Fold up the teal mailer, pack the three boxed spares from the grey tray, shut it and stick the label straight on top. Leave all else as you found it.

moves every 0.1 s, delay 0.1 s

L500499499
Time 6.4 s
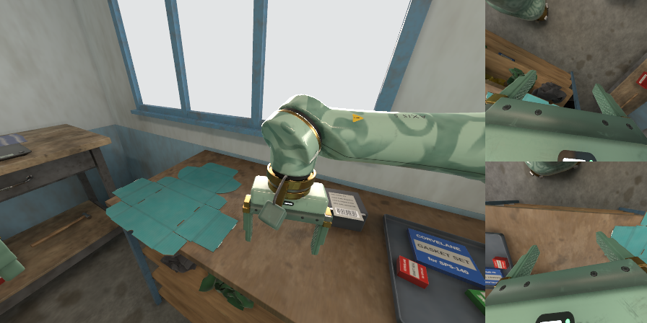C527 R518570305500600501402500522110e585516275 L395569293501600500403500523110e363543235 E513527

R500496499e500493497 L500496499
R500488498e497480492 L500489499501500500500e499489498
R500479497501500500500e495469488 L500481498e498481498
R499477498e494467488 L500478497e498478499
R500481500e494473490 L500481499e499480501
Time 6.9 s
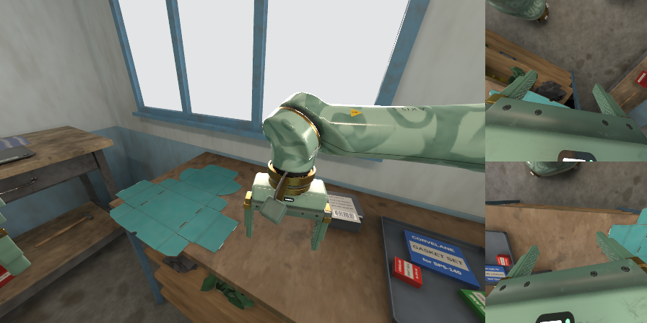C527 R519570308500600502402500522110e584513275 L396570296501600501403500523110e363544239 E513527

R501490501e496483494 L500488502499500500500e499487503
R501497502499500500500e498494498 L501496502
R500500501e498499500
hold
hold
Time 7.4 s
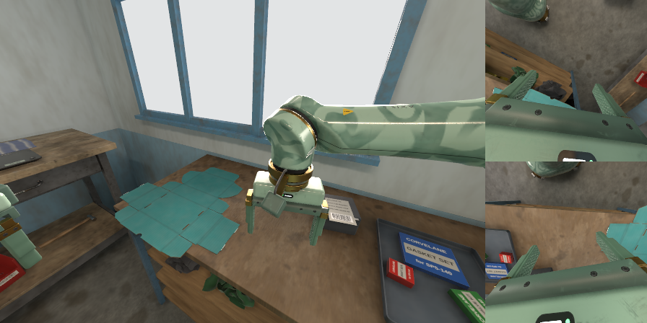C527 R519570310500600500402500522110e583511275 L397569298501600500403501523110e363543241 E513527

hold
hold
R499500499500501501500
R497500498499503503500
R494500496498506505500e503500499
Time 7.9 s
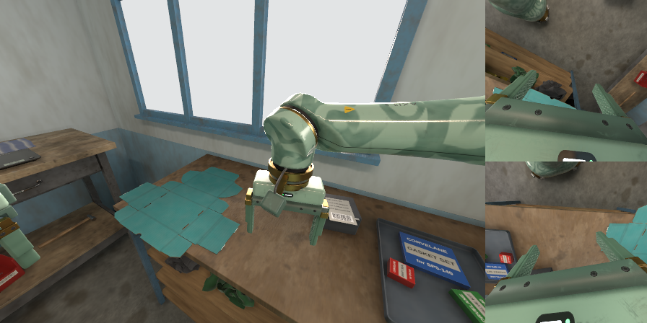C527 R518570310498600500403498524110e584511275 L397569298501600500403501523110e363543241 E513527

R491500494497508507500e504499498
R487500493496511510500e505500498
R484499492494514512500e507504499
R481497491492517514500e508503498
R479494489490519516500e509503498
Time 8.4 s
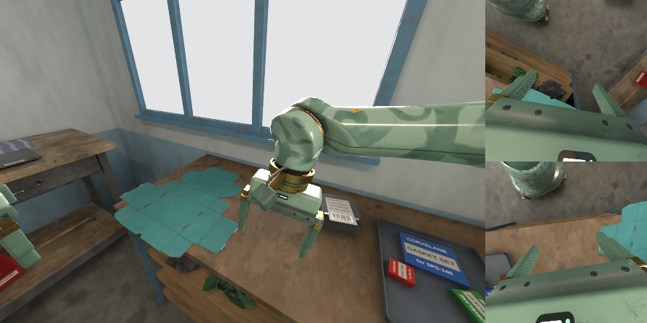C527 R511570306479598493412484545110e586512274 L397569298501600500403501523110e363543241 E513527

R476491489487522518500e511505497
R474488490484526519500e511505497
R472484493481530520500e512506496 L500500500
R472478495478532521500e514506497
R473473498474534523500e515507496
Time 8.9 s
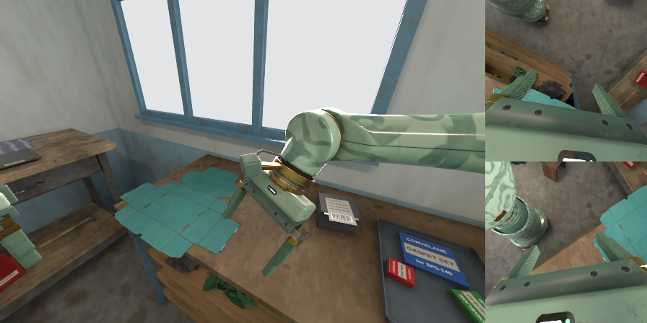C527 R498563302443581485451481585110e592514273 L397570298501600500403501523110e363544241 E513527

R475468504469537524500e516508495
R479464511464539524500e516509495
R484461517459540525500e516508494
R492460525455540526500e517508493
R501462533452541527500
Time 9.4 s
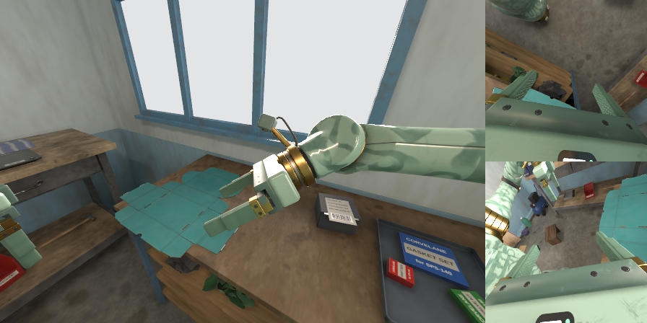C527 R488544309408540498515539591110e599518270 L397570298501600500403501523110e363544241 E513527

R510467540449540528500
R519473545446540529500
R529483548444539530500
R538494549442539532500
R546506547442539533500
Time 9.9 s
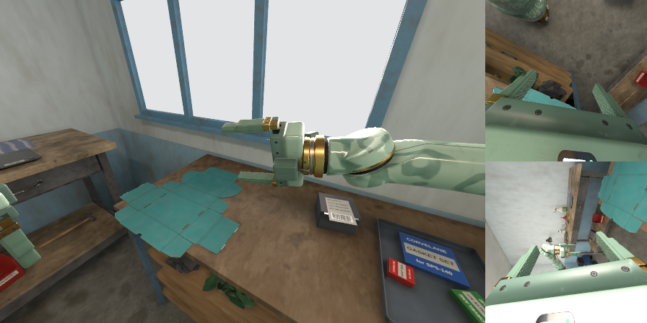C527 R499533332410511543512599500110e607522265 L397569298501600500403501523110e363544241 E513527

R553519542443539534500
R557530534445539533500
R559540525447540532500e514508489
R558547513449540531500e511506490
R557552501451540530500e512507489
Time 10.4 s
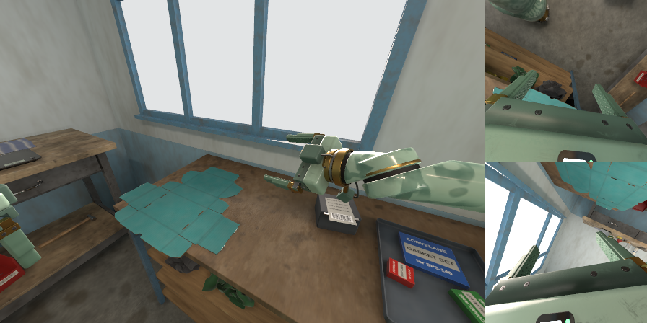C527 R528549348446530578435544438110e615527260 L397570298501600500403501523110e363544241 E513527

R555554490454540526500e512507489
R554551481459539519500e511506489
R549541474466534510500e510504489
R544532469471527503500e508502490
R538526466473521499500e507500491
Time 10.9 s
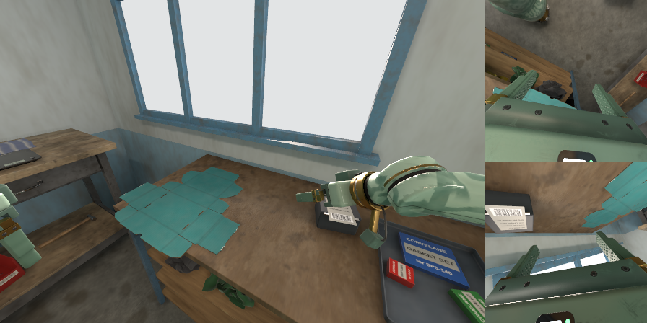C527 R554573339480570568402489483110e621530254 L397570298501600500403501523110e363544241 E513527

R534521464475518498500e506501492
R529516464478515497500e506501492
R525513464480512497500e505502493
R521509466482510497500e504501494
R517507469484508497500e504500494
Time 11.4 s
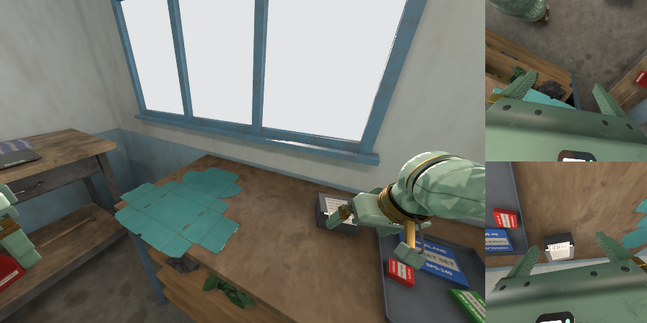C527 R569581321498592540401492513110e624531250 L397570298501600500403501523110e363544241 E513527

R514504474487506497500e503499495
R512502478489504497500e502501497
R510501482491503498500e502501497
R507500486493502498500e501499498
R504500490496501499500e501500498
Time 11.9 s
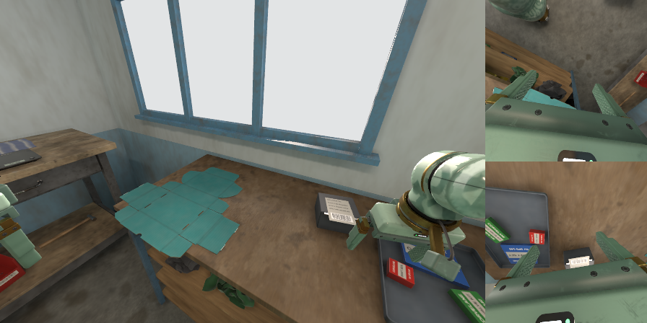C527 R575583310504597522402499521110e626531247 L397570298501600500403500523110e363544241 E513527

R502500495498501499500
R501500498
hold
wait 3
L500500500
L500501500500499499500
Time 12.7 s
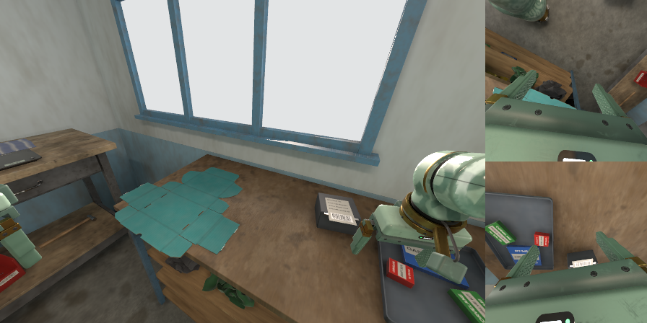C527 R575583309505598521403500522110e626531247 L397570298501600500403500523110e363544241 E513527

L500502499500498498500
L500504499500497498500
L500505499500497498500
L501506500500497497500e500507499
L502506500500496497500e500511501
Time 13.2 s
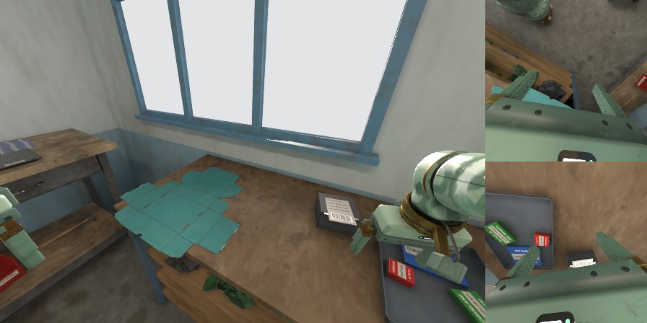C527 R575583309505598521403500522110e626531247 L397572298505600500402505519110e363545240 E513527

L502508501500495496500e500511500
Re500501500 L503509501499495495500e501511499
L504510501499495495500e502512500
L506511502499495494500e502514501
L508512503499495494500e502515502
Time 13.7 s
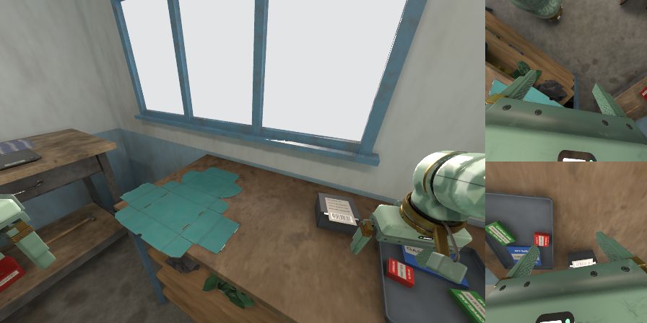C527 R575583309505598520403500522110e626532247 L399577299513599500401513510110e364552240 E513527

L510513504500495493500e503517503
L513514504500495492500e504519504
L515514506499496492500e504520505
L518514507499497492500e505519508
L521514508499497492500e506521510
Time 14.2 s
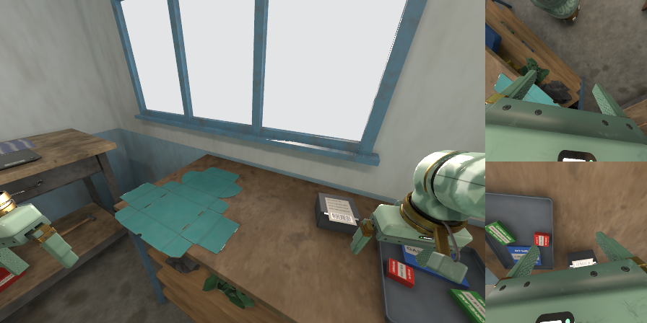C527 R575583309505598521403500522110e626532247 L406585302527596499404527502110e366561242 E513527

L524513509499498492500e507521513
L527512511499498492500e508520515
L529511512499499492500e509518518
L533509512499500492500e511518521
L535507513499502493500e512517524
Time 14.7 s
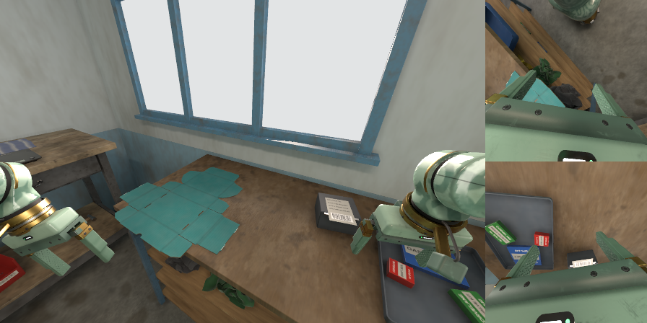C527 R575582309505598521403500522110e626532247 L421591308540592497408540499110e370571251 E513527

L537505513499503494500e513514526
L539503512500503494500e514512526
L540501512500503495500e515509528
L541499511500504496500e516505530
L541497511501505498500e516501531
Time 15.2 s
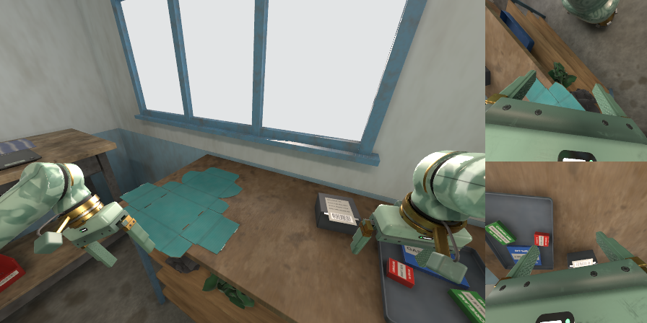C527 R575583309505598521403500522110e626532247 L441592315547588493412547504110e377575266 E513527

L539496510502505499500e516498531
L537495508502505500500e516494530
L535494507503505502500e515490529
L534493506504505503500e515486529
L530494505504505504500e514483527
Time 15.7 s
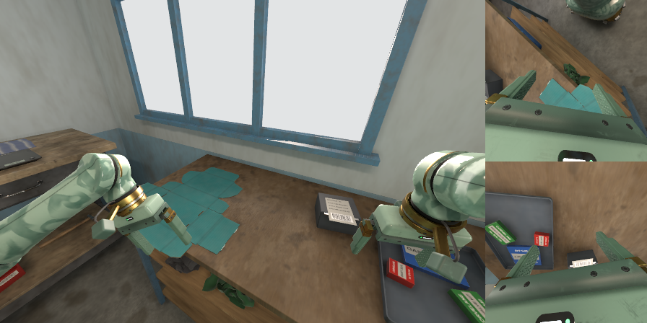C527 R575583309505598521403500522110e626532247 L461590319543590492411544515110e385571282 E513527

L527494505504504505500e513481524
L522494505504503505500e513478522
L519495505505503506500e511476519
L515496506506502507500e511474517
L512495506506502507500e510473515
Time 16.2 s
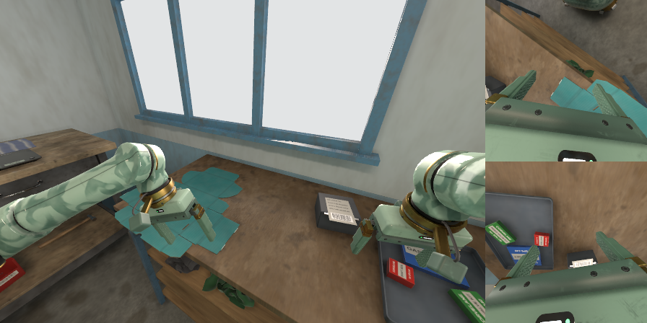C527 R575583309505598521403500522110e626532247 L472588323532595498408532523110e392559294 E513527

L508495506506501507500e510474513
L505496507506500508500e507474510
L502496508506500507500e507474508
L500495508506499507500e506475506
L498495508505499507500e507476505
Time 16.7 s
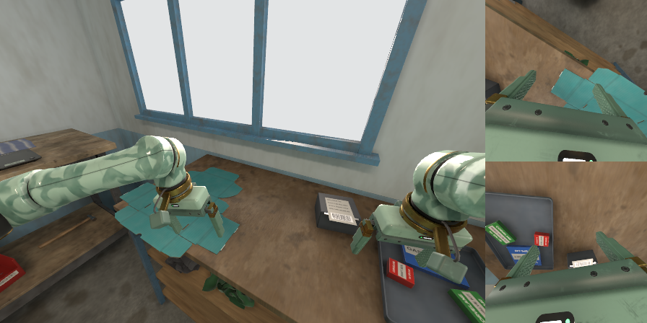C527 R575583309505598520403500522110e626532247 L474586326519598508405517526110e396546299 E513527

L497495508505498506500e505477503
L496496508505498506500e504480502
L495496507505498505500e504483501
L495496507504499504500e503484500
L495496505504499504500e501485499
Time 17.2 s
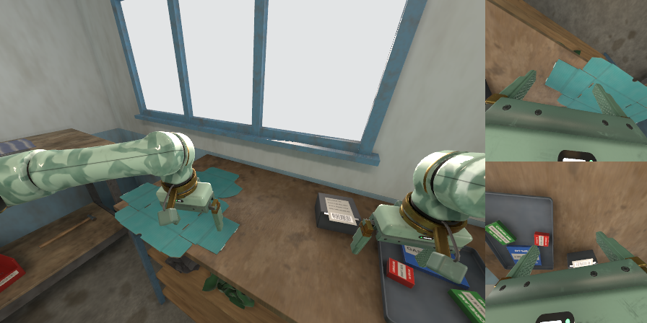C527 R575583309505598521403500522110e626532247 L472584331509598516403505524110e398536300 E513527

L496496505503499503500e503489500
L496497504502499502500e501491499
L497498502502499501500e500495499
L498499501501499501500
hold
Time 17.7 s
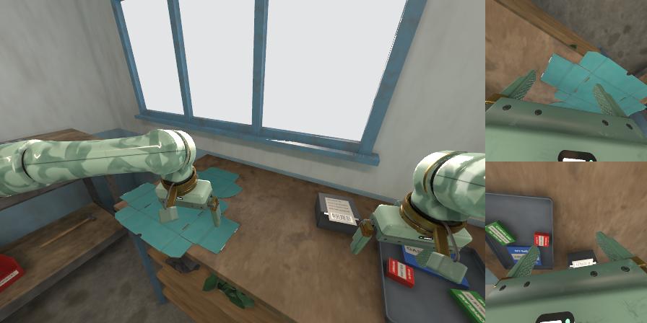C527 R575583309505598521403500522110e626532247 L471583333505598520402500522110e399532299 E513527

hold
L500499499
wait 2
L500498499
hold
L500499499
hold
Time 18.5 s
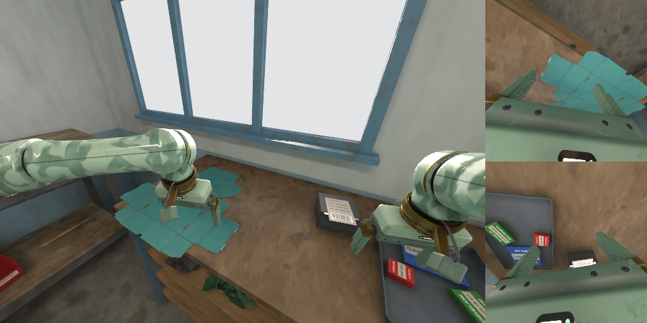C527 R575583309505598521403500522110e626532247 L471582332505598520402500522110e399531299 E513527

hold
E503501
E520506
E548515
E583526
E614536
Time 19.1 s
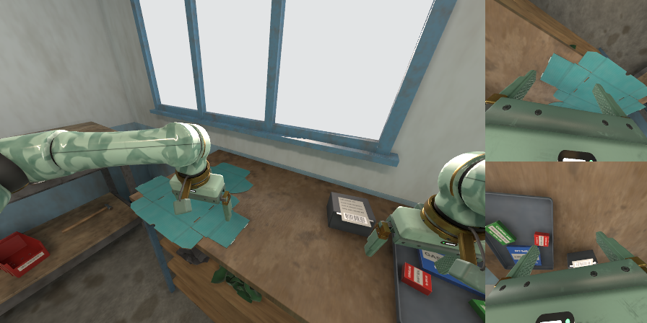C529 R587582297508598520407500537110e628531228 L487581336508598519407500536110e411530315 E522530

E638543
E650547
E649547
E636543
E612535
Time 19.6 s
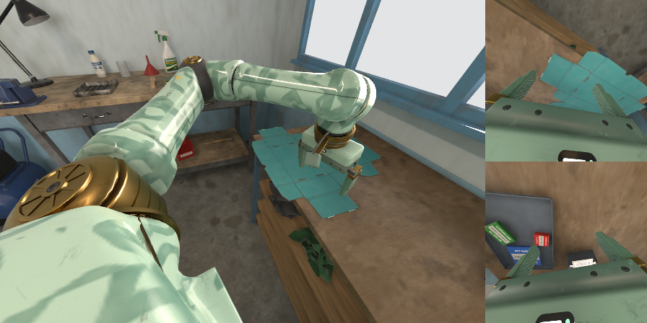C543 R613576223519598509456500590110e596525145 L565576319518598509456500590110e495525355 E564543

E578525
hold
hold
hold
hold
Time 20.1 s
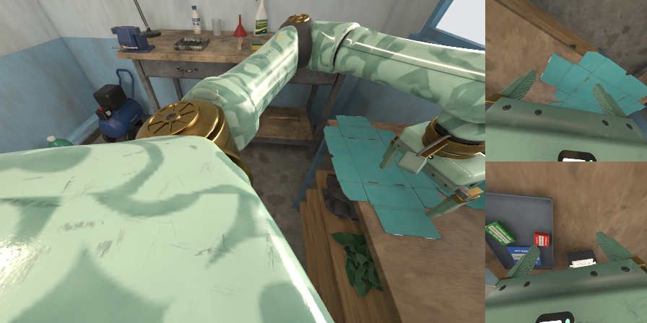C548 R607574195521598504482500598110e570524124 L587574300520598504482500598110e529523353 E580548

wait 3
B500501500
B499506498
B499513495
B498521492
B497529489
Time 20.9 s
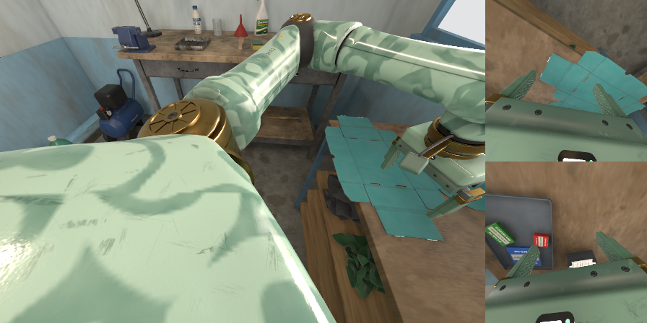C548 R607574194521598504482500598110e569524125 L587574300520598504482500598110e529523355 E580548

B496536487
B496542484
B496547483
B496552481
B496557479
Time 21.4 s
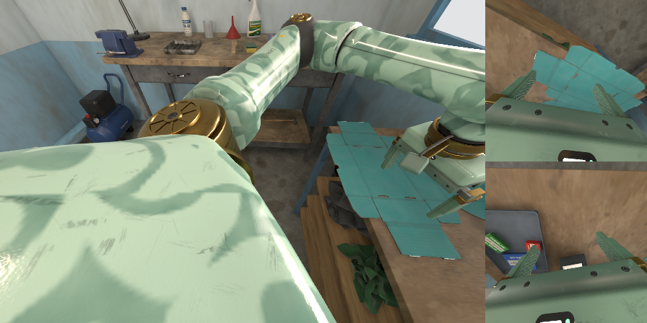C548 R607574194521598504482500598110e568524126 L587574300520598504482500598110e529523356 E580548

B495561477
B495563477
B494564476
B494566476
B495565476
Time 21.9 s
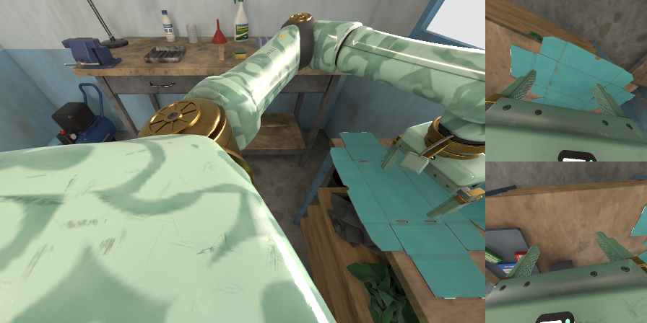C548 R607574194521598504482500598110e568524126 L587574300520598504482500598110e529523356 E580548

B495564477
B495561477
B495558478
B495554480
B496550482
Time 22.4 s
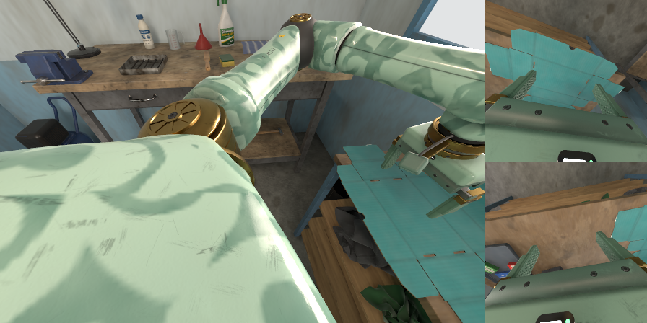C548 R607574194521598504482500598110e569524126 L587574300520598504482500598110e529523355 E580548

B496545484
B497538486
B497531488
B498524490
B498517493
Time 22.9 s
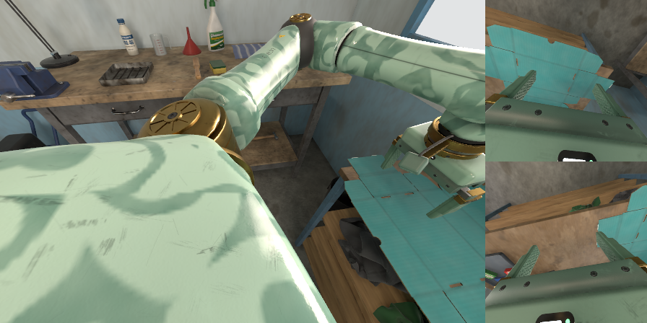C548 R607574194521598503482500598110e569523124 L587574300520598504482500598110e529523354 E580548

B499510497
hold
hold
B500501499
B499503499
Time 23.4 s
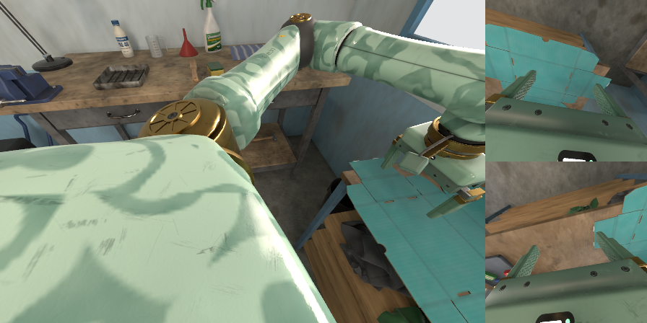C548 R607574194521598504482500598110e570523124 L587574300520598504482500598110e529523353 E580548

B499504498
B499505498
B500506498
B500506498
B499507498
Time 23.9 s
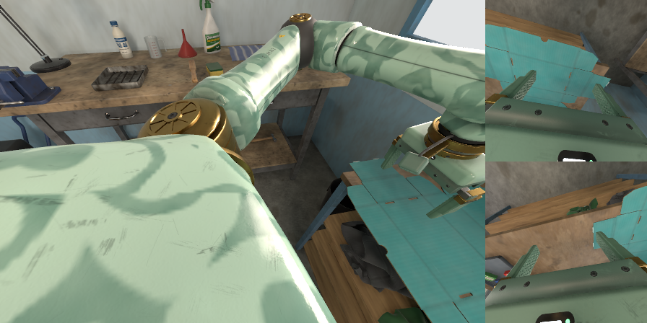C548 R607574194521598504482500598110e570524124 L587574300520598504482500598110e529523354 E580548

B499508497
B499509497
B499509496
B499509496
B499510496
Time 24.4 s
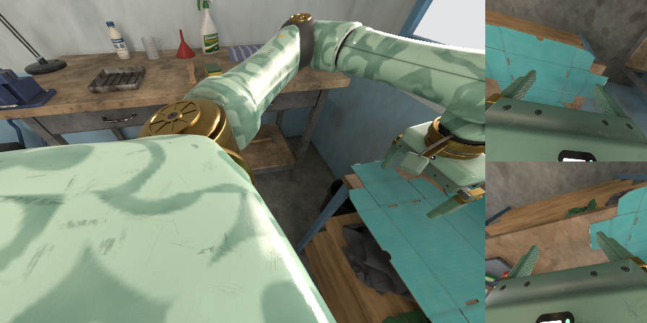C548 R607574194521598504482500598110e570523124 L587574300520598504482500598110e529523353 E580548

B499511496
B499511496
B499511496
B499511496
B499511496
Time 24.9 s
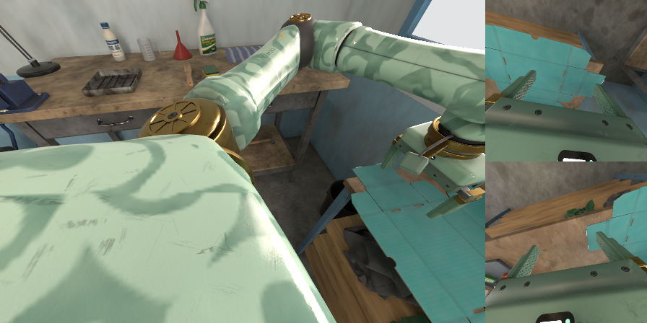C548 R607574194521598504482500598110e570523124 L587574300520598504482500598110e529523354 E580548

B499511496
B499511496
B499511496
B499510496
B499510496
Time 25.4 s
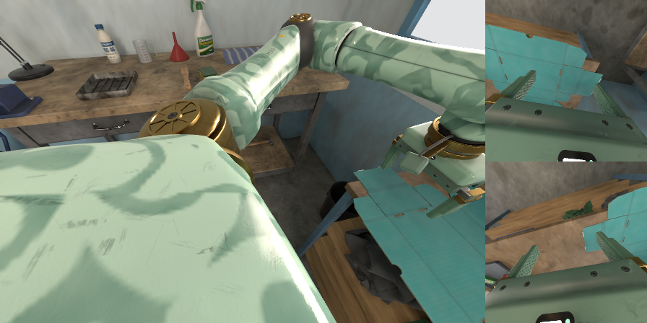C548 R607574194521598504482500598110e570523124 L587574300520598504482500598110e529523353 E580548

B499510496
B499509497
B499508497
B499508497
B499508497
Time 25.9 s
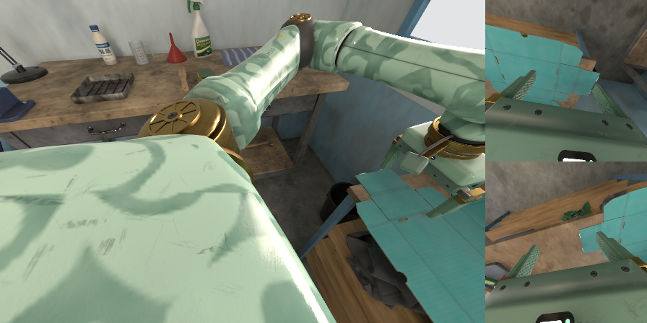C548 R607574194521598504482500598110e570523124 L587574300520598504482500598110e529523353 E580548

B499507498
B500505498
B500504499
B500503499
B499503499
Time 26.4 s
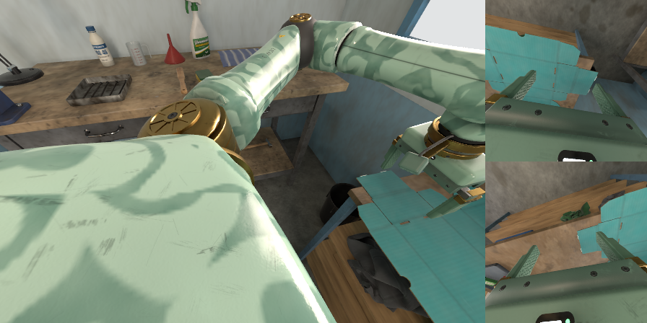C548 R607575194521598504482500598110e570524124 L587574300520598504482500598110e529523353 E580548

hold
hold
hold
hold
hold
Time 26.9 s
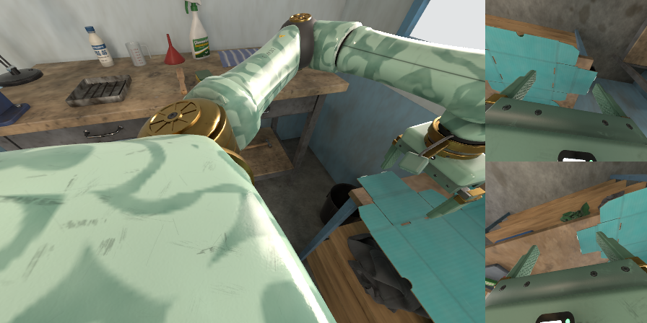C548 R607574194521598504482500598110e570523124 L587574300520598504482500598110e529523353 E580548

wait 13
E499499
E489498
E467496
E437493
E405489
E376485
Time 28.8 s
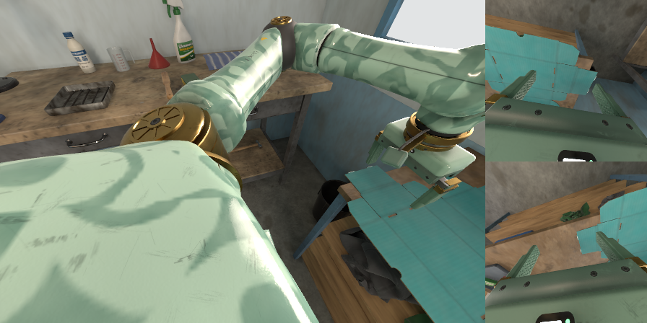C547 R611575211520598507468500595110e585524135 L576575312519598507467500594110e510524356 E571547

E354483
E339481
E332481
E334481
E343482
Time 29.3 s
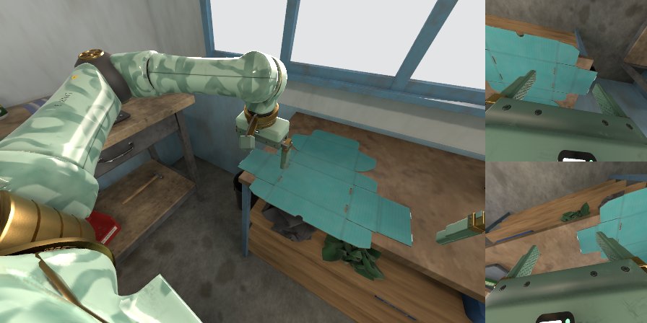C541 R592577293509598519410500544110e627526221 L495576339509598518410500543110e418526323 E526542

E361483
E386486
E416490
E450494
hold
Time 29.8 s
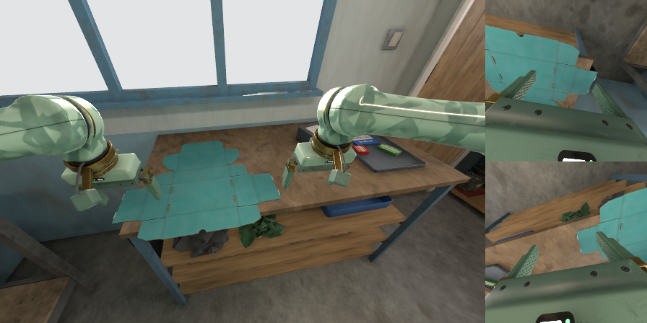C537 R535578334496598521402500481110e606528298 L430578312496598520402500480110e378527253 E489537

hold
hold
hold
hold
hold
R484507517506499502471 L487507514507499502471
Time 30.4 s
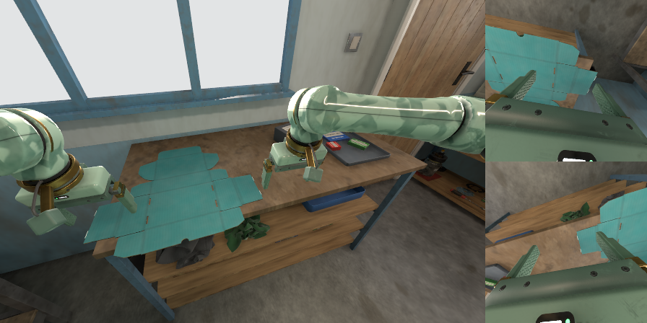C537 R529579335495598521403500475110e602528303 L425578308495598520403500475110e376527246 E486537

R468514534513498504460 L474514530513498504460
R458518542516498504460 L466519537516498504460
R459517543517498504460 L466518538516499505460
R460516542517498505470 L467517536517499505470
R460517542517497505470 L468517537517498505470
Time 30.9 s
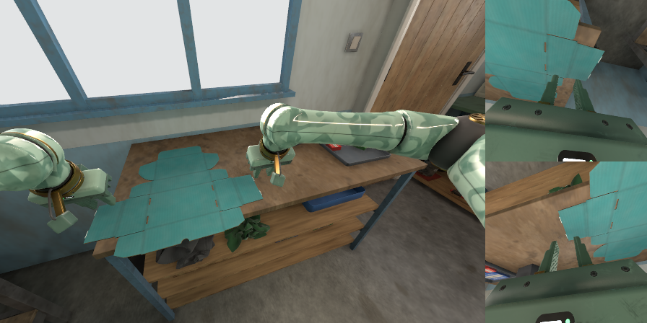C537 R510587355488589544404500472023e588537311 L410587326487589543404500472022e374538243 E486537

R461517542515497505500 L469517537516498505500
R464519543513498505500 L471519539514499504500
R472523545509499503500 L476523542509499503500
R481525543 L483525542
R491517529 L491517528
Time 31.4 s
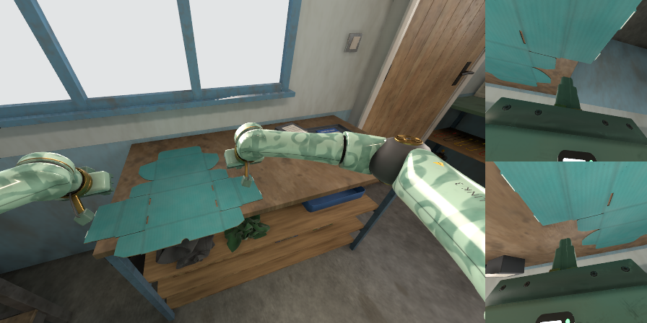C537 R494598377482580558405500470000e570548315 L397598347481579558405500469000e377547249 E486537

R497506511 L497506510
hold
hold
hold
hold
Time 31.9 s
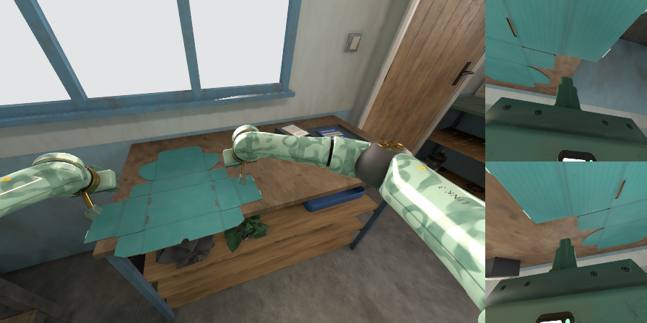C537 R493600380482579558405500470000e568550315 L396600349481579559405500469000e378548250 E486537

L500500500
L500500501
hold
hold
hold
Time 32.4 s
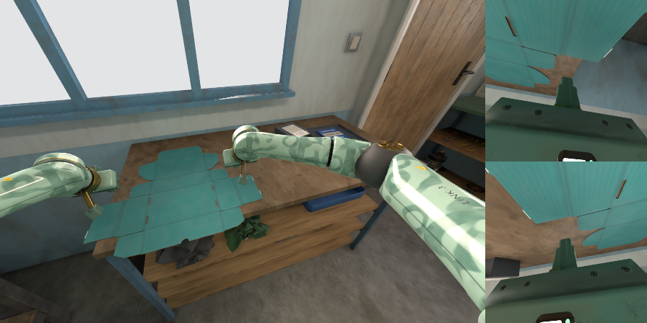C537 R493600380482579558405500470000e568550315 L396600350481579559405500469000e379549250 E486537

R498513504e495504500 L499512503e503502503
R496525508e489510499 L498524507
R497528508 L498527507500501500500
R498520504 L499520504
R500514500 L500513500
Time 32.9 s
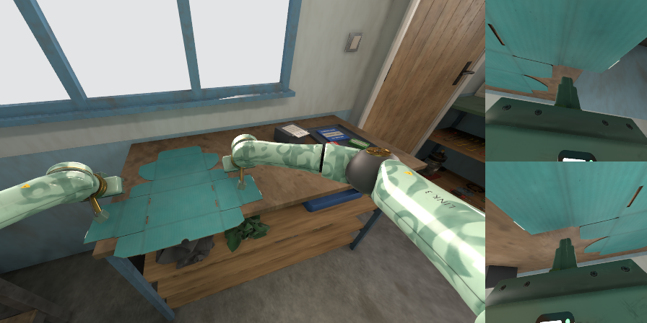C537 R492610383482579558405500470000e565554314 L395610352481579559405500470000e381552253 E486537

R500510498 L501509498
R503506491 L503506491
R505502482 L506502481
R510503468 L511503467
R513503458 L514502457
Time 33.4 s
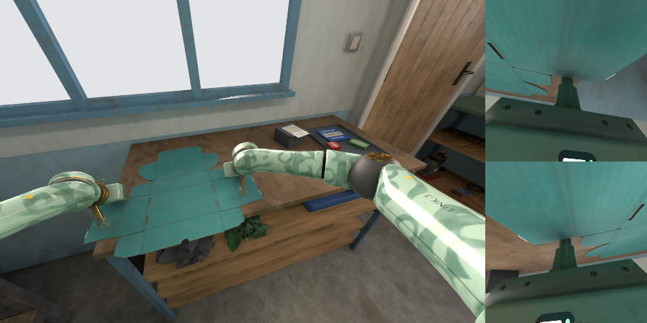C537 R494612377481578560405500470000e569556314 L397612346481578560405500470000e378554248 E486537

R514503456e527498497 L514502456498499499500
R512503462 L511502462e489496480
R508503476 L507502476
R503501490 L503500490
R500490500 L500489501
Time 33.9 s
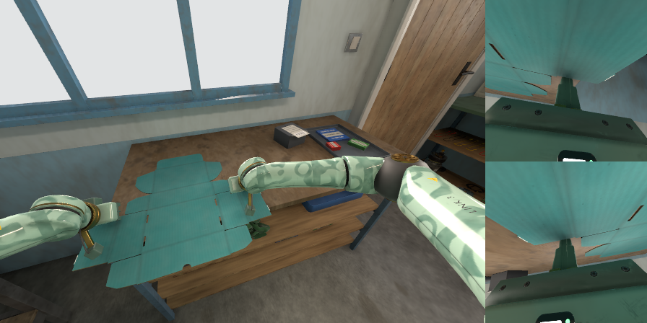C536 R498612364481578560405500470000e578555313 L401612332481578559405500469000e373553240 E486537

R498479506 L498479507
R498480506 L498480506
hold
hold
R501499500
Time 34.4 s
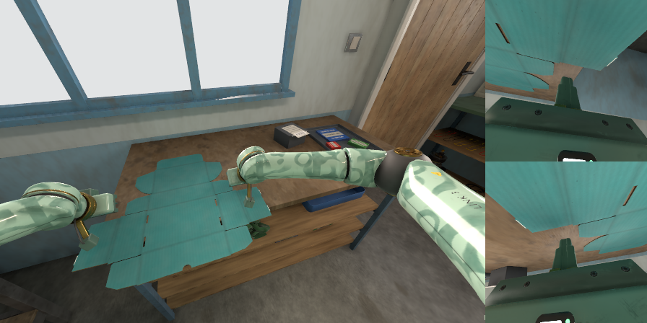C537 R497606365481579559405500470000e577552313 L401606334481579558405500469000e373550241 E486537

R500498495499500500500 L500499500500501498500
R493494472490500497500 L497500500497503488500
R486491446480500494500 L494500501494505477500
R482488431475499492500e477475507 L491498502493506471500
R482489428475500492500 L492497503493506470500
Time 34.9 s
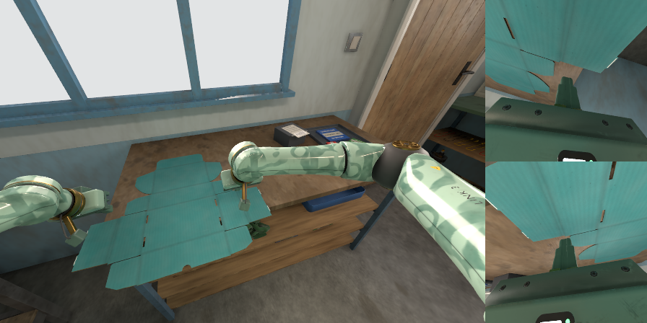C536 R493603347487591539405499469000e573546315 L399606335507585553406524474000e372549237 E486537

R481496430478500492500 L492496503493506470500
R478505431480500493500 L493496503493506469500
R477511432482500494500 L493495502493506469500
R477513435484500495500 L495495502494506471500
R483517450488500497500 L502502503498504479500
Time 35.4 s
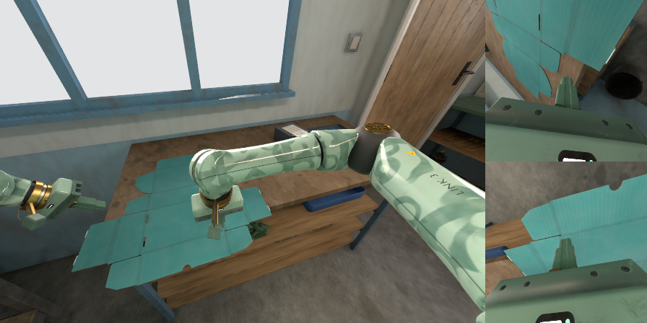C537 R482605313498600507405500470000e556541316 L395604336556573539429567478000e375554243 E486537

R489521467492500498500 L509510503501502488500e510518510
R495521484 L512515503501500494500e509520504
R498519495 L511515503501500495500e509519503
R500518501 L507509501e505512501
R500517501 L504503501
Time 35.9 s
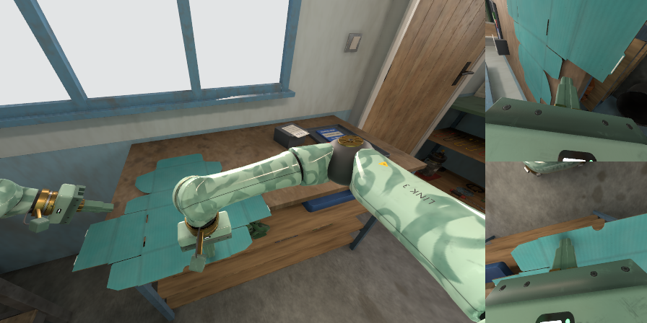C537 R479616304500600500405500470000e550548315 L399610338567563539439577480000e380563247 E486537

R500510500 L510499503
L520499506
L526500507
R500498500 L524500507
R500494500 L515499504
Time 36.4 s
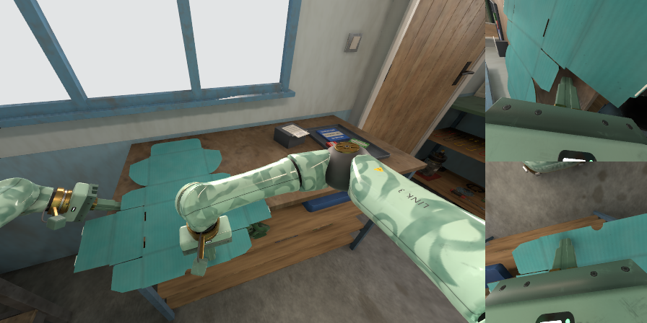C537 R479619304500600500405500470000e550550315 L408610341566564539439576480000e381564248 E486537

R501488499
R501485498 L501499500501500500500
R500484499500500500512
R496478506
R492474516501500500540
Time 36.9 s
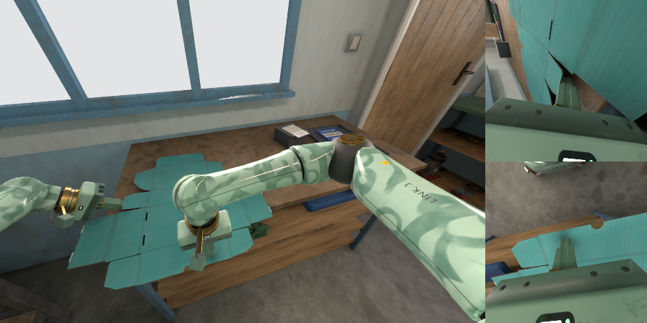C537 R479611305500600500405500470012e550544315 L410610341566563540438576481000e381564248 E486537

R485480530505500501529
R479492540508500503531e487502498
R476498546511500504500e485508497
R477500547512500504531
R476499547512500504500
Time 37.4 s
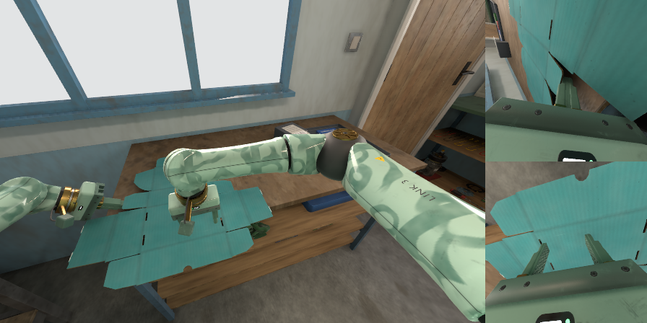C537 R468606325495599514405500470099e544543314 L410610341566563540438576481000e381564248 E486537

R477501544512500503500 L500499499
R485511528508500502500
R495521510
R500522501
R500517500
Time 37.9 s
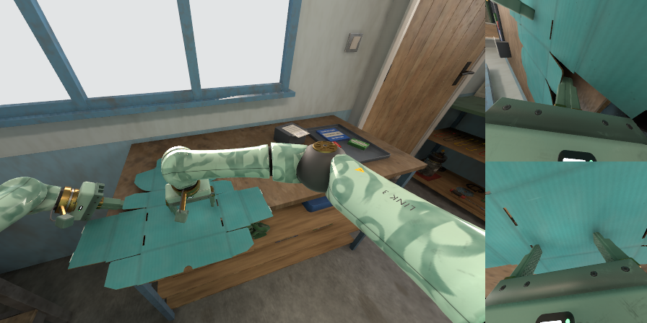C537 R462612337493597524405500470100e538549312 L410610341566563540438576481000e381564248 E486537

R500510499
hold
hold
hold
R501509499500500499500 L507493503498500506500
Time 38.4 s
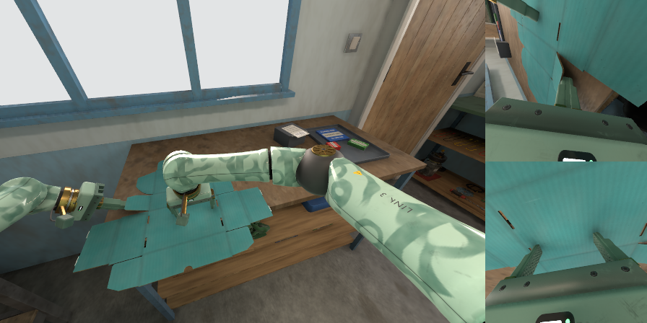C536 R462612338492596525405500470100e538550312 L409610341566563540438576481000e381565248 E486537

R501509500500500498500 L514486505495500513500
R500510500501500497500 L518482506494500519500
L517483506493500522500
L517486507493500523500
L519490508493501522500
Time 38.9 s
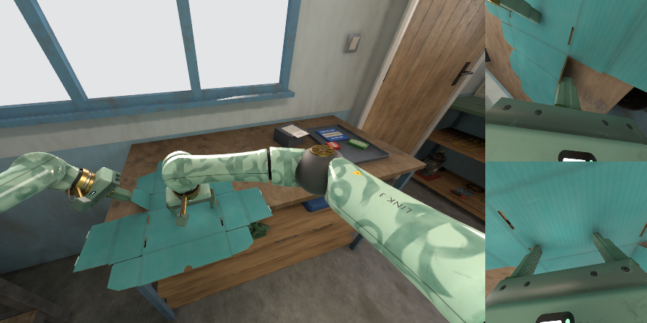C536 R461612338492596526405500470099e537550312 L418603344542585532418550474000e382553255 E486537

L522495508494500517500e517479525
L524500508496500512500
L524507508498500508500
L522514508498500505500
L519520507498500504500
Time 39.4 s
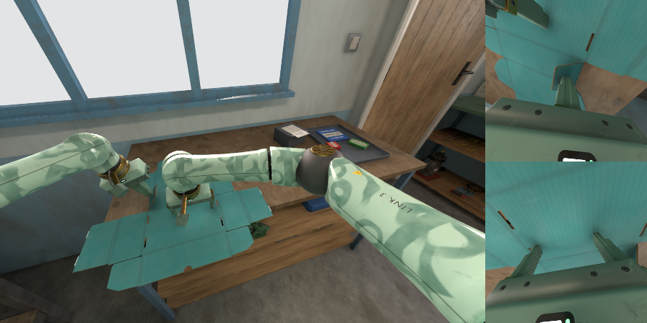C536 R461612338492596526405500470099e537550312 L429604348522594526409529471000e391548266 E486537

L514522505499500503500
L508516503
L501504499
L493481487501500497500
L489464472502500495500
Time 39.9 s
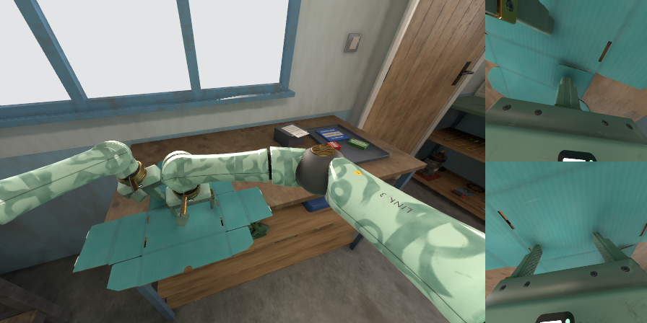C536 R461612337492596525405500470099e537550312 L432607347520595525408527471000e392549267 E486537

L496466456503500497500
L507479446503499500500
L517495441503499504500
L521504441503499506500e483492476
L522510441503499507500e489494483
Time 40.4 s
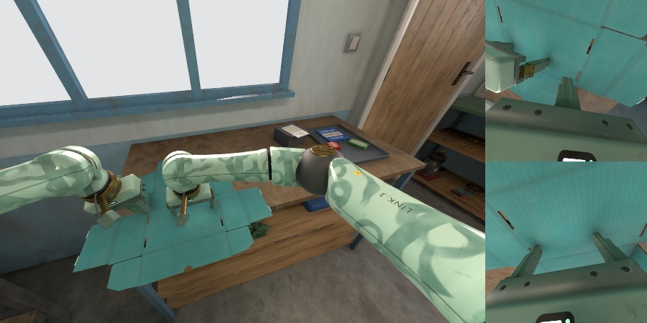C536 R461612338492596526405500470099e537550312 L437598320517593532408527471000e377543250 E486537

L522510441503499507500
L523511441503498508500
L523513443503498510500
L525521447500498517500
L524527455498498522500
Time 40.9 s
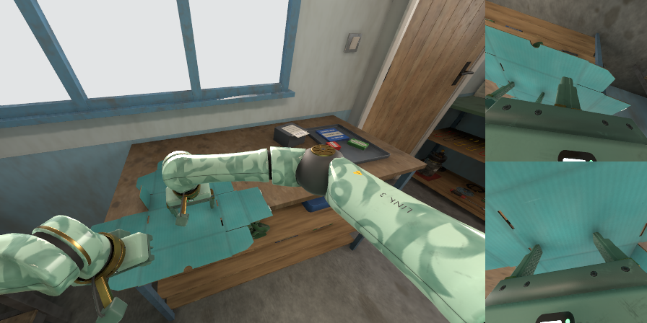C536 R462612338492596526405500470099e537550313 L449606290498593537405510469000e380543254 E486537

L514527478503499516500
L503526498508501506500
L497526507508502500500
L496524508505501500500
L498515505
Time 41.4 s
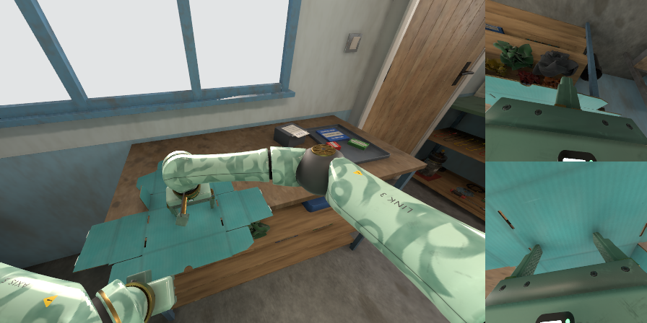C536 R462612338492596526405500470099e537550312 L451619287485588546405500470000e390552264 E486537

L499506502
hold
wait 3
L499500502
hold
hold
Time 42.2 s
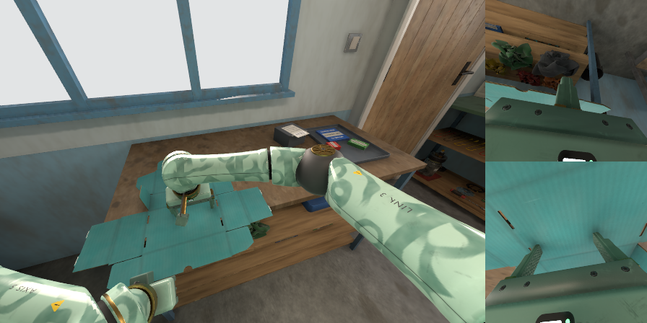C536 R461612338492596526405500470099e537550312 L451620288485587546405500470000e390553264 E486537

hold
L498488505
L497476509501500499500
L497470512501500497500
L497470516502500494500
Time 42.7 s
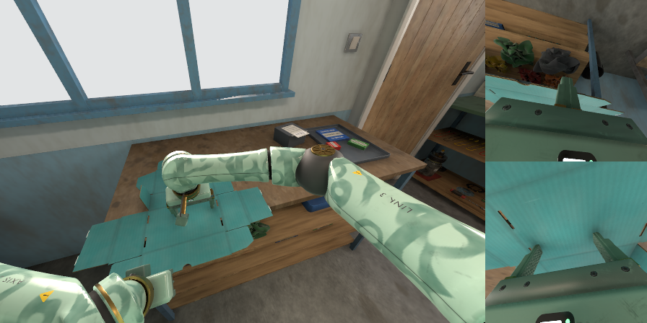C536 R461612338492596526405500470099e537550312 L451613290487588546405501470000e387547263 E486537

L496471522504500489500
L495474526506500484500
R501510499500499496500 L491479528507500480500
L487484529506500480500
L486490531502501484500e483498469
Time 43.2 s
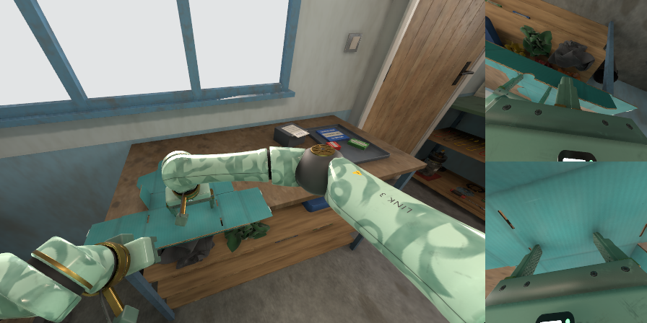C536 R461612338492596526405501470099e537550312 L448601301511584553409530471000e375545246 E486537

L487497532497502490500
L490504530494503495500
L492510524494503497500
L494515518495502498500
L496517513496502499500
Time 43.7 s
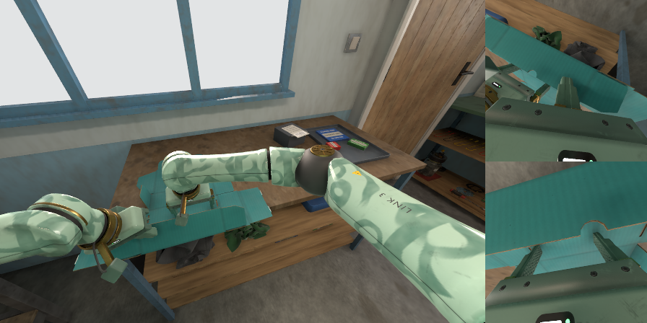C536 R461612338492596526405500470099e537550312 L443603314523587545412537472000e374544245 E486537

L497518510496501499500
L496518510496501499500
L497517508
L497515507
hold
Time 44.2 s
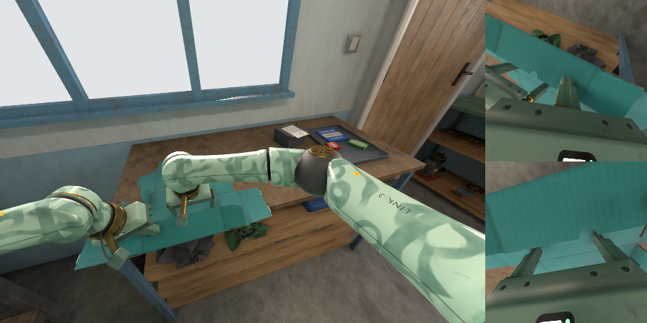C536 R461612339492596527404501470100e537550313 L442606317525588541412538472000e375545247 E486537

hold
hold
hold
hold
hold
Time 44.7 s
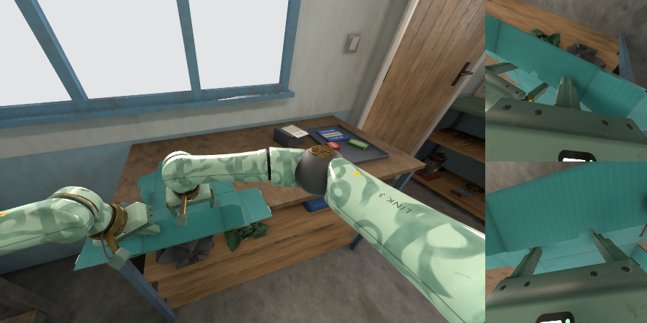C536 R461612338492596526404500470100e537550313 L442606317525588541412538472000e375545247 E486537

hold
hold
hold
hold
hold
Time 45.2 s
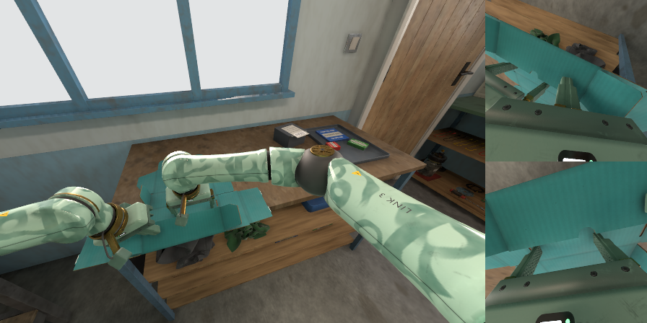C536 R461612338492596526405500470100e537550312 L442607317524588541412538472000e376546247 E486537

hold
hold
hold
hold
hold
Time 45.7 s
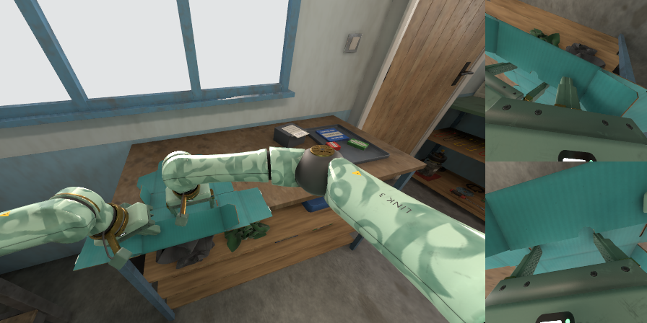C536 R461612338492596526405500470100e537550312 L442607317524588541412537472000e376546247 E486537

hold
hold
hold
hold
hold
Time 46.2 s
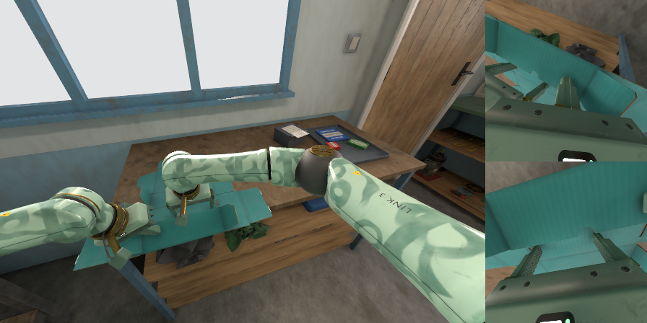C536 R461612338492596526405500470100e537550312 L442607317524588541412537472000e376546247 E486537

hold
hold
hold
hold
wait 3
L499504501
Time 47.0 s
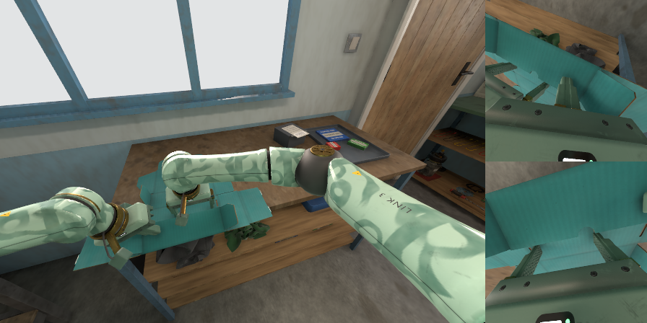C536 R461612338492596526405500470100e537550312 L442607317524588541412537472000e376546247 E486537

L500495497501500500500
L501485492502499501500
L501479490502498502500
L500477492502498504510
L494477502498500506507
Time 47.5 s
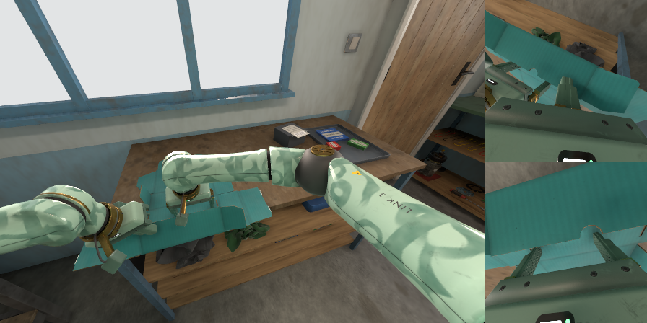C536 R461612338492596526405500470099e537550312 L443599313521587544411536472008e374542245 E486537

L487480516493501508510
L479489534488502508500
L473499547485502509517
L469504553484502509500
L469504553485501509513
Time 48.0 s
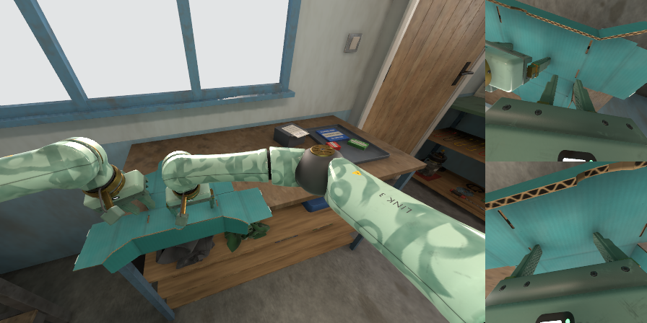C536 R461612338492596526405500470099e537550312 L432594331509597524406516469032e384535259 E486537

L472504548487501508500
L476504541489501507500
L480503534491501506500
L488502521495501504500
L495502508498500503500
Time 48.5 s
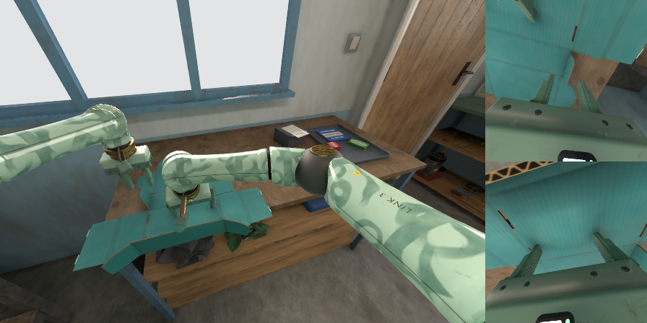C536 R461612338492596526405500470099e537550312 L421595350500600505405501470045e405537276 E486537

hold
L499501500
L500503500500500500495
L499512501
L499522503500501500495
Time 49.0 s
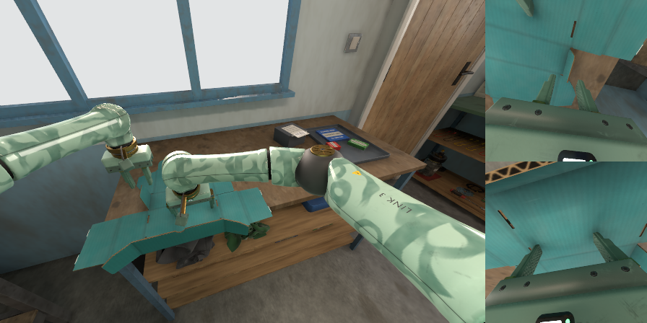C536 R461612338492596526405500470099e537550312 L421597350498600505405500470040e406538277 E486537

L499528503
L499526503500501500495
L499515501
L500505501501500500495
hold
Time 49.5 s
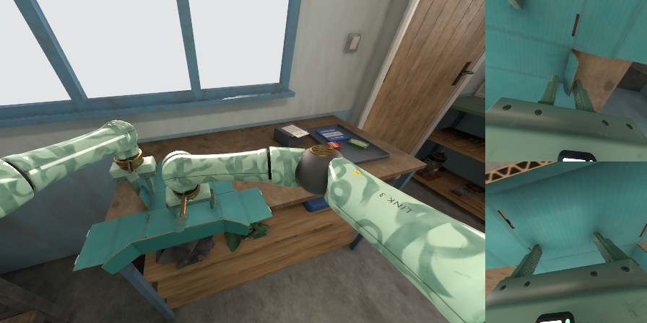C536 R461612338492596526405500470099e537550312 L421606351498600505404500471025e408543278 E486537

L499501500500500500495
L499501500
L499501500500500500495
L500500501
L500500501500500500497
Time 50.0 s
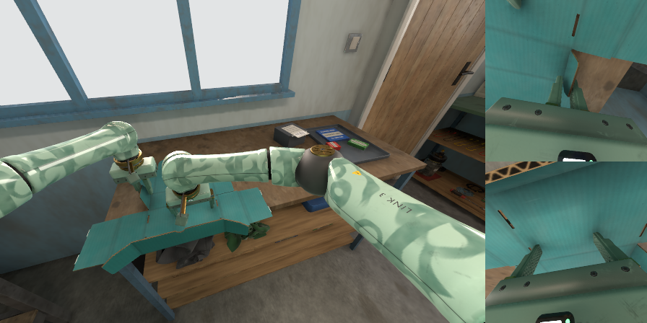C536 R461612338492596526405500470099e537550312 L421606351498600505404500471015e407543278 E486537

L500500501500500500495
L500501500500500500497
L499501500500500500497
hold
L499500500500500500497
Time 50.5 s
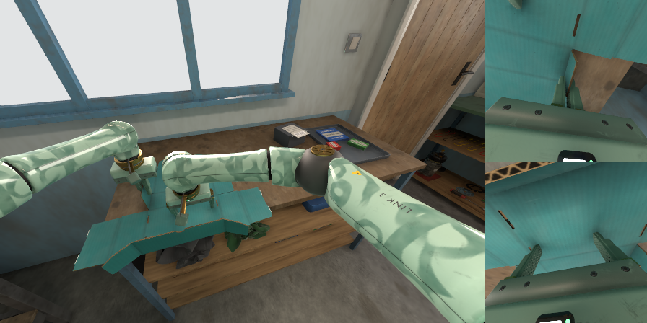C536 R461612338492596526405500470099e537550312 L421606351498600506404500471005e407543278 E486537

hold
L498499499
L500494496502499501500e490491495
L501488491504500502500
L503485487504500502505
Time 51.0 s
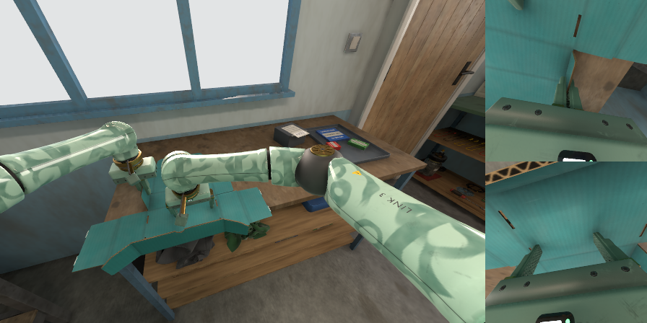C537 R461612337492596525405500469100e537550312 L421605349497599510404500471003e403540275 E486537

L504485485503500501500
L506487483503501501500
L506490482504501501500
L507492481504501501500
L507496481504501501500
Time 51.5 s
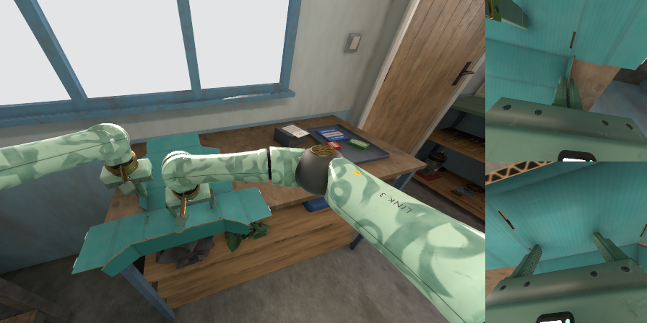C536 R461612337492596525405500469100e537550312 L424599342494598519405500470003e393535268 E486537

L507499481503501501500
L507502481503501501500
L507505481503501501500
L507508481503502501500
L507512483503501501500
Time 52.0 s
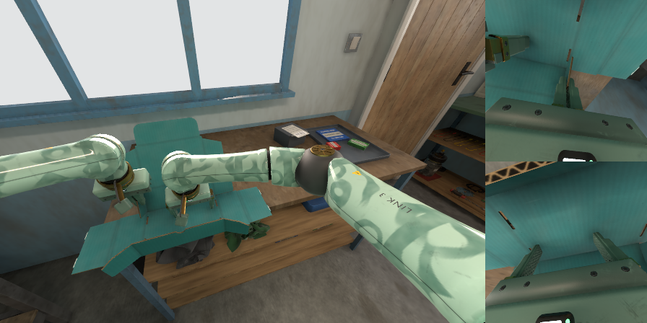C536 R461612337492596525405500469100e537550312 L426600333491595528405500470003e386534262 E486537

L506515486503501501500
L504520492504501501500
L502524497505501502500
L501527500505501502500e499513500
L500528501505501501500e500513500
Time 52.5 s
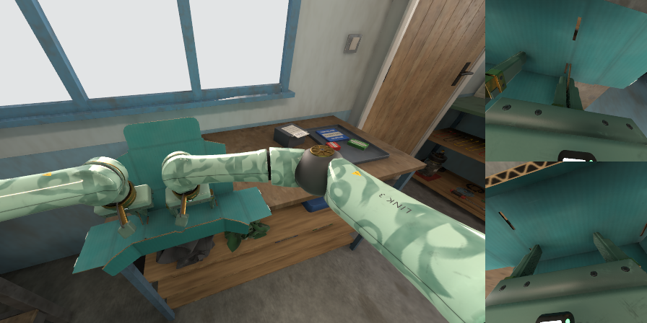C536 R461612338492596526405500469100e537550313 L427606330487591539405500470003e384538260 E486537

L500527503
L499524503
L500517503495500498500
L500512502492500497500
L500510502491500497500
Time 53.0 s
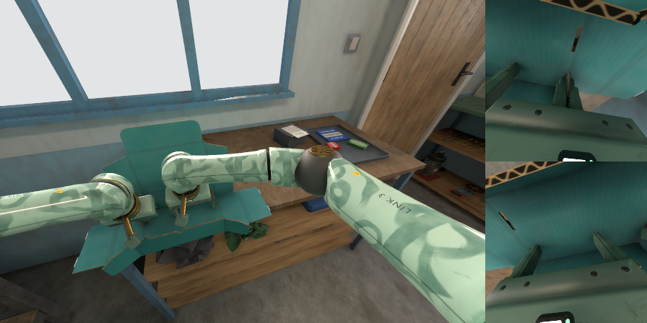C536 R461612338492596526405500469100e537550313 L427612330488592537405500470003e385540261 E486537

L500510502491501497500
hold
hold
L500509502499500500490
L500509502503500501500
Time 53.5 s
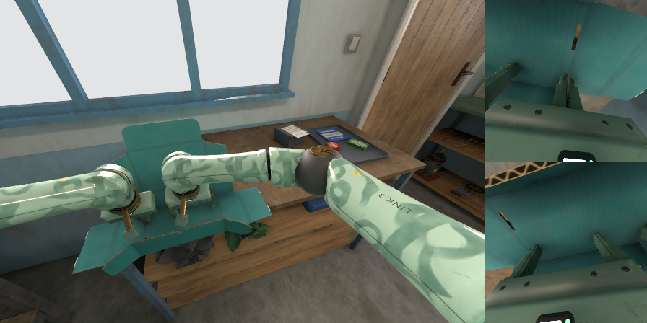C536 R461612338492596526405500469100e537550313 L427612330490595531404500470003e386540262 E486537

L500509502508500503500
L500508502512500504500
R502507501500500497468 L500508502512501504500
R504492498499500499500 L500508501508501503500
R509476496498499503460
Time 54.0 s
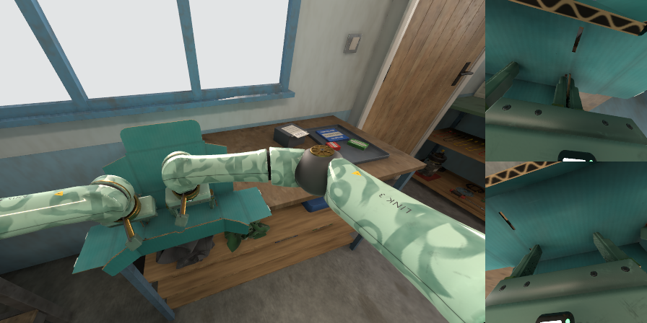C536 R462612337492597525405500470100e538549312 L428612329486589543405500470003e384541259 E486537

R526469496496499512460
R545475497493500521460
R555483503491500526500
R554488509490499527460
R549496521489499527460
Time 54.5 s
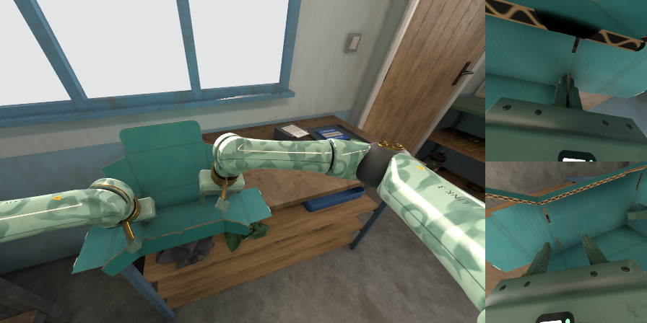C536 R482600338458590514412464470032e576552314 L427612329486589544404499470002e384541259 E486537

R546502532489500528468
R542506540490500527500
R535506544492500525500
R512508551494500519500
R489509553496501513500
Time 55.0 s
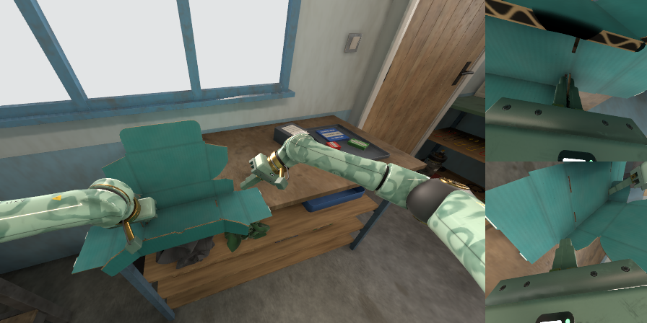C536 R500602358424565500437425479000e592566305 L427612329485588544405499470002e383541259 E486537

R474507528498500507500
R471504500
R475502484501502500500
R481501480503504500500
R493501477506507501500
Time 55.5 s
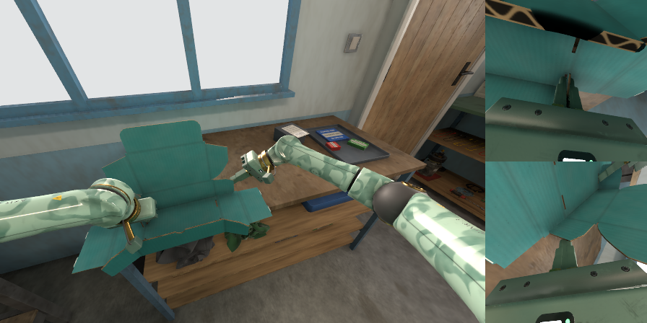C536 R488604360420559502441421481000e583569307 L427612329486588544405499470002e384541259 E486537

R500502473508510501500
R500502471511511496500
R494501471512509490500
R486500474512506485500
R482501479511503481500
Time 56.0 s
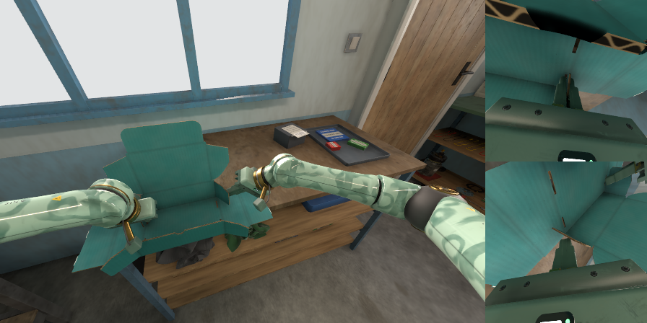C536 R486604346429565526430433477000e593566305 L428612330486588545404499471002e384541259 E486537

R477500485510502478500
R474500490510502477500
R472500497510502478500
R472500504509501479500
R472499511508500480500
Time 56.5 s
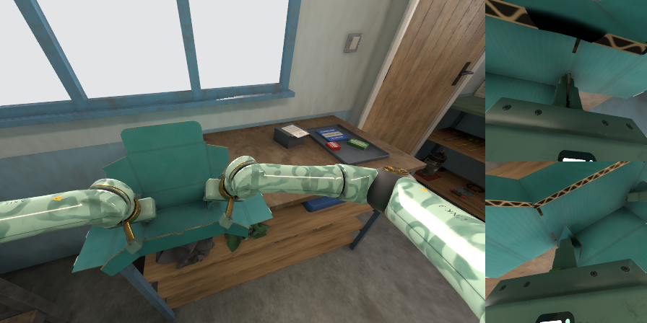C536 R473604342458581542410469470000e569561313 L428612329486588545404499471002e384541259 E486537

R475499515506500483500
R485499512504500489500e467487503
hold
hold
hold
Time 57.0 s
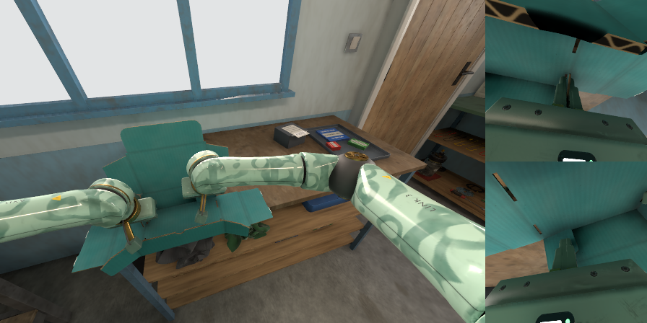C536 R467603346472584547406486469000e555555315 L428611329486588545404499471002e384541259 E486537

hold
hold
R499501501
R499501502
hold
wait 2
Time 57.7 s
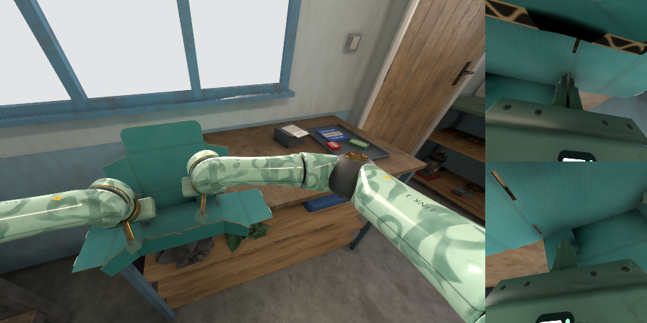C536 R466603346472584547406486469000e555555315 L428611329486588545404499471002e384541259 E486537

R507493489494500498500
R515485478488500496500
R521478474486500496500
R525477475486500497500
R530474477487499498500
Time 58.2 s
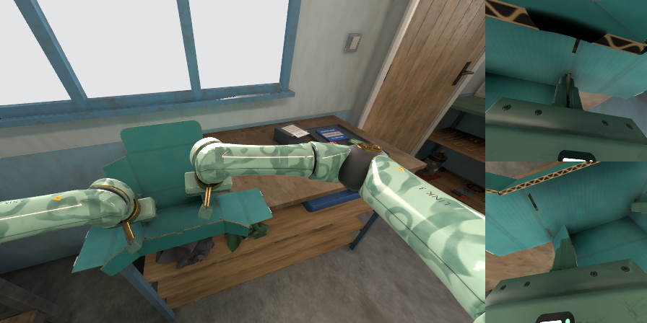C536 R474596337476592532405485471000e561549316 L428611329486588545404499471002e384541259 E486537

R535473476488498499500
R540480467490499498500
R543490455492499496500
R538499446495499495500
R531508446496499496500
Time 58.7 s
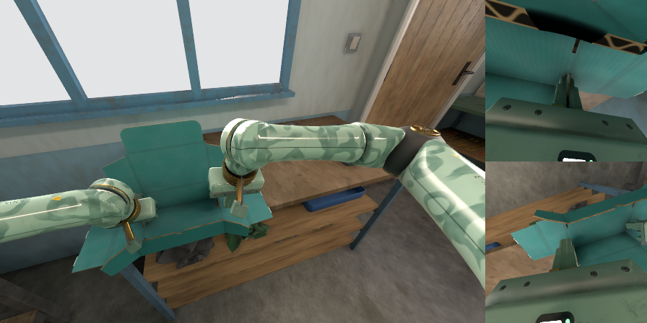C536 R494587317479596518406485471000e578540315 L428611329486588545404499471002e384541259 E486537

R518527464
R507545486
R499554503
R497550511
R501532520
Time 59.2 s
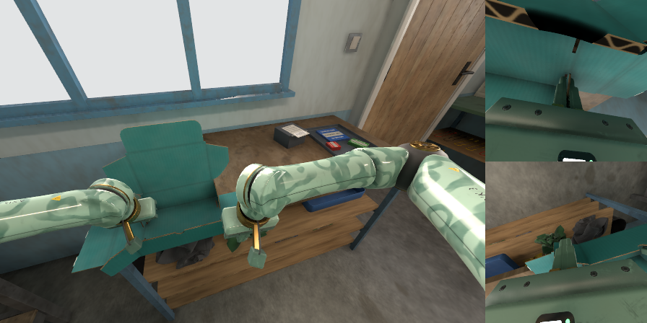C536 R498608311481597516405486471000e581552313 L428611329486588545404499471002e384541259 E486537

R504511527499500500500
R502500531496500502500
R497499530493499503500
R490500528491498504500 L499509501500500500500
R482500525490498504500
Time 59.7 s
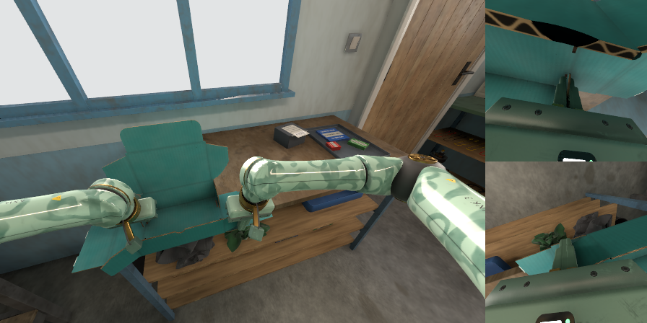C536 R497611325478597507406480471000e582555312 L428611329486588545404499471002e384541259 E486537

R477500519491499500500
R473500513493499496500
R470499505495499493500
R470499498497499492500
R472499491498499492500
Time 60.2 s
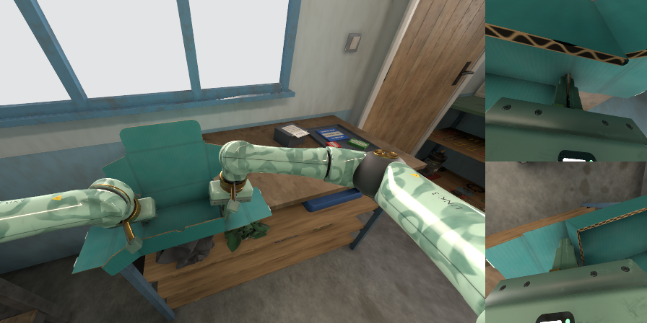C536 R484611330485599494406484471000e563553315 L428611329486588545405499470002e384541259 E486537

R475499484498499493500
R481500478499500494500
R487500475499500495500
R493500483499500497500
R498500493
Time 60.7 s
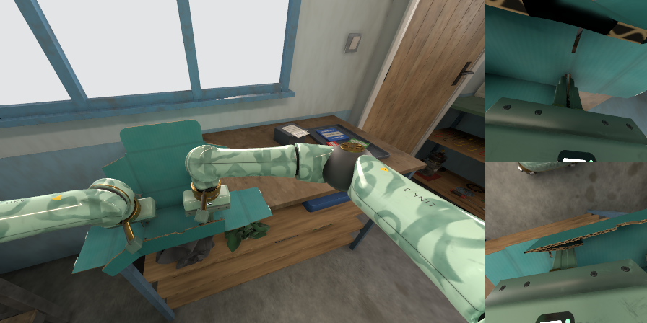C536 R475610320495600492405493471000e550550315 L428611330486588545404499471002e384541259 E486537

hold
hold
hold
R501485510503500502500
R504468518506500504500e513487503
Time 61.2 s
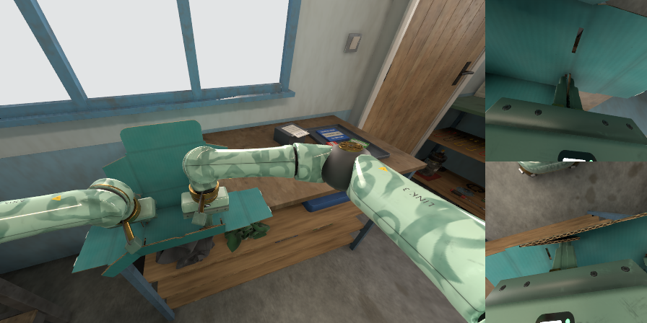C536 R475608320494600493405492471000e551549315 L428611329486588545404499471002e384541259 E486537

R507454515508500505500e518477503
R509451502509500505500
R512464480509500504500
R517485461508501502500
R518505453506501501500
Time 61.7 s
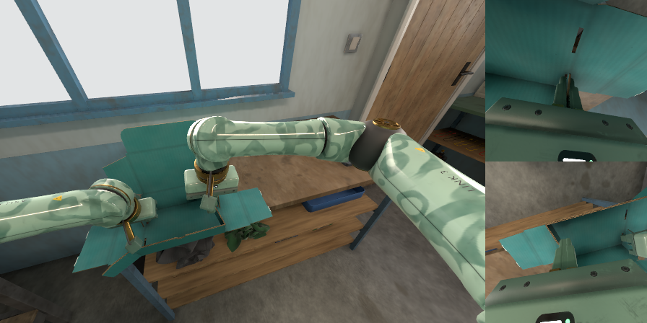C536 R481590316486599509405489470000e562537317 L428612330486588545404499471002e384541259 E486537

R515517457503501501500 L499509500
R507525482
R498525508
R492516524e496518500
R494506524500500500500
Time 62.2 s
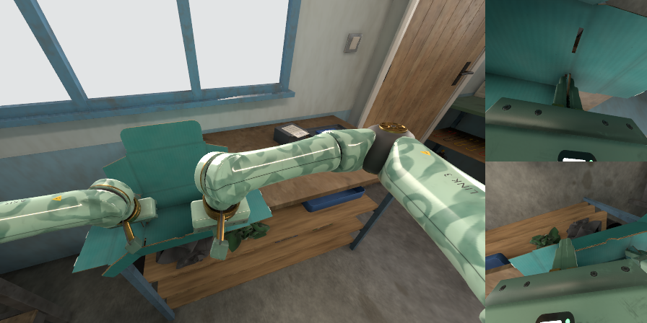C536 R484599311485598512405489470000e564542316 L428612329486588545404499471002e384541259 E486537

R510503511504500503500
R529505498507501506500
R544507500508501509500
R551509511508502510500
R554512518509502510500
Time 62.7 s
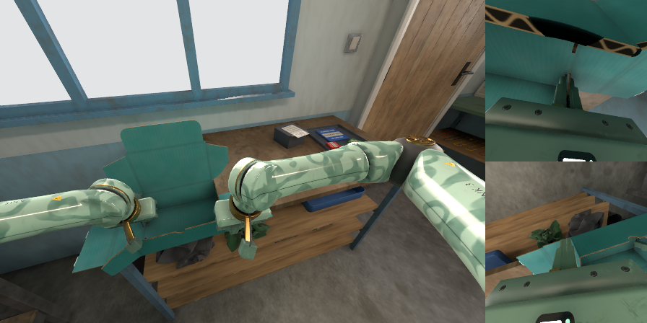C536 R499602315474594523406481470000e586548312 L428612330486588545404500471002e384541259 E486537

R553515520510503510500
R544522519510503509500
R534529518510503508500
R518537514510503506500
R506540512510503504500
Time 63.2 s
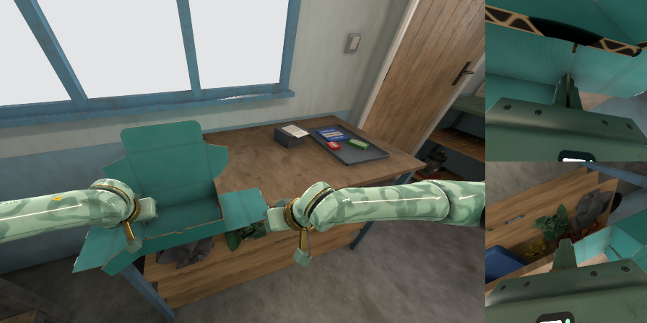C536 R519615324462583540409472471000e612558294 L428612330486588545404499471002e383541259 E486537

R496526518513504504500
R491505525515505505500
R489480519511504507500
R489463508504502509500
R486455500499501510500
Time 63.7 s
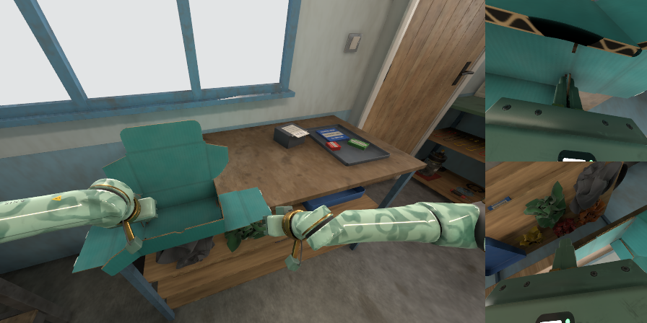C536 R516614332456570556410467471000e612564292 L427612330486588545404500471002e384541259 E486537

R481456497497501510500e498485509
R475460494497500509500e490488513
R476465495497500508500e490490512
R504483502494498507500
R537503513490495506500
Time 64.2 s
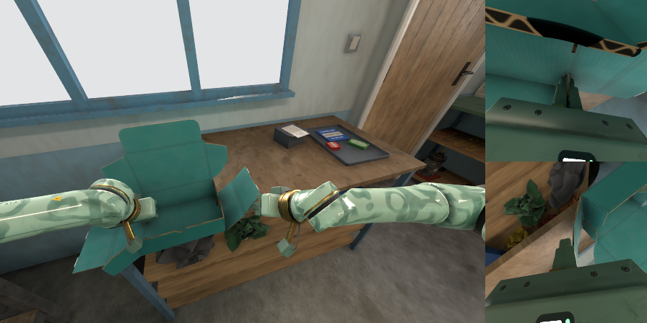C536 R510596330446567551416453473000e612557295 L428612330487588545405501470002e384542259 E486537

R549519522487494508500
R541525527486493512500
R517524536486493513500
R495519546487493512500e480515521
R474512538490494509500
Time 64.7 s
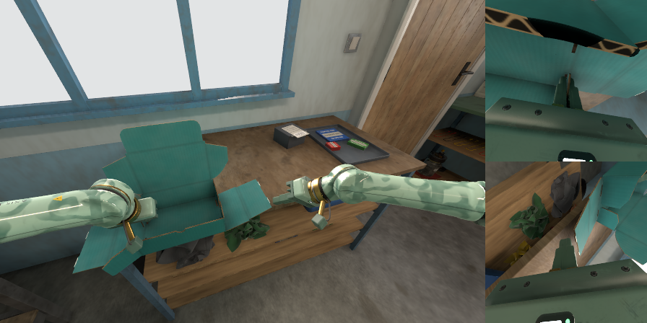C536 R524606346429565528430432478000e619554288 L427612330486588545404499470002e384541259 E486537

R462503519494495505510
R460488503498497499508
R467473495501499494520
R471467491503500490500
R469469490504499487532
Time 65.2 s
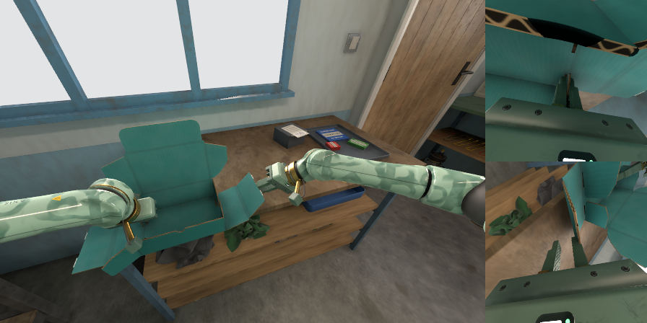C536 R508598350430568522429433478029e608553299 L427612330485588545405499470002e383541259 E486537

R463478489504500490500
R461484489504502495500
R460490488504502499500
R459495487503502500500
R459502487502501501500
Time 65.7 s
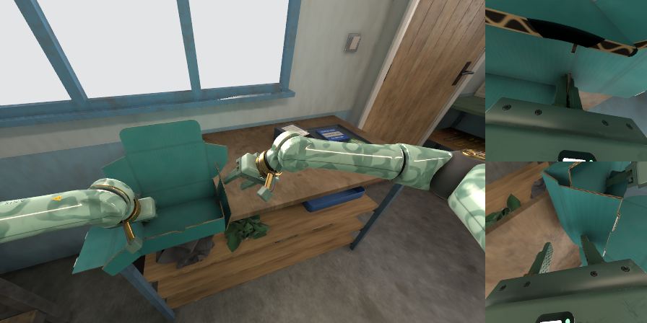C536 R489590344437572528423441476054e594549309 L427611330485588545405499470002e384541259 E486537

R460507488502501501500
R470508491
R484504495501500500500
hold
hold
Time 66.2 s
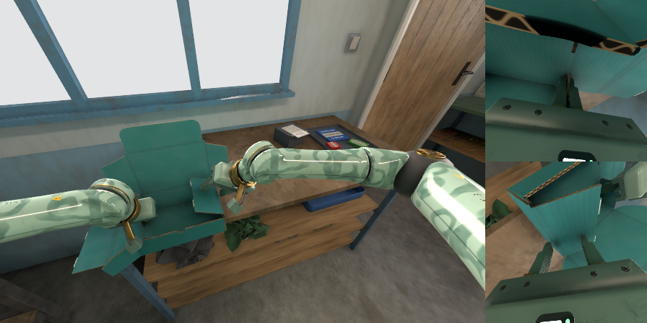C536 R477592340436571531423441476054e584552312 L427611330485588545405499470002e384541259 E486537

R495505504505501496500
R491509507509503491500
R491509506511503484500e470488509
R494509504509501479500
R496508502508499477500
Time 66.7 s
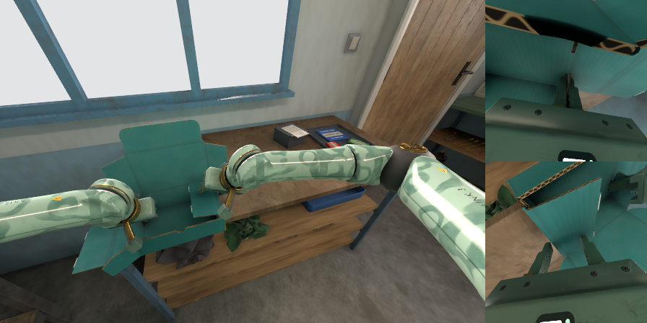C536 R475595342453577543412462472055e573548315 L427612330485588545405499470002e384541259 E486537

R499509502508499476497
R501511502507500477500
R502515502506500479491
R504520503504500487500
R504523502501500495493
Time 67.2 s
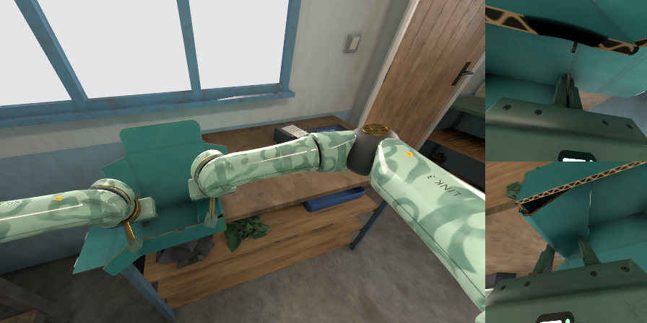C536 R475600342482583553405499469044e557542316 L427612330485588545405499470002e384541259 E486537

R505523503500500499500
R503523502
R502515502
R502506501500500500491
R504501502
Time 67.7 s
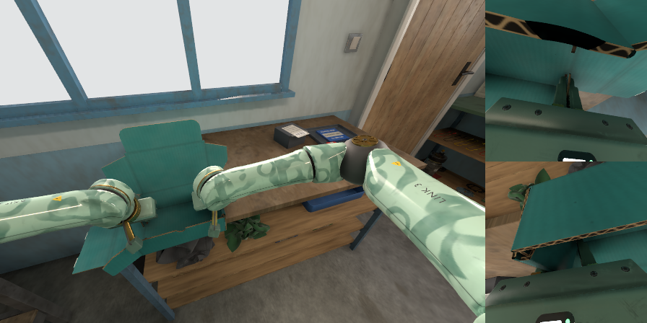C536 R477608343483583553405500469030e558547316 L427612330485588545405499470002e384541259 E486537

R505500502500500500491
R507499503
R506498503500500499492
R504497503
R502497502500500499493
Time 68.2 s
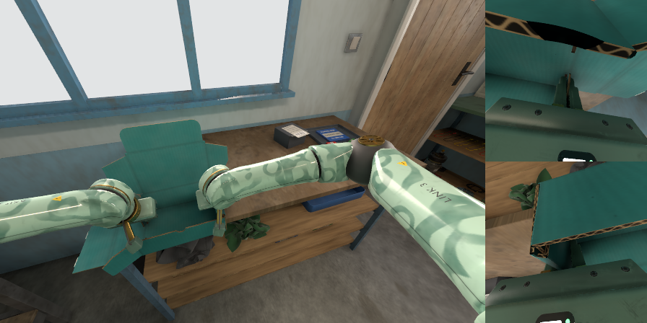C536 R479608343482583552405499468016e560547316 L428612330486588545404500470002e384541259 E486537

R502496502
R500496501500501500496
R500496502
R500496501
R500496501
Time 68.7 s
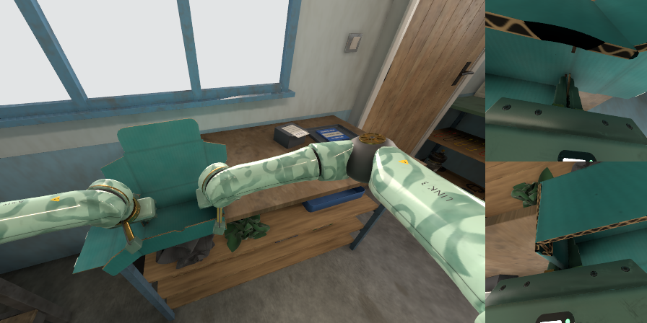C536 R480607343483583553405501469009e560546316 L428612330487588546405501470002e383542258 E486537

R500495501500500501496
hold
hold
hold
R500505500499500502506
R500513500e502506500
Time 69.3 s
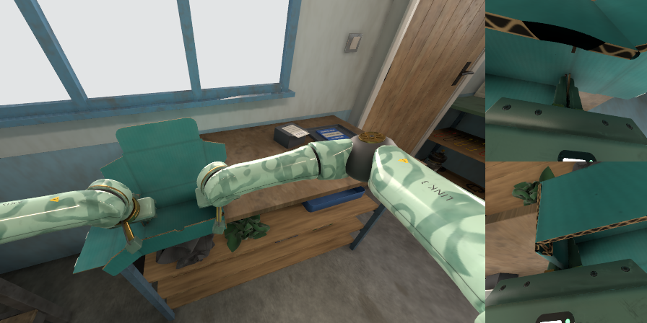C536 R480607343484583553405501468009e560546316 L428612330487588546405501470002e383542258 E486537

R500515500
R500512500
R500514500
R500516500
R499515501501501500506
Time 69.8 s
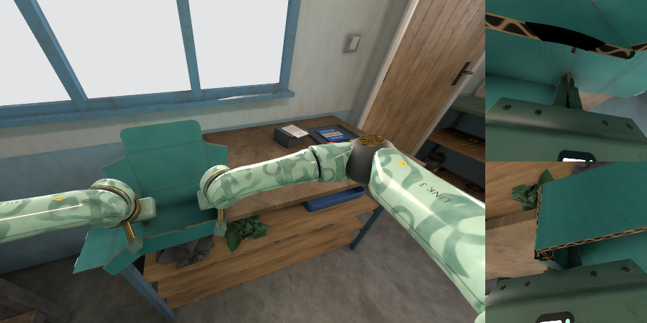C536 R479610344483584551405500468010e560547316 L427612330485588545405500470002e384542259 E486537

R500514501501500500510
R500513501502500499505
R502513502504501496500
R503513503505501494500
R504514503506500492507
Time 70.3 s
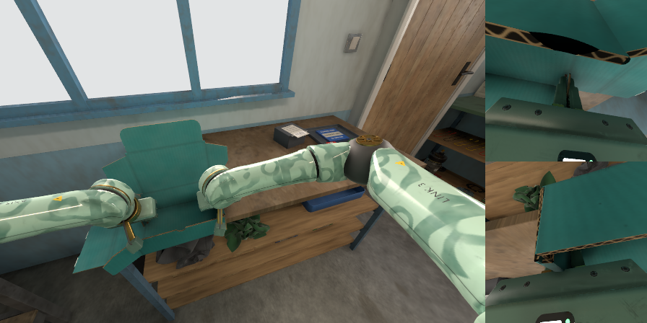C536 R480610344486585551405504468015e558547317 L427611330485588546405500470002e384542259 E486537

R503514503505500494500
hold
hold
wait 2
R497508502502501505496 L499503499
R495503502501501510500 L499498499499500500520
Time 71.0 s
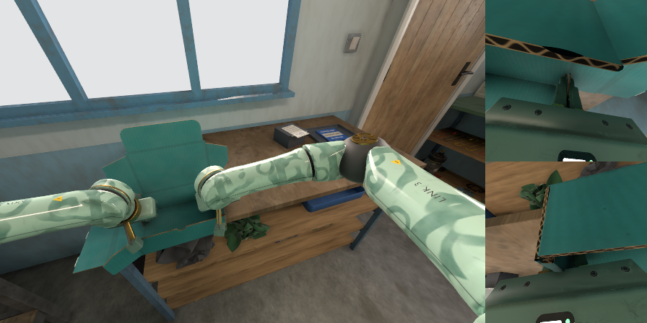C536 R481610344490585552406509468021e558546317 L428611330485588546405500470002e384542259 E486537

R496501503502501508500 L499497500
L499498500
hold
R500504501502500501492 L501498500
L501484497
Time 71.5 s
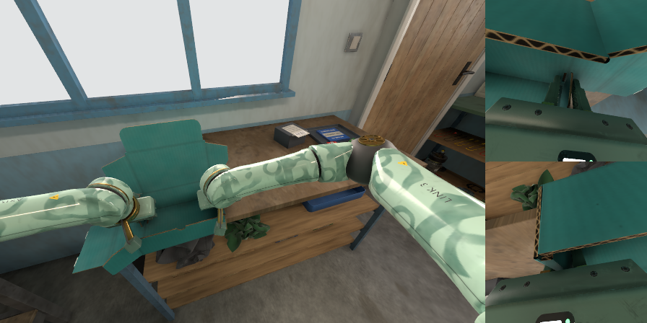C536 R480609343483584552405500468011e561547316 L428610329485588545405499470022e384540259 E486537

R500505501501500500496 L502467494e497478495
L503459492500500500503
R500505501501501500496 L503460489499500499492
L502470472494500494500
L502480452489500490491
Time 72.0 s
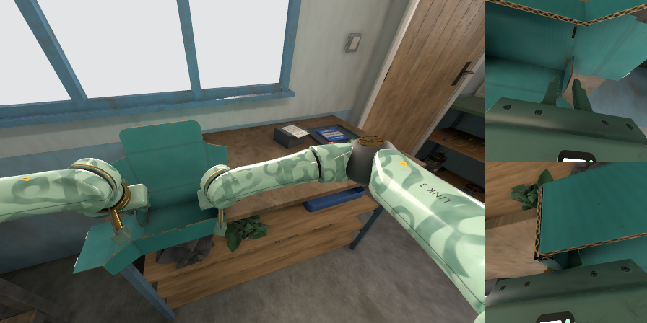C536 R480609344482584552405499468009e561547316 L429593325487589544404500470015e380530253 E486537

L502486441486500487494
L503488438486500487500
R500505501501500500500 L507494440489500490496
L511505445493500494500
L508526465
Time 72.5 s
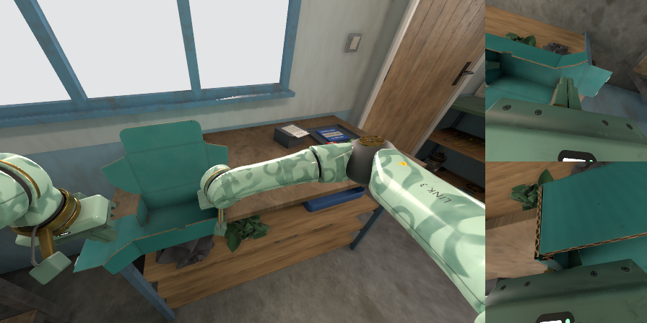C536 R480609344482584552405499468009e561547316 L431587295505596526406513469000e371528235 E486537

L503545487498500499500
L499554503e501524509
L496550511e503522511
L488531516e501514504
L481513520499500499500e499506498
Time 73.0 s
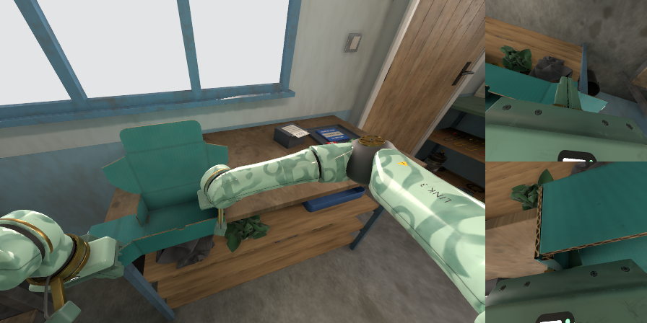C536 R480609344482584551405499468009e561547316 L431609291506597524406514469000e371539237 E486537

L480502524498500496500e499500498
L484501526496501494500e501501503
L492500529495501492500e505502512
L500499530494502492500
L508500528492502495500
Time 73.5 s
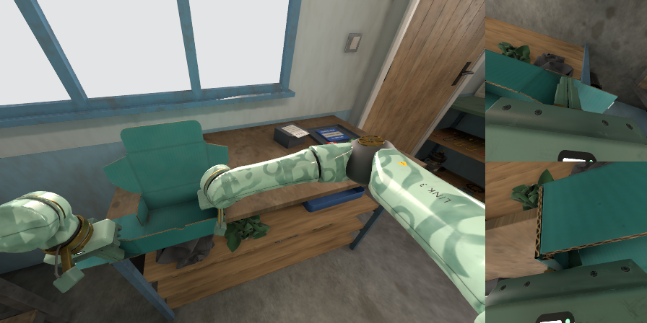C536 R480609344483584552405500469009e560547316 L424610305516597517407521469000e373539241 E486537

L515500525492502499500
L521500521492501502500
L525500516493501504500
L528500508494500505500
L529500501495500506500
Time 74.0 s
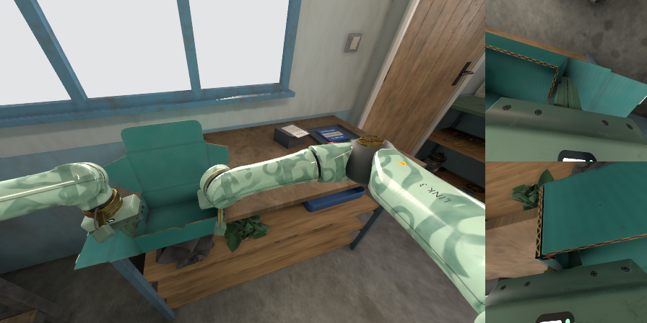C536 R480609344483584552405500469009e561547316 L434610315516599503406516469000e384537259 E486537

L529500492495500505500
L525500486496500504500
R500505500 L515500489
L506500496499500501500
hold
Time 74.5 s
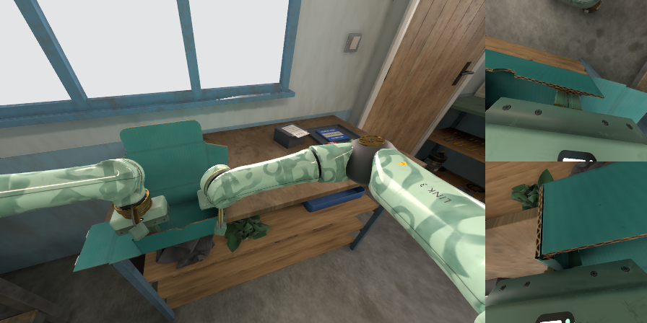C536 R480609344482584551405500468009e561547316 L445610311509600496405507468000e390535265 E486537

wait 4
L500500499
hold
hold
hold
L494484506503500499500
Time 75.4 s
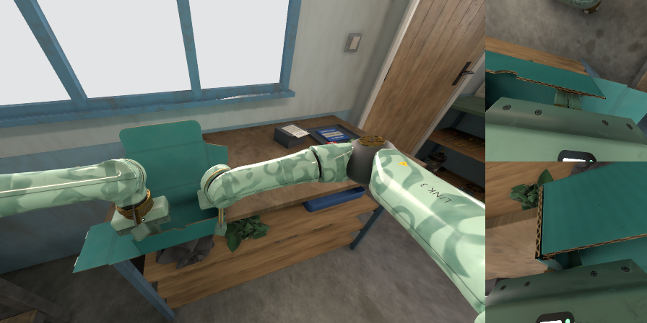C536 R480609344482584551405499468009e561547316 L445610311508600496405507468000e390535265 E486537

L486467511507500499500
L480455506511499499500
L476455496513499500500
L468470483514498499500
L461489474515498499500
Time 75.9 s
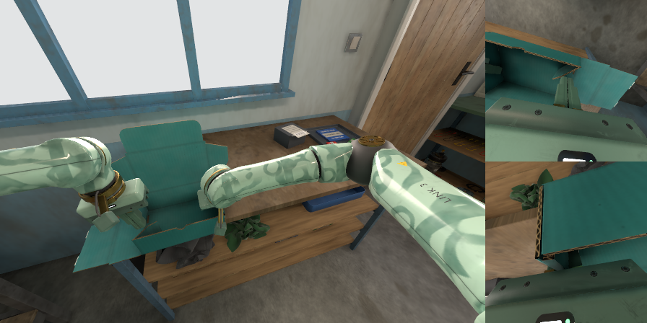C536 R480609344482584551405499468009e561547316 L434592311510598515406514469000e379527251 E486537

L455503467516497499500
L455511465515497499500
L459523467515497499500
L464533470515497500500
L471539475514496501500
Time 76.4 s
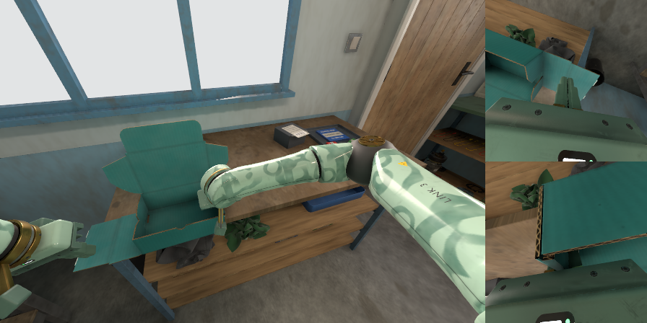C536 R480609344482584551405499468009e561547316 L413600294510590543408525470000e366539212 E486537

L478542482512496502500
L487545492511497502500
L493543501510498503500
L494527514513497504500
L493505524516495505500
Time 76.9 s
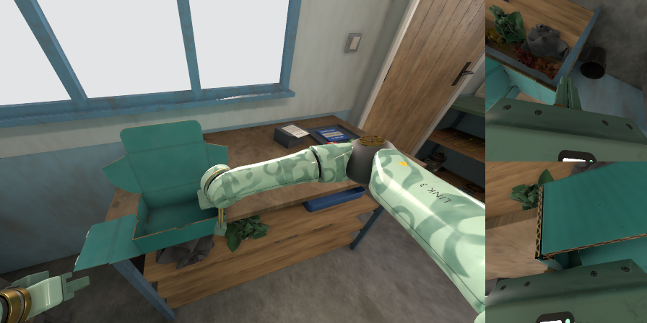C536 R480609344482584551405500468009e561547316 L406620292504579562409528470000e366546204 E486537

L497480521513496500500
L504462513508498495500
L511454508505499492500
L517455508504500491500
L523459510503500491500
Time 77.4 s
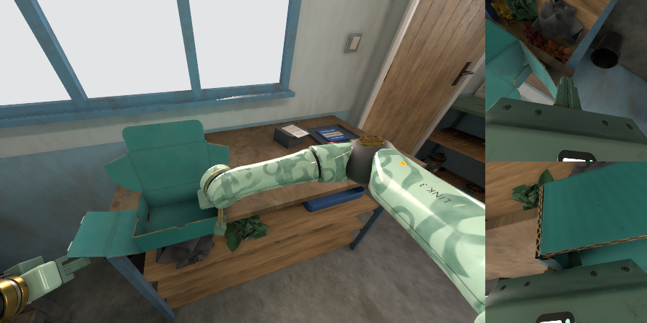C536 R480609344483584551405499469009e561547316 L408604298507568573413539471000e366544201 E486537

L521464509502501491500
L493484498499503491500
L462503488496504491500
L453515489496505489500
L461518497497505487500
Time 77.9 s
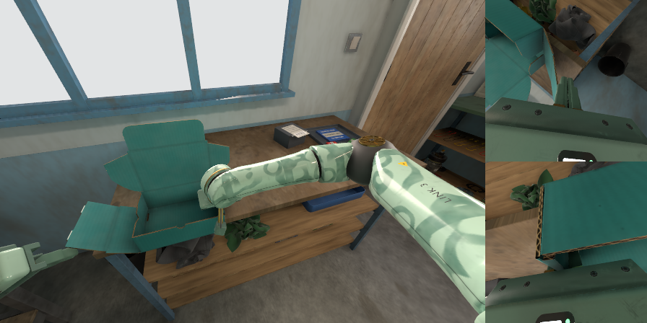C536 R480609344483584552405500469009e561547316 L402598297522568570420553473000e367542192 E486537

L467519504497505487500
L475519518497506486500
L484518535496507485500
L500512543497506487500e496506555
L519503539498504493500
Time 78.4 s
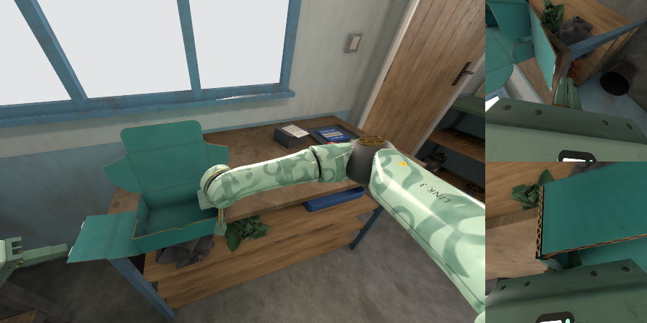C537 R480609344483584551405500468009e561547316 L391607308546563562433571478000e366544207 E486537

L528489527498502500507
L528475515497501504500
L527466510497500508527
L530468510496500512500
L535474512497500511526
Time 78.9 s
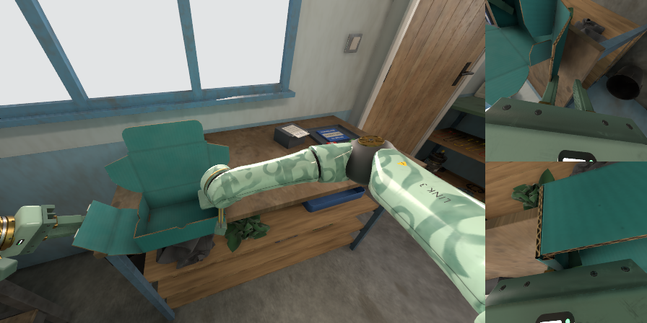C536 R480610344484584552405500469009e561547316 L404595318541570558426563475029e366538217 E486537

L538483513500499507500
L539488513503498503500e505486523
L541494513503498501500
L542500513503498500500
L540506513502499500500
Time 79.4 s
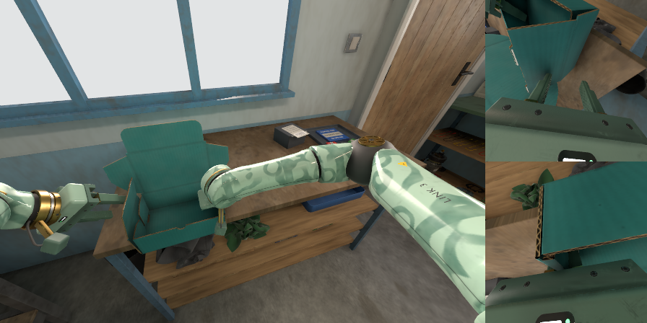C536 R480610344482584551405500468009e561547316 L425590324534572561423558474054e369532231 E486537

L531507510
L517504505501500500500
hold
hold
L500501500
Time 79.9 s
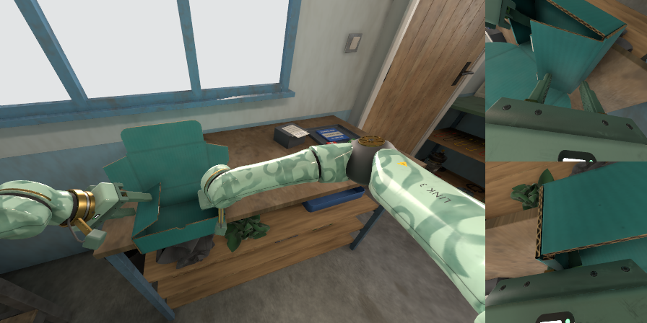C536 R480610344483584551405500468009e561547316 L433592327533570563423559475054e371533237 E486537

hold
L501503502500499503500
L503507508502497509500
L504508510501497516500e512495525
L503508507497498520500e517485530
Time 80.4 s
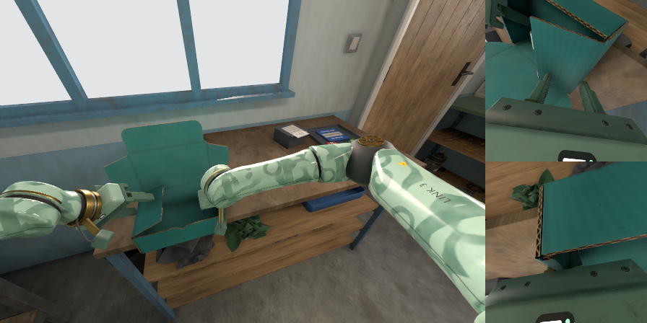C536 R480610344484584552405500469009e561547316 L433593329522573564417549473055e374533243 E486537

L502508504494500523500
L501507502493501524500
L499509501492501524497
L497512500492500523500
L497516499494500517492
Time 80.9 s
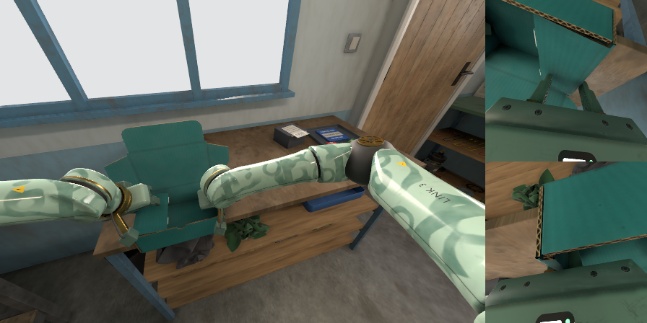C536 R480610344483584552405500469009e560547316 L433598329489583555405508470052e386524259 E486537

L496519499497500509500
L495522499499500502494
L494523498
L496518499
L498510499
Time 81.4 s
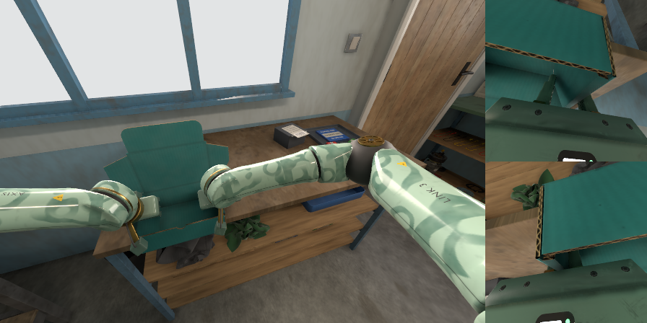C536 R480610344483584551405500469009e561547316 L431608329483583553405500469038e388529262 E486537

L498502499500500500491
L495500498e500497499
L493499498500500501491
L492498498
L493497499500500501492
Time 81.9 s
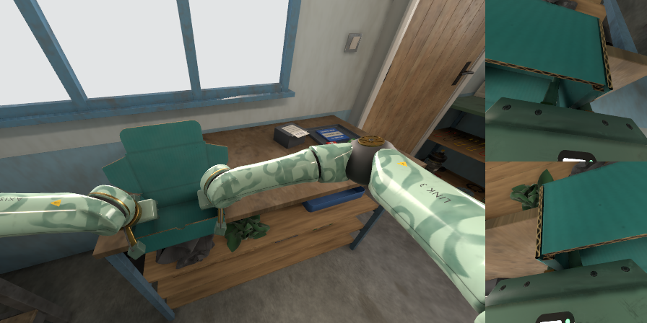C536 R479609344482584551405499468009e560547316 L430608328484583553405501470023e387528261 E486537

L495497499
L497497500500499501492
L497496500
L498496500500500501493
L499496500
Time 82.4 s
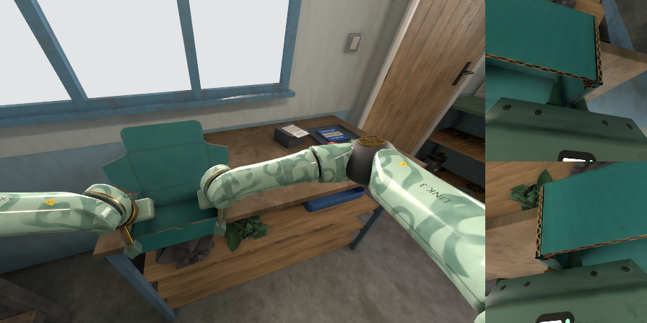C536 R479609344482584551405499468009e561547316 L428606328483583553405500469012e386527260 E486537

L500497500500500500495
L500496501
L500496501500500500496
hold
hold
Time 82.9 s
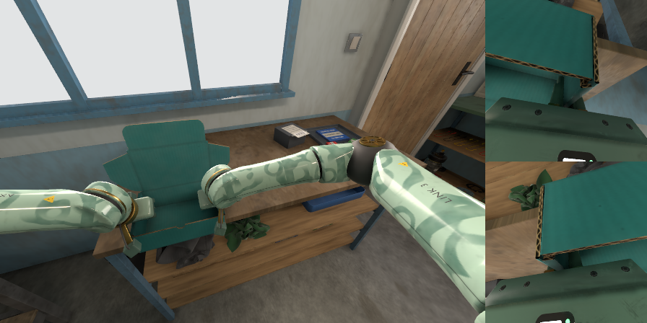C536 R480609344481584551405498468009e561547316 L428605328482583552405498469010e387526260 E486537

hold
L500497500
L500496499
L500496499
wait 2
L501507500500500497506
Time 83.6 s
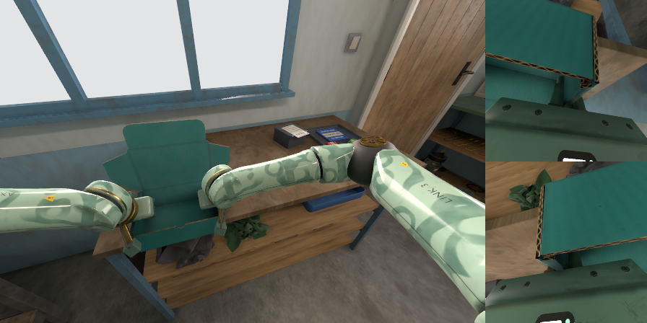C537 R479609343481584551405497468009e561547316 L428605328481583552405498469010e387526260 E486537

L501515500
L500517499
L500513499
L501514499
L501514499
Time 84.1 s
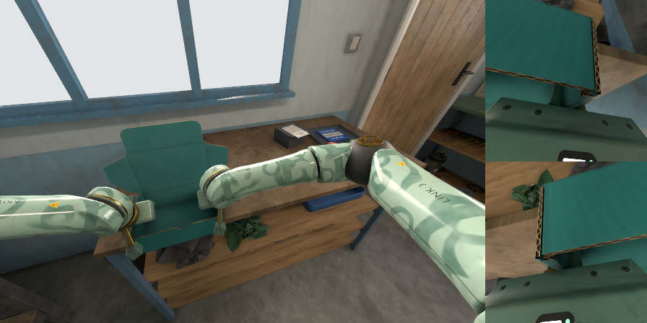C536 R480610344483584551405500469009e560547316 L428609328483584552405500469010e386530261 E486537

hold
L501512500501500501510
L500512500501500502505
L498512499500500504508
L496512500500500507500
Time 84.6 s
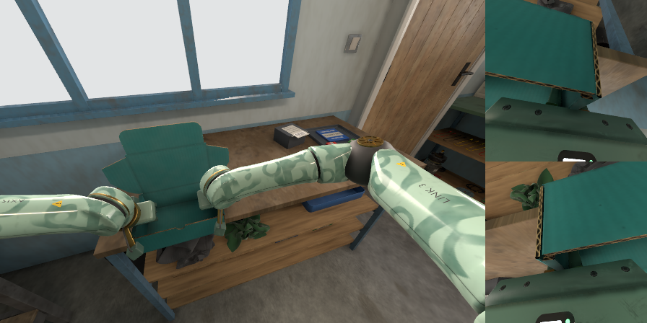C536 R479609344483584552405500469009e560547316 L428610328482585550405498470016e387529262 E486537

L495513500500500509500
L496513500501500508500e506510508
R501505501
L499513501502499502500
L499512501502499502500
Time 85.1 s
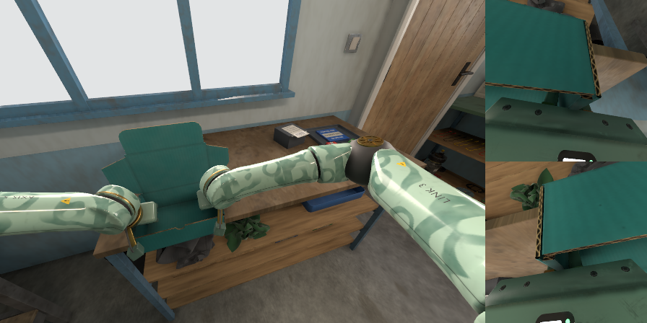C536 R479609344483584552405500469009e560547316 L427610328477584548405491470022e389529264 E486537

hold
L498512501
L499511501503499502500
L500505501504500499500
L501495502505500496504
L501473502505500495500
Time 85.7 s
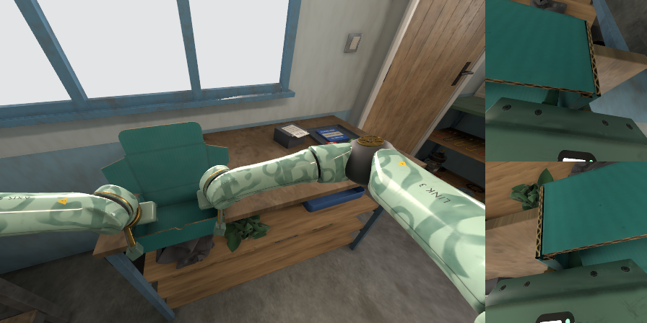C536 R480609343483584552405500469009e560547316 L428609327480585550405495470026e387529261 E486537

R502504501 L501449502504500496500
R506498503 L501437502
R511493507 L502441501501500500497e500466487
R520490513501498500500 L508460501499500500500e506474495
R529491517500498500500 L515482501498500499495e510485505
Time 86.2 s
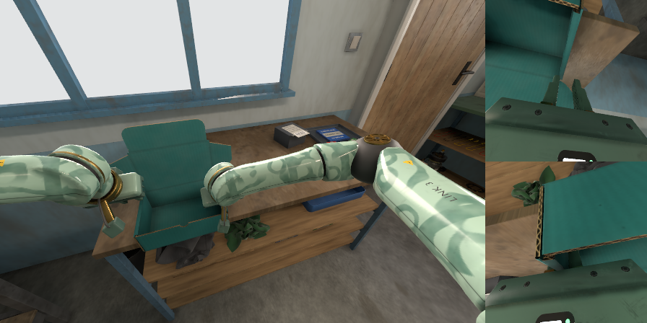C537 R484607346482583552405500467009e565546316 L429583328484584552404500470023e385515254 E486537

R535493521500498500500 L519496502497501498500
R538495524500498501500 L520498502497501498497
R540495525500498501500 L519497501
R542497525500498500500e537496490 L519497501498501499497
R544498527500497500500 L519497501497501499500
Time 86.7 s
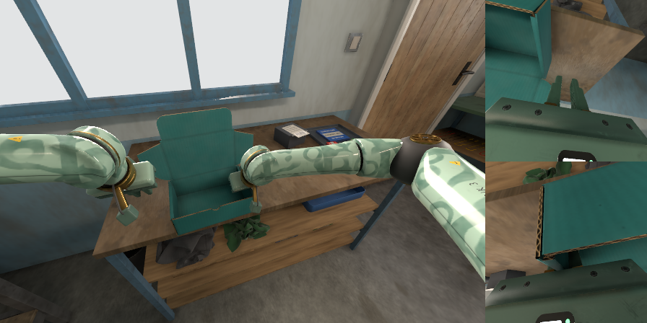C537 R504605359480583551407500463009e584544312 L439581329487586549404501472014e391512259 E486537

R546499528500497500500 L519497501497501498497
R548500529500497500500 L519497501498501498500
R548500529500497501500 L518497501498501498500
R548500529500498500500 L518498501497501499500
R547500529500498500500 L519498501497501499500
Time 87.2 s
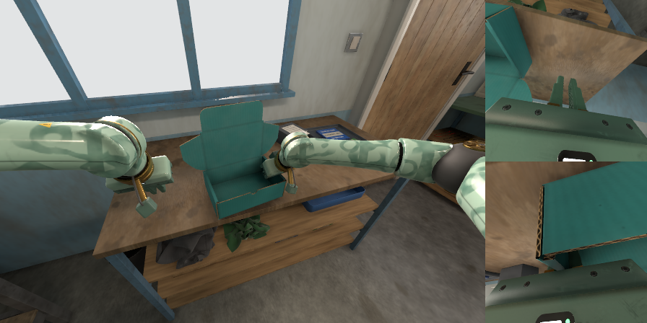C537 R528605374477584550409500458009e600545305 L448580330490589545404502473011e397511264 E486537

R547499529501497500500 L520500501498501498500
R547499528501497500500e512499493 L519500501498501498503
R545500527500497500500 L518500501498501498500
R541501526500497500500 L519500501497501499496
R535504522 L519501501497501499500
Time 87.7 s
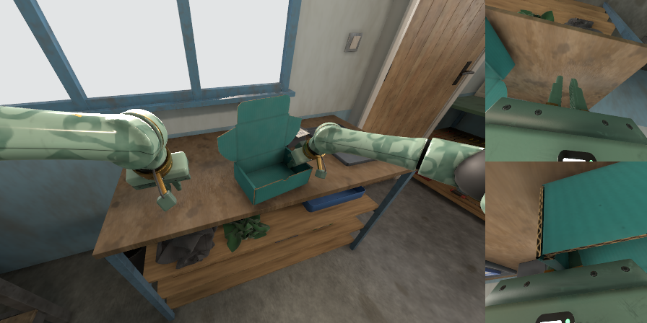C537 R552605389474584548412500453009e605545302 L459579330493591541403504475007e404510269 E486537

R529506517501499500500 L519501501497501498500
R526506515501498500500 L519501501498501498500
R524507514 L519500501498501498500
R516510510500499500500 L519500501498501499500
R507512504500499500515 L519500501497501499504
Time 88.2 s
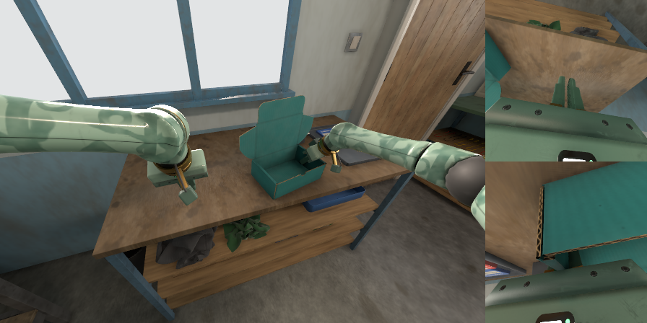C537 R565609397472583548413500451009e603550303 L468580331496593536403505476007e411511273 E486537

R501508501 L519500501497501498504
R501504500500500500509 L519501502498501498496
R500484501500501500500 L519501502498501498500
R500461502501502500500 L519501502497501499500
R499444501e506474498 L519499501497501499500
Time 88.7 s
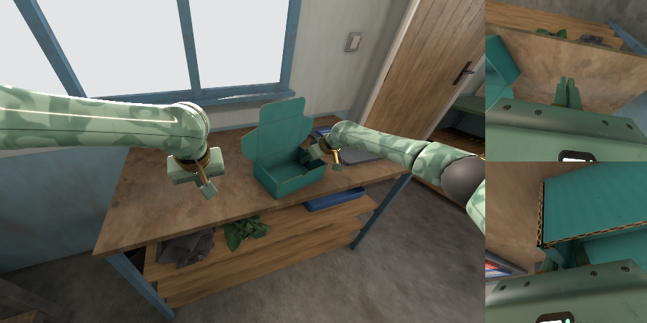C537 R565602398473584548413500452026e603547303 L478580332499595532403507477003e419512277 E486537

R496444496500501500493e505473498 L519499500498501498500
R484463481495504500500 L519500501498501498500
R471483464489507499493 L519501501498501498497
R463492455486509499500 L519500501498501498500
R462493453486509499495 L518500501498501498500
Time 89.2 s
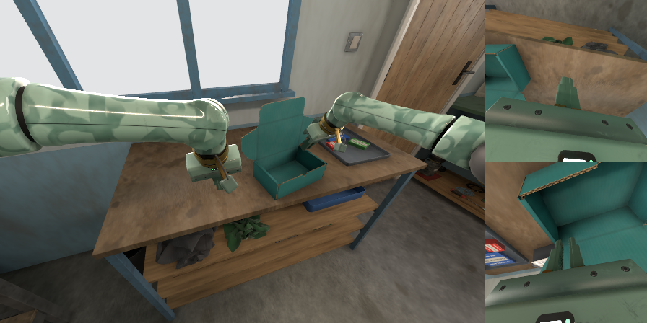C537 R555585386478589540409496460013e606536302 L488581333503596527403509479000e427514280 E486537

R461493452486509499500 L519500501497501499500
R462494452486509499497e490482505 L519500501497501499500
R461494452485510499500 L519500501498501498500
R464493455486509499500 L517500501498501498500
R476496470491506499500 L511500500
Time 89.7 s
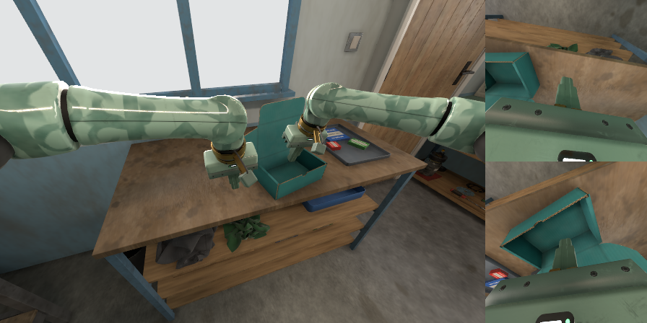C537 R536582362485597522403490478000e601528304 L498581334506597522403510480000e435516282 E486537

hold
hold
hold
hold
hold
R499499498 L500499499
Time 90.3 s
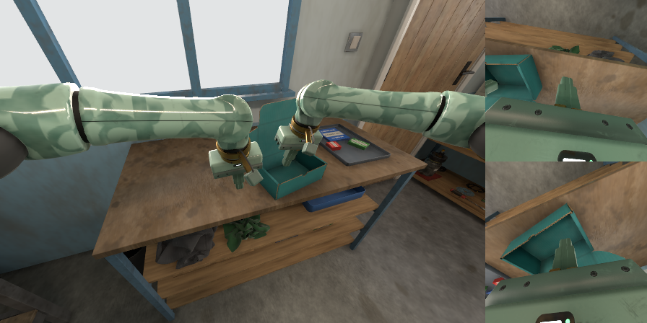C537 R534582359486597519403490480000e600527304 L499581334506597522403510480000e436516282 E486537

R499498498 L500498499
hold
R500499499
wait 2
B500499500
B502495500
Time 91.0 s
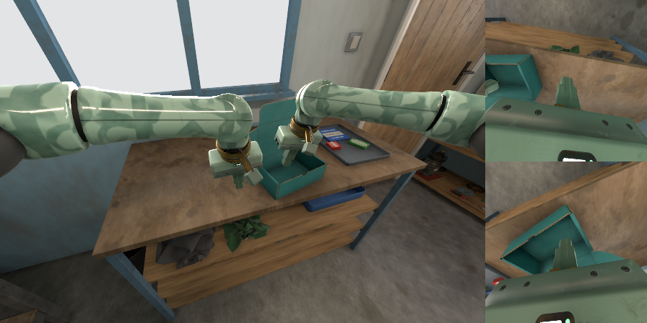C537 R534581359486597519403490480000e600527304 L499581333506597522403510480000e436516282 E486537

B504489501
B506483501
B507478501
B509473502
B511468503
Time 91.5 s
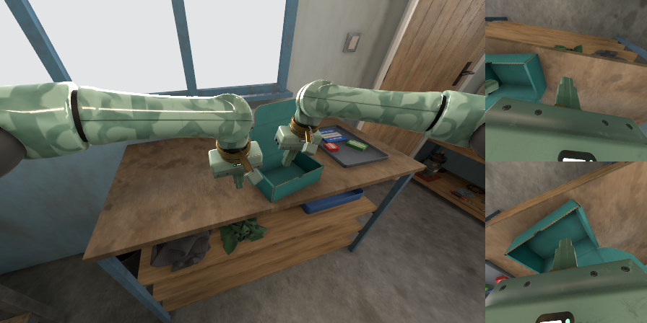C537 R534581359486597519403490480000e601527305 L499581333506597522403510480000e437516283 E486537

B513462503
B515458502
B517453503
B518450503
B518446504
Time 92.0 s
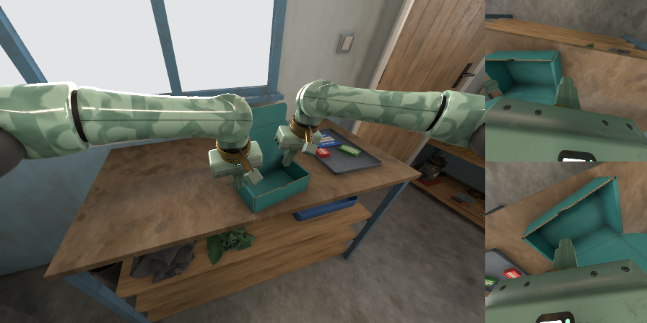C537 R534581359486597519403490480000e602527306 L499581333506597522403510480000e438516284 E486537

B519443504
B521440504
B522438504
B522436504
B522435504
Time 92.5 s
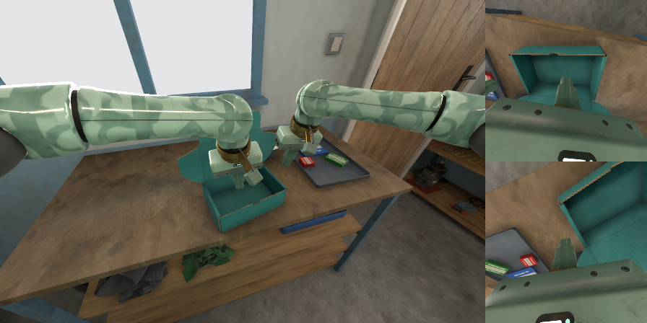C537 R534581359486597519403490480000e603527306 L499581333506597522403510480000e439516284 E486537

B522435504
B523435504
B523434504
B523435504
B522437504
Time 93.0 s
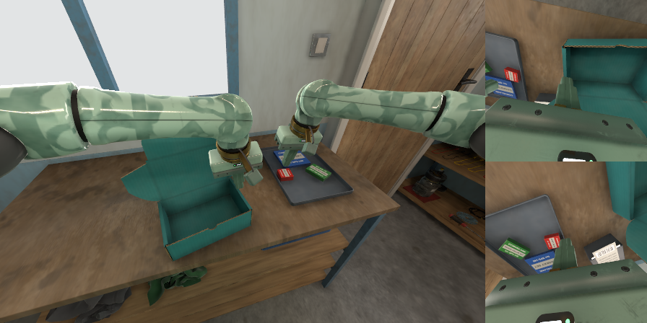C537 R534581359486597519403490480000e603527306 L499581333506597522403510480000e438516284 E486537

B521439504
B520441504
B519444504
B518448503
B517451503
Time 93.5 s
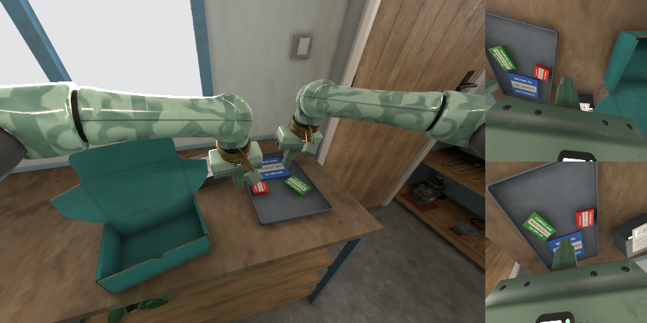C537 R534581359486597518403490480000e602527306 L499581333506597522403510480000e438516284 E486537

B516456503
B514460503
B512465502
B510470502
B509475502
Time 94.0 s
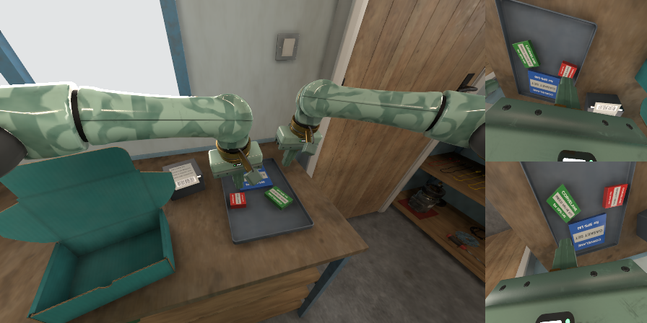C537 R534581359486597518403490480000e601526305 L499581333506597522403510480000e437516283 E486537

B507481502
B504486501
B502492500
hold
hold
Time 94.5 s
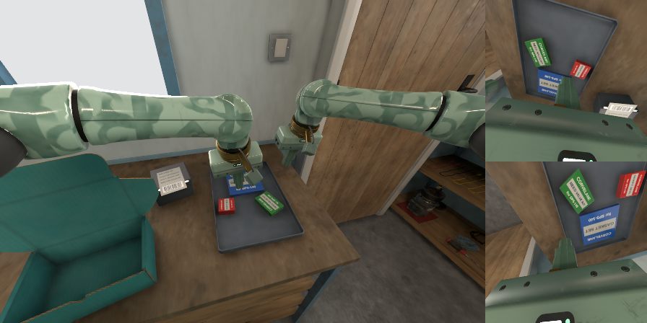C537 R534581359486597519403490480000e599527304 L499581333506597522403510480000e435516282 E486537

hold
hold
hold
R490505513509501502500 L487504522508499502500
R479509527519502504500 L474508546516498503500
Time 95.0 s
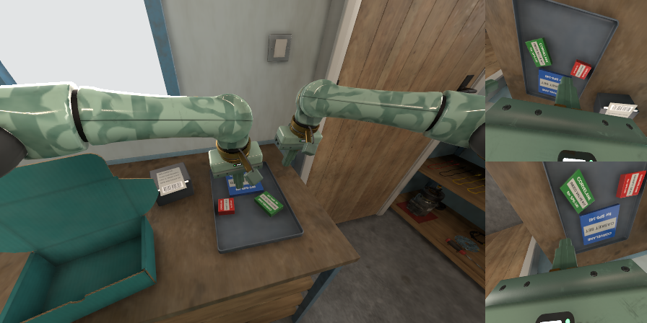C537 R533581359486597520403490480000e599527305 L499581334506597523403510480000e435517283 E486537

R473512534524502505500 L466511557519497504500
R474512532523501505500 L467511556520497504500
R480516523517500504500 L471513551519497504500
R486523513511500503500 L476518543516498503500
R492530506506500501500 L487530526510499502500e504521504
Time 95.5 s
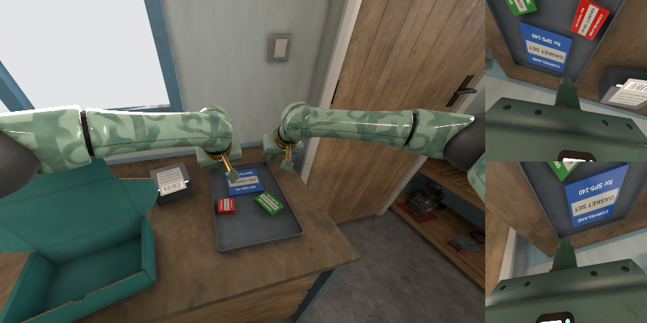C537 R522589374480584551403490479000e595535308 L483587362497585553403510478000e433527285 E486537

R496531501 L497538510
R499519499 L502528501
R500507498
hold
R500499499
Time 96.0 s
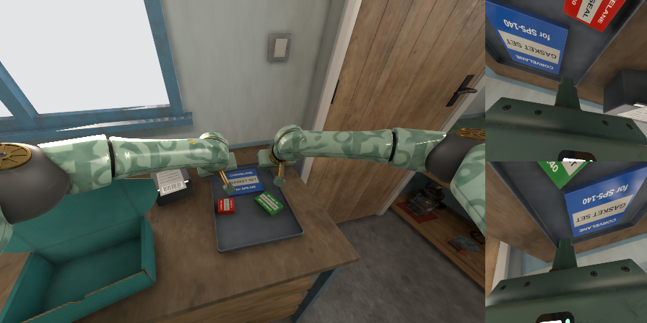C537 R520599375479582554403490478000e594540309 L482599367496582558403511479000e435533285 E486537

hold
hold
R499512501 L502512499
R498524502 L503525498
R498527501e494511502 L503528499
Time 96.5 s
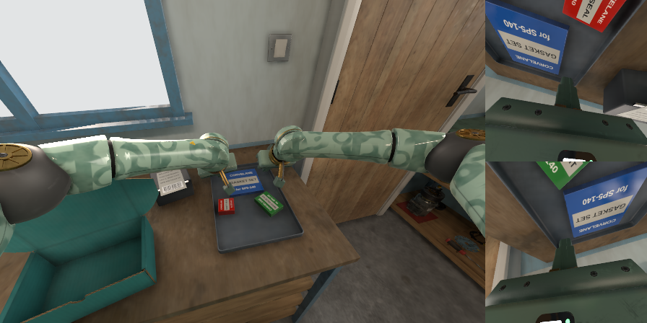C536 R520603375479582554403490478000e592543310 L482602367496582558403511479000e436536286 E486537

R498519500e496507501 L503520500
R497509498e497504501 L504509499
R495503498e496502502 L506502500
R493499498 L507499501
R493498498 L507498501
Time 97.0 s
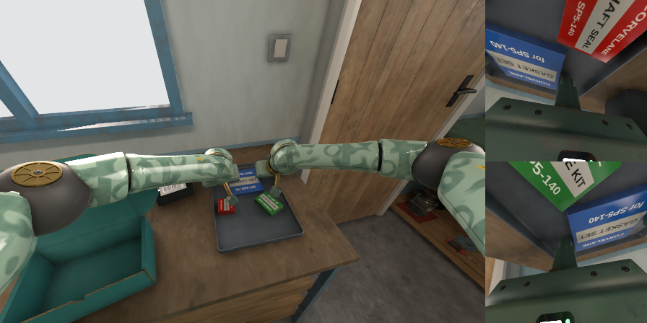C537 R518610375479582554403490478000e590545310 L484609367496582558403511479000e439540286 E486537

R495495498 L505495500
R496491498500500501500 L504491499
R496483498 L503483499
R497477498 L503477499
R497472498 L503473500e499482499
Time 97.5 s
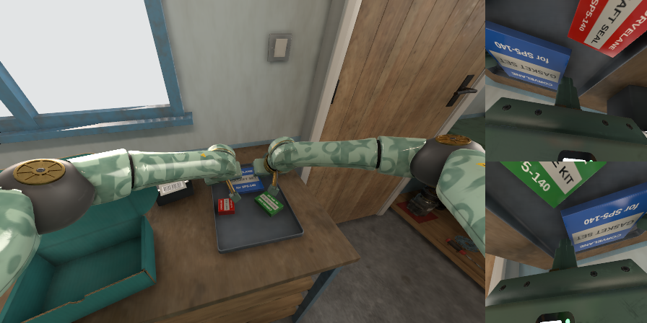C537 R517605375480582554403490479000e590542310 L485605367495582558403510478000e439537286 E486537

R497472499 L503473500
R497482499 L504481499
R497493498
hold
hold
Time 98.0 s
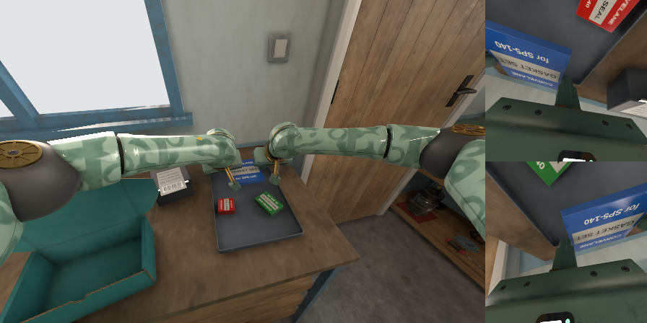C537 R517597375480582554403490479000e591539310 L485597367495582558403510478000e438532286 E486537

hold
R495481493498499501500 L501481494499501499500
R493466485497500501500 L499466487497501498500
R488466472496500500500 L495467473496501498500
R485481460495500500500e498481499 L492481461495501498500
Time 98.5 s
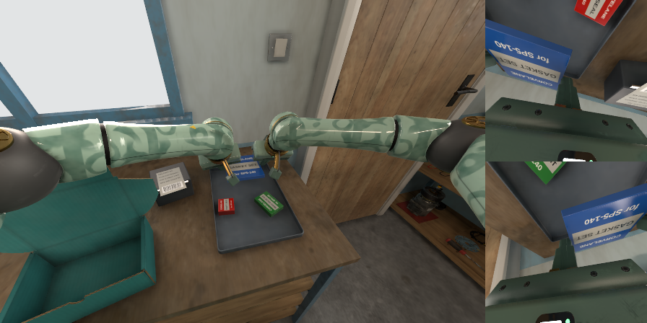C537 R516588369481583552402490480000e591533310 L483587362496584555403510478000e433525284 E486537

R482492453494500500500 L489492455495502498500
R482495449494500500500 L488496452494502497500
R481496447493500500500 L488497449494501497500e470480485
R481497448493500500500 L489497449494501498500
R481498448494500500500 L489497450494502498500
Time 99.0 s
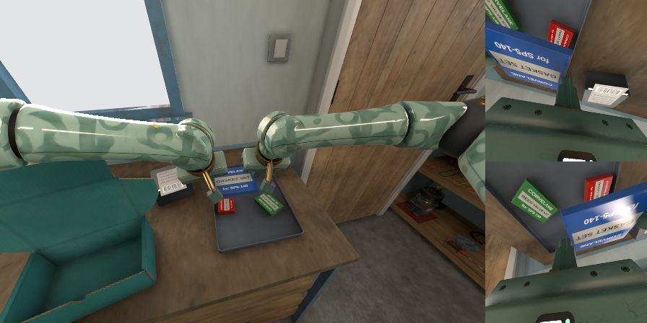C537 R508586345484588544402491483000e588526310 L476585338498588547403509478000e417514277 E486537

R481498447494500500500 L488498450494502497500
R481497447493500501500 L488498449494501497500
R482497451494500501500 L489498452494501497500
R488498468496500501500 L495498469496501498500
R493499486
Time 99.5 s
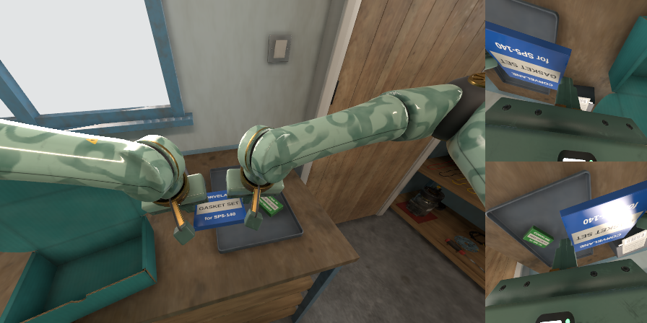C536 R501585323486592537402491485000e580519311 L469585316500592539403509479000e405509269 E486537

hold
hold
hold
hold
B499501501
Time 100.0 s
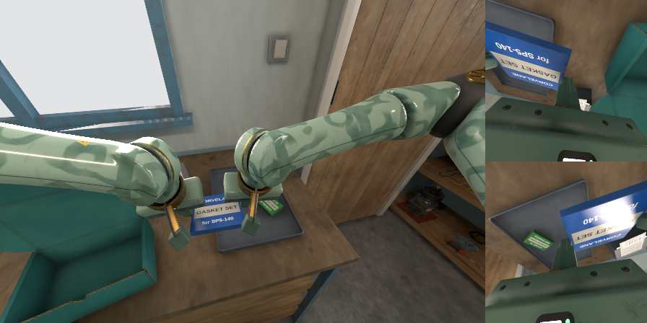C537 R501585322486592536402491485000e580519311 L469585315500592539403509479000e405509269 E486537

B498501502
B497502504
B497503506
B496504508
L503499499 B494505509
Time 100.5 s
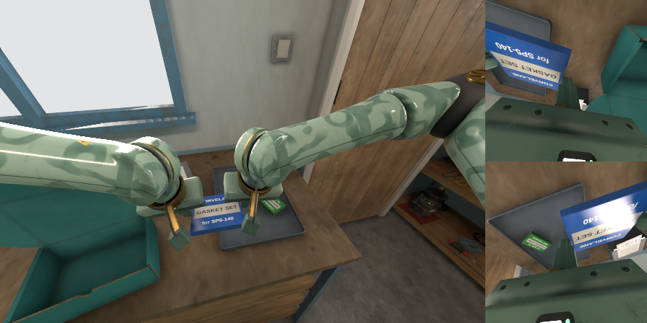C537 R501585322486592536402491485000e580519311 L469585315500592539403509479000e405509269 E486537

B493506510
B493506511
B493507513
B492507513
B492507513
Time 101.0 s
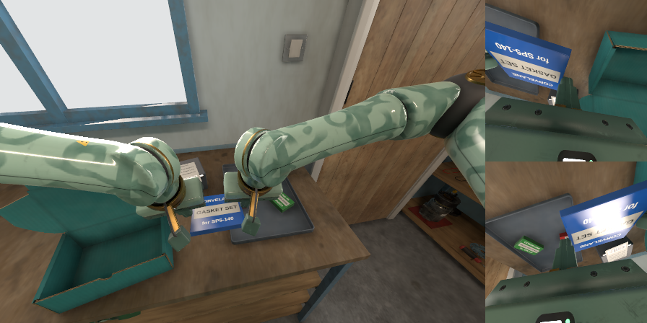C537 R501585322486592536402491485000e580519311 L468585315500592539403509479000e405509269 E486537

B491507513
B492507513
R497499498 B492507512
B493506511
B493505510
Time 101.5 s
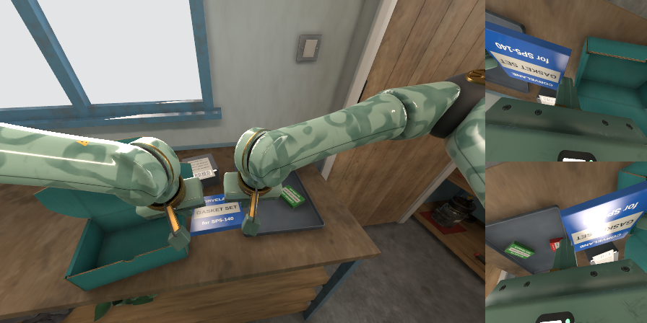C537 R501585322486592536402491485000e580519311 L469585315500592539403509479000e405509269 E486537

B494505509
B495504508
B496504507
B497502505
B499501502
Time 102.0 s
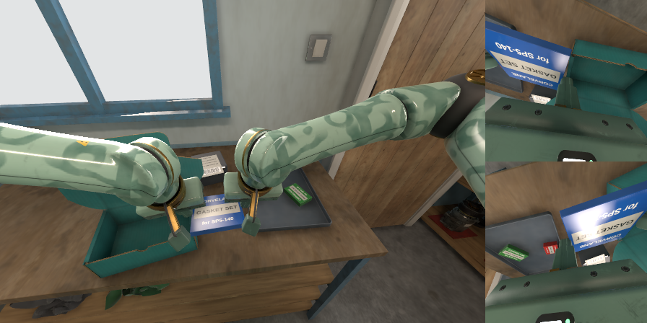C537 R501585322486592536402491485000e580519311 L469585315500592539403509479000e405509269 E486537

hold
B499501501
B498502503
B497503505
B496504507
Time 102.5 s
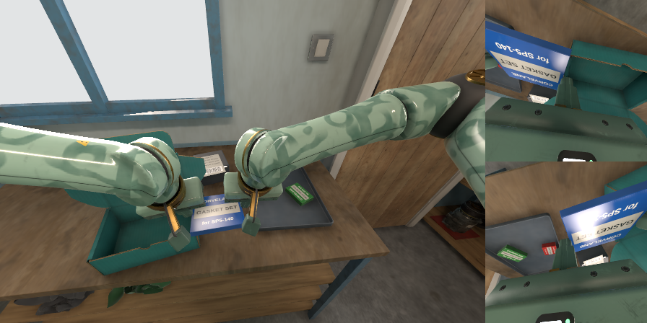C537 R501585322486592536402491485000e580519311 L468585315500592539403509479000e405509269 E486537

B495505509
B494505510
B493506511
B492506512
B492507512
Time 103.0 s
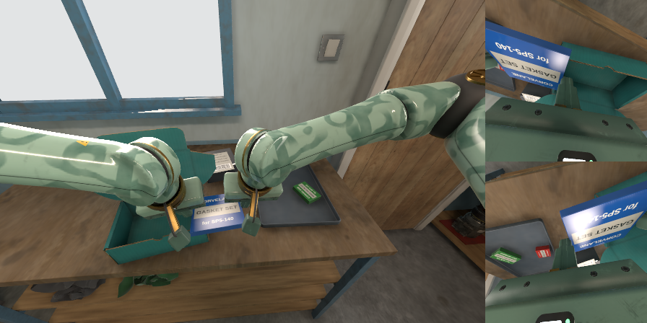C537 R501585322486592536402491485000e580519311 L468585315500592539403509479000e405509269 E486537

B492507513
B492507513
B492506513
B492506512
B493506511
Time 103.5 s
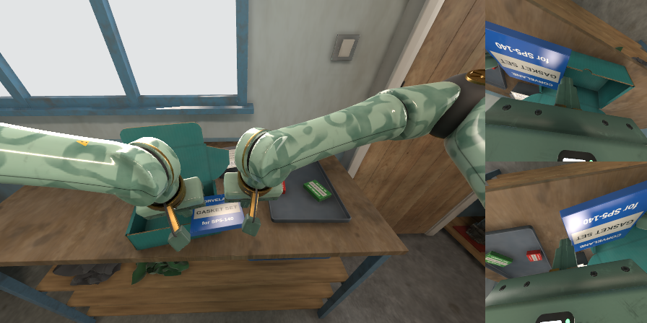C537 R501585322486592536402491485000e580519311 L468585315500592539403509479000e405509269 E486537

B494506510
B495505508
B495504507
B496503505
B497502504
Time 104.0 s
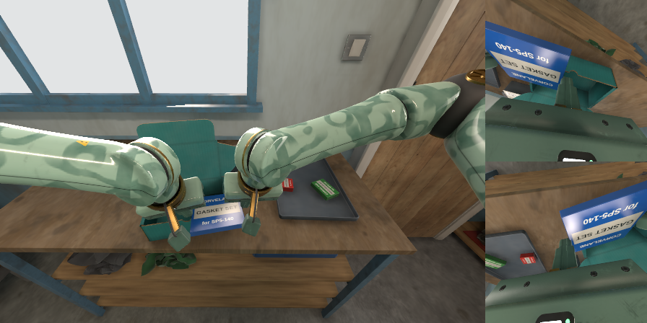C537 R501585322486592536402491485000e580519311 L468585315500592539403509479000e405509269 E486537

hold
hold
hold
hold
hold
R483499516 L490499517
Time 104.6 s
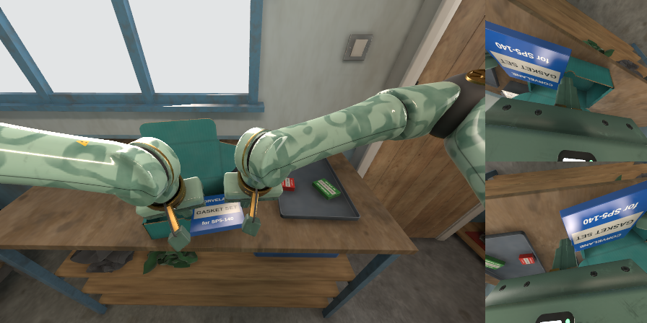C537 R501585322486592536402491485000e580519311 L468585315500592539403509479000e405509269 E486537

R470499535 L476499535
R462499544 L467500545
R462499542500499501500 L468501543
R465502529 L470502530
R468506515 L473506516
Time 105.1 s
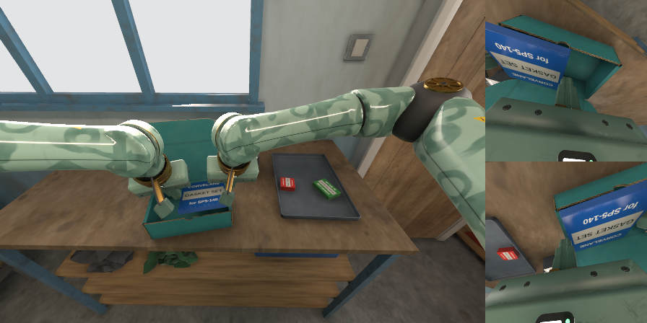C537 R487585340486593535402491485000e565524314 L455585333501592538403510479000e398517268 E486537

R474513505 L480513506
R482519502 L488519502
R490524501 L495524502
R494527500 L499527501
R496530499 L501530500
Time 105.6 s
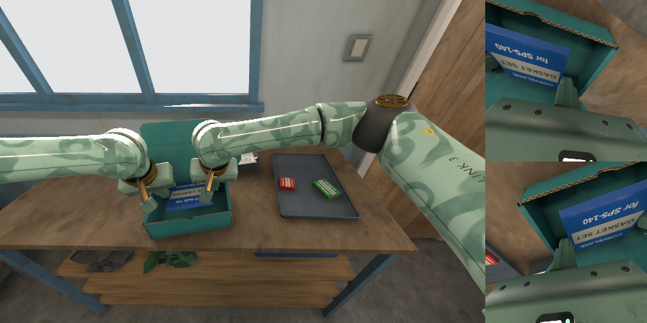C537 R478595343486593535402491484000e557531315 L446595336501592538403510479000e395524267 E486537

R497531499 L502531500
R497526498 L503526500
R497519498 L503519499
R497514498 L503514499
R498512498 L503512499
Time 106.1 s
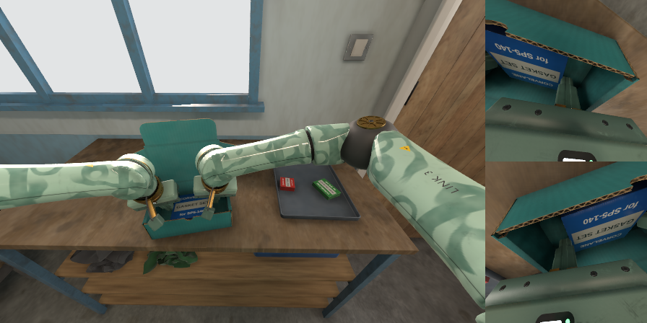C537 R478608343486592535402491484000e556539316 L445608336501592539403510479000e395532269 E486537

R503508499500498501500 L499509498500502499500
R507500500 L495501497500503499500
R507488501500498501500 L493488497
R504476500499499501500 L496476498
R503468498497499500500 L498468497497500499500e499477495
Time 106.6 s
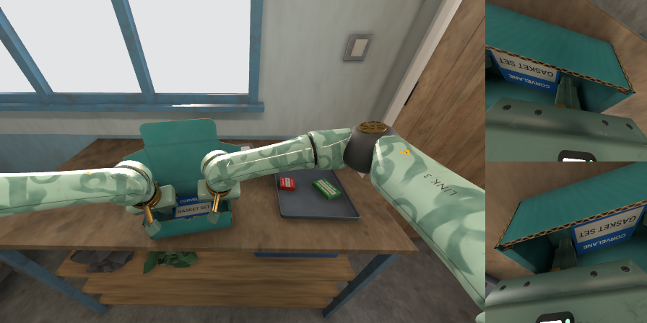C537 R480608343484592535402490482000e560538316 L443607335503592539402511482000e393531267 E486537

R503463495494500499500 L498464495494501499500e500475495
R504460493491499498500 L498460493491501499500
R507460493490499498532 L496459491489501499510
R520474495494497498500 L483466492490501500508
R535489498499495497540 L468475492491500502504
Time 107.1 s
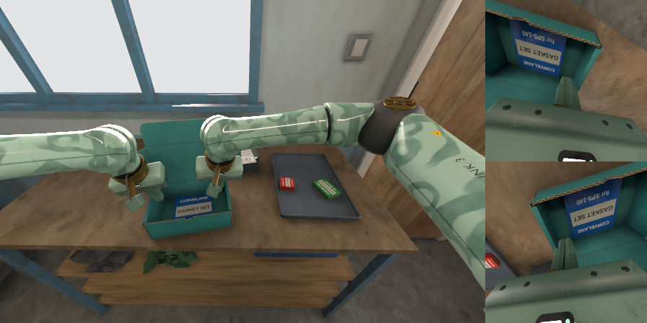C537 R483588341485596523402490481029e564527315 L442588332505596526402510482010e392519263 E486537

R543498500501494497532 L459480492491500503500
R545499501502494497516 L457481493491500504512
R549502505501495497500 L457481493492500504500
R555505510501496498500 L459482493492500504500
R558508513 L474488495
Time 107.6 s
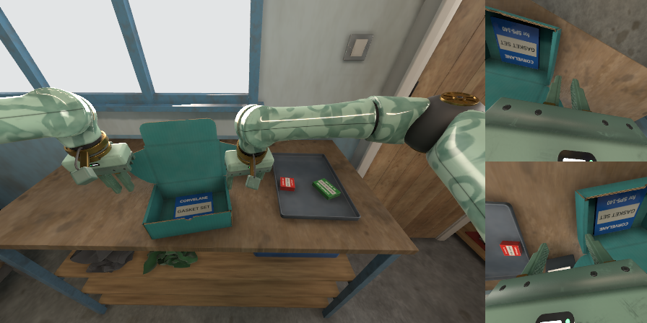C537 R506588342487596524404495472071e586529311 L421578328500599512402502481019e388516257 E486537

R561509515501498499500
R561509515501498498500 L499499499
R561508515501498498503
R560508515500498498500
R560508515500498498500
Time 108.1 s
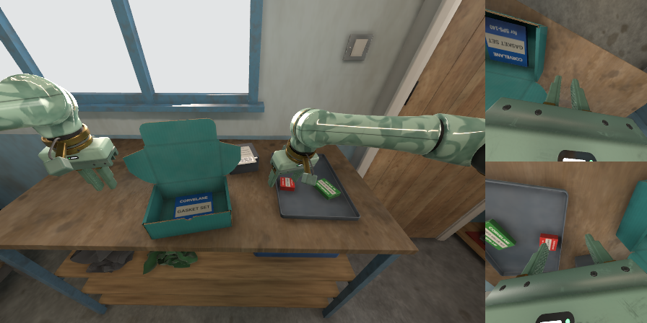C537 R537592351488596525405497468074e609535300 L416576328499600509402500481019e387515257 E486537

R561509516501498498500e529507475
R560509515501498499503e525505476
R560508515501498499500e521505478
R556507514501498499500e516505482
R536505509
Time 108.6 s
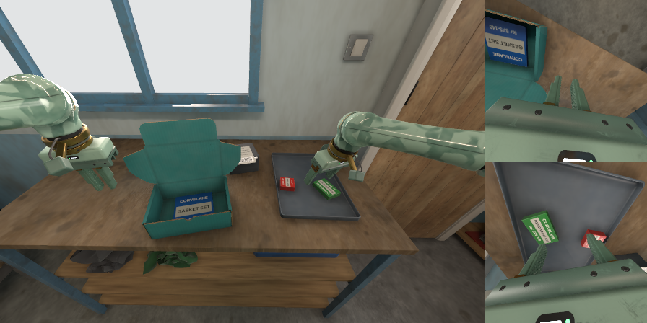C537 R569597359489596525407499464077e621538288 L416576328498600509402500481019e387515257 E486537

R514502503501499499500
R501499500
hold
hold
hold
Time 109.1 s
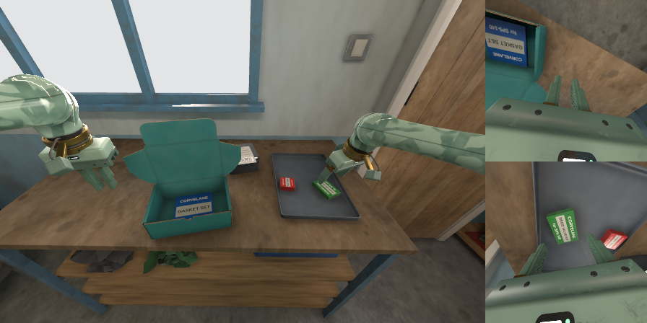C537 R575598361489596526407500463077e622539287 L416576328498600509402500481019e387515257 E486537

R500511500500500500496
R500521501500499500500
R500524501
R500519500
R500517499
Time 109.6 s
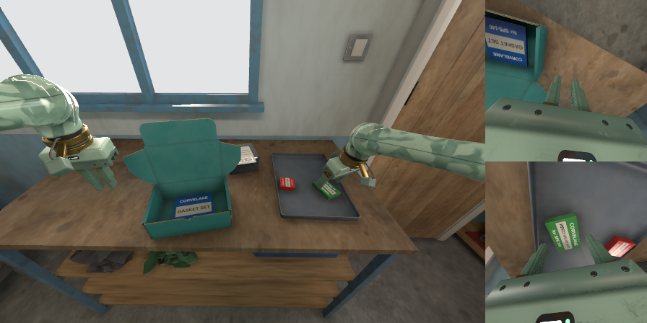C537 R575607361489596525408500462073e621541288 L416576328498600509402500481019e387515257 E486537

R500516499
R500510500
hold
hold
R500499499500500500491
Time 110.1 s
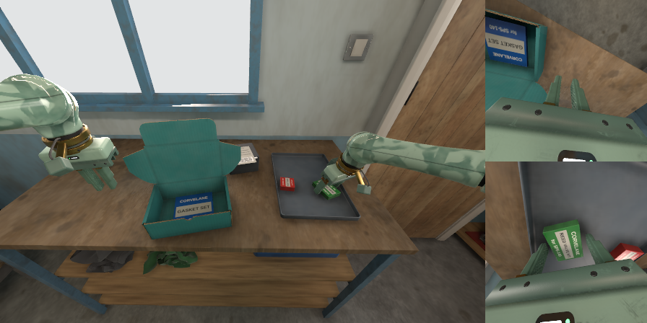C537 R575611361489596525408500462073e621543288 L416576328498600509402500481019e387515257 E486537

hold
R500499500500500500491
hold
R500499499500500500496
hold
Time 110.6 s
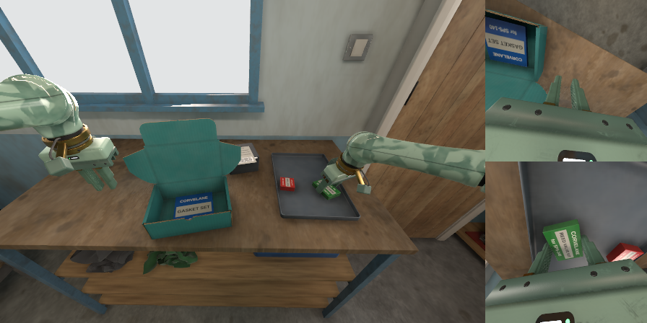C537 R575611361489596525408500462055e621543288 L416576328498600509402500481019e387515257 E486537

R500499499500500500495
hold
R500498500
R500491500
R500482500
R500471499
R500467499
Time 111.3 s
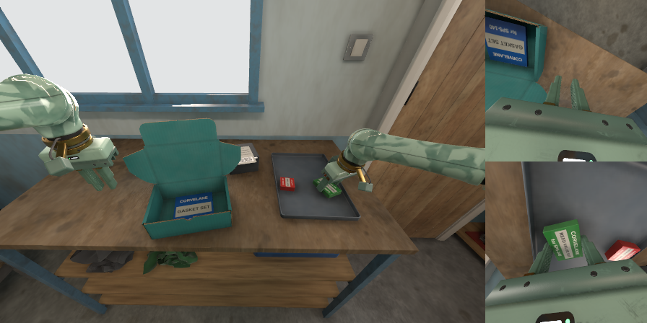C537 R575607361489596525408500462054e621541287 L416576328498600509402500481019e387515257 E486537

R500476500
R500490500
hold
hold
R474495492500501500500
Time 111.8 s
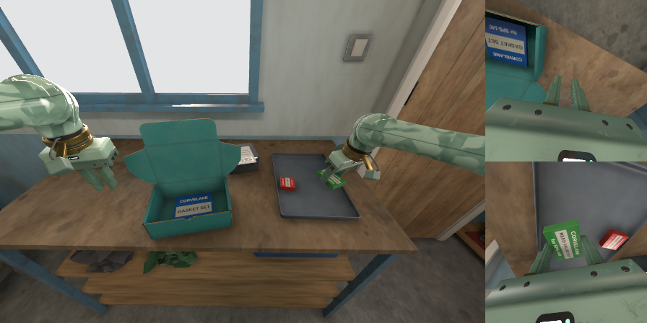C537 R575599361489596525408500462054e622539287 L416576328498600509402500481019e387515257 E486537

R448490485500502500500e486492516
R435487482500502500500e478489523
R435488482500502500500e474489525
R436489481500503500500e469489527
R436488482e465487527
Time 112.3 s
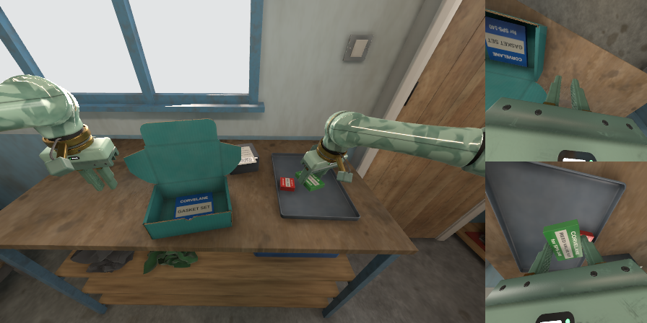C537 R548594354491596526406500465054e610535298 L416576328498600509402500481019e387516257 E486537

R435488482500502501500
R436488482500502501500
R436488481500503500500
R436488483500503500500
R435491486500503500500
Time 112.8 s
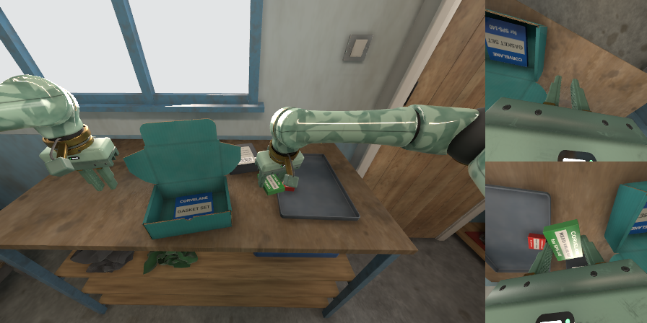C537 R514588344492596526405501470054e585527311 L416576328498600509402500481019e387515257 E486537

R435494489500504501500
R434497491500504501500
R433497493500504501500
R432497493500505501500
R434499494501505501500
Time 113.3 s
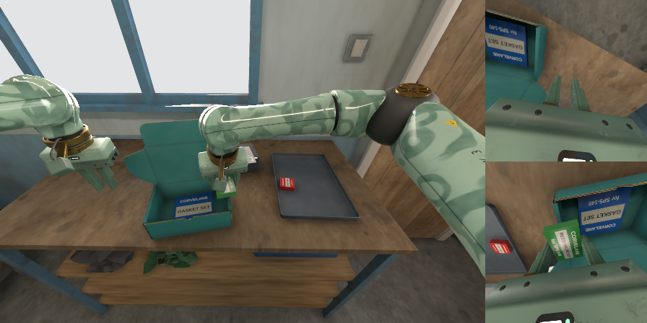C537 R480586339494596526403500477054e551524314 L416576328498600509402500481019e387515257 E486537

R439505496501504501500
R448512500
R463524502
R478534503
R491538504
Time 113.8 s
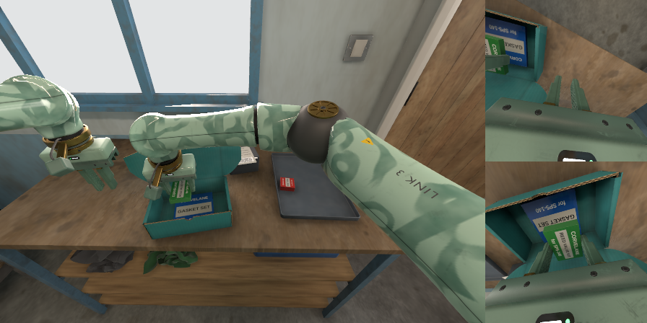C537 R453593337495596526402500482054e526533308 L416576328498600509402500481019e388516257 E486537

R499536503
R502529502
R502520501500500500512
R501510500
hold
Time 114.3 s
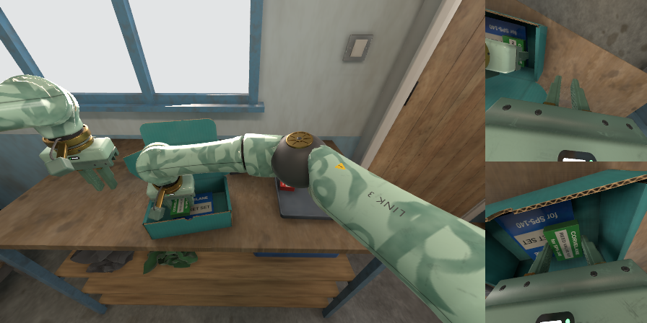C537 R452608338495596527402500482066e524541307 L416576328498600509402500481019e387515257 E486537

R501500500
R501497500
R501483499
R502466496e505476502
R512451490
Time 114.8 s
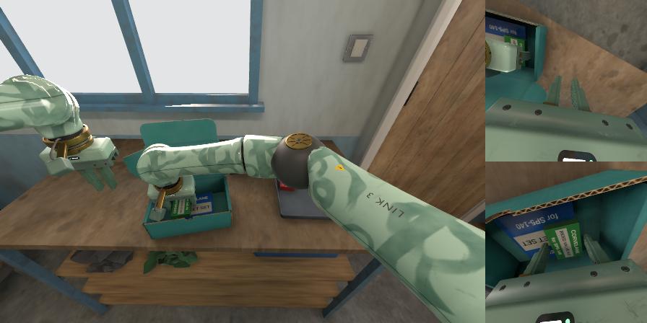C537 R452604338495596527402500482066e526537308 L416576328498600509402500481019e387515257 E486537

R524447486500499500500
R541463493500494500500
R554486503500488500500
R562499509499484500500
R563500510499483499500
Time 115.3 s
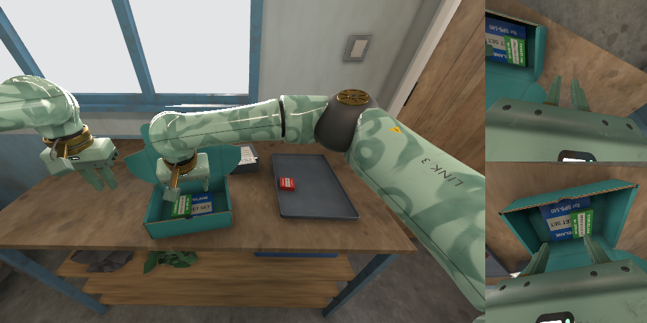C537 R470588336491596527405499470066e551526314 L416576328499600509402500481019e387516257 E486537

R563500509499483499500
R561500508499483499500
R562501509500483500500
R563501510500483500500
R563501509500483499500
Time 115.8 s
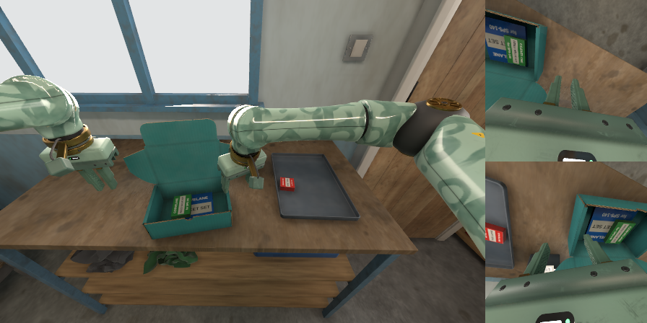C537 R502587342483596523418499443066e586532312 L416576328499600509402500481019e387516257 E486537

R560500511500482499503
R553502521500477499500
R544502532500471500500
R538503539500468500500
R535506540500467500503
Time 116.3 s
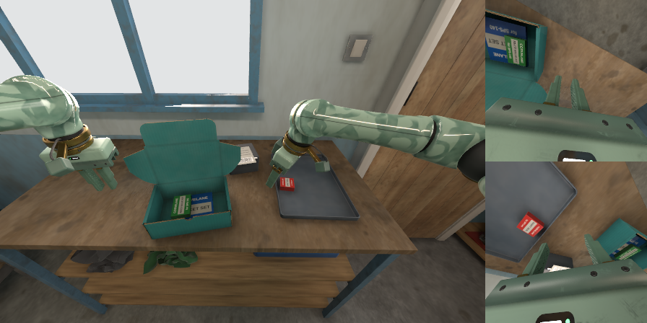C537 R529588353476596514449500414069e603539304 L416576328498600509402500481019e387516257 E486537

R529520533500471500500
R522532525501477499500
R512526513501487499500
R504510505
R500500500
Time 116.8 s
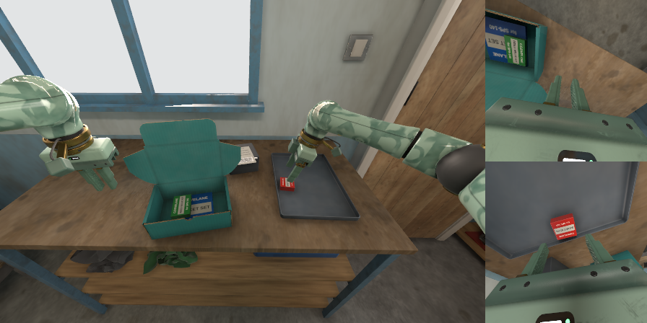C537 R541598366472596503485499401072e600546305 L416576328498600509402500481019e387515257 E486537

hold
R499502499
R500511500500499500500
R500520499500498500500
R500522499
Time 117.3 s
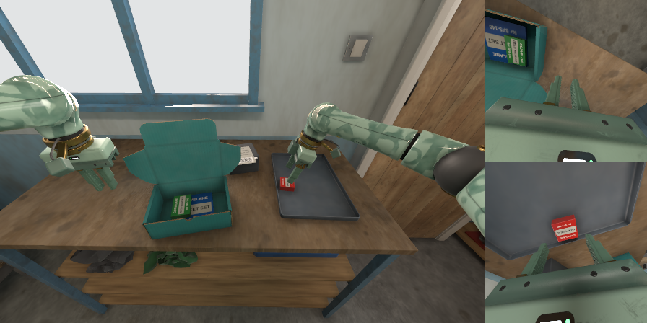C537 R541602367473596503486499401072e599548306 L416576328498600509402500481019e387516257 E486537

R499519499
R500517500
R500516499
R501510500
hold
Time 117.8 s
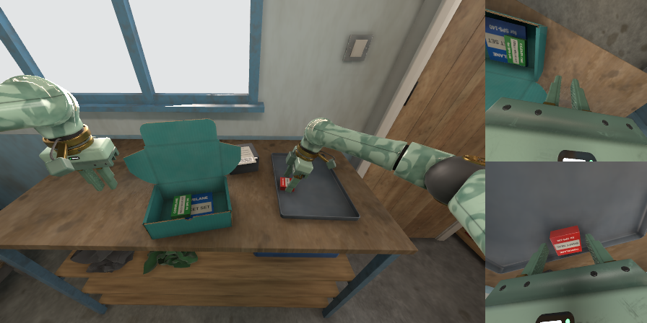C537 R541611366473596503487499401072e598552305 L416576328498600509402500481019e387516257 E486537

hold
R500499499501500500491
hold
R500499499500500500491
hold
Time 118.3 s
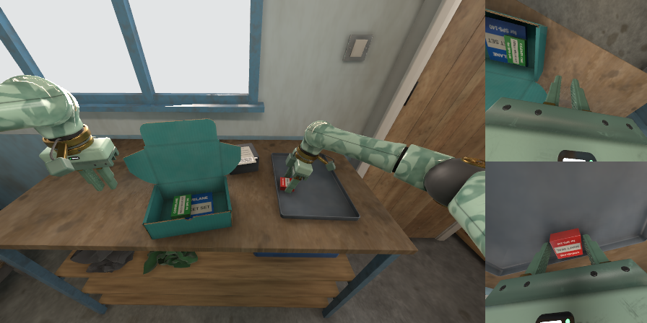C537 R541612367473596504487500401055e599552305 L416576328498600509402500481019e387516257 E486537

R500499500500500500491
hold
hold
hold
R500498499500500500495
R500491499
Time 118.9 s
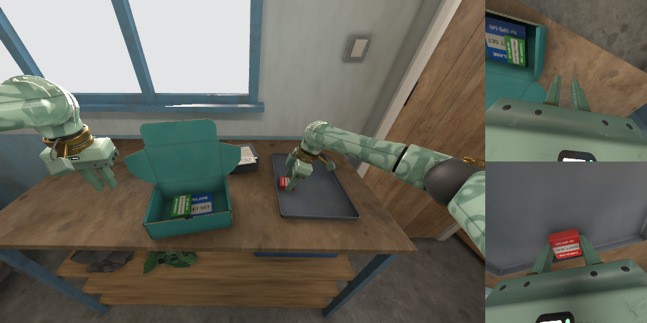C537 R541612367473596504487500401049e598552305 L416576328498600509402500481019e387516257 E486537

R500482499e502489501
R500472499e502484502
R500466500
R500475500
hold
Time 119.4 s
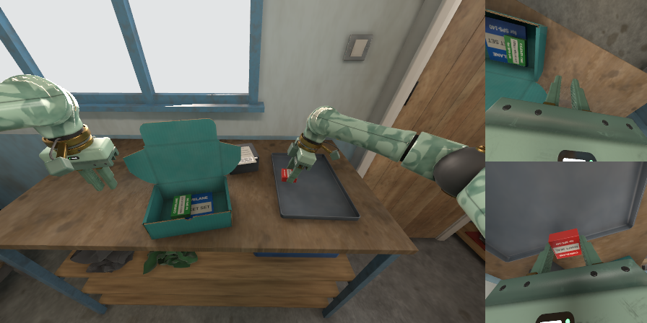C537 R541599367473596504487500401049e600545306 L416576328498600509402500481019e387515257 E486537

R500499499
hold
R499496498
R495479494500505500500
R490464487500511500500
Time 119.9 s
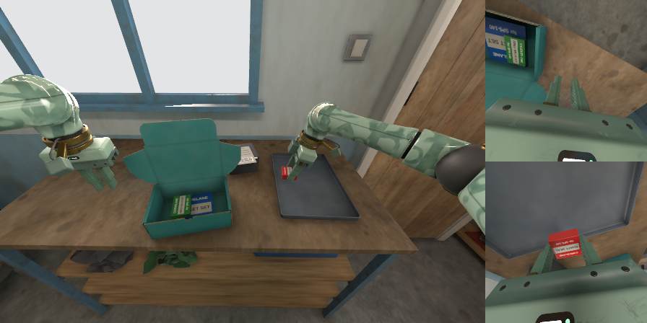C537 R540596365473596504484500401049e600544305 L416576328498600509402500481019e387515256 E486537

R480469472500521500500
R470484459499530500500
R463494454499534500500
R458496456499534500500
R450497466499532500500
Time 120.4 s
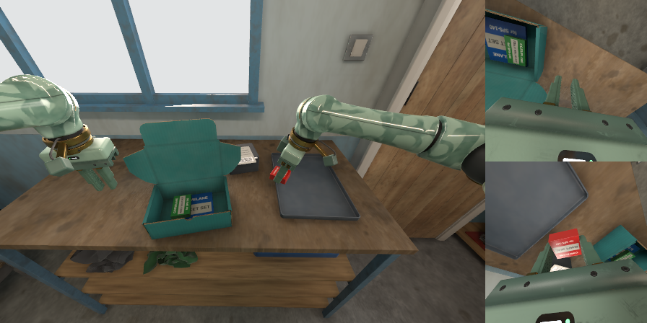C537 R525587347479596517439501421049e602536304 L416576328498600509402500481019e387515257 E486537

R442497476500529500500
R438498481500527500500e442478522
R437498481500527501500
R438497481500527501500
R439499482500526500500
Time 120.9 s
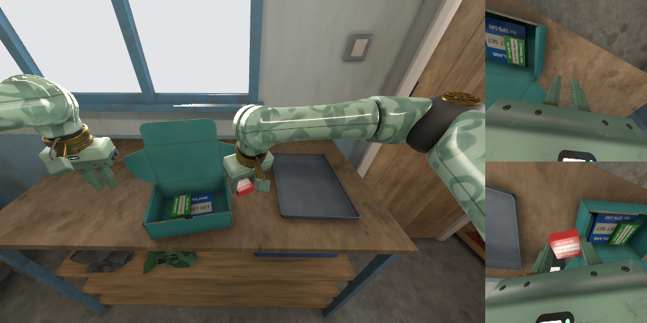C537 R493586336490596525408500461049e571525314 L416576328498600509402500481019e387515257 E486537

R444505487500520500500
R451512493500514501500
R465525498
R479534501
R491538503501500501500
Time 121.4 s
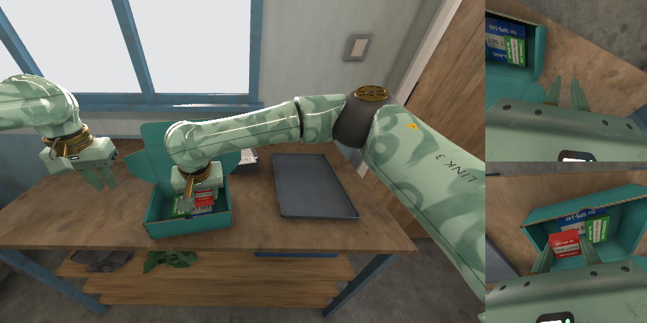C537 R471595332496596527402501481049e545528314 L416576328498600509402500481019e387515257 E486537

R498536502
R501528500
R502520500500500500512
R501510500
hold
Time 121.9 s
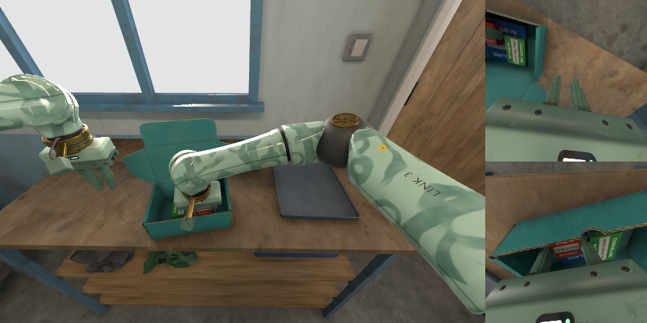C537 R471609333495596527402500482061e544536314 L416576328498600509402500481019e387515257 E486537

hold
R501497499
R501484498
R502467497
R510451495
R518446494
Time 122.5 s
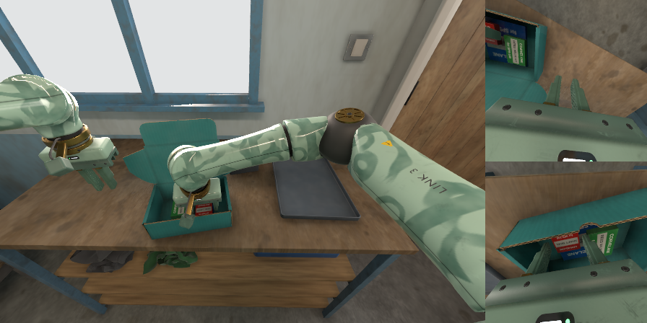C537 R471600332495596527402500482061e547528314 L416576328498600509402500481019e387515257 E486537

R515463496
R507485498
hold
hold
R511491509504483502500 L500495504506517498508
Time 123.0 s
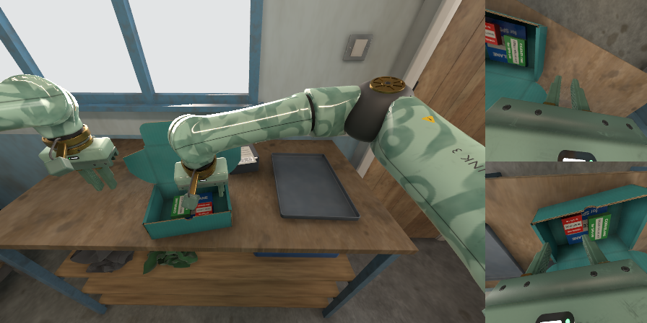C537 R476587331495596527402500482061e551522313 L416576328498600509402500481019e387515257 E486537

R522483519508466505500 L499491508513534496516
R528479523510458506500 L499490510517542495500
R527479522511457506500 L499489509517542496508
R526479521511458505500 L498489509517542496500e486519486
R527479521511458505500 L499489508517542496507
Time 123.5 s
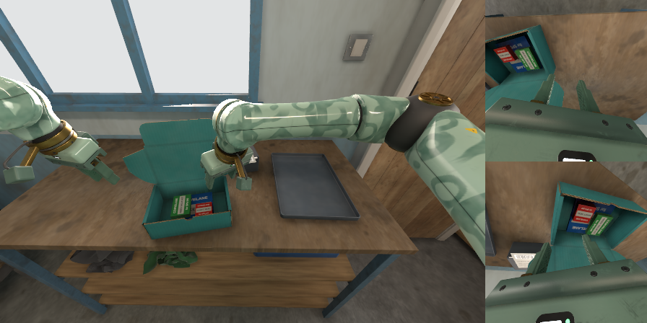C537 R487578340469590530431500428061e580531313 L416572332516595528409504542043e378525249 E486537

R527478521511457506500 L500489507517542495500
R527479520511457506500 L500489506516542495508
R528479519511457505500 L500489506516542496500
R526481520510460505500 L500491508515540496500
R511492529504472504500 L500499522508528496500
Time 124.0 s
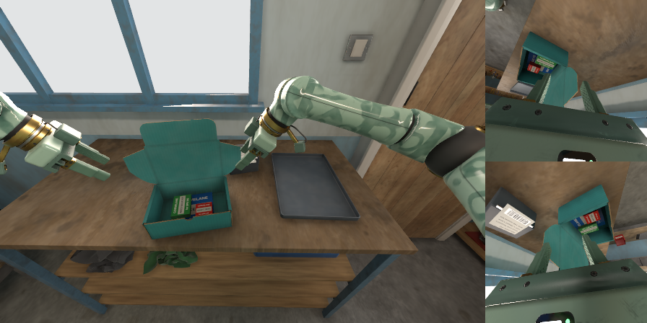C537 R502568351443582512499513401061e594540309 L415566336547583530463488592058e378535250 E486537

R496504538498486501500 L501507536500515497500
R491507529497495499500 L502509529497506498500
R495504511 L502504512
L500498499
hold
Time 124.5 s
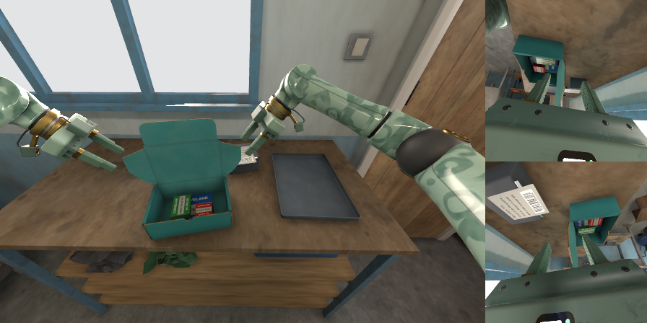C537 R501568363440580499518512402061e584541312 L416568346557580520482488598058e389536264 E486537

R500500500500500500500
hold
R500499499
R500499499 L501499500
hold
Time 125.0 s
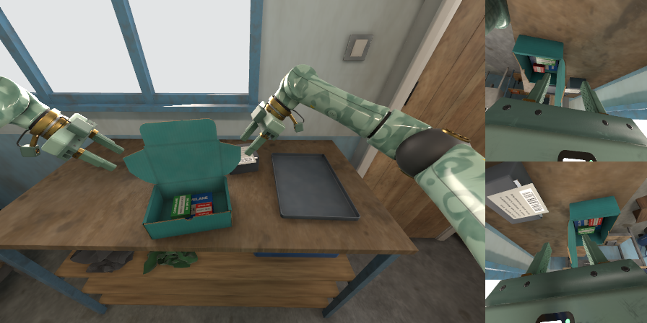C537 R501568363440580499518512402061e584541313 L416568346556580520482488598058e389536264 E486537

hold
L500500499
hold
R497503499498500500491 L502503499498500500491
R492512498495501499500 L508511500495499499500
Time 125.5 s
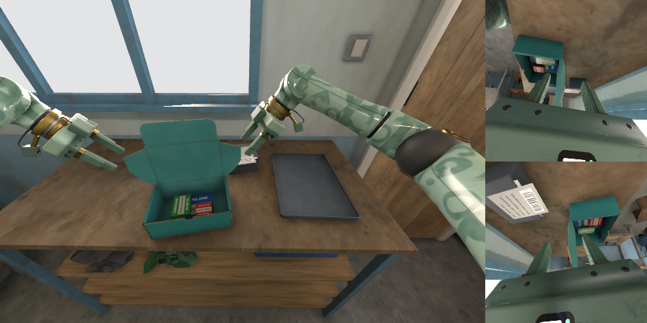C537 R501568363440580499518512402061e583542313 L416568347556580520482488598058e389536264 E486537

R488519497492501498500 L513518502492499499491e514513513
R487522497491501498491 L515521502491499499491e517516515
R489517498492501499500 L512517501492499499491e515513512
R494508498496501500491 L506509499496500499491
L502501499499500500491
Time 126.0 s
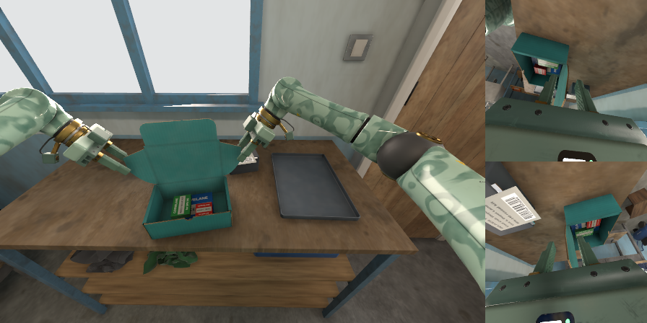C537 R496577362442581489517498401034e576544314 L422577347558581510480501598032e396542270 E486537

R500499499501500500491 L501499499500500500491
L501499499500500500492
R500500499500500500491 L500500500500500500491
R500499499
hold
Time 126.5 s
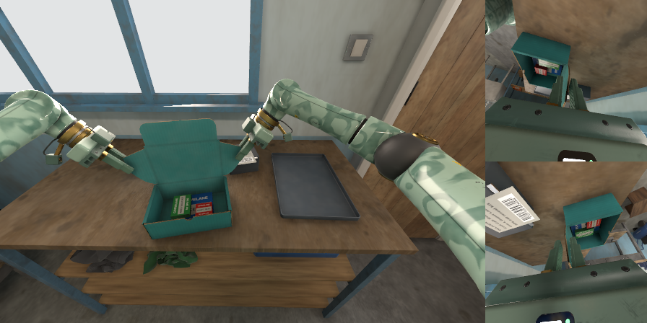C537 R495577362442581489516499401016e576544314 L422577348558581510480502598013e396542270 E486537

R500499500500500500493 L500499499501500500494
L500499499
R500499499500500500497 L500499499500500500497
hold
R501499499500500500497
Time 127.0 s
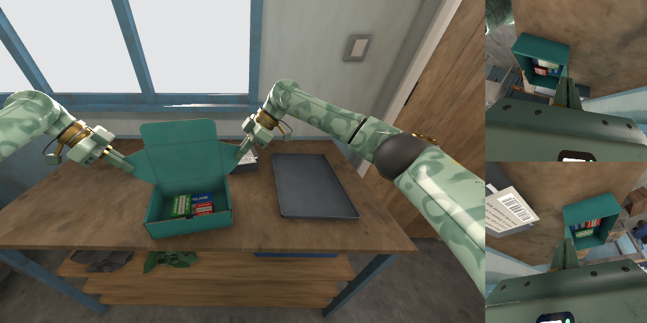C537 R495577362442581489516498401003e576544314 L422577347558581511480501598002e395542270 E486537

hold
R500499497500505500500 L501499497500495500497
R500499492500516499500 L502499493500484500500
R500499488501526499500 L504499489500475500500
R499499486501529499500 L506499487500471500500
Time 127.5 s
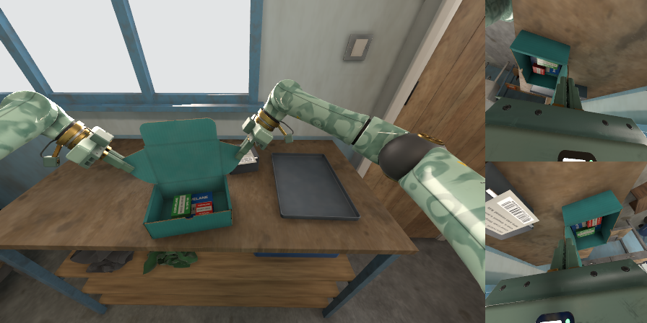C537 R496577360442581498501498400002e583544313 L422577346555581519466501594002e387544261 E486537

R497500487500528500500e520488494 L507498488500471500500
R496500487499528500500 L509498489500471500500
R495500487499529499500 L510498490500472500500e487489482
R494500488499529499500 L511498491499472500500
R493500489499529499500 L511498492499472500500
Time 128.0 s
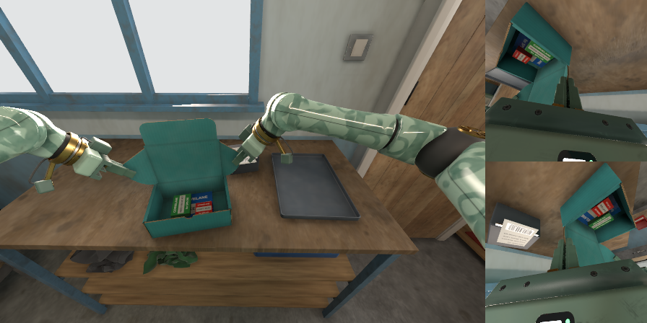C537 R494577354449581528450499413002e589537311 L426577341537581545423500564002e377540249 E486537

R492500490499528499500 L512499493500472500500
R492500492499528499500 L512499495500472500500
R491500493500529499500 L513499496500472499500
R490500493500529499500 L513499497501472499500
R489501493502529500500 L513500497502471500500
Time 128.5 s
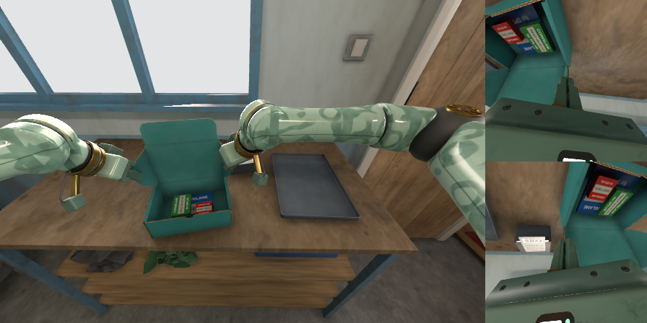C537 R490577349470581550414499449002e577529314 L432577338510581557401500517002e379535252 E486537

R490503493505528501500 L513501497505472500500
R491506492510526503500 L512504495510474500500
R494509490515521504500 L510507492515480500500
R498512488520514505500 L507511488521487501500e504512506
R501516487524507505500 L505514487525494503500e500522501
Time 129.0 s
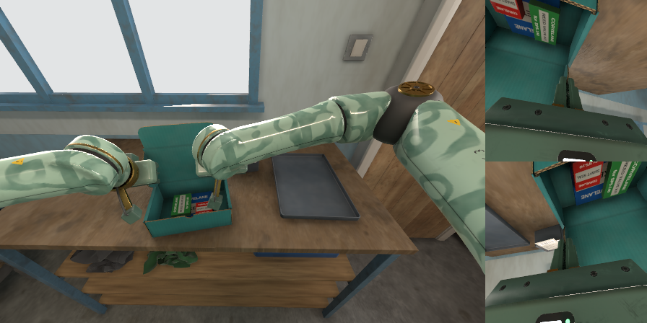C537 R485579345491569572401498490003e559524314 L438580335482569570403501474002e385535260 E486537

R503518488527503504500e475520502 L503516487528497504500e499533499
R504520490528500503500e481540503 L502517489528500505500e499539497
R504521492528497502500e497569503 L500518490527503506500e499539494
R504517494523497501500e506570500 L500514492522504506500e499530493
R504510496513499500500e505543498 L501507495512503503500e500516496
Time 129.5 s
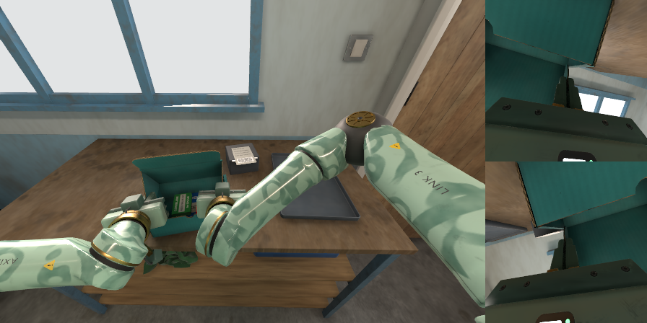C537 R486589339486528595401494487002e554546315 L438589330477527593403504475002e385552258 E486537

Le500504499
hold
L500499499
L500499499500500499514
hold
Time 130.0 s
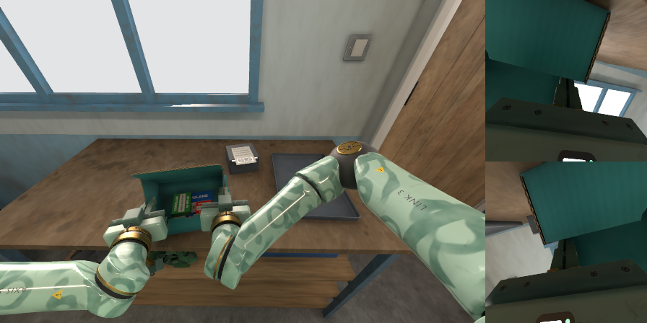C537 R486590338485521597401495486002e554549315 L438590329478521595403504477005e385553258 E486537

hold
hold
L501498491500501501506
L503493473499502503500e492501490
L504491462499503504500e491503487
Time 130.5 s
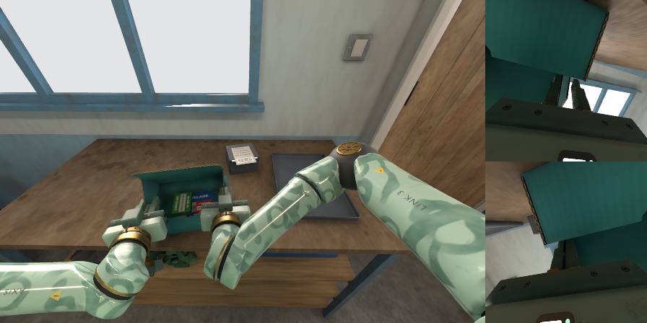C537 R486590339486521597401495486002e554550315 L439589326479521596403503478022e384554256 E486537

L504492465e493506489
L493494476499494501500e497514491
L472493485496479499500e500529488
L457489495489478500512e493517482
L456481507477494503500e477471475
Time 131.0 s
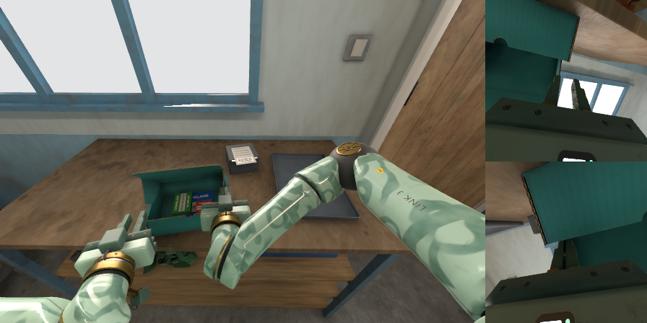C537 R486590339486521597401495486002e554550315 L433585313465526590407500464022e381561249 E486537

L467473515468512507522
L483468517465524510500
L493468517466529512515
L496468517466531514500
L499468516467533514516
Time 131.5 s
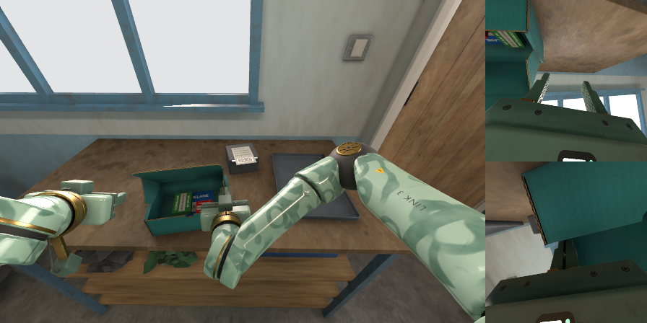C536 R486590339486521597401495487002e554550315 L421571321480567572404471500064e372535240 E486537

L508467514469535514500
L517466511471536513515
L524465510473537513500
L531468511476537511509
L541478514480534508500
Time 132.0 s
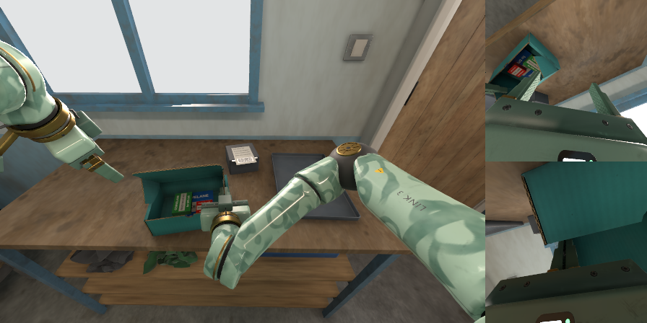C537 R486590339486521597401495487002e554550315 L428553327495593536436469571103e386518257 E486537

L551488517484530506506
L558496519488527504500
L550499516492521502500
L528500508
L507500502500502500500
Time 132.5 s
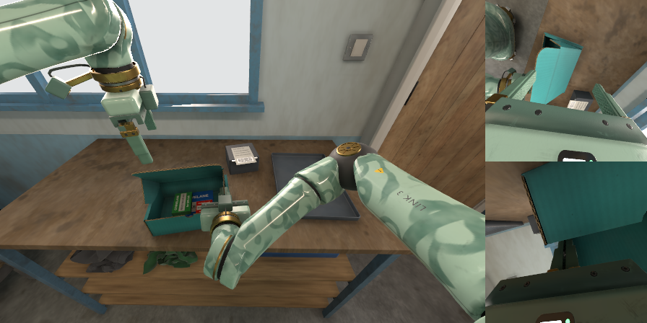C537 R486590339486521597401495486002e554550315 L453548335499599514480487597110e409514274 E486537

hold
hold
hold
L500499500500500500500
L500499499
hold
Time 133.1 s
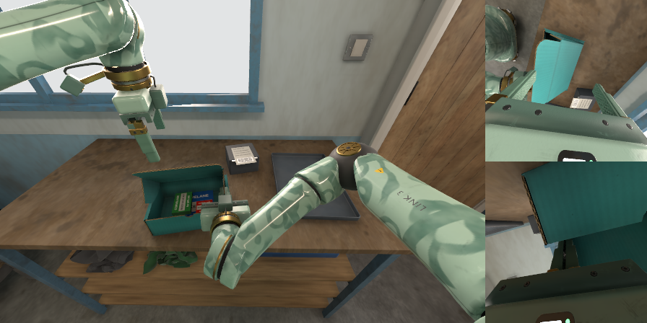C537 R486590339486521597401495487002e554550315 L453548336499599514480486597110e410514274 E486537

hold
hold
L501511501500502500500
L502523502500504500500
L502529498
L502526493499501500500
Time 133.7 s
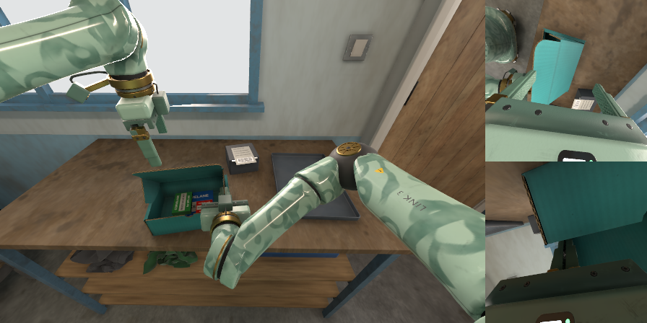C537 R486590339486521597401496487002e554550315 L453554336499599514483486598110e408519275 E486537

L501527492495500499500
L501529494490500498500
L501529497487500497500
L502529498485500497500
L501527500485500497500
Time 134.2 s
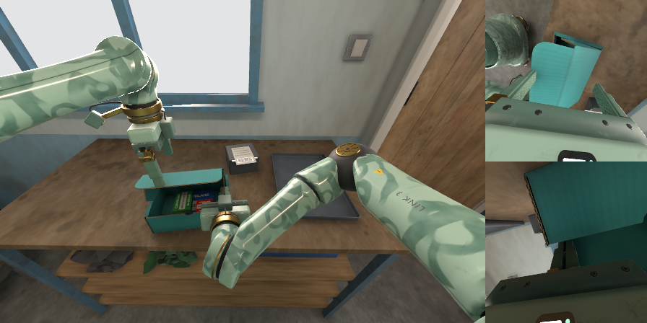C537 R486590339487521597401496488002e554550315 L454567333503600496484504599110e411525278 E486537

L500524501487499498500
L500519502489499499500
L500516502491500499500
L500513503492500499500
L499512503493500499500
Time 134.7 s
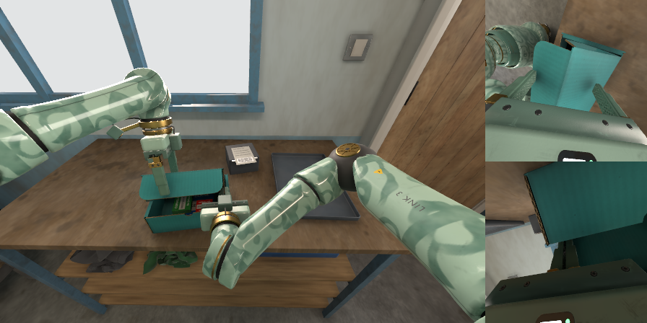C537 R486590339487521597401496488002e554550315 L454577333506596474485527595110e421531283 E486537

L499512504495500499500
L499512506498499499482
L499514508
L499514507500500500500
L499512504
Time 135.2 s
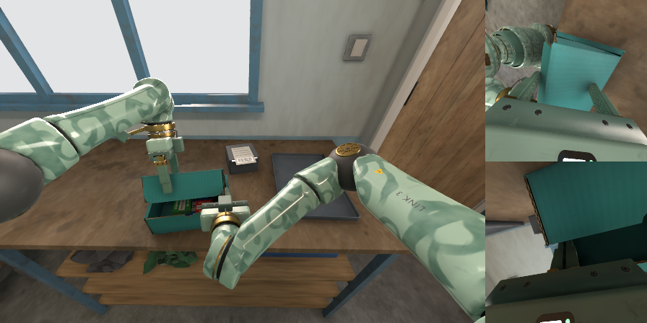C536 R486590339487521597401496487002e554550315 L454582337507595469485532594092e429534285 E486537

hold
hold
hold
L500505500499501500497
R500498500501500501514 L500505502499502500500
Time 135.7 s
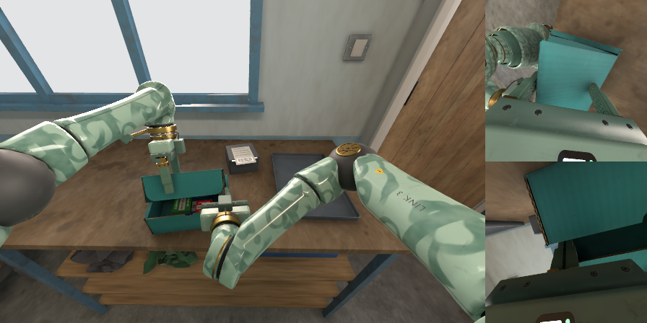C536 R486590339487521597401496487002e554550315 L453583338507595469486531594093e430535285 E486537

hold
hold
R500501499
R500500497500500499506
R504497482501499497500e509525496
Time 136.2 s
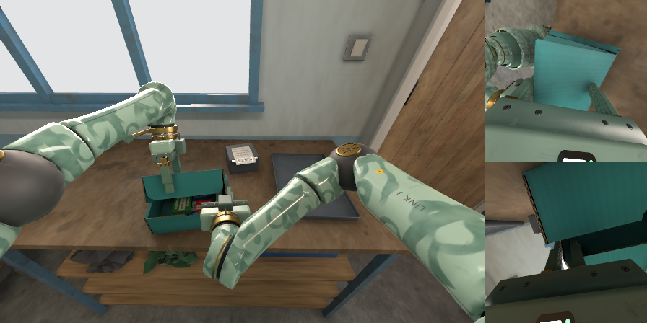C536 R486590339487521597401495487022e554551315 L453584339506595469487532594090e432535286 E486537

R507493467501497495500e517547490
R508493466501492497500e520536492
R509493474502488498500e521510497 L500504499501500500497
R522493489504492492500e530504498 L500508498507500501500
R538492502506500484507e539509494 L500512496513500502500
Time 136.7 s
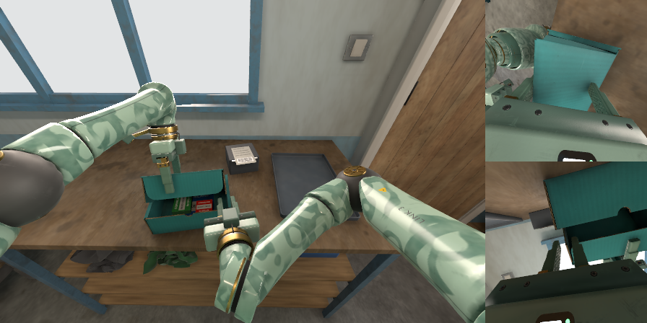C536 R491587325476520595403502475022e565563313 L453584339506596471487530595090e427535285 E486537

R538491515502502477500e538500495 L500515495517500502500
R528489524497500472500e529476502 L500516494518500502506
R517489528492497471500e520453507 L500516493517500502500
R511490527491494472503e515444506 L500515492515500501500
R508491525490491472500 L500511494509500500500
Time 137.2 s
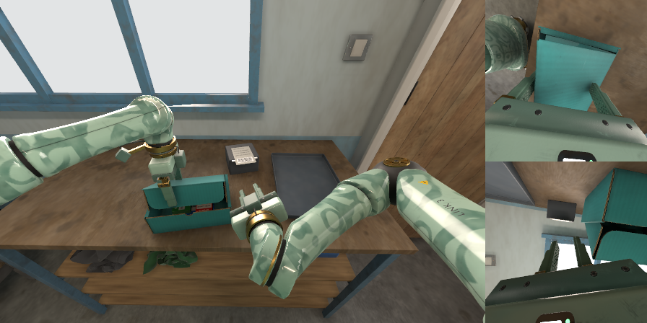C537 R505582335485531594414542472032e579548313 L454590336501600503486498599096e407538277 E486537

R507493525489490472500 L500507496502499500512
R504493525489488473500 L500503495492500499500
R502494525489486475503 L500500493483500498500
R500495523489484476500 L500501493477500497500
R499495523489483476500 L500504495476500496477
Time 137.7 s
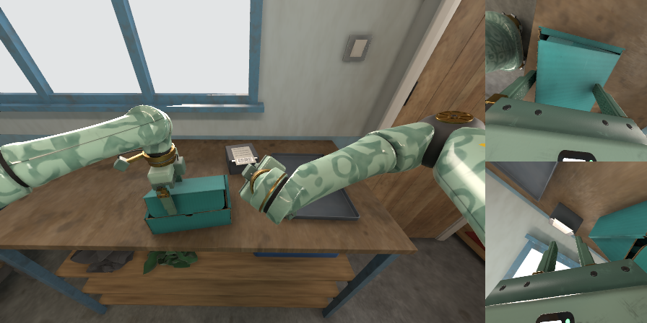C536 R508579349487554583450569447035e585531312 L454591334502600496486505599109e410538279 E486537

R498495523489482476500 L500506502484500497500
R497495522490483476500 L499511506493500499500
R497497516493488484500 L498517506502499501500
R499499508497494493500 L499519502509499502500
L500518497513499502500
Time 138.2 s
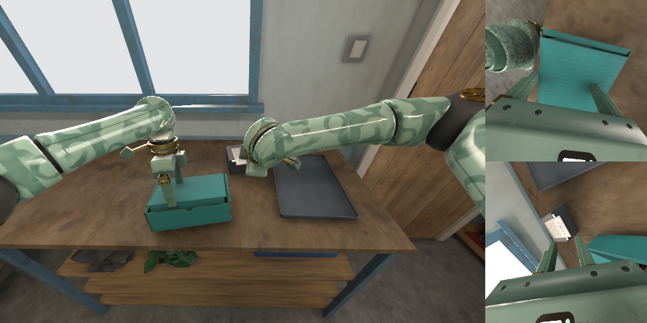C536 R507577359490571570492570429035e584525312 L454592337503599488487512598097e413538281 E486537

R500500500 L500516497513499501500
L499511499508500500500
L499506499502500500500
L499506500
hold
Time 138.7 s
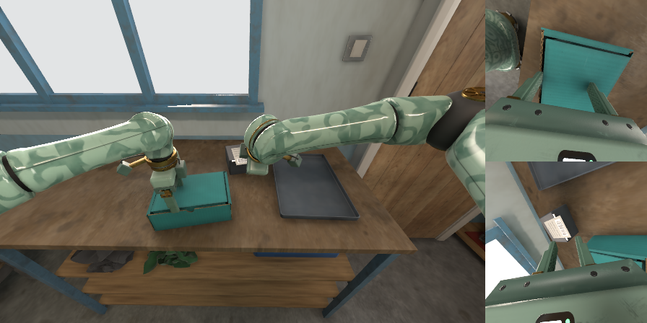C536 R507576359490571570493570429035e584525312 L454595336501600505486495599086e406540277 E486537

hold
hold
L499502501491499499500
L500499502482498497486
L500498505484498497500
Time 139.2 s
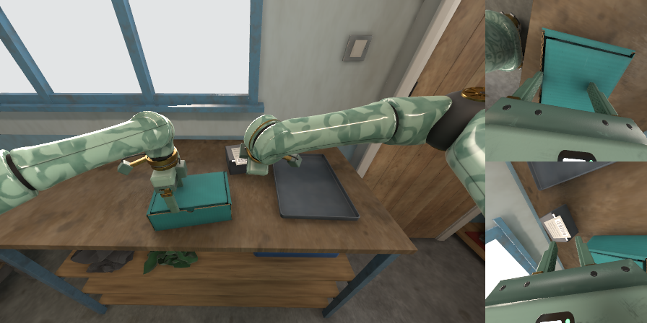C536 R507576359490571570493570429035e584525312 L454594336502600496485504599086e412539280 E486537

L500501506
L499504504503500501500
L499507502510500502500
L500508500514499502500
L500507499514499502500
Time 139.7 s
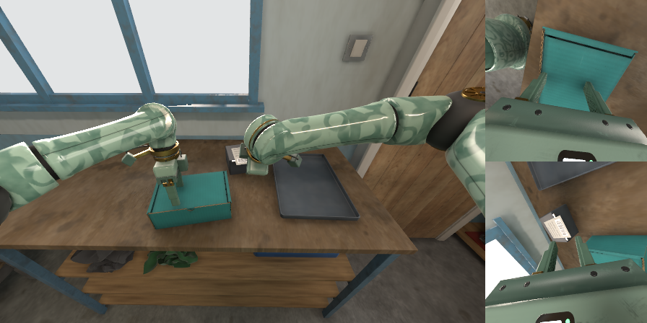C536 R507576358490571570493570429035e584525311 L454595338502600496484504599072e411540279 E486537

L500505499508500501500
hold
L500503499500500500500
hold
hold
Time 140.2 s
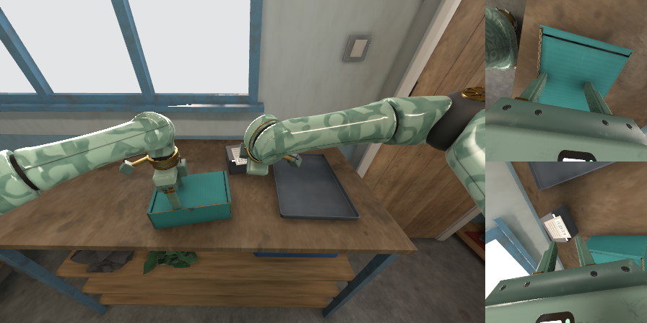C537 R507577358490571570493570429035e584525311 L454595338501600506484494598072e408540278 E486537

L500488499
R500501502 L497474500500500499481
R499506514501495497500 L482469506500500495500
R497513526501489493500 L465477511499500490467
R495518533501486492500 L453489515498501487500
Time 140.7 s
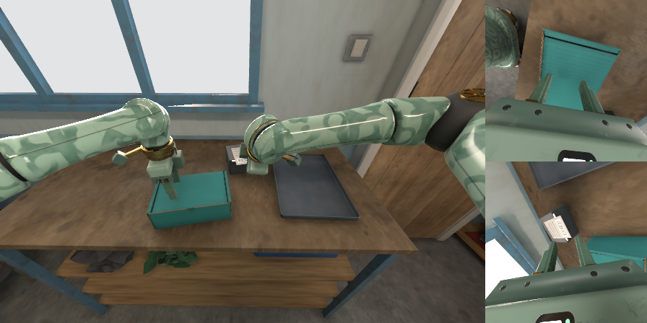C536 R506578362489570570498570429035e583528312 L449586339505600506484495599038e404536276 E486537

R495517532502486492500e495511503 L452497515498501487500
R498510520502490495500 L468500509499500491500
R500502507
L500499499
hold
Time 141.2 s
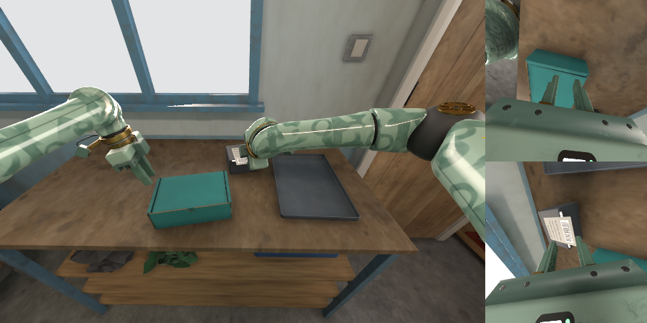C537 R505584373484571569516571431035e582531313 L434584344521598503484500599028e400539273 E486537

hold
hold
R499512504
R498523509
R498527511
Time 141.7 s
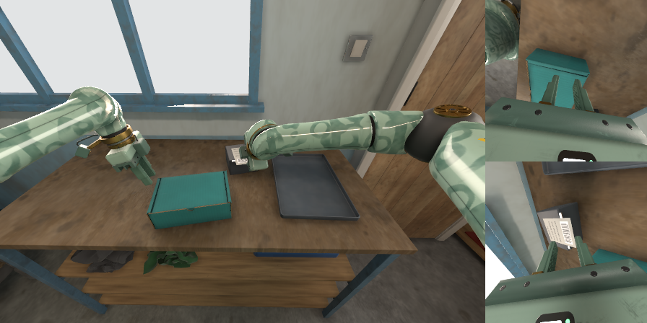C537 R504589375484571569516571431035e581534313 L434584344521598504484500599028e400539273 E486537

R498520511
R497511514500500500500 L500499499
R496502516500500500497
R497494513
R499489506
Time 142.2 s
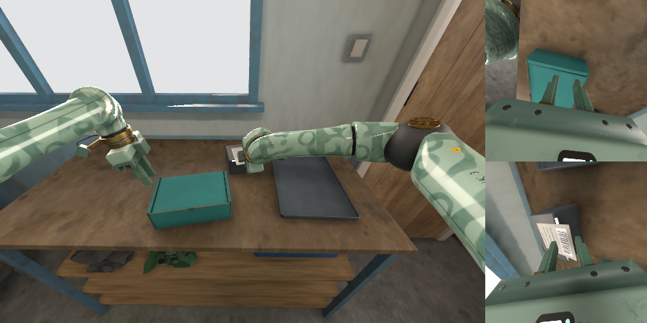C537 R503594382484571569516571431033e576537314 L434584344521598503484500599028e400539273 E486537

R499489502
hold
hold
R501499499500500500468
R501499499
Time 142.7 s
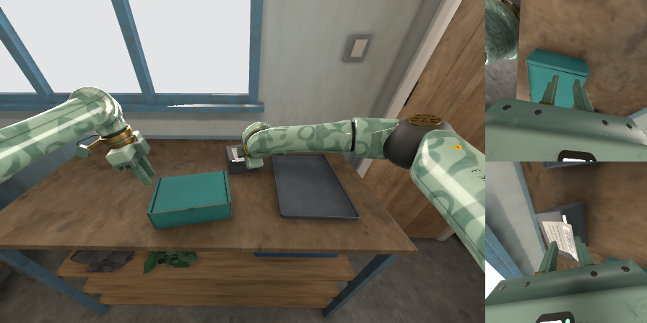C537 R503591383484571569516571431031e576536315 L434584344521598503484500599028e400539273 E486537

hold
hold
hold
hold
R500498499
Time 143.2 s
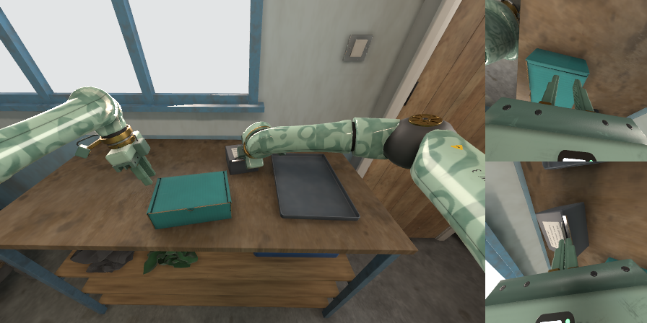C537 R503591383484571569516571431000e576536315 L434584344521598503484500599028e400539273 E486537

R499491501
R499481502
R499472504
R499472504e499484499
R499469504
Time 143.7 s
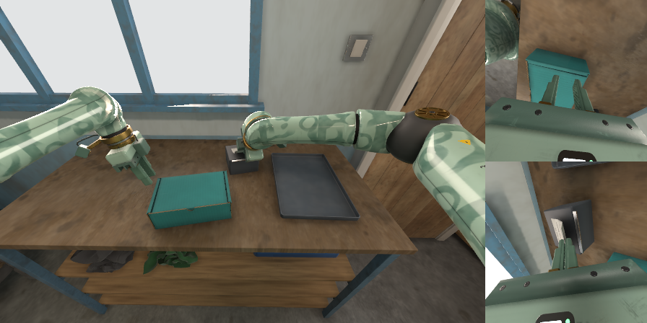C537 R502582384484571569516571431000e576531314 L434584344521598503484500599028e400539273 E486537

R499468502
R501468494
R503474487
R503484489
hold
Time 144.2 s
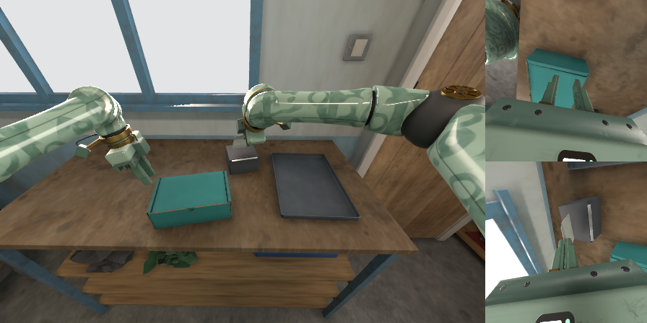C537 R503568381484571569516571431000e578524313 L434584344521598503484500599028e400539273 E486537

hold
R500500500
R497499497
R482499486500501500500
R466499473
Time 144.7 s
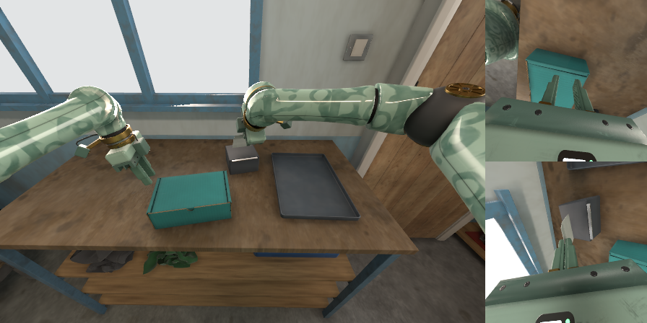C537 R500568379484571569516570431000e576523313 L434584344521598503484500599028e400539273 E486537

R457499466500502500500e467488502
R456499466
R456499466500502500500
R457500466500502500500
R457500466500502500500
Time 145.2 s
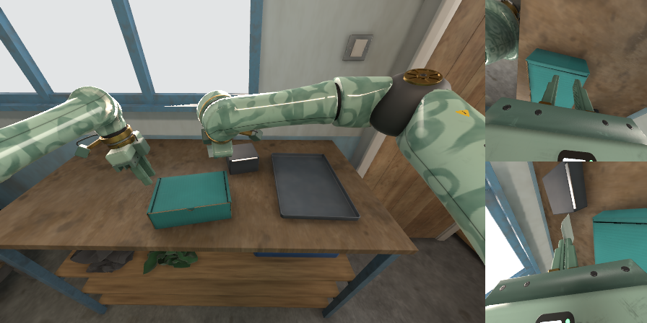C537 R478568362487571569513571430000e557519313 L434584344521598503484500599028e400539273 E486537

R457500466
R462502467500501500500
R470505470500501500500
R484512479
R496516487
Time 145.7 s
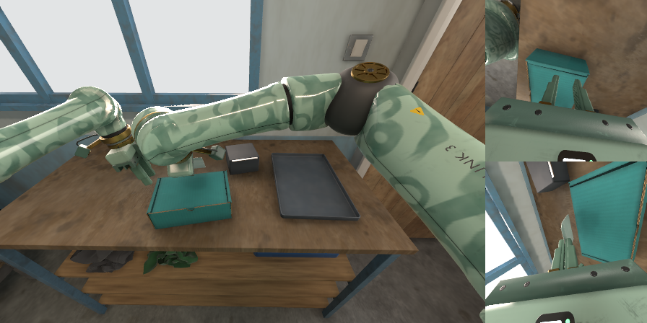C537 R461571346488571570512571430000e539517310 L434584344521598503484500599028e400539273 E486537

R502517490502500501500e497503500
R503516489503500501500
R502514487504500501500
R502515487504500500500
R502515488505500501500
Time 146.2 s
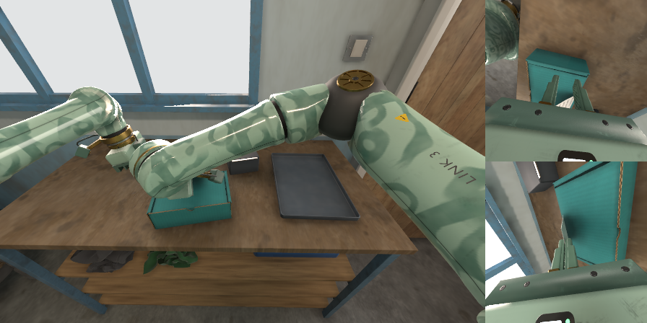C537 R462580341487567573511574434000e537519310 L434584344521598503484500599028e400539273 E486537

R502516490505500501500 L503500500
R502516491505500501500 L517503502
R502518492505500500500 L532508505
R502518494505500500500 L540510507
R501517496505500501500 L542510507502499501500
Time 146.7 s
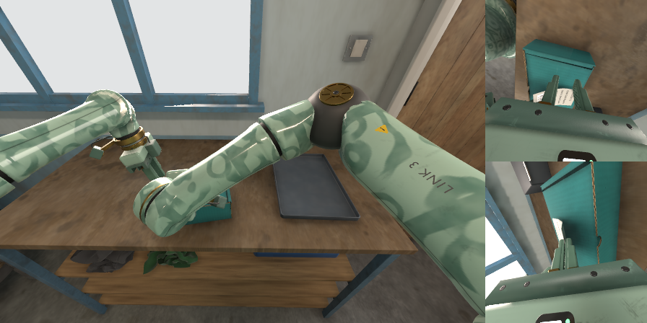C537 R463589336487560579510580441000e533524309 L445587346521598503484500599028e406541277 E486537

R500511497 L542509506504498501500
L539509505506499500500e514502507
L527510504505499500500
L514512502504499500500
L505514500
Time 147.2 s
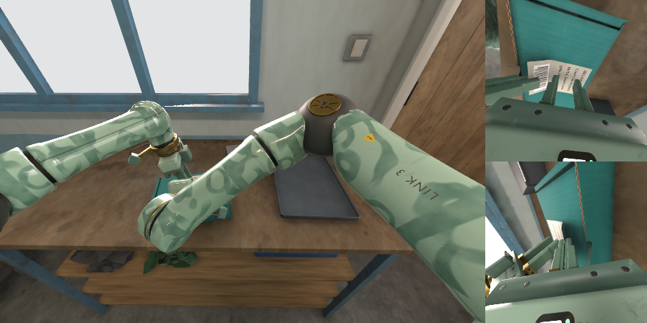C537 R462592336486557581510582444000e532526309 L461593349519598511481493598028e413543280 E486537

L501513499501500500500
L500510499
R500497500
hold
hold
R500495500501500500513
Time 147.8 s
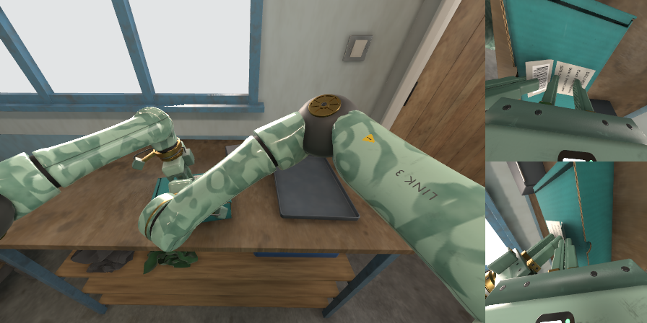C536 R463592336486558580510581443000e532526310 L461594349519597511481492598028e413544280 E486537

R500493499501500500515
R502496489 L499510500498501500500
R505496480500500500506 L499510500494501500500
R512496480497502502500 L499510500492502499500
R520493483494505505510 L499509500493502499500
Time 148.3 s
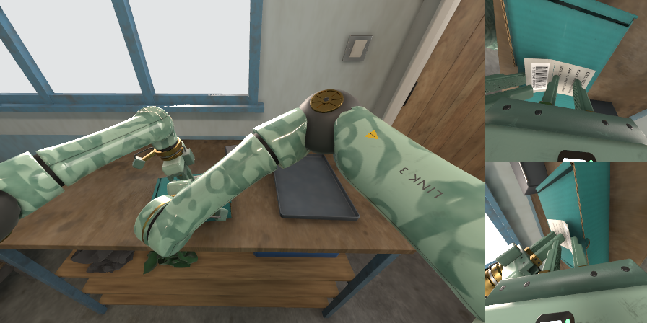C536 R464590331486557581509582443021e532523309 L461594349520598506482498598028e417544282 E486537

R532489488490508508500 L500509500495501499500
R541485492486511509510 L500508500
R546484501483512509500 L500502500500500500500
R546484509481513507509 L500494498502500501500
R546483514481513506500 L501487491503499500500
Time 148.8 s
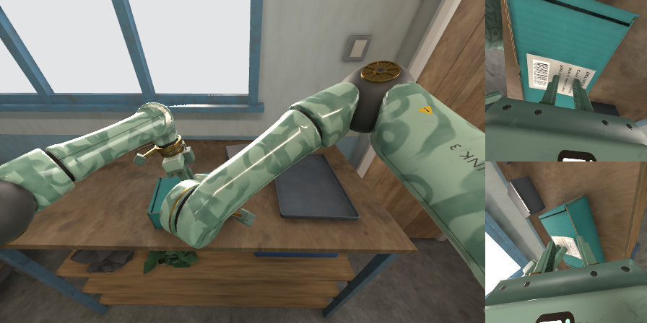C536 R483583327489572568488567427050e556515312 L461594349521598502484501599028e417543282 E486537

R545482512481513506510 L503484483504499500500
R545482511481513506500 L503492479506499501500
R542483511482513506500 L503503480506499501500
R526489508488508504500 L502512486505499500500
R510496503 L501514492503499500500
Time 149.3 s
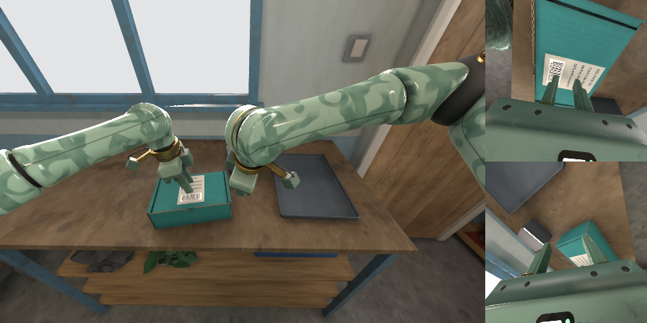C537 R505574334493590543465538415060e582514309 L462591340519597512482492598028e406543277 E486537

L500514496
L499512499
L499511499
hold
hold
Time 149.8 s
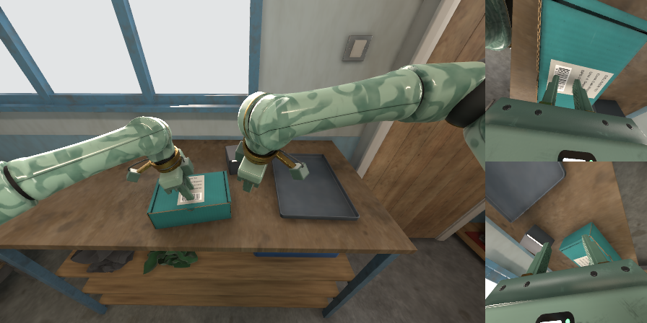C536 R506574335493591542464537414060e582514309 L462595340519597514481489598027e405544277 E486537

hold
hold
hold
R499500501
R499500502
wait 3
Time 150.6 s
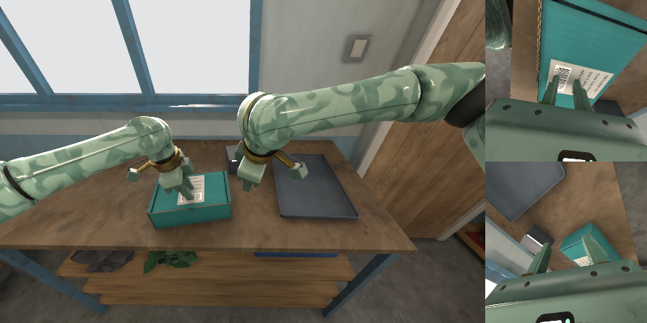C536 R506574335493591542464537414060e582514309 L463595340519597514481490598027e405544277 E486537

L498497499
L495483499
L484467495495501499500
L472461488492500499511
L460469481499491501500
L453481476509481505511
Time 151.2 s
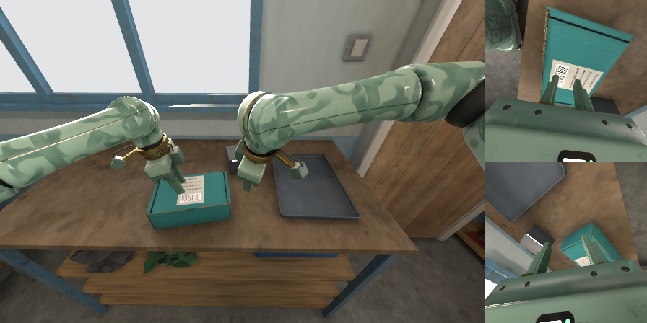C537 R506574335493591542464537414060e582514309 L454582336519598508480496598039e398536272 E486537

L449487472514476506500
L449487472515475506510
L448487472516475507500e463487452
L451487474515476507500
L469491483509485504500
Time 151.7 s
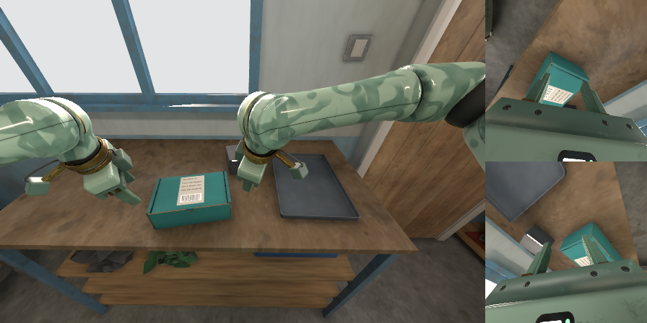C537 R506574335493591542464537414060e582514309 L428575322499593538444468576059e377530248 E486537

hold
hold
L500500500
hold
L500500499500499500500
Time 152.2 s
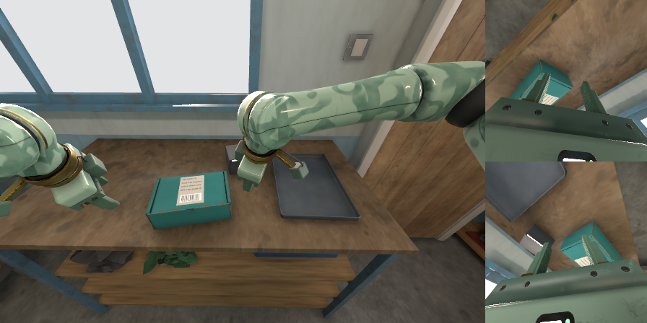C537 R506574335493591542464537414060e582514309 L423574319494591542438464569059e375530245 E486537

hold
hold
hold
L500499499
hold
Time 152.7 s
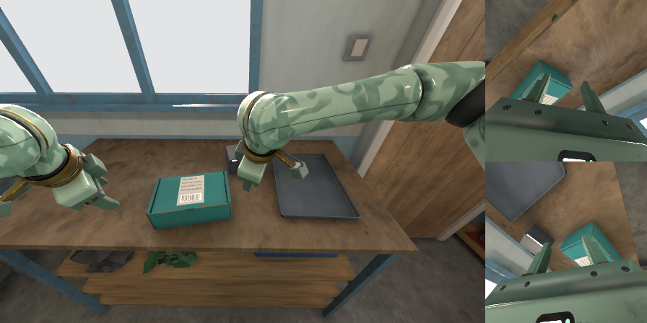C537 R506574335493591542464537414060e582514309 L423574319493591542437464569059e375530245 E486537

hold
hold
hold
hold
hold
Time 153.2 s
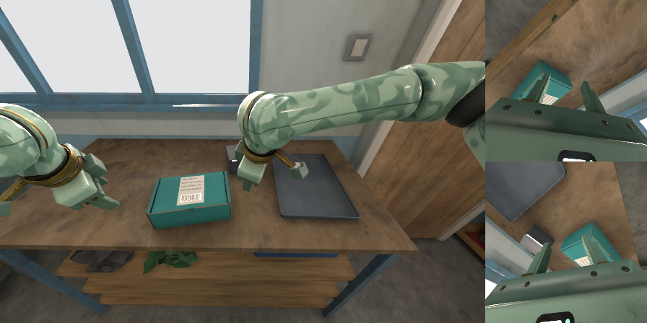C537 R506574335493591542464537414060e582514309 L423574319493591542437464569059e375530245 E486537

done
